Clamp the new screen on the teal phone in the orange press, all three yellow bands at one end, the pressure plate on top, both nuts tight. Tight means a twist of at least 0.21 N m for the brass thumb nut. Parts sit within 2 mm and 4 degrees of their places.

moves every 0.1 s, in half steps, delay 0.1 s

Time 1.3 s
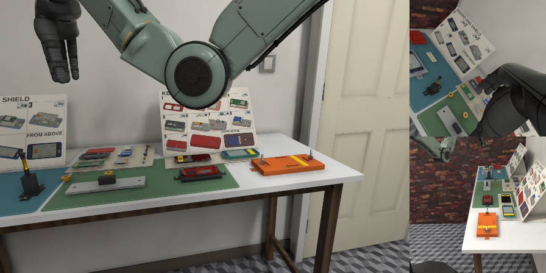C516 R416501384500600500446500584115t519487648i527625649m505626650r484626645e497502346

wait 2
Ri501500500m501500500r500488501
Ri502500500m502500500r500451492
Ri503500500m502500500r502430465
Rm502500500r503441438
Rr504473445
hold
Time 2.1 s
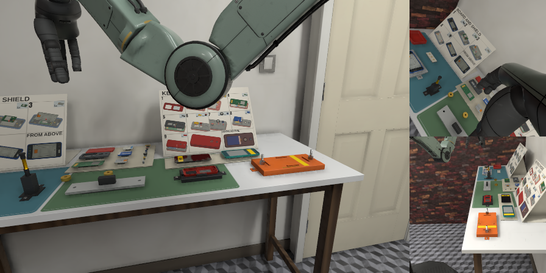C516 R416501384500600500446500584115t519487647i530625649m508626650r487549597e497502346

Rr500500491
Ri500499501
R510502507t500502501i500498501m500499500
R525506516500502500500t500506502i500495502m500497501r500500498
R541512526500504500500t500501500i500499500m500498500r499500500
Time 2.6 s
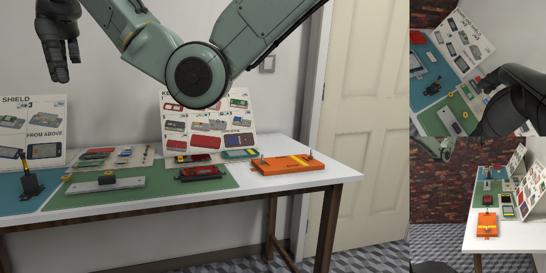C516 R418501385500600500446500584115t520488648i530624650m508625650r487548580e499503347

R552518535500506500500t500501500i500499500m500500499r500500501
R563524544500506500500t500511502i500497500m500494500r500500499
R573530550500506500500t500503501i501503499m500499500r501500500
R580536554499508498500t500504500i501502498m500496500
R583540557499508498500i501504498m500495500r500500501
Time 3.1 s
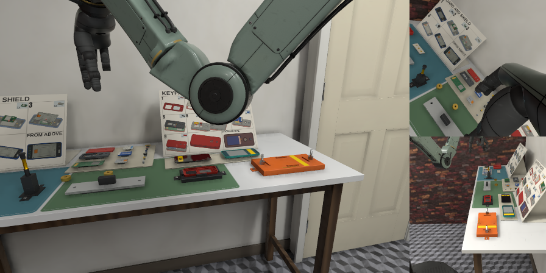C516 R432507395499600500451500587102t520497650i530614652m508620650r487548579e508511351

R586542558500508500500t500502499i500503498m500495500
R586544558500508500500t500502500i500504498m500495500
R586544558501510498500t500503500i500501498m500496500
R585544556501510498500t500504501i500504499m500498500
R585546556500508500500t500515501i500501500m500494500r500500498
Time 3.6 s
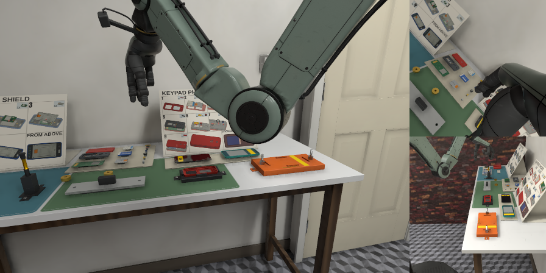C516 R458519413500600500459500591096t520499649i530614652m508613650r487548580e529522354

R583548557500508500500t500500499i500505499m500498500r500500501
R583548557502508499500t500500499i500500498m500497500r500500501
R583548555502508499500i500496498m500499500r500500501
R585548554499510498500t500502500i500492499m500497500
R585548556501510498500t500505500i501500500
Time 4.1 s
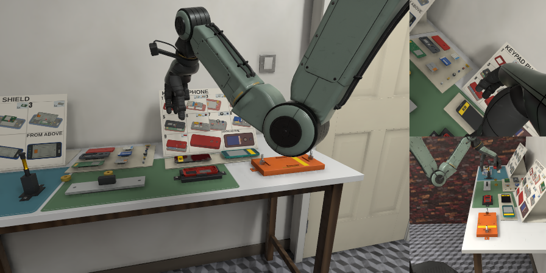C516 R479532427499600500465500594091t520503649i530615650m508610650r487548580e543527353

R583550557502508499500t500517500i500496501m500492499r500500497
R583550555502508499500t500501500i500498500m500499500r499500500
R583550555502508499500t500499500i500494500m500498500r500500501
R583552555502508499500i500498500
R581552556502508499500t500501500i500497500m500497500
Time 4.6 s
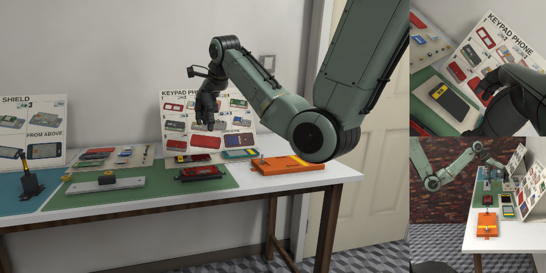C516 R505547444500600500473500596079t520509649i531608650m508605650r486548580e557530351

R583554555502508499500i500497500m500497500
R580554554502508499500t500504500i500493500m500495500
R578554552502508499500i500497500
R570550546502508499500t500503500i500497500m500495500
R555544540502506499500t500503500i500497500
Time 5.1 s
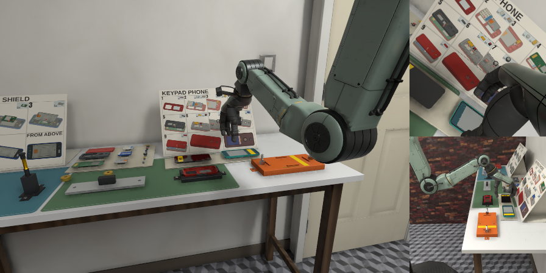C516 R527562459499600499480501598070t520512649i531602650m508599650r487548580e562531352

R539536528501504498500t500504500m500496500
R523528516i500496500
R510518507502502499500t500504500i500496500
Ri500496500
Rt500504500i500498500m500497500r500500499
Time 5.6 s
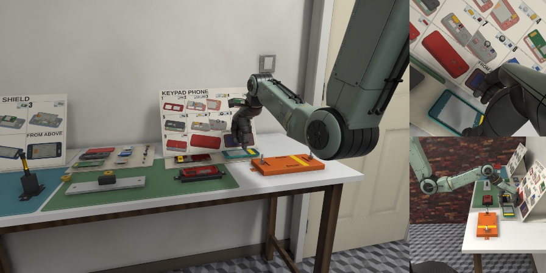C516 R535570464500600500483500599061t520516649i530598650m508595650r487548580e563530353

Rt500512498i500494499m500493499r500500497
Rt500499500i500499500m501500500r499500500
R498510501r500500501
R498526501
R498534501t500498500m500501500
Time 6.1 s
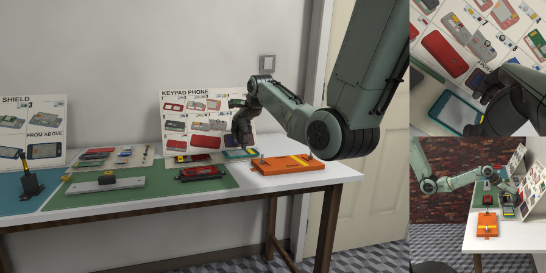C516 R535572464500600500483500599056t520519649i530594650m509594650r486548580e563531353

R498528501
R500516500
hold
R500502500
Rt500502500i500497499m500498500
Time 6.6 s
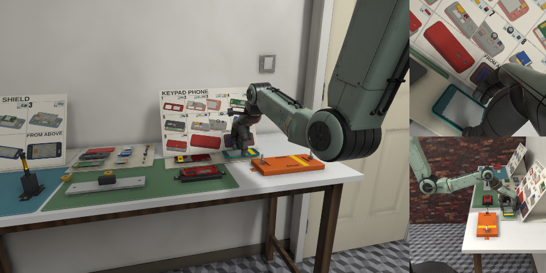C516 R535576464500600500483500599057t520518649i530595650m508594650r487548580e563531352

Rt500505500i500494499m500495500
Ri500495500
Rt500505500i500496500m500501500
Rt500499500i500496500
Ri500495500
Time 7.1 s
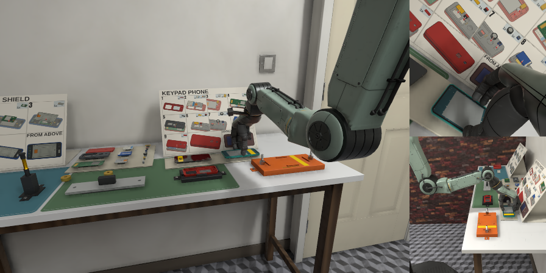C516 R535576464500600500483500599050t520521649i530589650m508591650r487548580e563531352

Rt500499500
Rt500503500i500499500m500498500
Rt501510499i500497499m500495499r500500497
Rt501517498i499494499m499493499r500500496
Rt501518497i499492498m499494498
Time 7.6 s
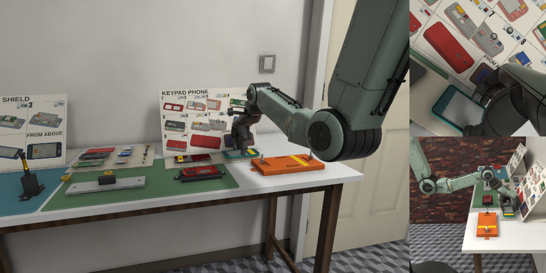C516 R535576464500600500483500599049t519521649i531588650m508591650r487549577e563531352

Rr500500497
Rr500500497
Rr500500497
Rr500500497
R500500500r500501497
R500486500
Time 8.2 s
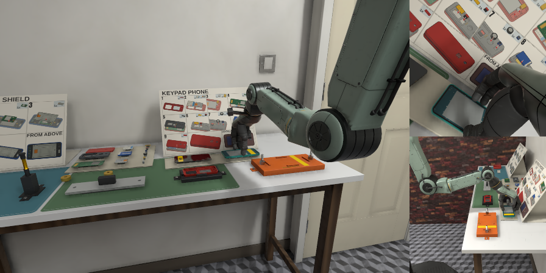C516 R535576464500600500483500599049t519522649i530588650m508591649r487549572e563531352

R505470496r500501497
R525456484
R548452471
R569458459500498500500r500502498
R584466451
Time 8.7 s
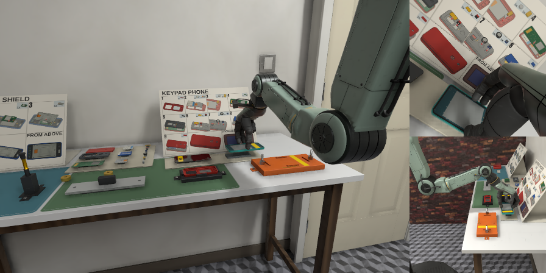C516 R540568461500600501483499599049t518522649i530588650m508592649r487550569e565531350

R587472448
R588476445
R588480443
R581492443
R562524449
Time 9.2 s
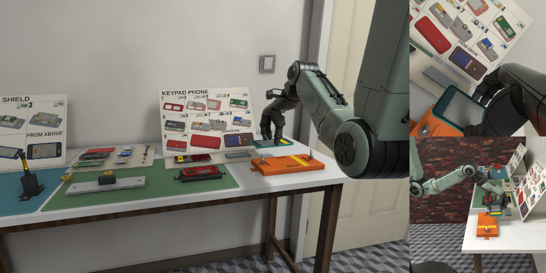C516 R563560446499600501482499598049t518522649i530588650m508592649r487552567e569533337

R540552459498502499500
R519556478
R505542494
R500522500
hold
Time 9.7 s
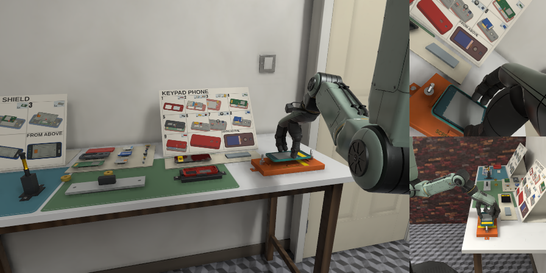C516 R573571438500600500483500599049t518522649i530588650m508592649r487552567e568534327

hold
R499500498
R498506499500502500500
R498512501
R498514501500502500500
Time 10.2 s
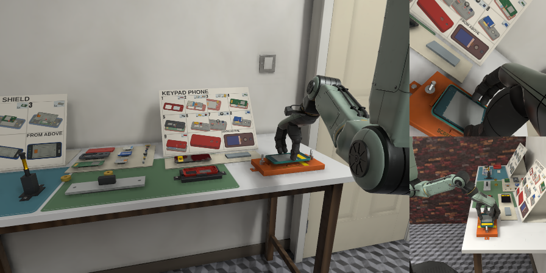C516 R572573438500600500484500599049t518522649i530588650m508592649r487552567e568534326

R500512500t503516497i500492499
Rt502511498i500496499m500495499r500499503
Rt502502500i500502500m500499500r500497507
Rt501496500i500506500m500503500r500499509
Rt501495500i500507500r500499507
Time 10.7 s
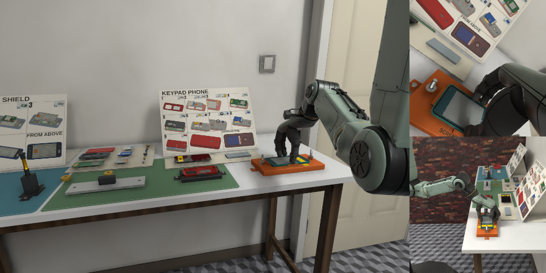C516 R572575438500600500484500599049t519522649i531589650m508592650r487549572e568534325

Rt501494500i500505500r500499506
Rt500497500
hold
Rt500501500
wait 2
R500480500
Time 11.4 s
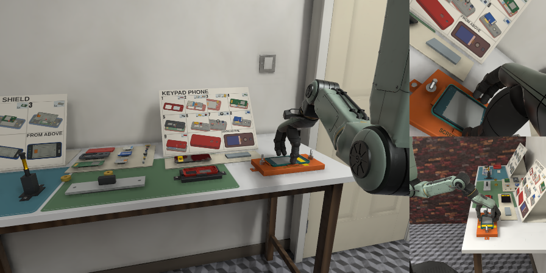C516 R572575438500600500484500599058t520518649i531595650m508595649r487548580e568534326

R500458500
R500438500
R500428500
R498436501
R498456501
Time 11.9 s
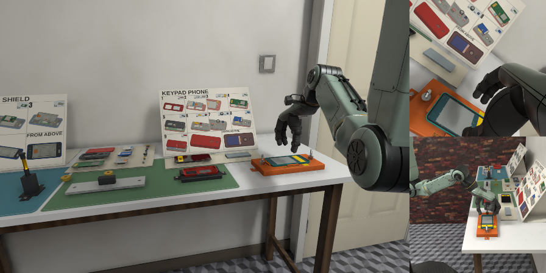C516 R573560438500600501484499599058t520518649i531595650m508595649r487548580e569534330

R500478500
R500492500500500500500
hold
hold
hold
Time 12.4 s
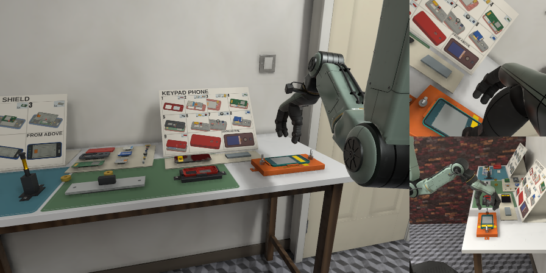C516 R572556438500600500485500599058t520518649i531595650m508595649r487548580e569534331

B500500504
B500500512
B500500522
B500500530
R498500501 B500500537
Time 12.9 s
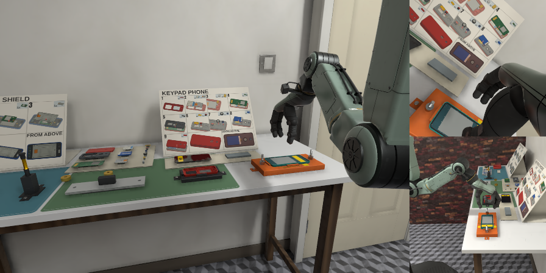C516 R567556437500600500480500598058t520518649i531595650m508595649r487548580e568534331

B500500543
B500500549
B500500555
R498500499 B500500559
B500500562
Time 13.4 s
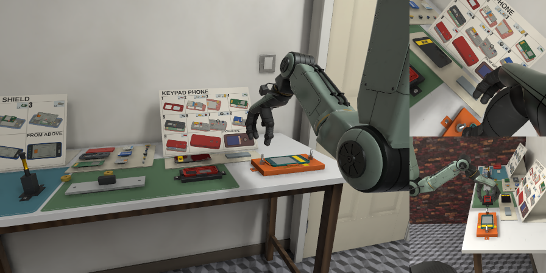C516 R540556432500600500460500592058t520518649i531595650m508595649r487548580e565534328

B500500565
B500500566
B500500565
B500500563
B500500560
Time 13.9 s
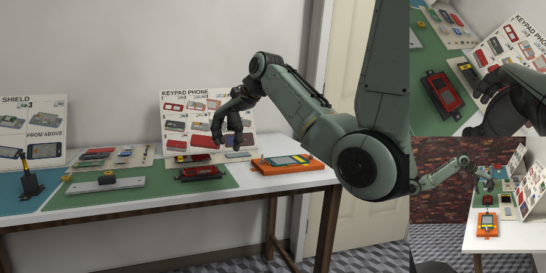C516 R512556418500600500438500579058t520518649i531595650m508595649r487548580e561534323

B500500556
B500500552
B500500547
B500500540
B500500532
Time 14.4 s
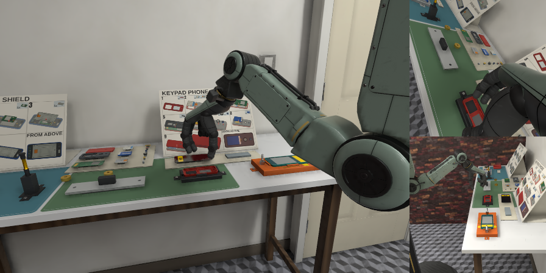C516 R494556405500600500425500567058t520518649i531595650m508595649r487548580e559534320

R502500501 B500500524
B500500517
B500500508
R501500502 B505500502
B516500499
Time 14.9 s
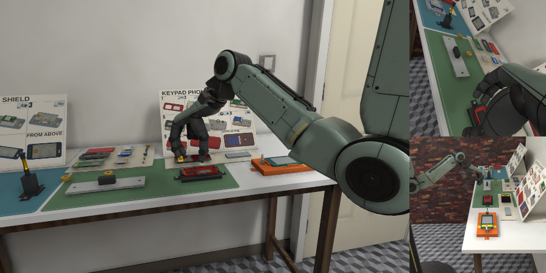C516 R488556399500600500421499561058t520518649i531595650m508595649r487548580e558534319

B529500499
B540500499
B547500499
B550500499
B548500500
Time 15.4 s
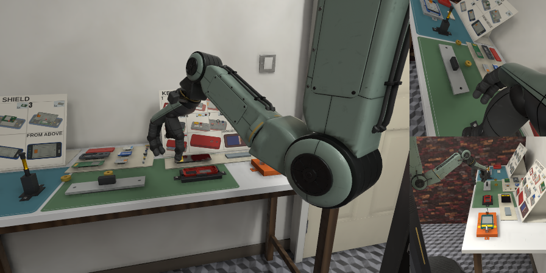C516 R469556404500600500421500562058t520518649i531595650m508595649r487548580e542534323

B541500500
B531500500
B518500500
hold
hold
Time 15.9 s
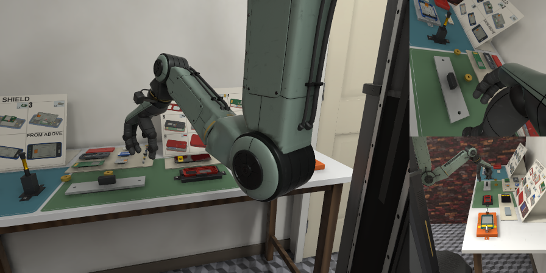C516 R452557408500600500421500562058t520518649i531595650m508595649r487548580e523534328

hold
hold
hold
hold
hold
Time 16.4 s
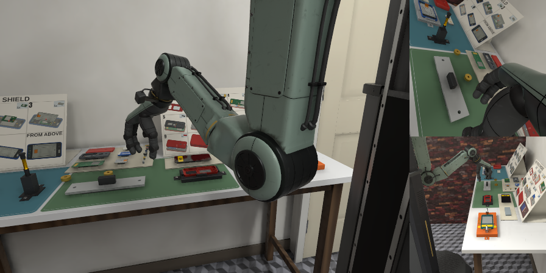C516 R452556408500600500421500562058t520518649i531595650m508595649r487548580e523534328

hold
hold
hold
R498498501
R500486500e500486500
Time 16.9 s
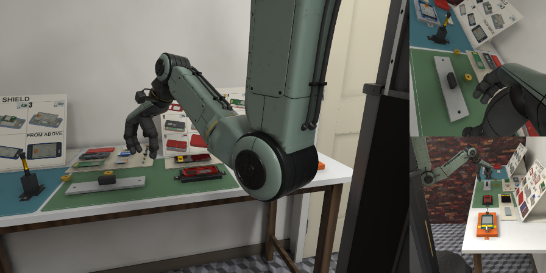C516 R453556408500600500421500562058t520518649i531595650m508595649r487548580e523534328

R502470499e500470500
R502458499e500460500
R500450500e497458503
R498450501e497458503
R500456500e499458502
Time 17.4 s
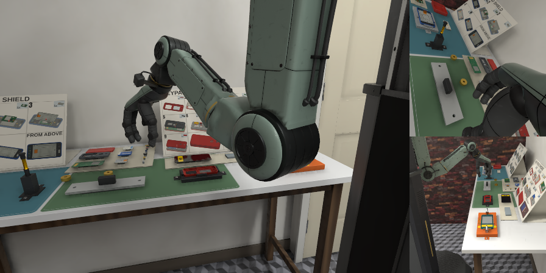C516 R453545408500600500421499562058t520518649i531595650m508595649r487548580e523526328

R502460499e500460500
R500462500e500460500
R499462498e500460500
R500464500e501460498
R500472500e503460495
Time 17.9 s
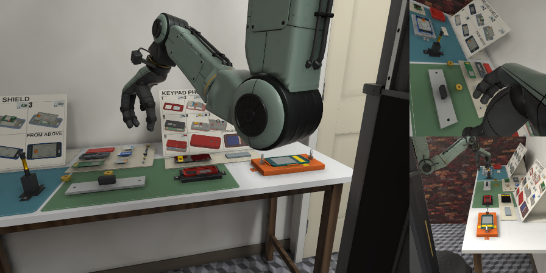C516 R453534408500600500421500562058t520518649i531595650m508595649r487548580e523514328

Re503474495
hold
hold
hold
hold
R510500514500506500500i500499500
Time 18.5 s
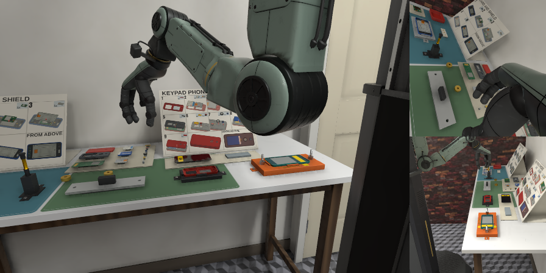C516 R453532408500600500421500562058t520518649i531595650m508595649r487548580e523509328

R520504527500512500500m500499500
R532514545500520500500
R540526559500528500500
R547538568500532500500
R550546573502532499500t500501500i500499500
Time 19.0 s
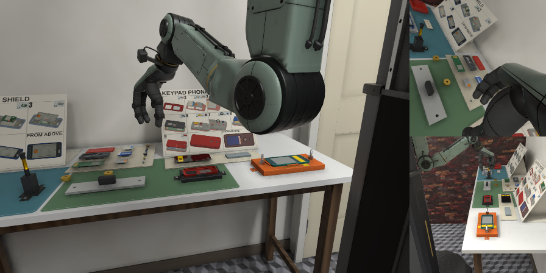C516 R461536419499600500433500575057t520518649i531594650m508594649r487548580e523509330

R551552575502532499500t500504500i500498500m500499500
R550554573502534499500t500501500i500499500
R550556571502534499500
R547558570502532499500t500499500m500501500
R547560568503530497500m500500501
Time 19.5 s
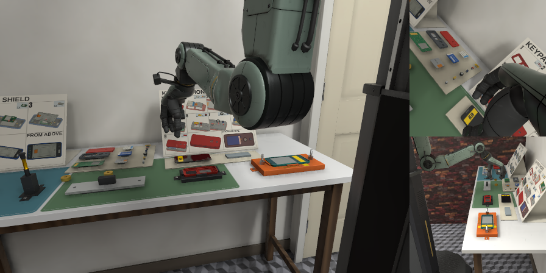C516 R473550438499600499457500590054t520520649i531593650m508593649r487548580e521509334

R546562566503530497500
R540560559502528499500t500504500i500498500m500498500r500500499
R532556547502522499500t500501500i500499500m500499500r500500501
R522546531504514499500r500500501
R511532518504508499500i500501500r500500501
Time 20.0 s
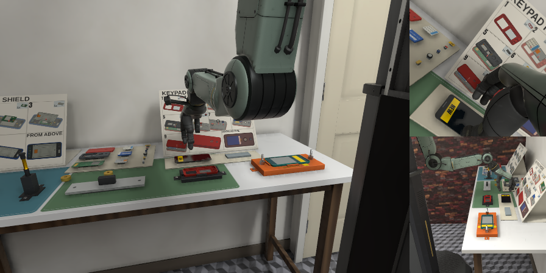C516 R485566454500600499481501598052t520521649i531592650m508592650r487548579e519507343

R506516505
hold
R500500500
hold
R500504500
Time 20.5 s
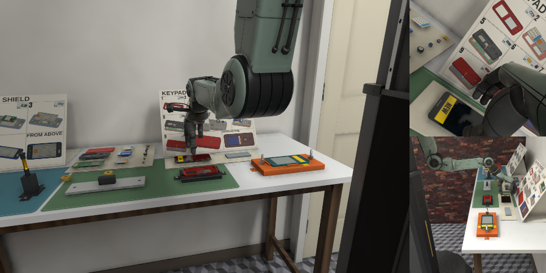C516 R486571457500600501485499599053t520520649i531593650m508593650r487548580e519507345

R499518498
R501534496
R501534498
R500524500
R500512500500502500500
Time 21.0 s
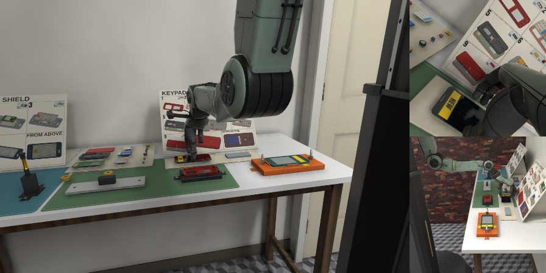C516 R486577456500600500485500599053t520520649i531593650m508593650r487548580e519507345

hold
R499502498500500500500
Rt500502500i500499500m500498499
Rt500505500i500495500m500499499
Rm500499500
Ri500501500
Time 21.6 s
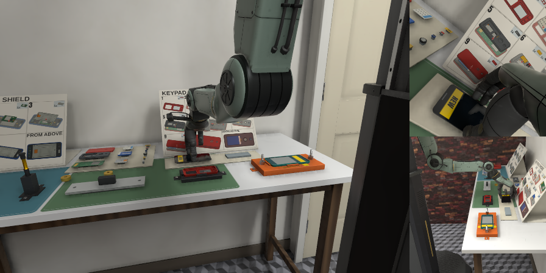C516 R486578456500600500485500599052t519521649i531592650m508592650r487548580e519507345

Rt500504500
Rt500504500m500501500
Rt500504500
Rt500504500
Rt500504500
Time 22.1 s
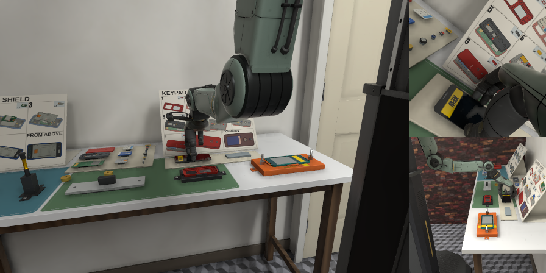C516 R486578456500600500485500599048t519525649i531593650m508593650r487548580e519507345

Rt501502500i500498500m500498500r500500499
Rt501506499i500496500m500496499r500500497
Rt501509498i500495500m500494499r500500496
Rr500500496
Rr500500496
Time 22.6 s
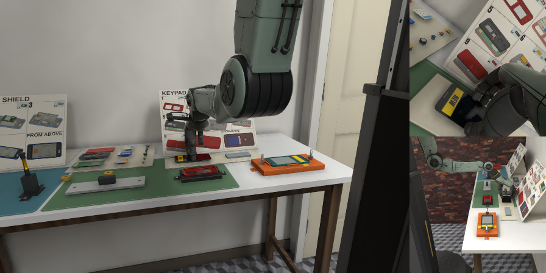C516 R486578456500600501485499599045t519527649i531590650m508593650r487548576e519507345

Rr500500497
Rr500500497
Rr500501497
R500500500
R500488500r500501497
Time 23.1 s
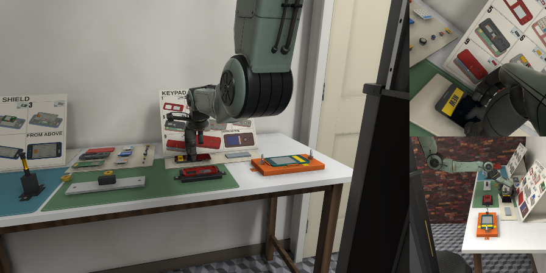C516 R486578456500600501486499599045t519527649i531590650m508593650r487549572e519507345

R504472501500502500500
R521460502500514500500r500501497
R539458505500530500500
R554466505500542500500
R562474507500550500500r499501499
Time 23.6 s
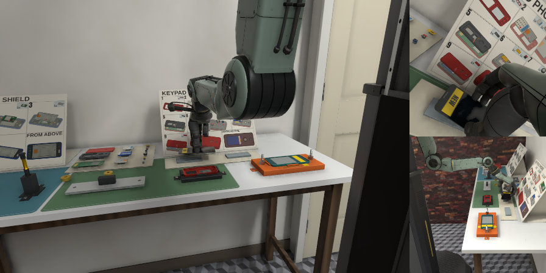C516 R494569457500600501506499600045t519527649i531590650m508593650r487550568e520507343

R565480508500556500500
R565484508499556498500
R564486506499556498500
R562488505499556498500
R559490504499556498500
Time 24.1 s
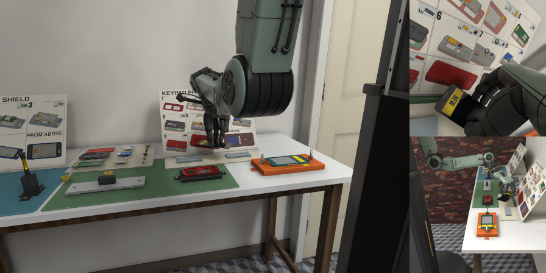C516 R512564458499600501556500583045t519527649i531590650m508593650r486551567e519507347

R557490504499554498500
R559492502499556498500
R559490502499556498500
R558492500498556499500
R556494498498556499500
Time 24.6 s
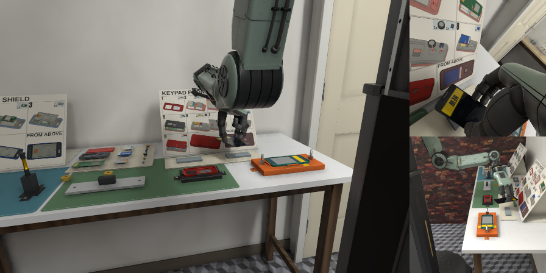C516 R528562458500600500590500544045t519527649i531590650m508593650r486551567e519504356

R554494499499556498500
R553494497499554498500
R555494494498554501500
R554494493498556501500
R552496493499556498500
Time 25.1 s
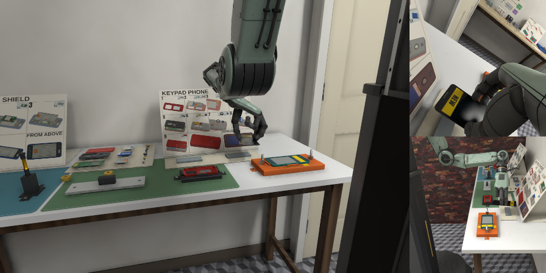C516 R543561457500600500600500492045t519527649i531590650m508593650r486551567e520499370

R552496491499556498500
R550498487498554501500
R548498486498554501500
R547500484499554498500
R547502482500554500500
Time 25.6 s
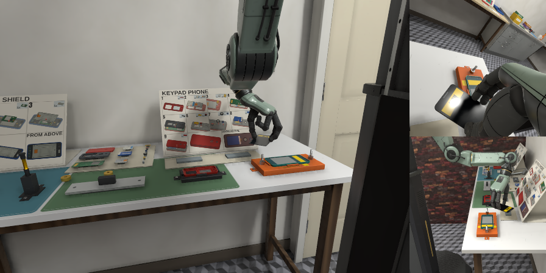C516 R555560454500600500585500447045t519527649i531590650m508593650r486551567e525493380

R547504476500554500500
R546506472498554501500
R543510469498556501500
R540516465500554500500
R536528458500550500500
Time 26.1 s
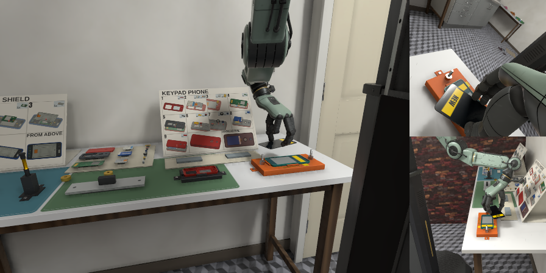C516 R568563447500600500546500411045t519527649i531590650m508593650r486551567e534486389

R531538456498544501500
R520538467500528500500
R508534483500512500500
R502520493500504500500
hold
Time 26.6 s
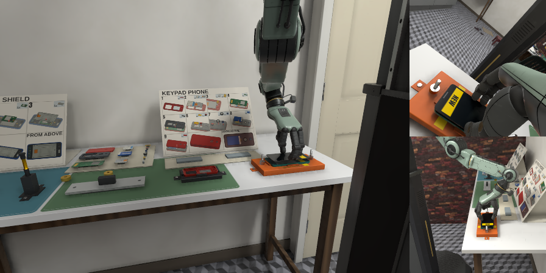C516 R573572438500600499519499402045t519527649i531590650m508593650r486551567e542484391

hold
hold
R496504495
R493508492500502500500
R494510493
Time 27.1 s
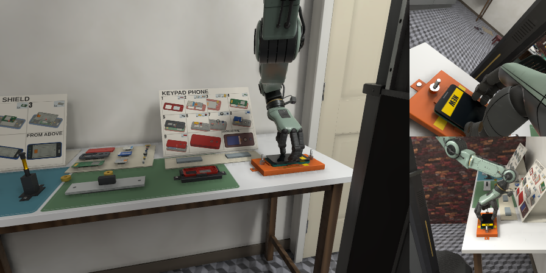C516 R573573438500600500519499402045t519527649i531590650m508593650r486551567e542484391

R497508497
Rt501505499i500499500m500496499r501499503
Rt500498500i500501500m500498500r501499506
Rt500494500i500502500m500499500r501497511
Rt500493500r500498510
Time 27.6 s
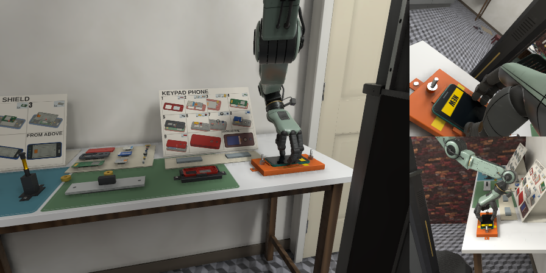C516 R572574437501600499518499402047t519525648i531590650m508592650r487549574e542484390

Rt500493500i500503500
Rt500497500
Ri500501500
Rt500501500
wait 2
R499498498
R498494494t500502500i500498500m500498500
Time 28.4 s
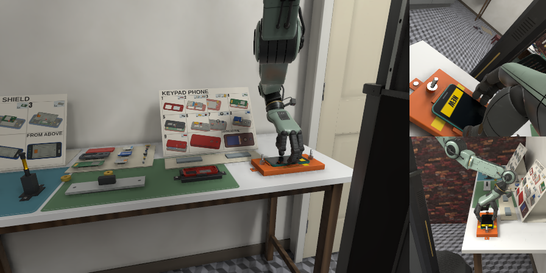C516 R572574437500600499518499402053t519520648i531593650m508592650r487548580e542484390

Rt500505500i500495500m500495500
R499498496i500495500m500495500
R499500496t500504500i500495500m500495500
Rt500504500i500495500m500496500
R499502498i500496500m500497500
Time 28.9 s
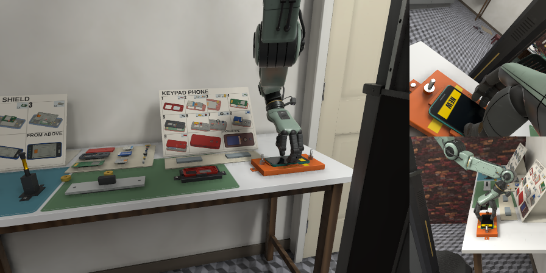C516 R572573436500600500518500402042t519525649i531587650m508586650r487548580e541486388

R499504498t500503500
R499506498t500503500i500498500m500498500r500500499
R500508500t500506499i500496499m500496499r500500497
R501508504t501509498i499495499m500495498r500500496
R502506506t500499500i500501500m500501500r500500501
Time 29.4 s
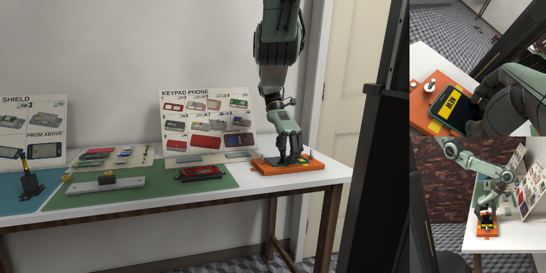C516 R572574436501600500518500402031t519530648i531581649m508581649r487548578e541486388

R503504503
R503504503t501495502i501504501
R503504503t501495502i500504501
Rt501492502i500505501m500504501
R501498502t501492501i500505500m500503500
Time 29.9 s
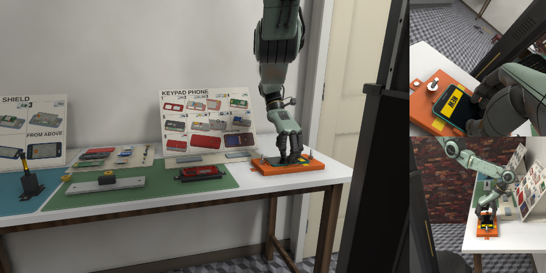C516 R573574437500600500518500402032t519532648i531583650m508583650r487548580e542484390

R500494500t501491501
Ri500501500
Rt500501499i500498500
Rt500504499
R500498500
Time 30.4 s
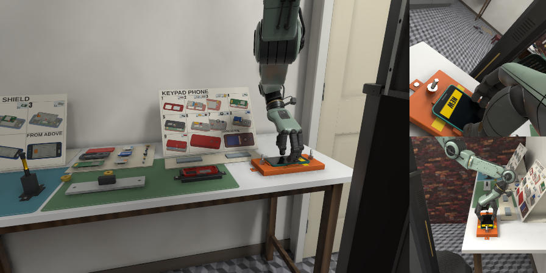C516 R573573437500600500518500402042t520524649i531586650m508586650r487548580e542485390

R500496500
R500486500
R498476501500498500500i500499500m500499500
R492478509500488500500t500502500i500498500
R484484515498474501500t500506499i500497499m500497499r500500497
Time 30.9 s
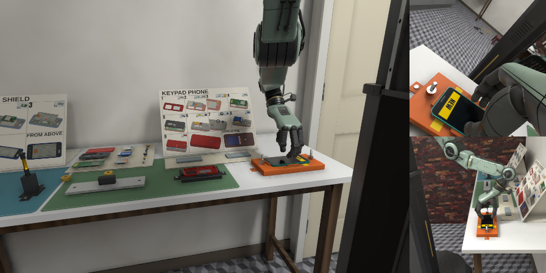C516 R572570438500600500520500402039t520527649i531585650m508585650r487548580e541486388

R469484522500458500500t499500500i500499500m500501500r500500501
R452484522500446500500t500503500i500498500m500498500r500500499
R440484515499442498500t499499501i500501501m500500501r500500502
R434484509499440498500t500502500i500499500m500499500r500501500
R428486502500440500500t500499500i500501500r500500501
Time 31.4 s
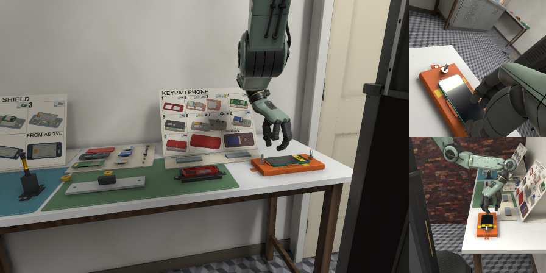C516 R561565443501600499561499421034t520530649i531583650m508583650r487548579e531492382

R423488500500440500500i500499500m500499500
R417490495500440500500t500499500i500501500
R412492492500440500500i500499500
R409492489500440500500i500500499
R406492486500440500500i500499500
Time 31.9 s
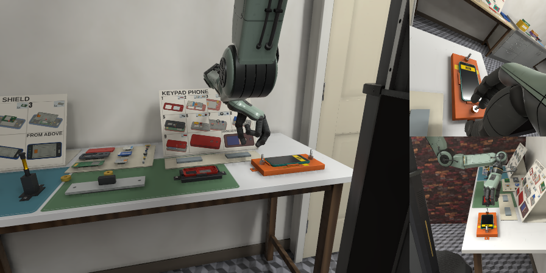C516 R536561442501600499596499473034t520529649i531582650m508583650r487548580e518502362

R401494483501440502500t500501500
R400496479501442502500m500499500
R397498476501440502500t500503500m500498500r500500499
R393498475501440502500t500507499i500498499m500496499r500500497
R392498471501442502500t500501500i500499500m500499500r500499500
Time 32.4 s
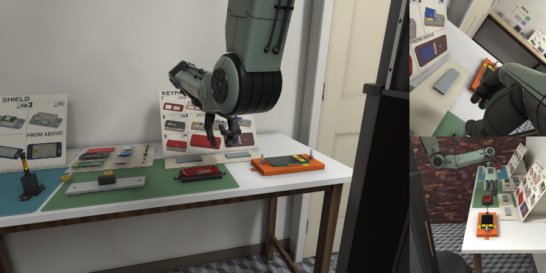C516 R510560437502600500597498525031t520531649i531582650m508581650r487548579e516506348

R391500469501442502500r500500501
R391502469501442502500
R389504470501444502500
R390506467499446502500
R390506467499448502500
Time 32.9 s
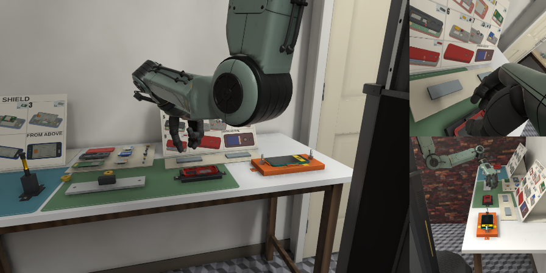C516 R480560428502600501570498572030t520532648i531581650m508580650r487548580e516508337

R392508467499448504500i500499500
R392510465499448504500i500499500
R391512463501450502500m500499500
R392514465501450502500t500501500i500499500
R394516464499450502500t500503500i500498500r500500499
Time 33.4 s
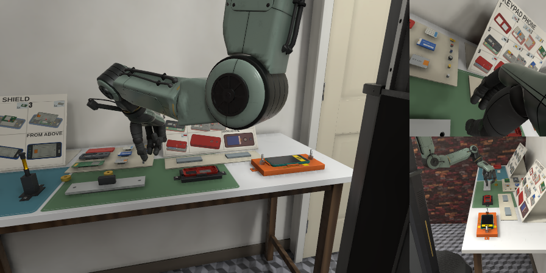C516 R447563418502600502522497597029t520532649i531580650m508580650r487548580e513508335

R396518464499454502500t500501500i500499500m500499500r500499500
R403524468499458502500t500502500i500499500m500499500r500500499
R417526472499462504500t499500500m500499500r500500501
R441524482499474504500t500503500i500498500r500501500
R466524489499484502500t499500500i500499500r500500501
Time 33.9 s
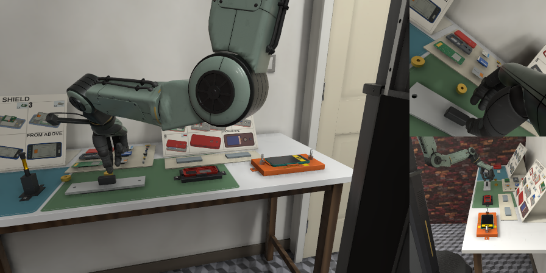C516 R425568410501600503487498599025t519534649i531578650m508579650r487548580e508507336

R484514496t500499500
R496504499499498502500t500499500i500501500
hold
hold
R502518499
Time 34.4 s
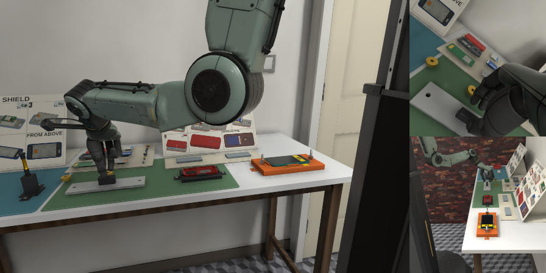C516 R421571409500600502482498598025t519534649i531578650m508579650r487548580e506507336

R504534499
R504534499
R502524499
R500512500
hold
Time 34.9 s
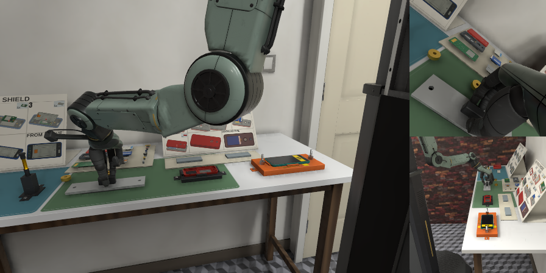C516 R422578409500600502482498598025t519534649i531578650m508579650r487548580e506507337

hold
Rt500501500i500498500m500499500
Rt500505500i500495500m500495500
Ri500495500
Rt500504500i500495500m500495500
Rt500504500i500495500m500495500
Rt500504500i500495500m500495500
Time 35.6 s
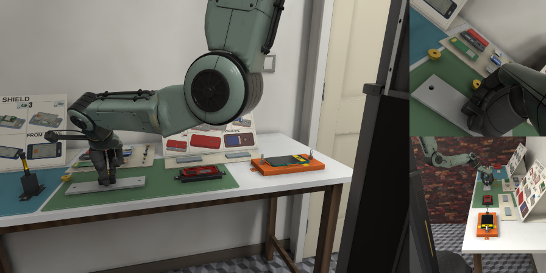C516 R422578409500600502482498598015t519539649i531573650m508573650r487548580e506507337

Rt500501500i500499500m500499500
Rt501507497i499496498m500497498r500500498
Rt501515495i498493497m499494497r500500496
Rt502519494i498490497m499492496
Rr500500496
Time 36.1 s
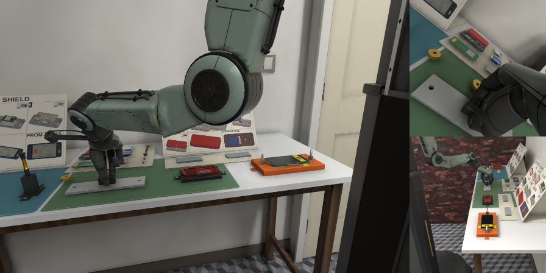C516 R422578409500600502482498598011t519541648i530571650m508571650r487548577e506507337

Rm500492496r500500497
Ri499490496r500500497
Rr500501497
hold
R499498498r500501497
R500484500
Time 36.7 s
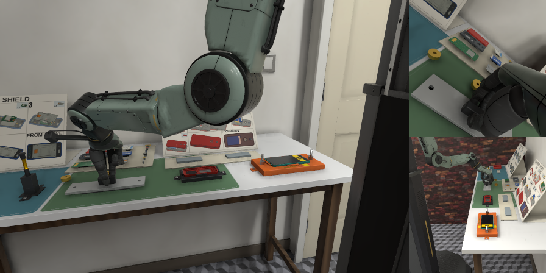C516 R422578408500600502482498598011t520541648i531571650m508571649r487549571e506507337

R504466501r500501497
R527452507
R554446513
R579454521r500502499
R597466524
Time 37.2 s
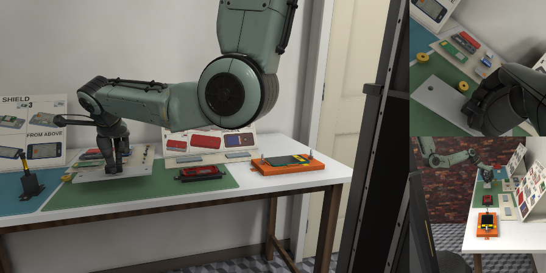C516 R433567411499600502482498598011t520541648i531570650m508571649r487551568e514508333

R605478524
R605482524
R604486522
R606488521
R606490521
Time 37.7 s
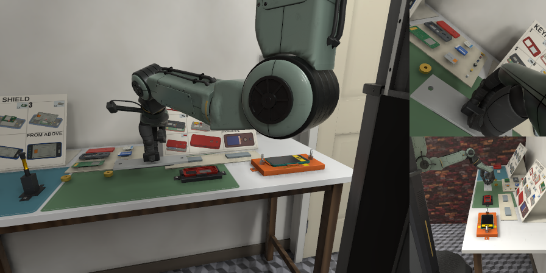C516 R462562418499600501482498598011t520541648i531570650m508571649r487552568e528509322

R606490521
R604492520
R603492518
R601492518501498498500
R599494517
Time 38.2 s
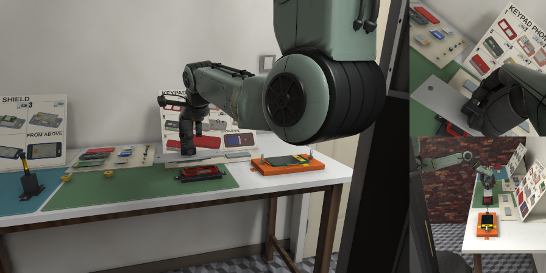C516 R491560423499600501481498598011t520541648i531570650m508571649r487552568e529508312

R597494518
R597494518
R599496517
R601496518
R601494518
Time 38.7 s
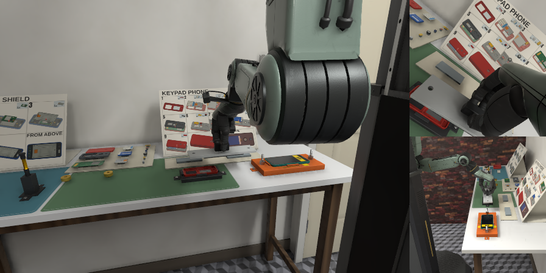C516 R516559427499600502481498598011t520541648i531570650m508571649r487552568e525508311

R606494519
R608496519
R608496519
R607498517
R608500519499502498500
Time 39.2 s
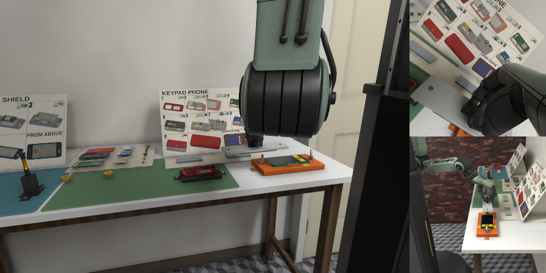C516 R545559432499600502481498598011t520541648i531570650m508571649r487552568e523509322

R603502518
R596504516
R579508512
R550514508499502498500
R524514503
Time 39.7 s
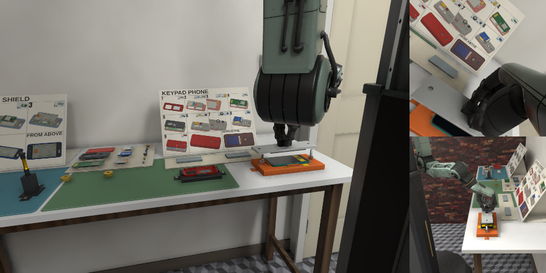C516 R570561437499600502481498598011t519541648i531570650m508571649r487552568e532508336

R508506500
R500500500
hold
hold
R501500502500502500500
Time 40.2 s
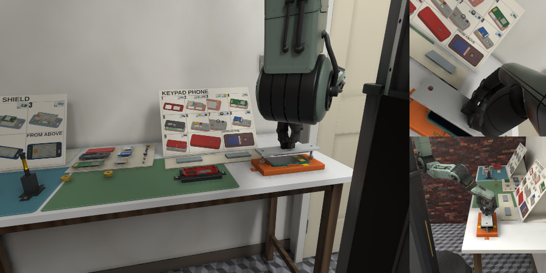C516 R572563437499600502482498598011t519541648i531570650m508571649r487552568e533508337

R503502503500504500500
R502504501
R500506500500502500500
R499506498
R499508498
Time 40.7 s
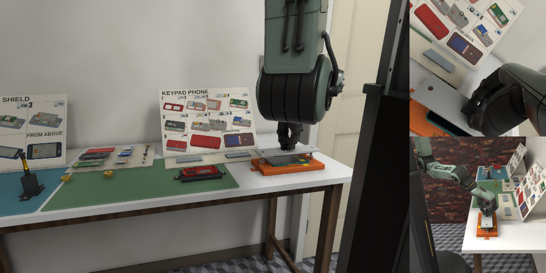C516 R573564437499600502484498599011t519541648i531570650m508571649r487552568e533508337

R500504500
hold
hold
hold
R499504498
R499512498
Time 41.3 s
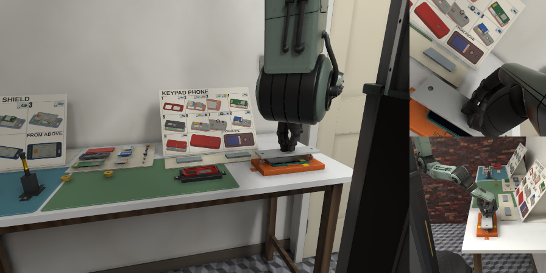C516 R573566437499600502484498599011t519541648i531570650m508571649r487552568e533508337

R500514500
R500512500
R500510500
R500510500
R500508500
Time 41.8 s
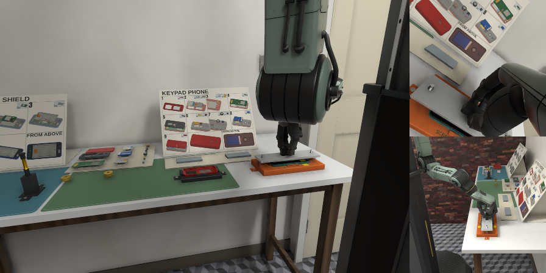C516 R573570437499600502484498599011t519541648i531570650m508571649r487552568e533508337

R500506500
hold
Rt503518494m499492497
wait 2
R499502498t501509497i499495498m500496498
Rt499500500i500499500m501500500
Rt500499500i500501500
Rm500501500
Rt500499500i500501500
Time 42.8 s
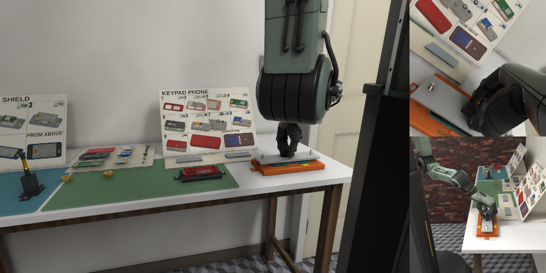C516 R573571437499600502484498599014t519539648i531572650m509573650r487552568e533508337

R500500500i500501500m499501500
Rt500495500i500505500m500505500
Rt500496500
Rm500503500r500499503
Rr500498506
Ri499500500r500499506
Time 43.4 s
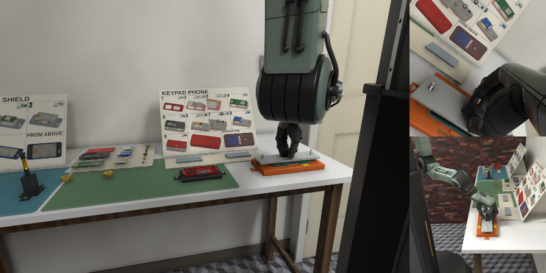C516 R573571437499600502484498599023t519535648i531577650m509578650r487551569e533508337

Ri499500500r500499506
Rr500499506
Rr500498505
hold
R498490499i500501500m500501500
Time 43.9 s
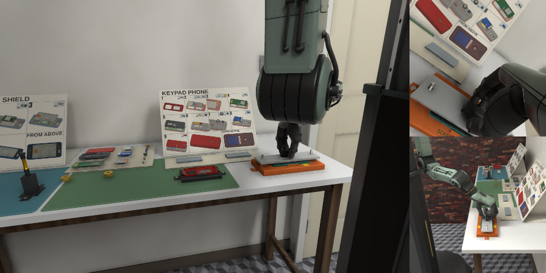C516 R573571437499600502484498599023t519535648i531577650m508577650r487549579e533508337

R496472499
R474464495500498500500t500498500i500502500
R436468489500496500500i500501500m500501500
R406478486500494500500i500501500m500501500
R391486484500494500500
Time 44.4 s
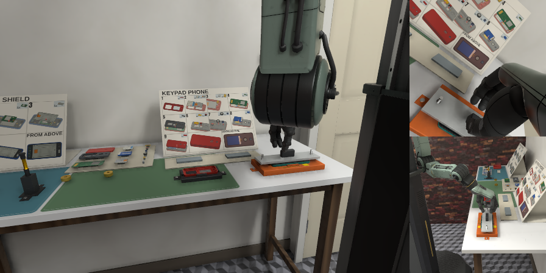C516 R563564436500600502482498598026t519533648i531579650m508579650r487548579e530509334

R387492485500492500500t501499500i500501500m500501500
R388496487501492502500
R388498487499492502500i500501500m500501500
R386500487499490502500
R384500488501490502500t500499500m500501500
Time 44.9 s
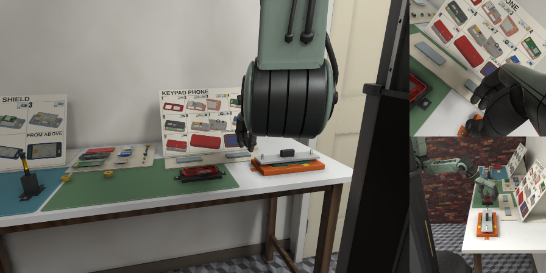C516 R529562432500600501474499597029t520532648i531580650m508580650r487548579e523509319

R384500488501490502500
R386502489501490502500i500501500
R386504489501490502500
R385504492501490504500t500499500m500501500
R385504492501490504500
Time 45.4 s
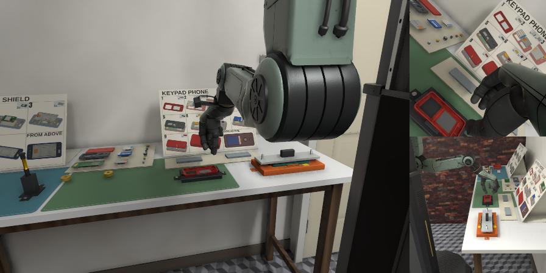C516 R500562429501600501467499594030t520531648i531581650m508581650r487548579e526508316

R385504492501490502500
R383506491499490502500
R383506492499490502500t500499500i500501500m500501500
R385506492499490502500
R386506494501490502500
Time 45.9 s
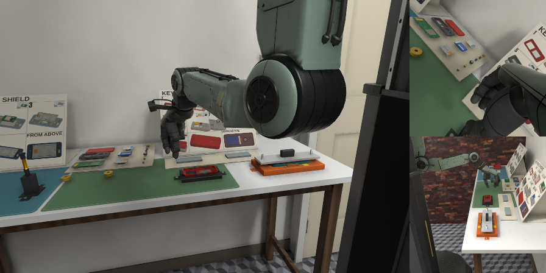C516 R468564426500600501458499591032t519530648i531582650m509582650r487548579e526509323

R386506494501490502500
R383508492499488502500i500501500
R383508492499488502500
R386508494501490502500t500499500m500501500
R386508496501490502500
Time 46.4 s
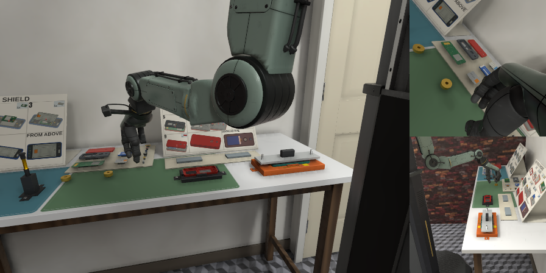C516 R436566424500600501449499586034t519530648i531583650m509583650r487548579e516508336

R386510496499490502500i500501500
R384510494499490502500t500499500
R384512496501490502500t500499500m500501500
R386514496501490502500
R393514496501490502500t500498500i500501500m500501500
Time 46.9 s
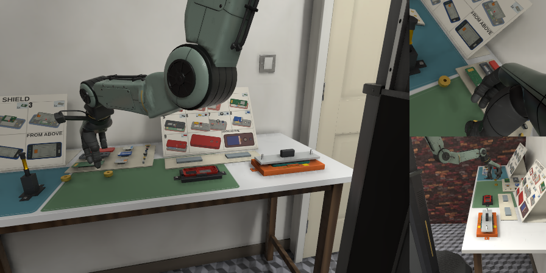C516 R405569422500600501442499581036t519529648i531584650m509584650r487548579e497503347

R403514497501490502500
R420514496501492502500i500502500m500501500
R441514498501494502500i500501500
R465512500
R486506502
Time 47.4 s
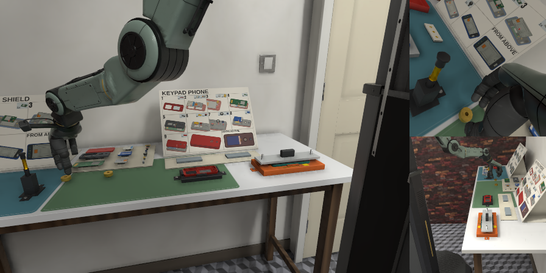C516 R382574421500600501436499577039t519527648i531586650m509585650r487548579e475490357

R499502502
hold
hold
hold
R500518500
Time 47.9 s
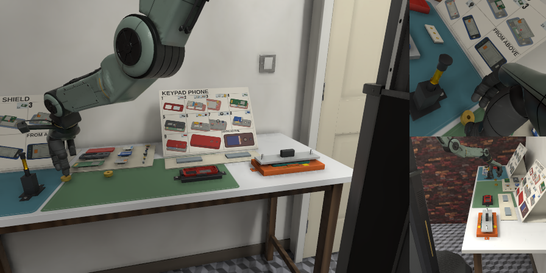C516 R382574421499600501436498577039t519527648i531586650m509585650r487548579e474490357

R502534499
R502532501
R501524502
R500512500
hold
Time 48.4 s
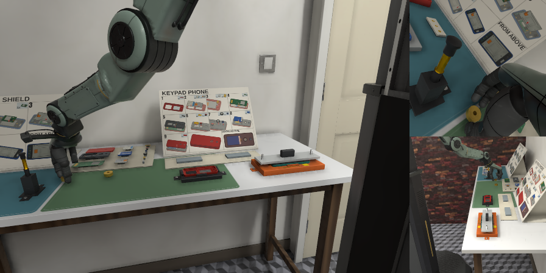C516 R382581422499600501436498577039t519527648i531586650m509585650r487548579e471487359

hold
Rt500501501i500498500m500498500
Rt500505501i500494500m500494500
Rt500508500i500491500m500491500
Ri500494500m500494500
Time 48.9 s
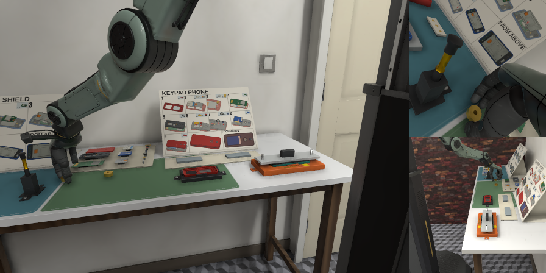C516 R382581421499600501436498577030t519531649i531580650m509580650r487548579e471488359

Rt500506500i500494500m500494500
Rt500505500i500495500
Rt501504499i500497499m499498499
Rt501510497i499495498m499496498r500500497
Rt502514495i499494497m499494497r500500496
Rt502514496i499493498
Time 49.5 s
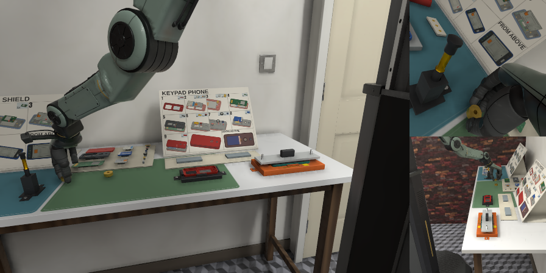C516 R382581421499600501436498577021t519535649i531576650m508574650r487548578e472488359

Rt501515496i498491498m500493498r500500497
Ri498490498r500500497
Rr500500497
R500498500r500501497
R500484500r500501497
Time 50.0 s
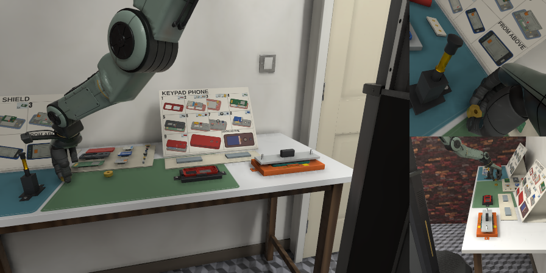C516 R382581421499600501436498577020t519536648i531576650m508574650r487549573e472488359

R504468501
R521460502r500501497
R540460503
R559464504498498501500
R576472505r500502499
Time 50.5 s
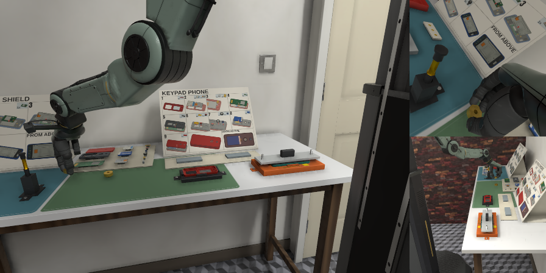C516 R386573422499600502436498577020t519536648i531576650m508574650r487550569e480494355

R592480507500498500500
R602486508
R609488508
R609490510499498498500
R609492510
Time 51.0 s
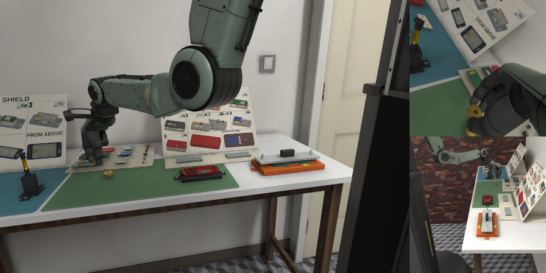C516 R412567423498600502435498576020t519536648i531576650m508574650r487552568e501504346

R611494509
R610496507499498498500
R610498507
R611496509
R611496509499498498500
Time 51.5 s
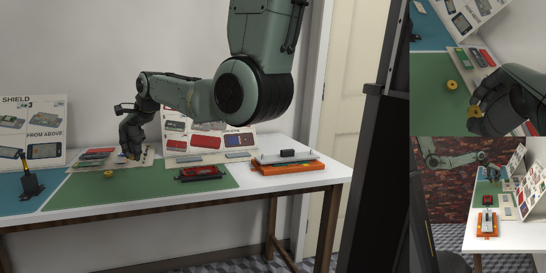C516 R442565426498600501433498574020t519536648i531576650m508574650r487552568e517508336

R611498509
R609500510
R610500507499500498500
R610498507499498498500
R611498509
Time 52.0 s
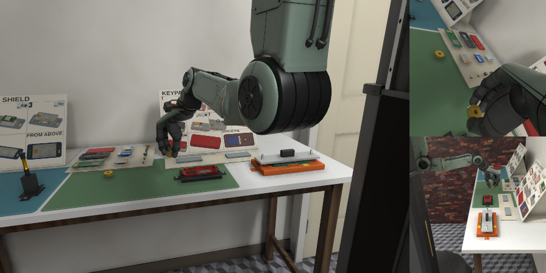C516 R472564428498600501432498573020t519536648i531576650m508574650r487552568e524509326

R611500509
R611502509499498498500
R611502509
R611500509
R611500509
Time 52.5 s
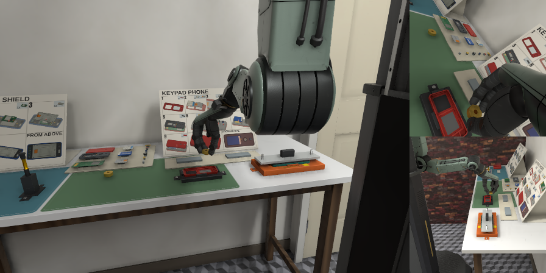C516 R503564430498600502431497572020t519536648i531576650m508574650r487552568e525509325

R611502509498498499500
R611504509
R609504510499498496500
R605504509
R592504507
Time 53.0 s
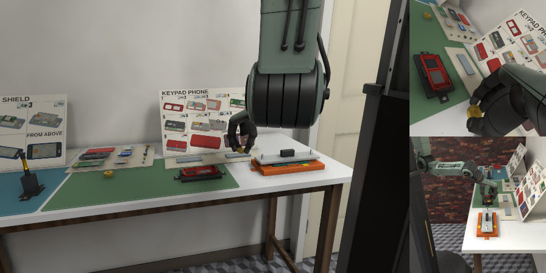C516 R533564432497600502430497571020t519536648i531576650m508574650r487552568e528509333

R568504505
R545504504
R521502502
R504500501
hold
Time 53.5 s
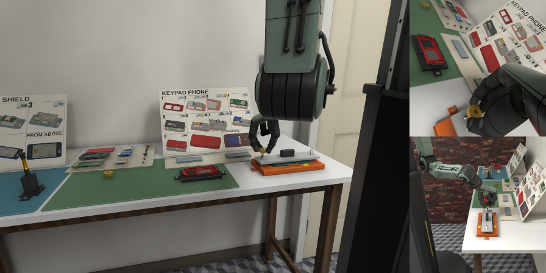C516 R549565433498600501429498571020t519536648i531576650m508574650r487552568e533508340

hold
R500504500
R500508500
R498508501
R498506501
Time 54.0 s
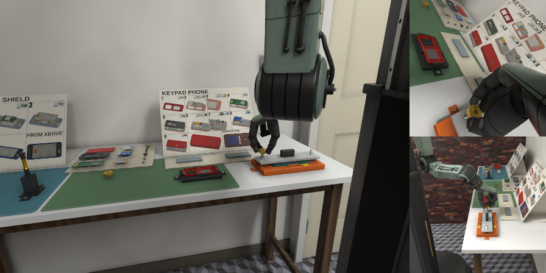C516 R549566433499600501429498571020t519536648i531576650m508574650r487552568e533508340

R500504500
R500506500
Rt500514496i498490497m500495498
hold
hold
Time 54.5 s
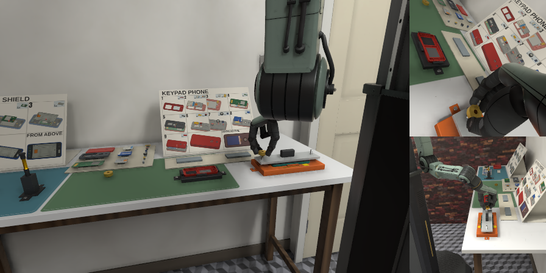C516 R549568433499600501430498571020t519536648i531575650m508573650r487552568e533508340

R500506500t501520495i498488496m500492497
R500512500t502521494i498487496
R500512500
R500508500t502520494
R500506500
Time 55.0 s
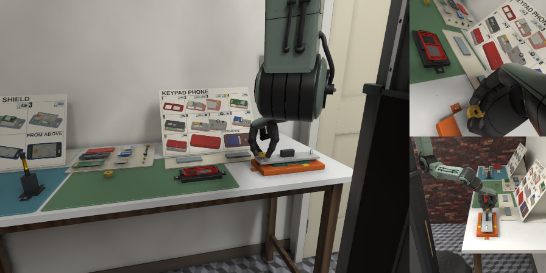C516 R549569433499600501429498571019t518536649i531575650m508573650r487552568e533508340

R501504502t502514496i499492497m500495498
R496504507t501505499i500497499m500498499
R488506510t500499500i500501500m500501500
R471506506
R455504503i500503501m500503501
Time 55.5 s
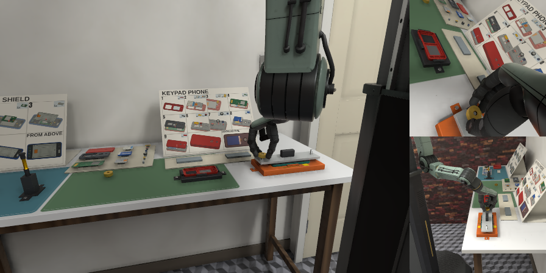C516 R548570434499600501430499571025t517529649i531574650m508573649r487552568e532508340

R449504511t502507499
R454502528501498502500t503511498i500504500m500504500
R478500546t499510498i500507500m500508500r500498503
R507500552t497503498i500509500m500510500r500497507
R532500539t496498499r500497508
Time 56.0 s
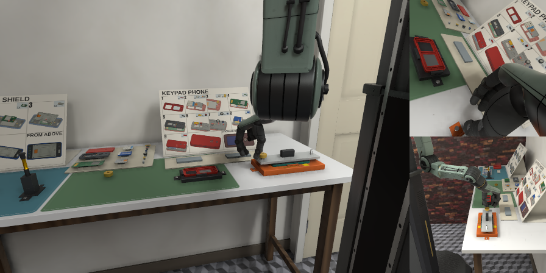C516 R538571439499600501429499571029t522531649i531579650m508578650r487552568e531508342

R546498516t496495500r500499507
R543498490t498494500r500499505
R530500468t499493501
R511500459t501494501r500500502
R492502459t503495501
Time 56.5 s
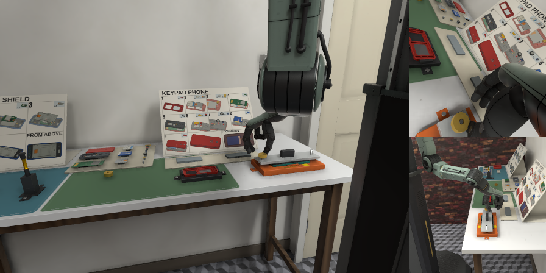C516 R548571441498600501429498570038t516528647i531586650m508585650r487548579e535506346

R474502468t504498501
R461500482t506501501
R456500505t506504500
R459500524t505507500
R479500544t502510499
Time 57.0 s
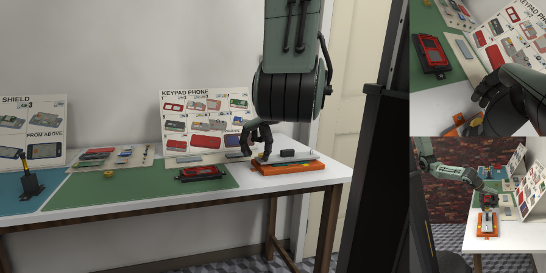C516 R540571435499600501429499570049t522518649i531586650m508585650r487549579e531508340

R504500551t498510499
R530498539t494508499
R547500520t491502500
R546500493t491496501
R535502469t493492501
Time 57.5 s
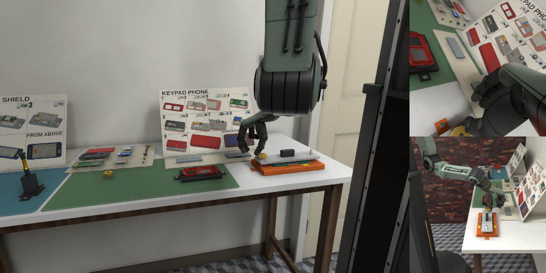C516 R544571444499600501429498571032t523535647i531586650m508585650r487549579e534506347

R513500459t497490501
R492500457t500491501
R472500469t503495500
R460502485t505498500
R458502506t507502500
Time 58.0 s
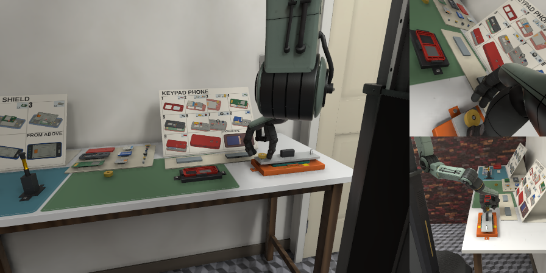C516 R546571435498600501429498570046t513521649i531586650m508585650r487549579e532508341

R461500524t506507500
R479500544t504511500
R502500551t499513499
R529500542t494513499
R547500526t491507499
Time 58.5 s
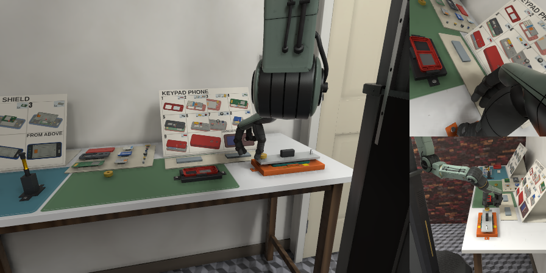C516 R539571442499600500429499571038t530528648i531586650m508585650r487549579e533507346

R549500496t489498500
R535502471t492494501
R513500459t495491502
R492500457t499491502
R472500469t502494501
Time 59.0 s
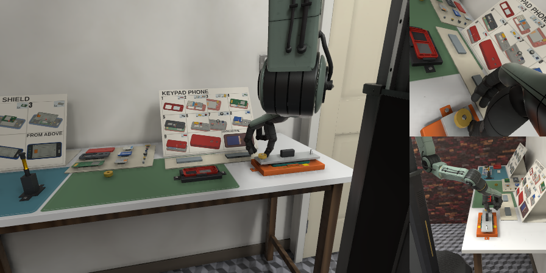C516 R548571438498600501429498570038t513528648i531586650m508585650r487549579e534507343

R460502483t506497500
R456502505t508502500
R459500524t508507500
R479500544t505513499
R503500553t500515499
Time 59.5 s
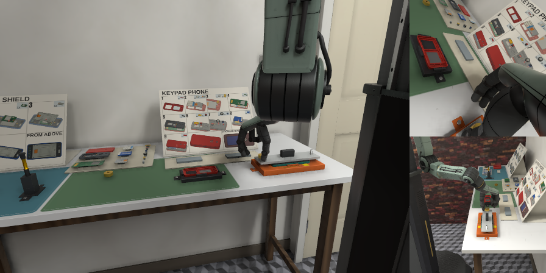C516 R539571437499600500429499571051t524516649i531586650m508585650r487549579e531508342

R529500544t494514498
R547500524t491507499
R546500495t491499500
R535500471t494495501
R513500459t496492502
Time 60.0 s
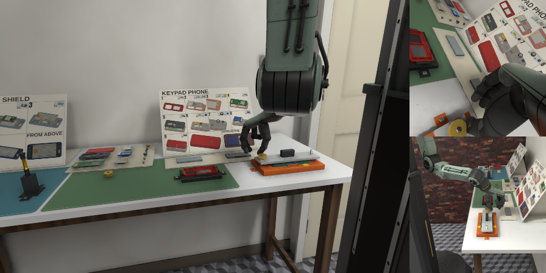C516 R546571443498600501429498571031t520536647i531586650m508585650r487549579e535506347

R494502458t499491502
R490502474t503493501
Rt506496501
Rt507499500
Rt507501500
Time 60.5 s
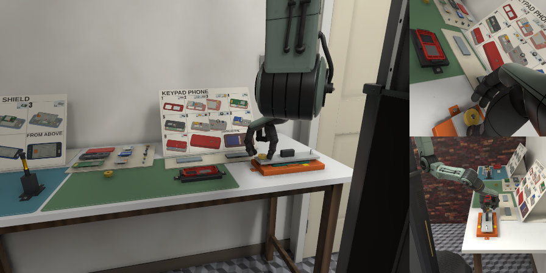C516 R547571435499600501429498570044t514523649i531586650m508585650r487549579e533507342

R495502497t506502500
R479500494t505503500
R464500492t504504500
R458502506t503506500
R462502526t502508499
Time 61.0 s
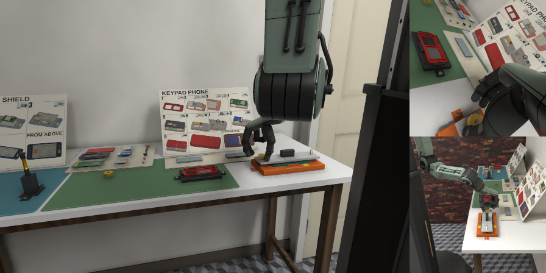C516 R542571434499600501429499570047t522520649i531586650m508585650r487549579e531508339

R481500543t500510499
R506500550t497510499
R530500539t494507499
R545500520t492501500
R546500493t493496500
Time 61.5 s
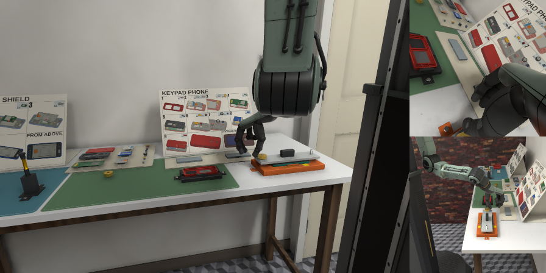C516 R542571444499600500429499571033t523534648i531586650m508585650r487549579e535506348

R535500471t495494501
R512498461t498494501
R495500460t500493501
R490502474t503495500
Rt505498500
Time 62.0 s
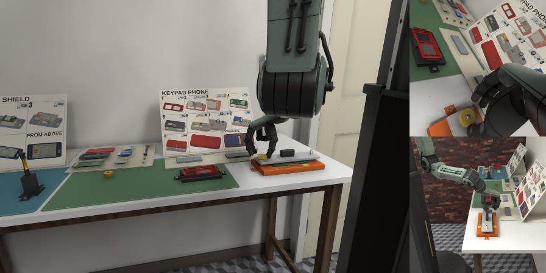C516 R548571437498600501429498570041t514526648i531586650m508585650r487549579e534507343

R498500499t506500500
Rt505502500
R496500501t504503500
R482500497t503504500
R470500490
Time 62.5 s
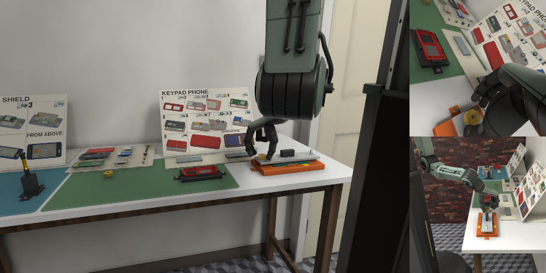C516 R547571435499600501429498570045t519521649i531586650m508585650r487549579e532508341

R487500470t503507500
R512500455t502509500
R536500479t500504500
R546502514t498500500
R545500541
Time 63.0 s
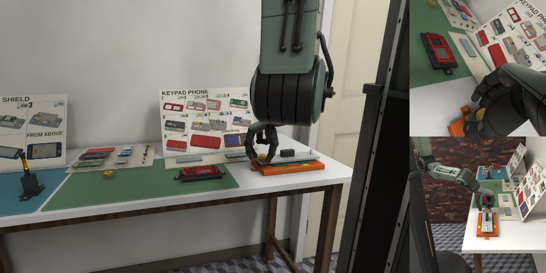C516 R549571429498600502429498570040t522528649i531586650m508588650r487549579e532508339

R533500549
R497500547i499497499
R462498540t492507499
R460498512t490512499i500499500
R471496488t494529497i500494499m500495498r500500498
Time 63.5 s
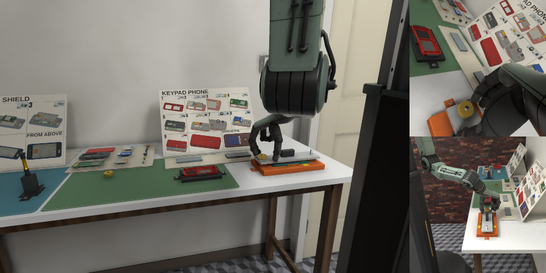C516 R550571438498600499429499571061t526505650i530585650m508586650r487549579e535507345

R484498488t497544493i499488497m499488496r500500496
Rt501553486i498483495m499483494
R496500501t500504500i500507501m500506502r500500502
hold
R485500506
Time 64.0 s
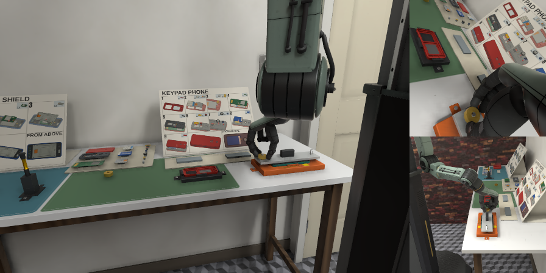C516 R548571435499600501429499571025t518529648i529573647m507573646r487549576e533507342

R477500498t502502500
R473502487
R488502466t504510499
R511500453t504511499
R533500478
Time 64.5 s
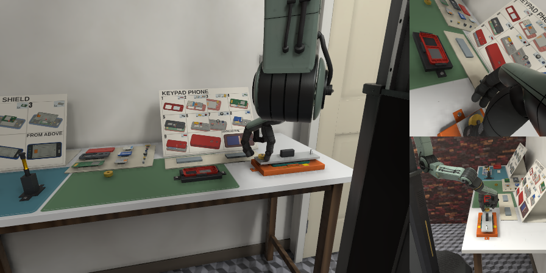C516 R545571432499600501429499570043t519524649i530586650m508586650r487549579e531508338

R544502514t499500500
R545502541t499498500
R533500549m500497499
R496500545t499498500i500497500m500499500
R459500531
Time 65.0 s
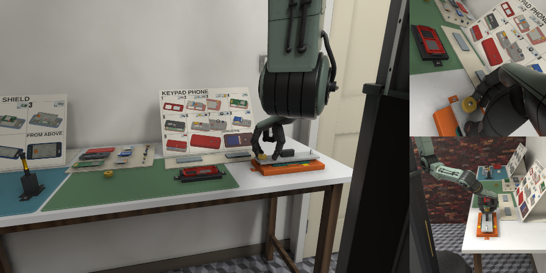C516 R554571436498600501429498570040t521528648i530587650m508586650r487549579e536507345

R458500498
R473500472t499500500
R488500474
Rt505502501
Rt506504501
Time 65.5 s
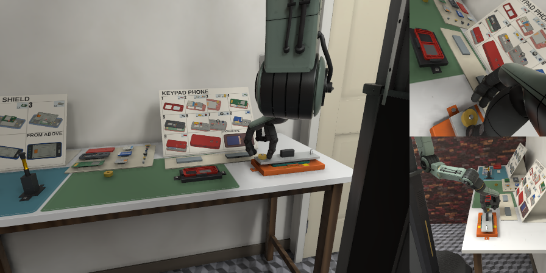C516 R548571436499600501429498570043t515524648i531585650m508586650r487549579e533507342

Rt506504501
R497502497t505503500i500498500m500498500
R504502486t504505499i500499500m500499500
R511502480t504512498i499496499m500496499r500500499
R508502485t503521495i499492498m500492497r500500496
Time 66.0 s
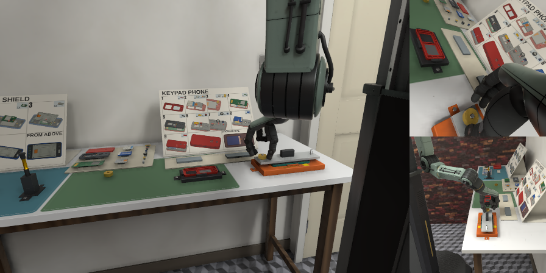C516 R548571434499600501429498570039t519527649i531584650m508585650r487549579e533508341

Rt503530491i498486496m500486495
Rt503530489i499486496m499487495r500500496
R499498502t503528490i499488497m499490497r500500497
Rt503528490i499487497m499490497r500500497
R497498503500504500500t503529489i498486496r500501497
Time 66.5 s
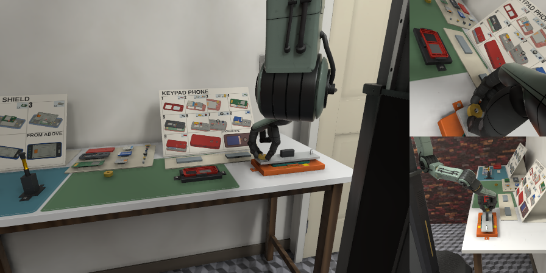C516 R550571433498600501429498570019t520538647i531577648m507575647r487549574e533508340

R497498503500522500500i498486496m500490497r500501497
R497498503500542500500t503530489r500501497
R497498503502550499500r500501497
R497500503502552499500
R497500503502552499500
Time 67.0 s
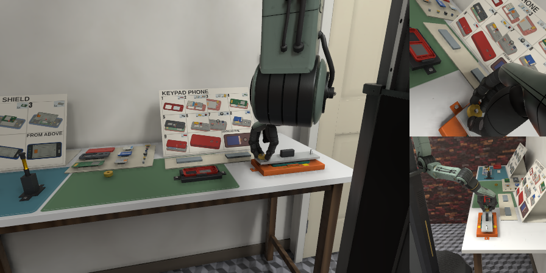C516 R549571433499600501454499589018t518538647i531576649m507574648r487550569e527509331

R497498505501552498500t506530488r500501499
R497498505501552498500
R497498505502552499500
R497498505502552499500
R498500507502550499500
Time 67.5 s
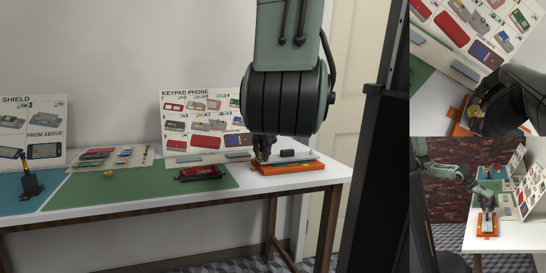C516 R549571433500600501496499600018t517538647i531575649m507574648r487551568e523509323

R498498507502548499500t509530489
R500498506500546500500
R500500506500546500500t512530488
R500498506502548499500
R500498506502548499500
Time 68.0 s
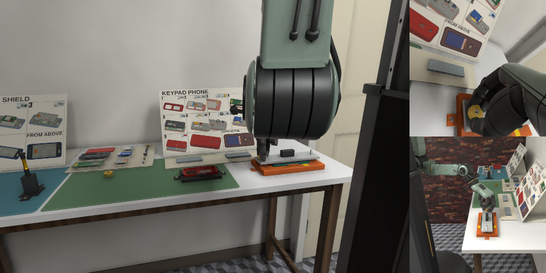C516 R548571433500600501540499592018t514538647i531574648m507575648r487551568e523509319

R500498506499550498500t514531488i497488496m500489495
R502498508499546498500
R500498508502526499500t516530489
R498496509t517531488
hold
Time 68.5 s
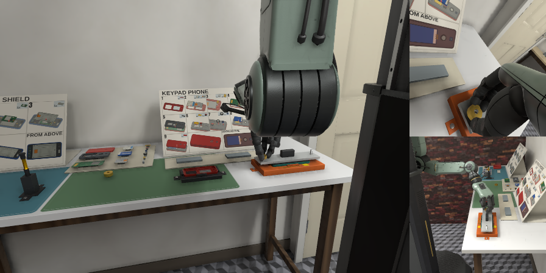C516 R549571433501600501571499570017t512538647i531574649m507575648r487551568e524509322

Rt519531488i497487495
Rt512519494i498492497m500493497
R500498506t502503500i500499500m500499500
Rt500499500i501500500m500501500
Ri500501500
R499498504i500501500m500501500
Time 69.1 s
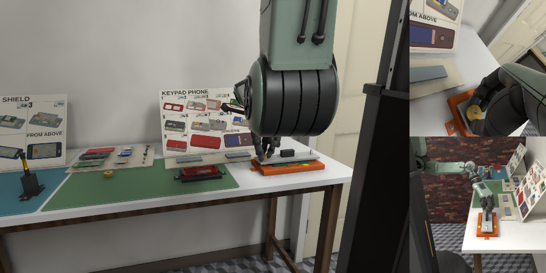C516 R549571433501600501571498570021t511535647i531575649m507576648r487551568e524509322

Rt502500500i500502500m500502500
R499496502t502498500i500504500m500504500
Rt506492501i500509501m500509501r500498505
Rt508491501r500499506
Rt508492501r500499506
Rt503498501m501502501r500499506
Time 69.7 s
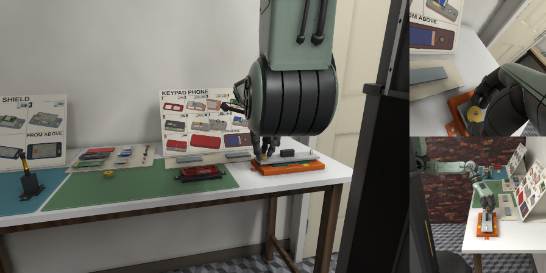C516 R549571433501600501572498570036t516528648i531584650m507584649r487550572e524509323

Rt501505501i500498501m501498501r500498506
R499502498t500504500i500499500m501500500
Rt501512498i499494499m500495499r500500501
Rt500502500i500497500m500498500r500500501
R502500499t499504500i500494500m500495500
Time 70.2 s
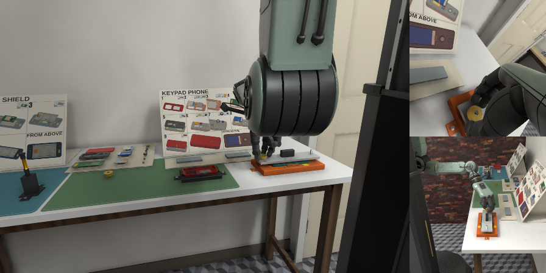C516 R549571433501600501572498570030t520533648i530581650m508582649r487548579e524509322

Rt499496501i500493501m500493501
Ri500495500
Ri500495500m500495500
Rt500505499i500497499m500498499
Rt501519495i499491497m499493496r500501497
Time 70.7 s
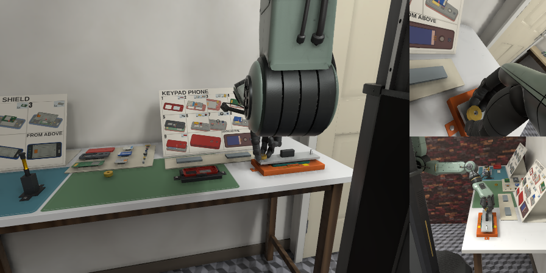C516 R549571433501600501572498570026t519529649i531574650m508575650r487548580e524509322

Rt503531491i498486495m499487494r500500496
Rt504534488i497483494m499485493
R500498500500508500500t503533488r500500497
R501498502500528500500i497482493m499484493r500500497
R501500502500546500500t503533488r500500497
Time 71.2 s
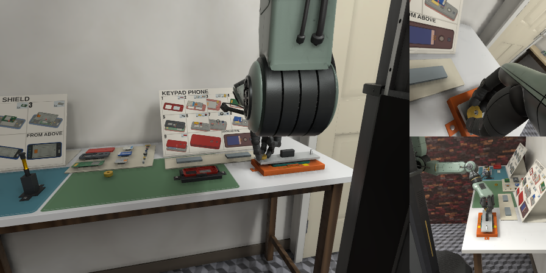C516 R549571433501600501573498568019t520535648i531572650m508574649r487548576e524509323

R501500502500552500500t505533488i497483494r500501497
R501498502498552501500i496485494r500501497
R501498502498552501500t510531489i496486495r500501497
R502498499498552501500t512529490i497487495m499485494r500501497
R502498499498554501500t514528491i497489496r500501497
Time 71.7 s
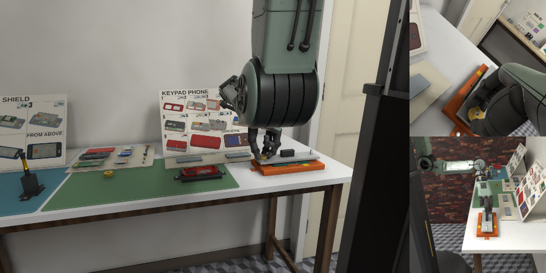C516 R549571434501600501596498528017t512536647i531569649m508574649r487550571e524509335

R501500498498554501500t515527492m500485494r500501498
R501500498498554501500t516525492i497491496r500501499
R501500498498544501500t517524493m500485494
R501500498498524501500t518523493i498492497m499485494
Rt513523493m499484493
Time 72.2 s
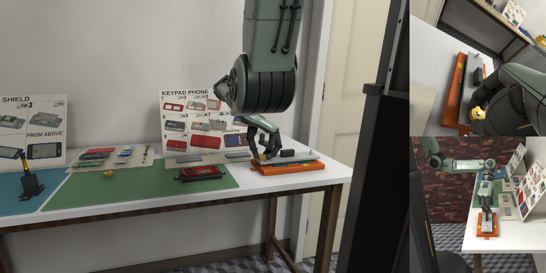C516 R549571435502600500598498479015t521537648i531566648m508576650r487551568e523506351

Rt502522492m499483492
Rt494516495i498492497m499480492
R495498491t495509498i499495499m499488496
R495498489t499501500i500499500m500498500
R495500489500500500500t500499500i500501500m500501500
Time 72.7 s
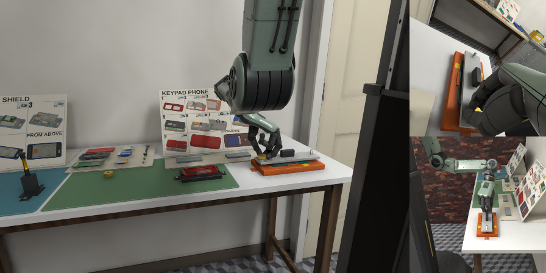C516 R550571435502600500597498477005t531545646i530564648m508575650r487551568e523506352

Ri500501499m500501499
R497500490t499499499i499501499m500500499
Rt499498499i499501499m500500499
Rt498495500i499503500m500503500
R498500492t493487502i500511500m500508500r500498505
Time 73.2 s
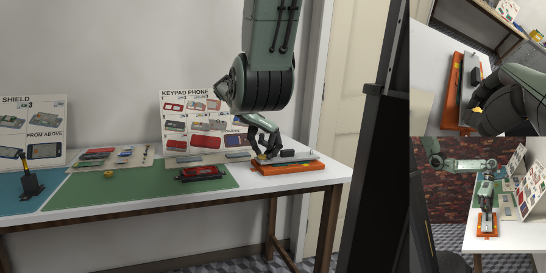C516 R549571434502600500597498477011t532543646i531569649m508577650r487551568e523506351

Rt488481502i500517500m500509500r500499506
Rt485481502i499516501m500505500r500499506
Rt491491501i500507501r500499507
Rt497502501i500502501r500499506
Rt502515499i500496500m500496499r500499503
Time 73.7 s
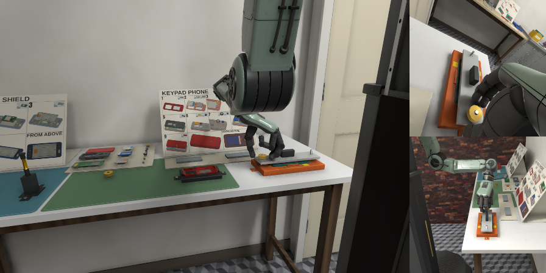C516 R549571433502600500597498477046t518521648i531588650m508586650r487549577e523506351

R498500501500490500500t502505500i500499500m500498500r500500502
R498500499500466500500t501502500i500499500m500499500
R499500498500446500500i500498500r500500501
R499500498500438500500t500499500
R499500498500438500500
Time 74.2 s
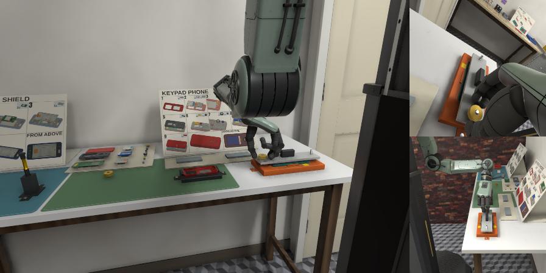C516 R549571433502600499600498500036t520529648i531585650m508584650r487549580e523507344

R499500498502438499500
R499500498502436501500
R499500498502438501500
R500498500502448499500t500502500i500498500m500497500
R500498500502472499500t500505500i500494500m500494500
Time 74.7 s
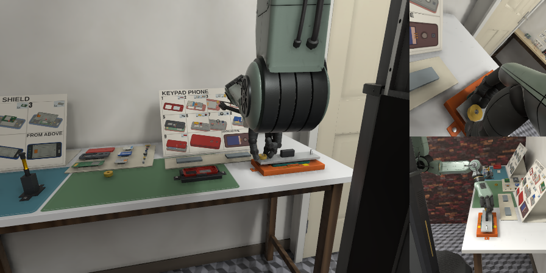C516 R549571433501600500579499561036t520529648i531583650m508584650r487549580e525509324

Rt500509500i500491500m500491500
Rt500510500i500490500m500495500
Rt500498500i500495500m500495500
Rt501503499i500499499m500498499
Rt502517495i499493497m500492497r500500497
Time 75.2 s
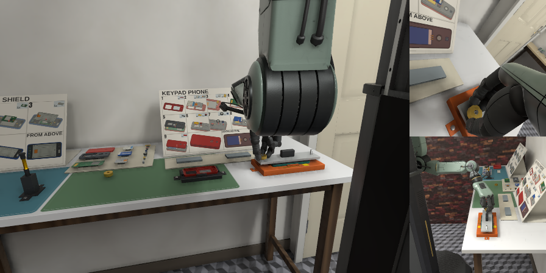C516 R549571433501600501575498566024t519533649i531575650m508576650r487549580e524509323

Rt503530490i498487495m499487494r500500496
R500500500500506500500t504535487i497484495m499485493
R500500500500526500500m499485493r500500497
R501500502500542500500i497484494m499484493r500500497
R502500501500548500500t504532488i498485495r500500497
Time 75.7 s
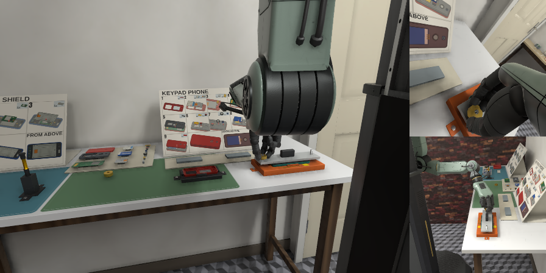C516 R549571433501600501580498560019t519536648i530574650m508575650r487549576e525509325

R501500498500548500500t504531488r500501497
R503500497498550501500t505533487m499482492r500501497
R503500497498550501500t507533487m499480491r500501497
R503500497498550499500t509532488r500501497
R504500499498548501500
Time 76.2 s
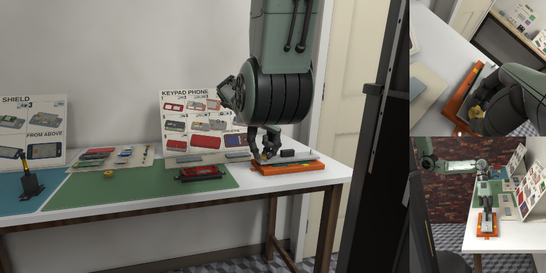C516 R548571434502600501599498513017t514538647i532571649m507576650r487550570e524508341

R503498497498548501500t513531489i497489496m500482492r500501498
R503498497498550501500
R503500495498552501500t517529490i497492497m500483492r500501499
R503500495498552501500t519527491i497493497
R503500495498550501500t521526492i497494498
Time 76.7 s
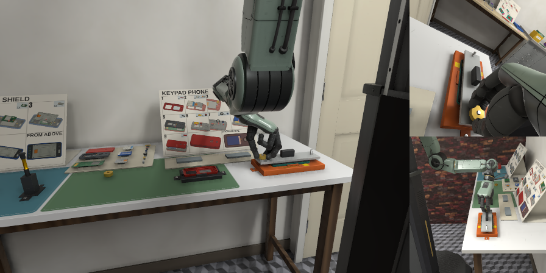C516 R549571434502600500595498468016t508538647i532569649m509577650r487551568e523505356

R501498498501552502500t522525492i497492497m498483493
R503498503501552502500t522526491i497489496
R504500507498542501500i497486495m499490496
R507498510500524500500t521526491m499493497
R508498512t510524492i498487495m500493497
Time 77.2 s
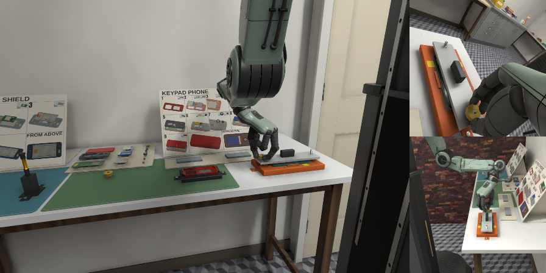C516 R548571432502600498575498434015t512538647i531575650m508570648r487552567e524501366

hold
Rt504527490i498485495m500490495
Rt503517495i499491497m500494497
R504500507t502503500i500499500m500499500
R504498505t502500500i500501500m499500500
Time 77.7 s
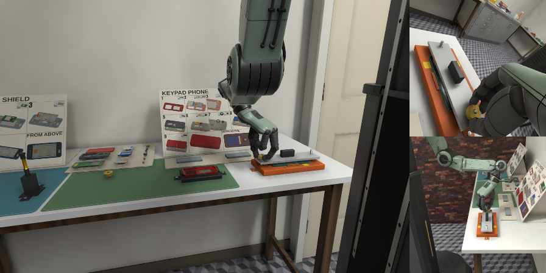C516 R549571432501600498573498431017t514537648i531575650m508571648r487552567e524500367

Rt502499500m500501500
Ri500501500
Rt501500500i500502500m500501500
Rt501497500i500505500m500503500
Rt503493500i499507500m500510500r500498505
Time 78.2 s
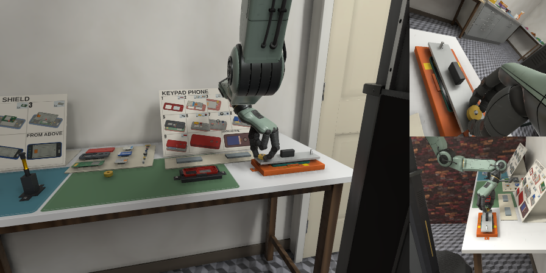C516 R549571433502600498573498431023t515534648i531577650m508574649r487552567e524500367

Rt504492500i499507500m501513500r500497507
Rt503495500m501509501r500497508
Rt502499500m500503501r500499507
R500496500500494500500r500500505
R499486498500478500500
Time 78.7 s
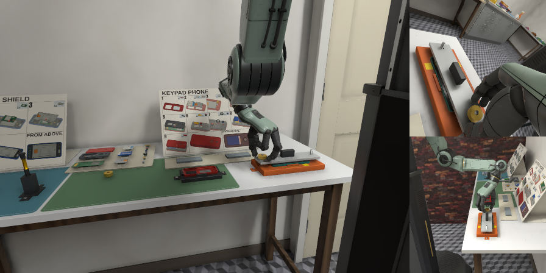C516 R549571433501600499573498431041t519526648i530585650m508587649r487548576e524500367

R491474498500464500500
R471460500500458500500r500500501
R446460501500452500500
R415478502500448500500
R390496501500448500500
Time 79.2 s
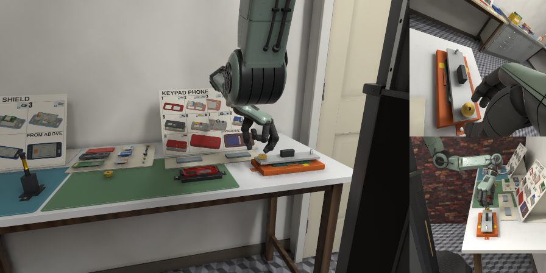C516 R541562433501600499593498464040t519527648i530585650m508586650r487548580e520505355

R382504501500450500500
R383506499500452500500
R385506498501456502500
R384508494501458502500
R384508494499458502500
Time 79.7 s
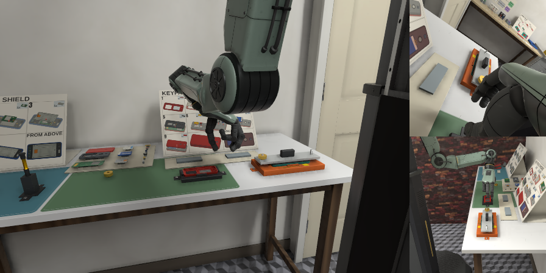C516 R509563433503600500600497509040t519527648i530585650m508586650r487548580e513506348

R384508494499458502500
R382508497501460504500
R382508497501462504500
R384508494499462502500
R384508494499460502500
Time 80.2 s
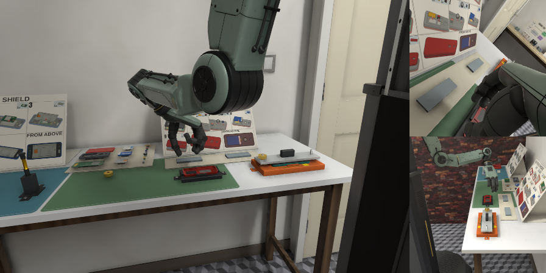C516 R480565432502600501591497542040t519527648i530585650m508586650r487548580e507505348

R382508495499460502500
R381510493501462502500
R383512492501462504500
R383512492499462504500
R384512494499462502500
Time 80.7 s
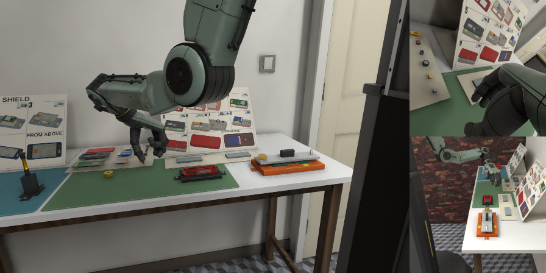C516 R448568430502600501569498572040t519527648i530585650m508586650r487548580e495502350

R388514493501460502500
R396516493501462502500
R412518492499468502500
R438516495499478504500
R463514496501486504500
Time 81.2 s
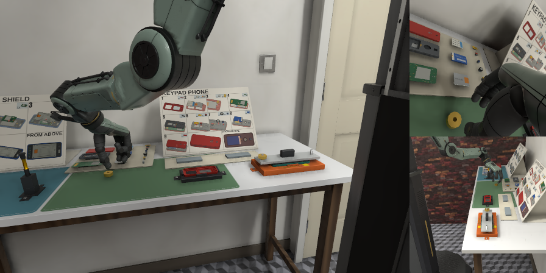C516 R419572428502600501540498592040t519527648i530585650m508586650r487548580e481495353

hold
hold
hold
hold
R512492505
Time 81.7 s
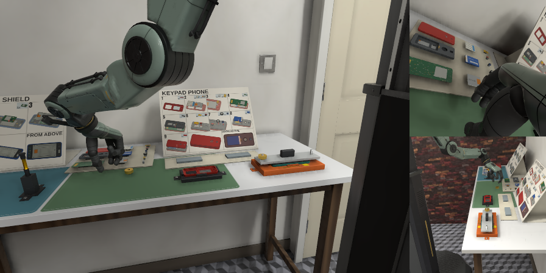C516 R415574428501600502534498594040t519527648i530585650m508586650r487548580e479494354

R529486508
R554498513
R568514518
R556520513
R535516506
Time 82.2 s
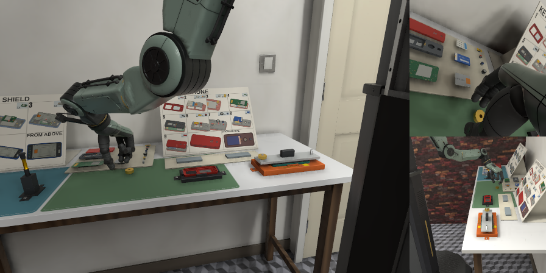C516 R425574431500600501534499594040t519527648i530585650m508586650r487548580e487498352

R518510503
hold
hold
hold
R506512500
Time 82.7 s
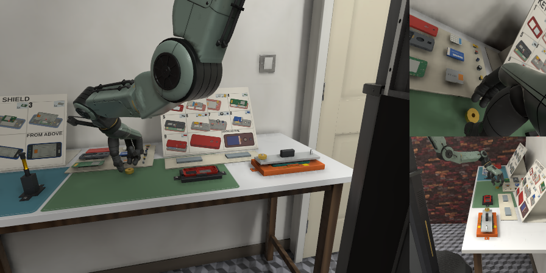C516 R430576432500600502534498594040t519527648i530585650m508586650r487548580e491500351

R511522503
R509524502
R502518501
R500510500
hold
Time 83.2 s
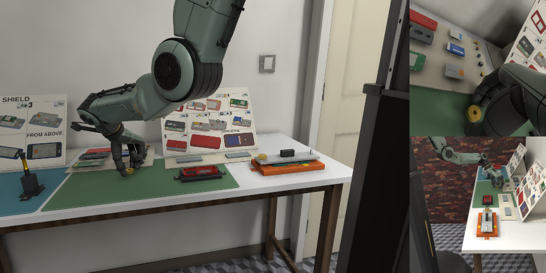C516 R432581432500600501534499594040t519527648i530585650m508586650r487548580e491500351

hold
Rt500500501i500498500m500499500
Rt500504501i500495500m500495500
Rt500507500i500492500m500492500
Rt500510500i500493500m500490500
Rt500505500i500495500m500495500
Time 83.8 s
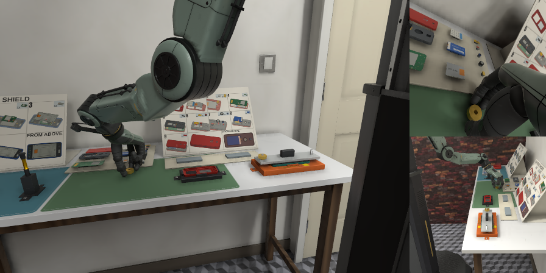C516 R432581432500600502534498594029t519531649i530579650m508580650r487548580e491500351

Rt500504500i500495500m500495500
Rt500503499i500499499m500499499
Rt501509497i500497498m500496498r500500497
Rt501514496i499495498m500495497r500500496
Rt501514496i499494499m500494498
Ri499493499m500493498r500500496
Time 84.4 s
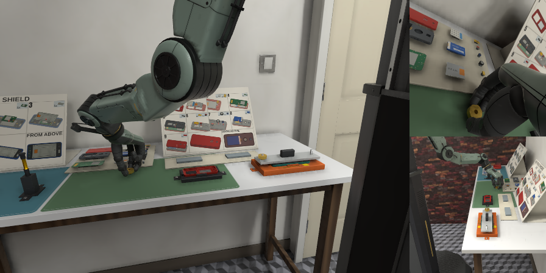C516 R432581432500600501534499594021t520536648i531576649m508576649r487549577e491500351

Rt501513497
Rt501511498m500494498r500500497
Rt501509498i499496498m500495498r500501497
Ri499496499r500501497
R500498500r500501497
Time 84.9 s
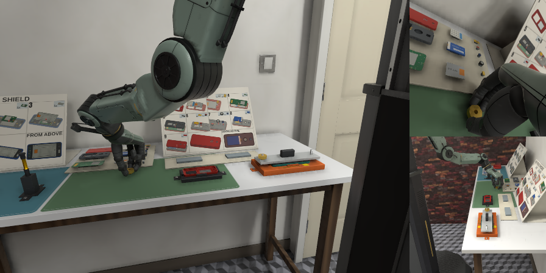C516 R432581432500600502534498594021t520535649i531575650m508576650r487549572e491500351

R500482500r500501497
R507464502
R534454503
R568452503500502500500i499495498r500502499
R593460504500504500500t501512497i499494498m500494498
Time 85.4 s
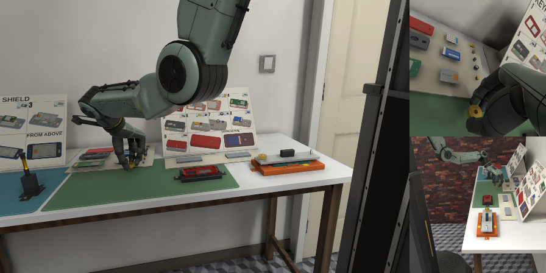C516 R435574432500600502534498594021t520535649i531575650m508576650r487550568e495502349

R608472506499506498500t501513496
R614482506499506498500t501514496i499494498m500493497
R614486506499506498500
R614488506i499493498
R616488506500504500500
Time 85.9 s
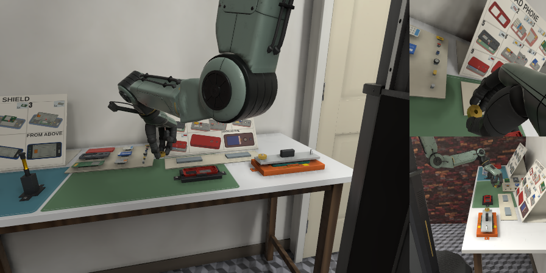C516 R466566434500600501539499592020t520536648i531575650m508575649r487552567e516508337

R616490506500506500500
R614490506501506498500
R615492508501506498500
R615494508501506498500
R616494506501506498500
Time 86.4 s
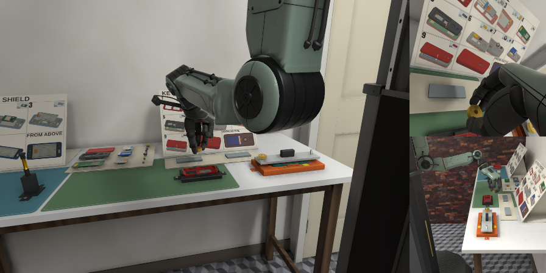C516 R499563436500600501543499590020t520536648i531575650m508575649r487552567e524509327

R616492506501506498500
R614494506499506498500
R615494508499506498500
R617496508501506498500
R617496508501506498500
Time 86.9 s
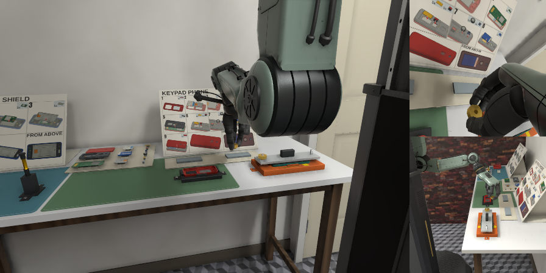C516 R527562438500600500547500588020t520536648i531575650m508575649r487552567e525509323

R614496506501506498500
R614496506501506498500
R617498508501506498500
R617500508499506498500
R615502508499506498500
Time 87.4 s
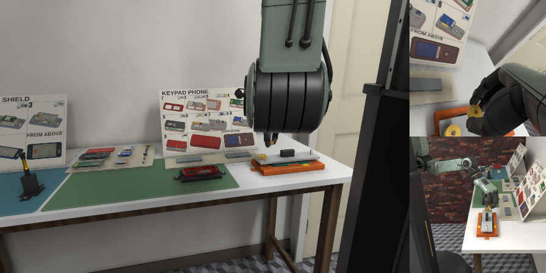C516 R560561439500600501552499586020t520536648i531575650m508575649r487552567e525509328

R615504508499506498500
R610508507499506496500
R597510505501506496500
R570514505501504498500
R542516502
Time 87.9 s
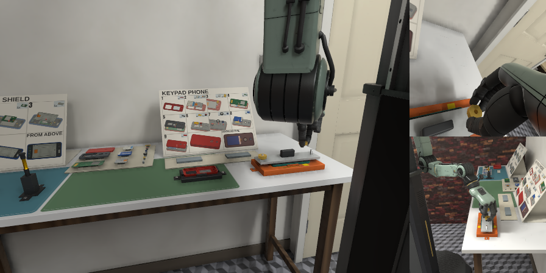C516 R590563441500600501556499583020t520536648i531575650m508575649r487552567e532508339

R519510501499502498500
R504502501
hold
hold
R501504502
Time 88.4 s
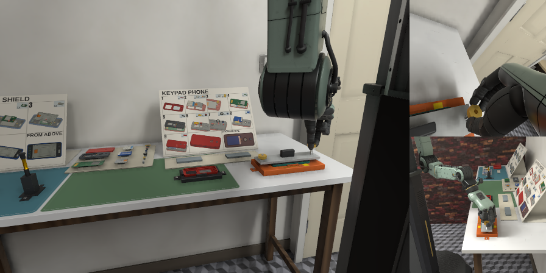C516 R596565441501600501557499582020t520536648i531575650m508575649r487552567e535507341

R502508501
R502508501
R500506500
R500506500
R499506498
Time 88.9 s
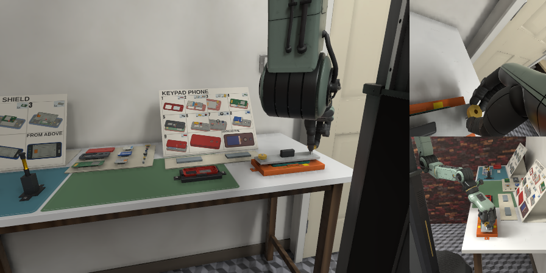C516 R596567442501600501557499582020t520536648i531575650m508575649r487552567e535507342

R499506498
hold
hold
hold
R500504500t501517495i499492498m499491497r500499500
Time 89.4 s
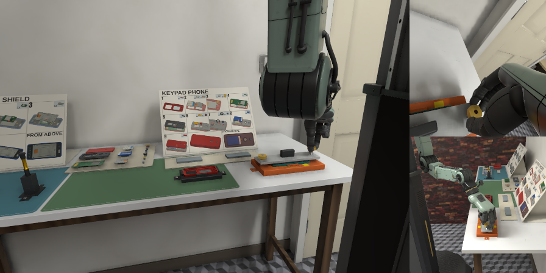C516 R596568442501600501557499582020t520536648i531575650m508575649r487552567e535507342

R500510500t503528490i498487496m499486494r500499501
R500512500t503533487i497484494m499484492
R500510500i497483494m500484493
Rt504532488m500486494r500500499
R501502504t503524492i498488496m500489496
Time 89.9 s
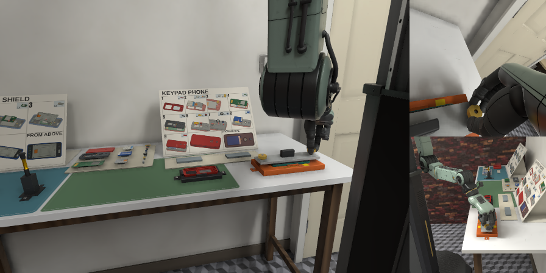C516 R596570441501600501557499582018t519537648i531574649m508573648r487551568e535507342

R505504509t501509498i499496499m499496499r500501500
R507504517t500501500i500501500m499500500r500500501
R501504531t500501500i500502501m500502500
R495504547t501503499i500504501m500503500
R505500553502500499500t502507498i500503500m500503500
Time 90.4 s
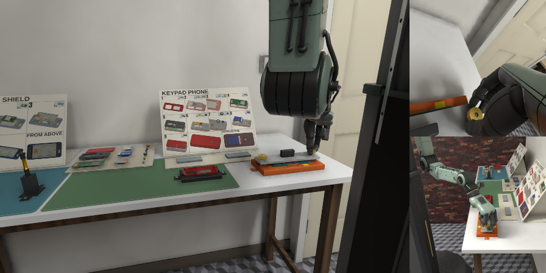C516 R596571444501600500557499582026t517528650i531574649m507573649r487551568e536507344

R522498548t501509498i500504500m500504500
R541498526t497504498i500508500m500508501r500499503
R549498502t497497499i500508500m501509501r500499506
R539498478t498494500i500506500r500497508
R521500458t497493500r500499506
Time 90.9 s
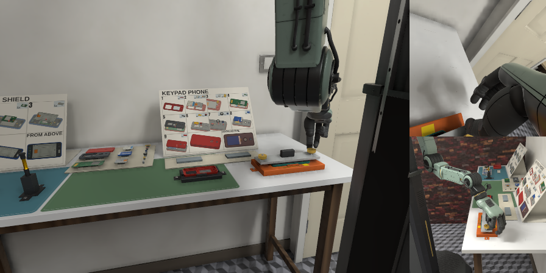C516 R603571453501600501557499582031t521532648i531582650m508582649r487550571e542504353

R497502455t498494501m500501500r500499505
R476504459t498492501i499501500m500501500
R460504478t501491502
R456502498r500500501
R462500521t505496501
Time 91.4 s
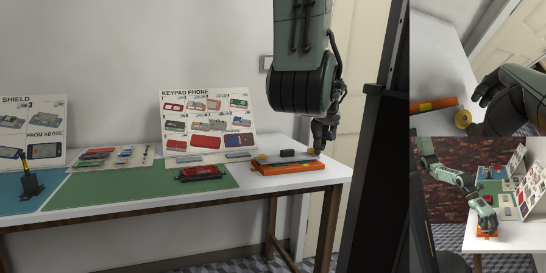C516 R602571443501600501557498582041t515526648i531586650m508585650r487548579e538506345

R475500536t506500501
R498500542t504503500
R519498542t503507500
R536500525t500508499
R547498503t498510499
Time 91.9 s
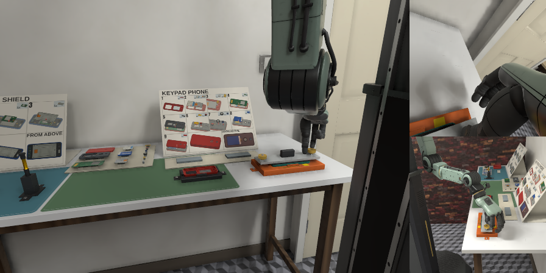C516 R598571452501600501557499582048t523518650i530586650m508586650r487549580e540505350

R541498478t494508499
R525502457t491502500
R500504450t492498500
R477504457t494494501
R462502478t498492501
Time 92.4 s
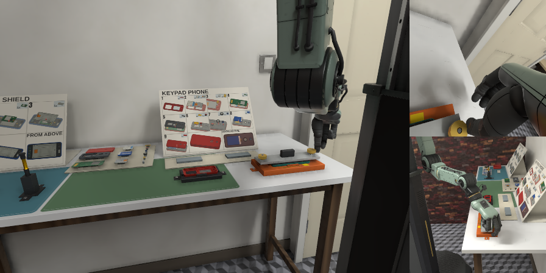C516 R605571445501600502557498582032t517534647i530586650m508586650r487549580e540506347

R456502500t501491501
R462502521t504495501
R473502537t507498500
R496500543t509503500
R517498543t508509500
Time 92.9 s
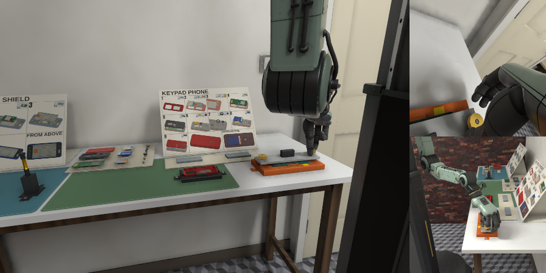C516 R596571448501600501557499582050t516516649i530586650m508586650r487549580e538506348

R538498529t504512499
R550498506t499513499
R543498477t495510499
R524502455t493504500
R499502452t493499500
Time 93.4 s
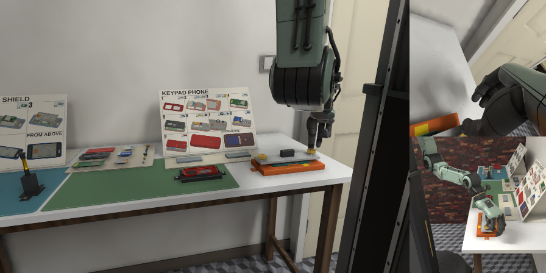C516 R605571452501600501557499582035t525532648i530586650m508586650r487549580e543504352

R476502461t496496500
R461502480t498492501
R456502498t501491501
R460502520t505491502
R471502538t509496501
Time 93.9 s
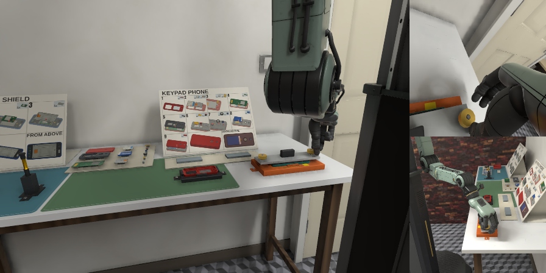C516 R599571444501600501557498582042t512525648i530586650m508586650r487549580e537506345

R495500547t510502501
R517500545t508507500
R538500529t504511499
R549500504t500512499
R544500479t496511499
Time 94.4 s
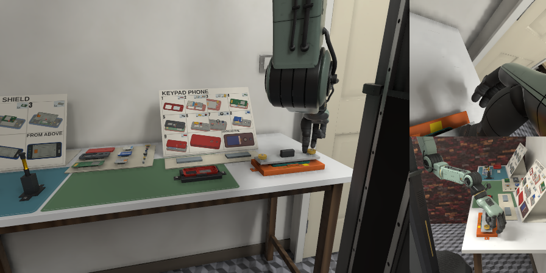C516 R599571453500600501557499582047t526520649i530586650m508586650r487549580e541504352

R525500457t492504500
R499502452t492499500
R476502459t493495501
R462504478t496491501
R457504496t499490501
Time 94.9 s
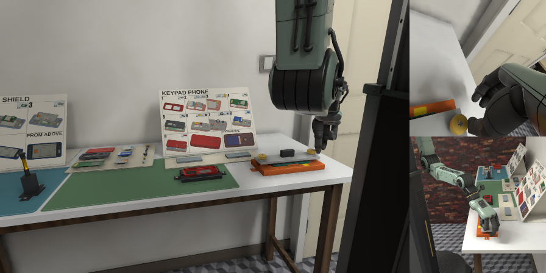C516 R603571444501600502557498582032t516535647i530586650m508586650r487549580e538506345

R470502503t504491501
R487500504t507496501
Rt507499501
Rt506501500
Rt504503500
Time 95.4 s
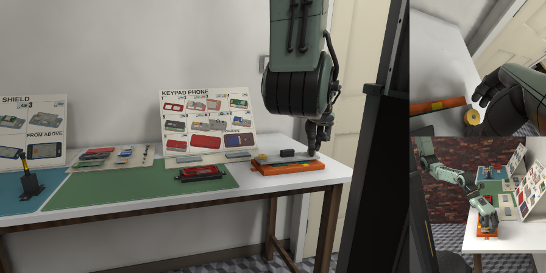C516 R598571444501600501557498582045t518522649i530586650m508586650r487549580e537507344

Rt503504500
R495500510t502505500
R487500527
R491500540t502506499
R507500546t502508499
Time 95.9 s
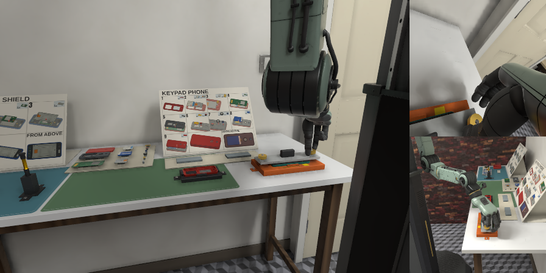C516 R596571448501600501557499582046t522521649i530586650m508586650r487549580e538506347

R529500535t500510499
R546500516t497509499
R547500490t496505499
R534500465t495501500
R510500455t498497500
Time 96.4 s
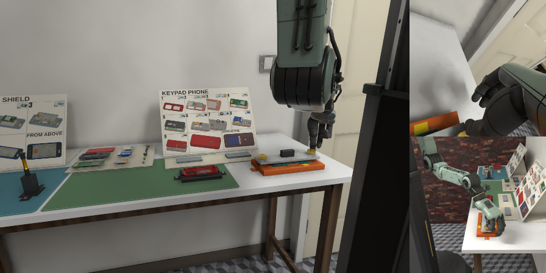C516 R606571450501600501557499582035t521532648i530586650m508586650r487549580e543504351

R486500458t499495501
R469500472t500493501
R457502490t501492501
R463502500t503493501
R479500506t506497501
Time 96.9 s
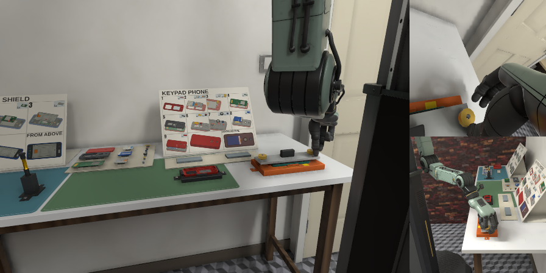C516 R599571443501600501557498582043t515524649i530586650m508586650r487549580e537507344

Rt506500500
Rt505502500
Rt503503500
R498500509t502505500
R491500526
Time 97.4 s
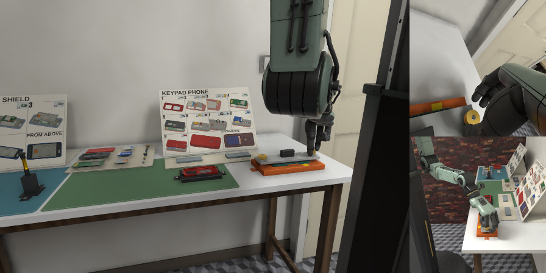C516 R598571444501600501557499582045t521522649i530586650m508586650r487549580e537507344

R477500521t501507499
R459500495t502510499
R468500470t500508499
R504500455t498501500
R536500458t498498500
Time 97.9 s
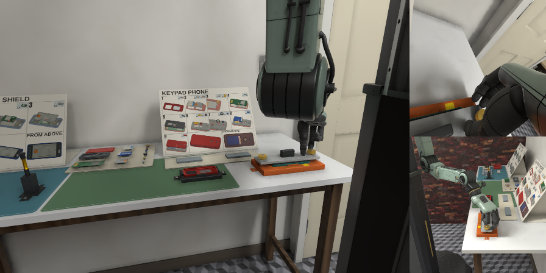C516 R592571442501600501557498582037t522529648i530586650m508586650r487549580e534507342

R551502466
R549502496t499498500i500499500
R537502535
R512498547
R477498528
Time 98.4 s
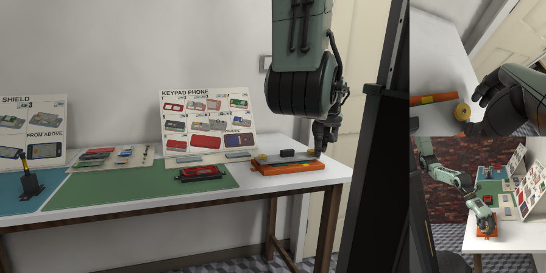C516 R603571443500600501557499582045t516522649i530586650m508586650r487549580e539506345

R467498514t504506500
Rt509508500
R492498507t512510500
Rt514511499
Rt515513499
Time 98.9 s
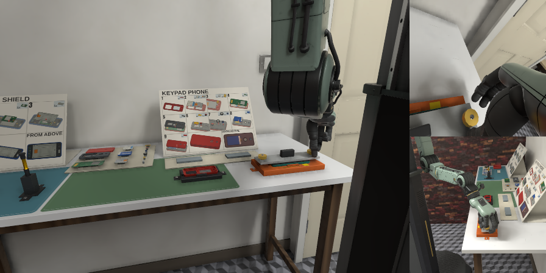C516 R599571443501600500556499583047t511520649i530586650m508586650r487549580e537506345

R492498515t517514499
R484498530t518516499
R470498525t520517498
R449496502t525520498
R458496483t527523497
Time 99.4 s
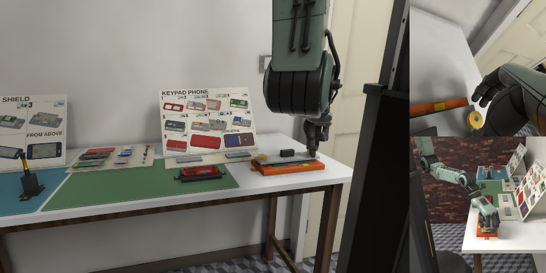C516 R594572444501600500556500583049t509518648i530586650m508586650r487549580e535507343

R496496472t528525496
R530496473t512513499i500499500m500499500
R547498476t502511498i500496499m500493498r500500497
R549498498t495513497i499491498m500492498r500500496
R536502531t494494501i500498500m500501500r500500501
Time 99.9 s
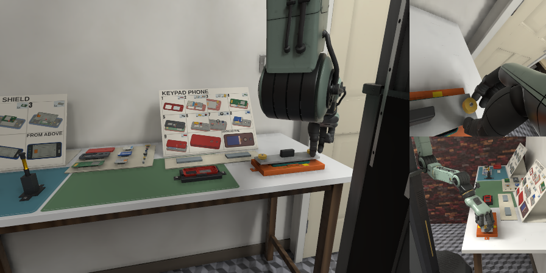C516 R599571437501600501556499583031t524533647i531585650m508584649r487549578e534508340

R511498545i500503501
R479498527
R468500511t502497501m500501501
R476500505t507500501
Rt509503500
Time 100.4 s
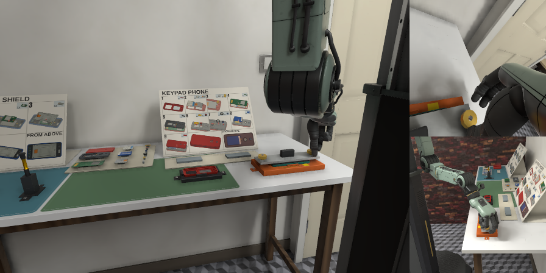C516 R599571444501600501557499582044t514522649i531585650m508586650r487549580e538506345

Rt508505500
Rt507507500
hold
Rt505510499
Rt505510499
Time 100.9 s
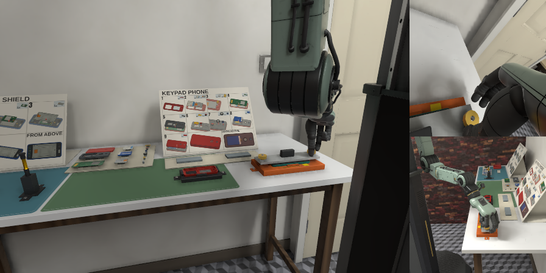C516 R599571444501600501557499582045t519521650i531585650m508586650r487549580e537506345

R499500504t505511498
R494500516t504512498
R485500527t504512498
R468500511t504514498
R458500483t502515498
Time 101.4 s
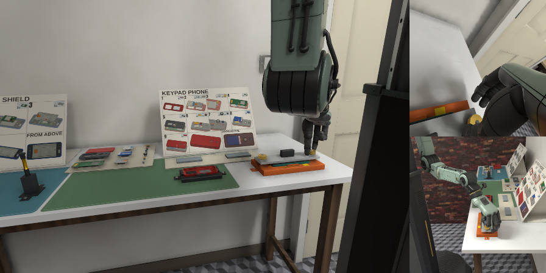C516 R596571447501600501557499582042t523524649i531585650m508586650r487549580e537506346

R482500461t499506499
R518498455t496495501
R543498460t496492501
R551502475t497493501
R545502510
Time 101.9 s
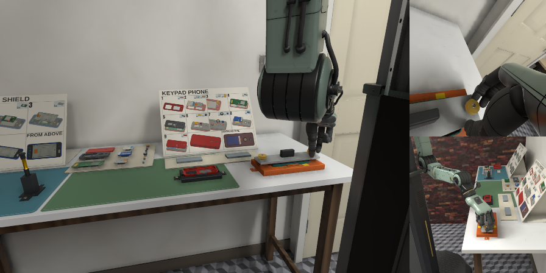C516 R598571438501600502557498582039t520529648i531588650m508586650r487549580e534508339

R529500544
R498498542
R471500521
R471498506
R482498503t508502501
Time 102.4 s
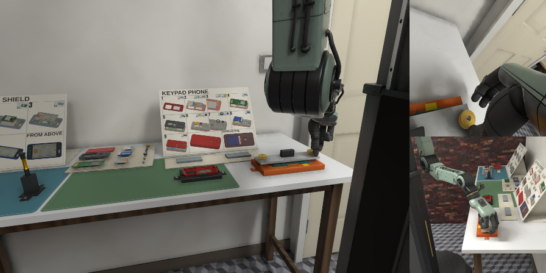C516 R600571444501600501557499582043t513524648i531586650m508586650r487549580e538506345

Rt509504501
Rt508506500
Rt508507500
Rt507509499
R496500499t504506499i500497500m500497500
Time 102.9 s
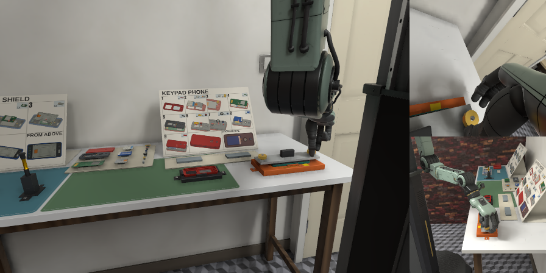C516 R599571444501600501557499582045t518521649i531586650m508586650r487549580e537506345

R487500491t502509498m500497499r500500499
R483500486t502517497i499493499m500493498r500500497
R490500488t502526494i499490497m499490496r500500496
Rt503532490i498486496m499486495r500500496
Rr500500497
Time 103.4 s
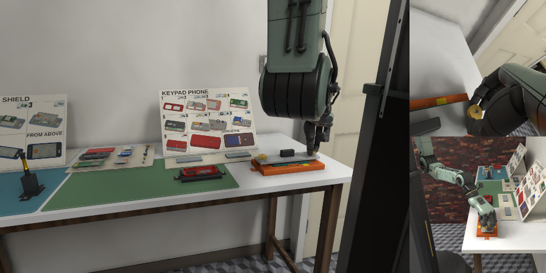C516 R596571441501600501557499582022t520536647i530577648m508577647r487549577e535507342

Rt503528490i499486496m500489496r500500497
Rm500489496r500500497
R502498506500506500500t503529489i499486496m500488496r500501497
R501498504500524500500r500501497
R501498504502542499500m499489496r500501497
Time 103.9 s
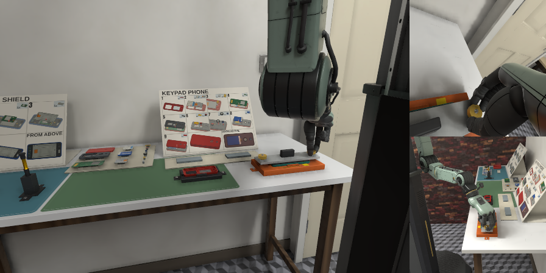C516 R596571441500600501563499577020t520536647i531576649m508575648r487550571e535507342

R501498504501548498500
R501498504499548498500r500501498
R504498505500548500500
R504498505500548500500t505530489r500501498
R503498503499548498500
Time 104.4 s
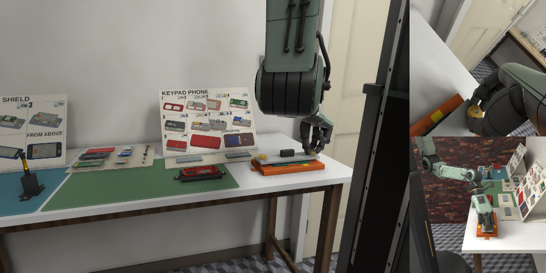C516 R596571441501600501589499546020t518536647i531575648m508575648r487551568e534507345

R503498503499548498500
R505498503500548500500t508531488
R505498503500550500500
R504498501499550498500
R504498499499550498500i498491497m499486494
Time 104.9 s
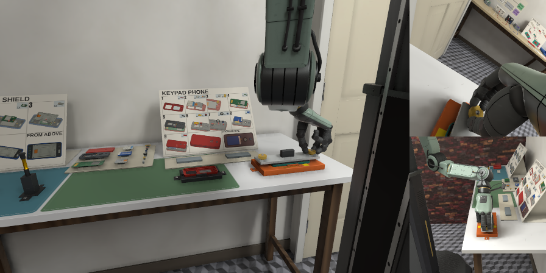C516 R596571442502600500600498498018t519537647i530572648m508577648r487551567e536503358

R504498499500550500500
R504498499498550501500
R504498499498550501500
R505498496500550500500t510529489i498492497
R505498496500548500500
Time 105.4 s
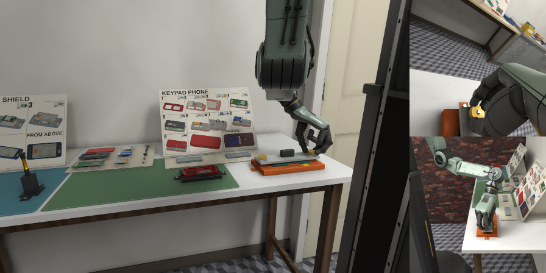C516 R596571443502600500591498458017t515538647i530572648m507577648r487551567e539498370

R505498496498550501500t513529489m500485494
R503498495498550501500
R503498495498550501500
R503498495500548500500t515530488m500484493
R503498495500544500500
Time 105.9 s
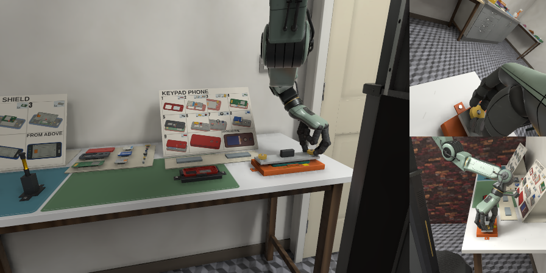C516 R597571443502600499560498420014t523541646i530570647m507578649r487551567e547484389

R500498492499528502500t505528489i498491497m500479491
R494498493499512502500t494519493i499492498m500483494
Rm500485494
Rt492513495i499489497m500484494
Rt495513495i499488496
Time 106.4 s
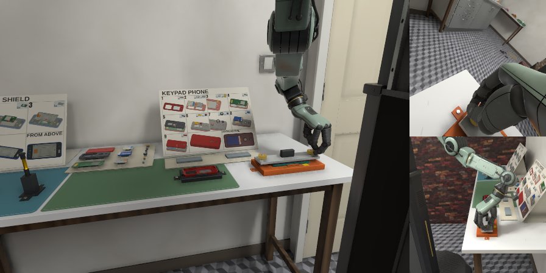C516 R598571442501600499550498413000t532556642i530569648m507574649r487551567e550478394

R487502500t493504499i499494498m500489496r500500502
Rt490486504i500506501m500501499r500498506
R487502500t488472506i501515502m500511500r500499509
Rt487469506i501515501m500512500r500500508
Rt484465507m500511501r500499507
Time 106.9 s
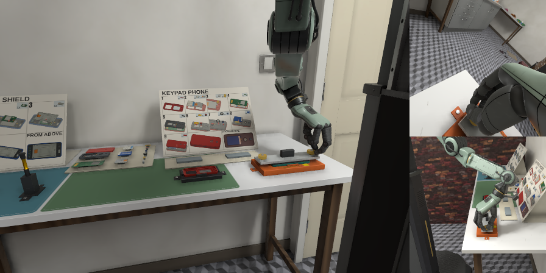C516 R598570442502600499549498413009t531551643i531579650m508580649r487550575e550478394

R491506496t486473502i500504500m500504500
Rt496493500
Rt502504500m500499500
Rt504508500
hold
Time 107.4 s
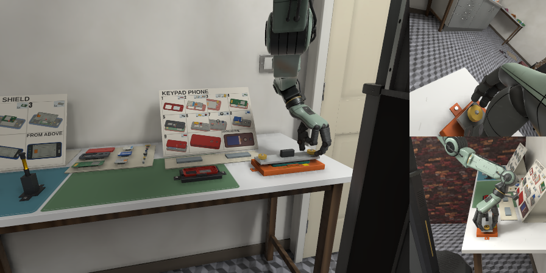C516 R596571442501600498550498413044t518522649i531586650m508586650r487548580e549479394

Ri500499500m500499500
R498500499t501502500
R499502498500498500500t501510498i499495499m500495498r500500498
R499502498500482500500t500502500i500498500m500499500r499500500
R499500498500464500500t500506499i500497500m500497500r500500499
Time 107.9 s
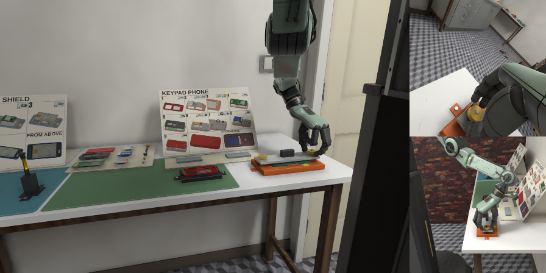C516 R597571442501600498552498414033t520531648i530583649m508583649r487549579e549479393

R497500497500454500500t499497501i500502501m500502501r500500501
R498500499500448500500i500501500m500501500
R499500498500442500500
R499500498502442499500
R499500498501442498500
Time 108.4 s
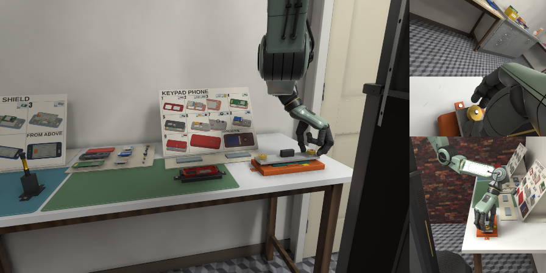C516 R596571441501600499588499453036t519529649i531583650m508584649r487548580e540496373

R500500500501440498500
R498500501502440499500
R499500498502442499500
R499500498502452499500t500503500i500498500m500498500
R502500499502474499500t500507500i500495500m500495500
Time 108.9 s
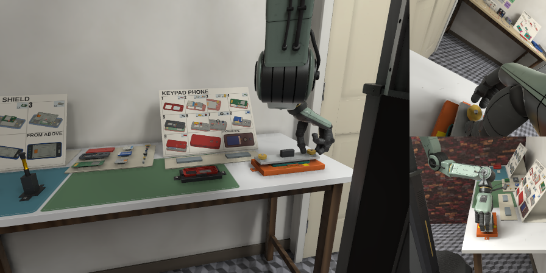C516 R596571441502600500600498505035t519529649i531583650m508584649r487548580e535504355

R500502500t500510500i500492500m500491500
Rt500505500i500490500m500490500
Rt500499500i500496500m500496500
Rt501504499
R500500500t502519495i499493497m500494497r500500498
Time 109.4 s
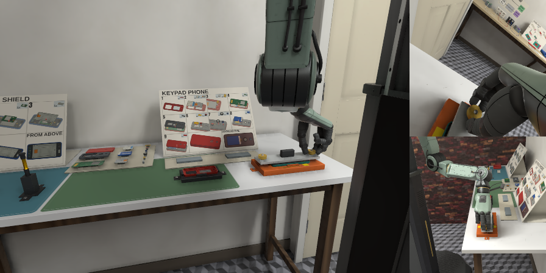C516 R596571441502600500600498508023t519534649i531576650m508575650r487548580e535504354

Rt504531489i498487495m500488494r500500496
R500500500500508500500t505536486i497483494m499485493
R502500501500528500500r500500496
R502498501500546500500r500500497
R502498501498552501500r500500497
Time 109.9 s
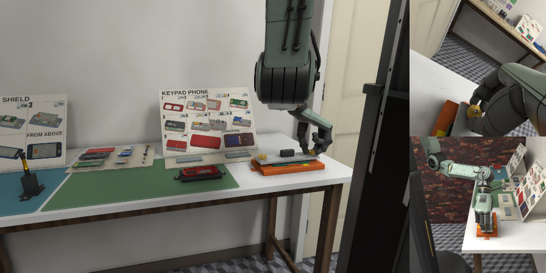C516 R596571441502600500600498494018t516537648i531575649m507575649r487549575e536504357

R502500499498552501500t510534486r500501497
R502498499500552500500
R502498499500554500500t515533487i498487495m500484493r500501497
R504498501498554501500
R504498501498552501500t518531489m500487494r500501497
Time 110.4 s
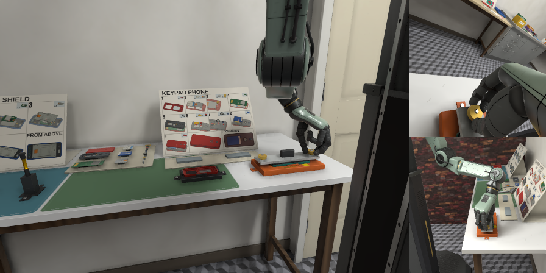C516 R596571442502600499582498443016t509539647i532573649m508574649r487550570e541494376

R504498501500552500500t519530489
R504498499501552502500t518529489i496488496r500501498
R503498497499546502500t516529489i496489496r500501499
R503500495499542502500t517530489
R501498498500532500500t518532488i497488496
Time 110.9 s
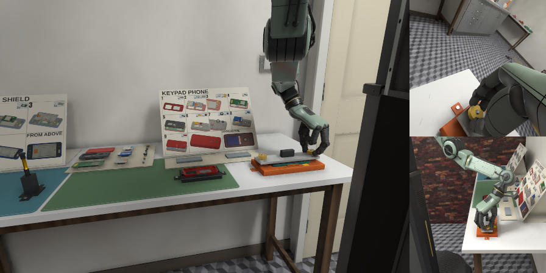C516 R596571442501600498554498416018t513537648i531573649m508576649r486551567e547483390

hold
hold
Rt516531489
R504498499t509515496i499493498m500493497
Rt499500500i500499500m500501500
R502498499i500501500
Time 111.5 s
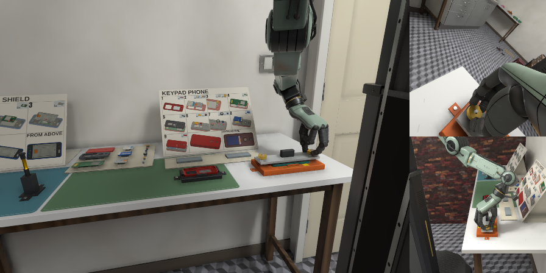C516 R596571441501600498546498411018t513537648i531574649m508574649r486551567e550478395

R502498499t501500500m500501500
Rt502500500i500501500m500501500
Rt502500500i500502500m500502500
Rt503496500i500505500m500506500r500499501
Rt506491500i500509500m500509500r500498506
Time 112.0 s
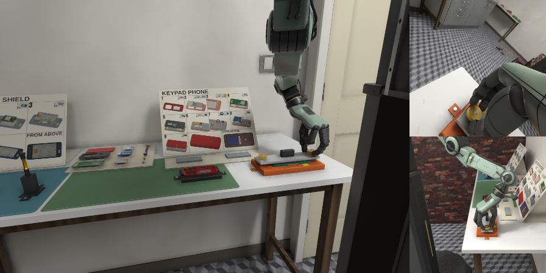C516 R596571441501600498545498411024t512534648i531576650m508577649r486551567e550478395

Rt508490499i500508500
Rt505495500r500499507
R500496500t502500500r500499507
R500480500t500502501
R499464498t500499500i500503500m501503500
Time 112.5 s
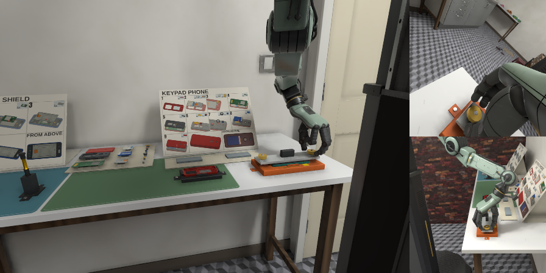C516 R596570441501600498545498411041t520525648i531585650m508586649r487549577e550478395

R496460493500492500500t500494500i500507500m501506500r500500501
R495460489500486500500t500491500i500510500m500509500r500500501
R494462485500484500500t500489500i500511500m500510500
R494464485498480501500t500489500i500511500m500511500
R490470480498472501500t500489500i500511500m500511500
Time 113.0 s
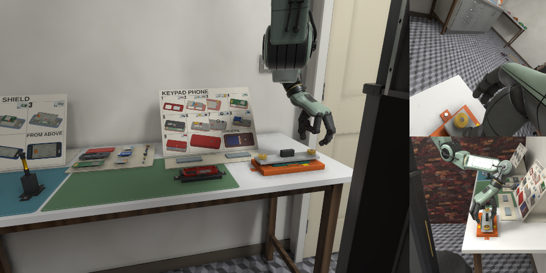C516 R595558439501600499556498417066t519514648i531599650m508598649r487548580e545489382

R488474474500466500500t500489500i500510500m500511500
R487476468500462500500t500489500i499510500m500511500
R486474465499456498500t500489500i499511500m500511500
R483472463499452498500t500489500i500510500m500511500
R482470461500448500500t500489500i500511500m500511501
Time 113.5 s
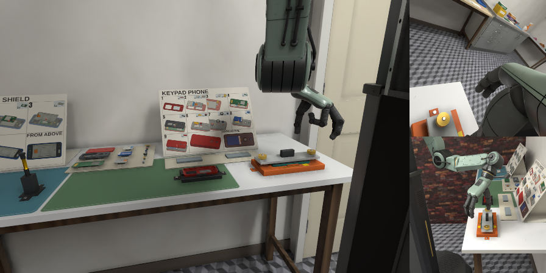C516 R592551431501600499581498441097t519498649i530615650m508615649r487548580e538499367

R482468459498446501500t500491499i500508500m500509501
R481466456498442499500i500505499m500506500
R481466456499442498500
R483466457500444500500
R488472466500456500500
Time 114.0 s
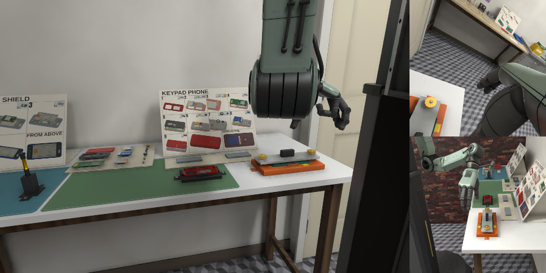C516 R587542420502600499599498490115t519487648i531625649m508626650r487548580e530507343

R491482478500470500500
R495492489500484500500
hold
hold
hold
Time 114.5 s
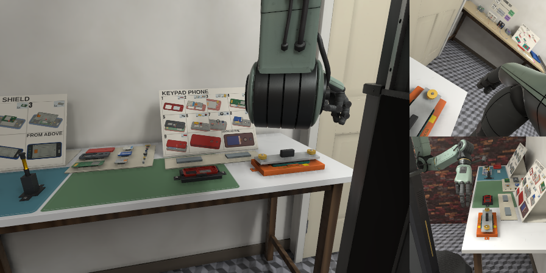C516 R585538416502600500600498510115t519487648i531625649m508626650r487548580e527509332

hold
hold
hold
hold
hold
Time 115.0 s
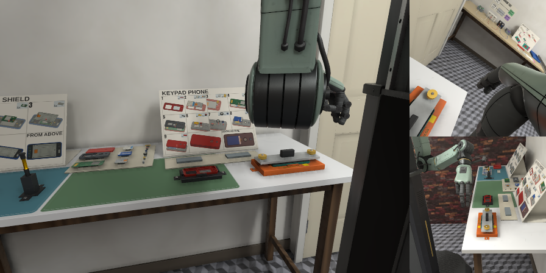C516 R585538416502600500600498510115t519487648i531625649m508626650r487548580e527509332

hold
hold
hold
hold
hold
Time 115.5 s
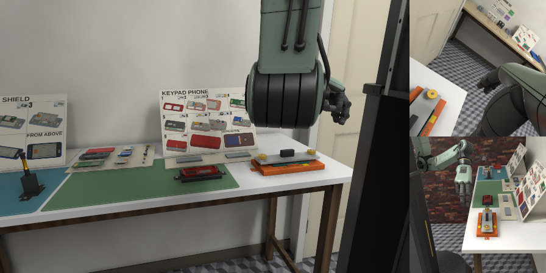C516 R585538416502600500600498510115t519487648i531625649m508626650r487548580e527509332

done
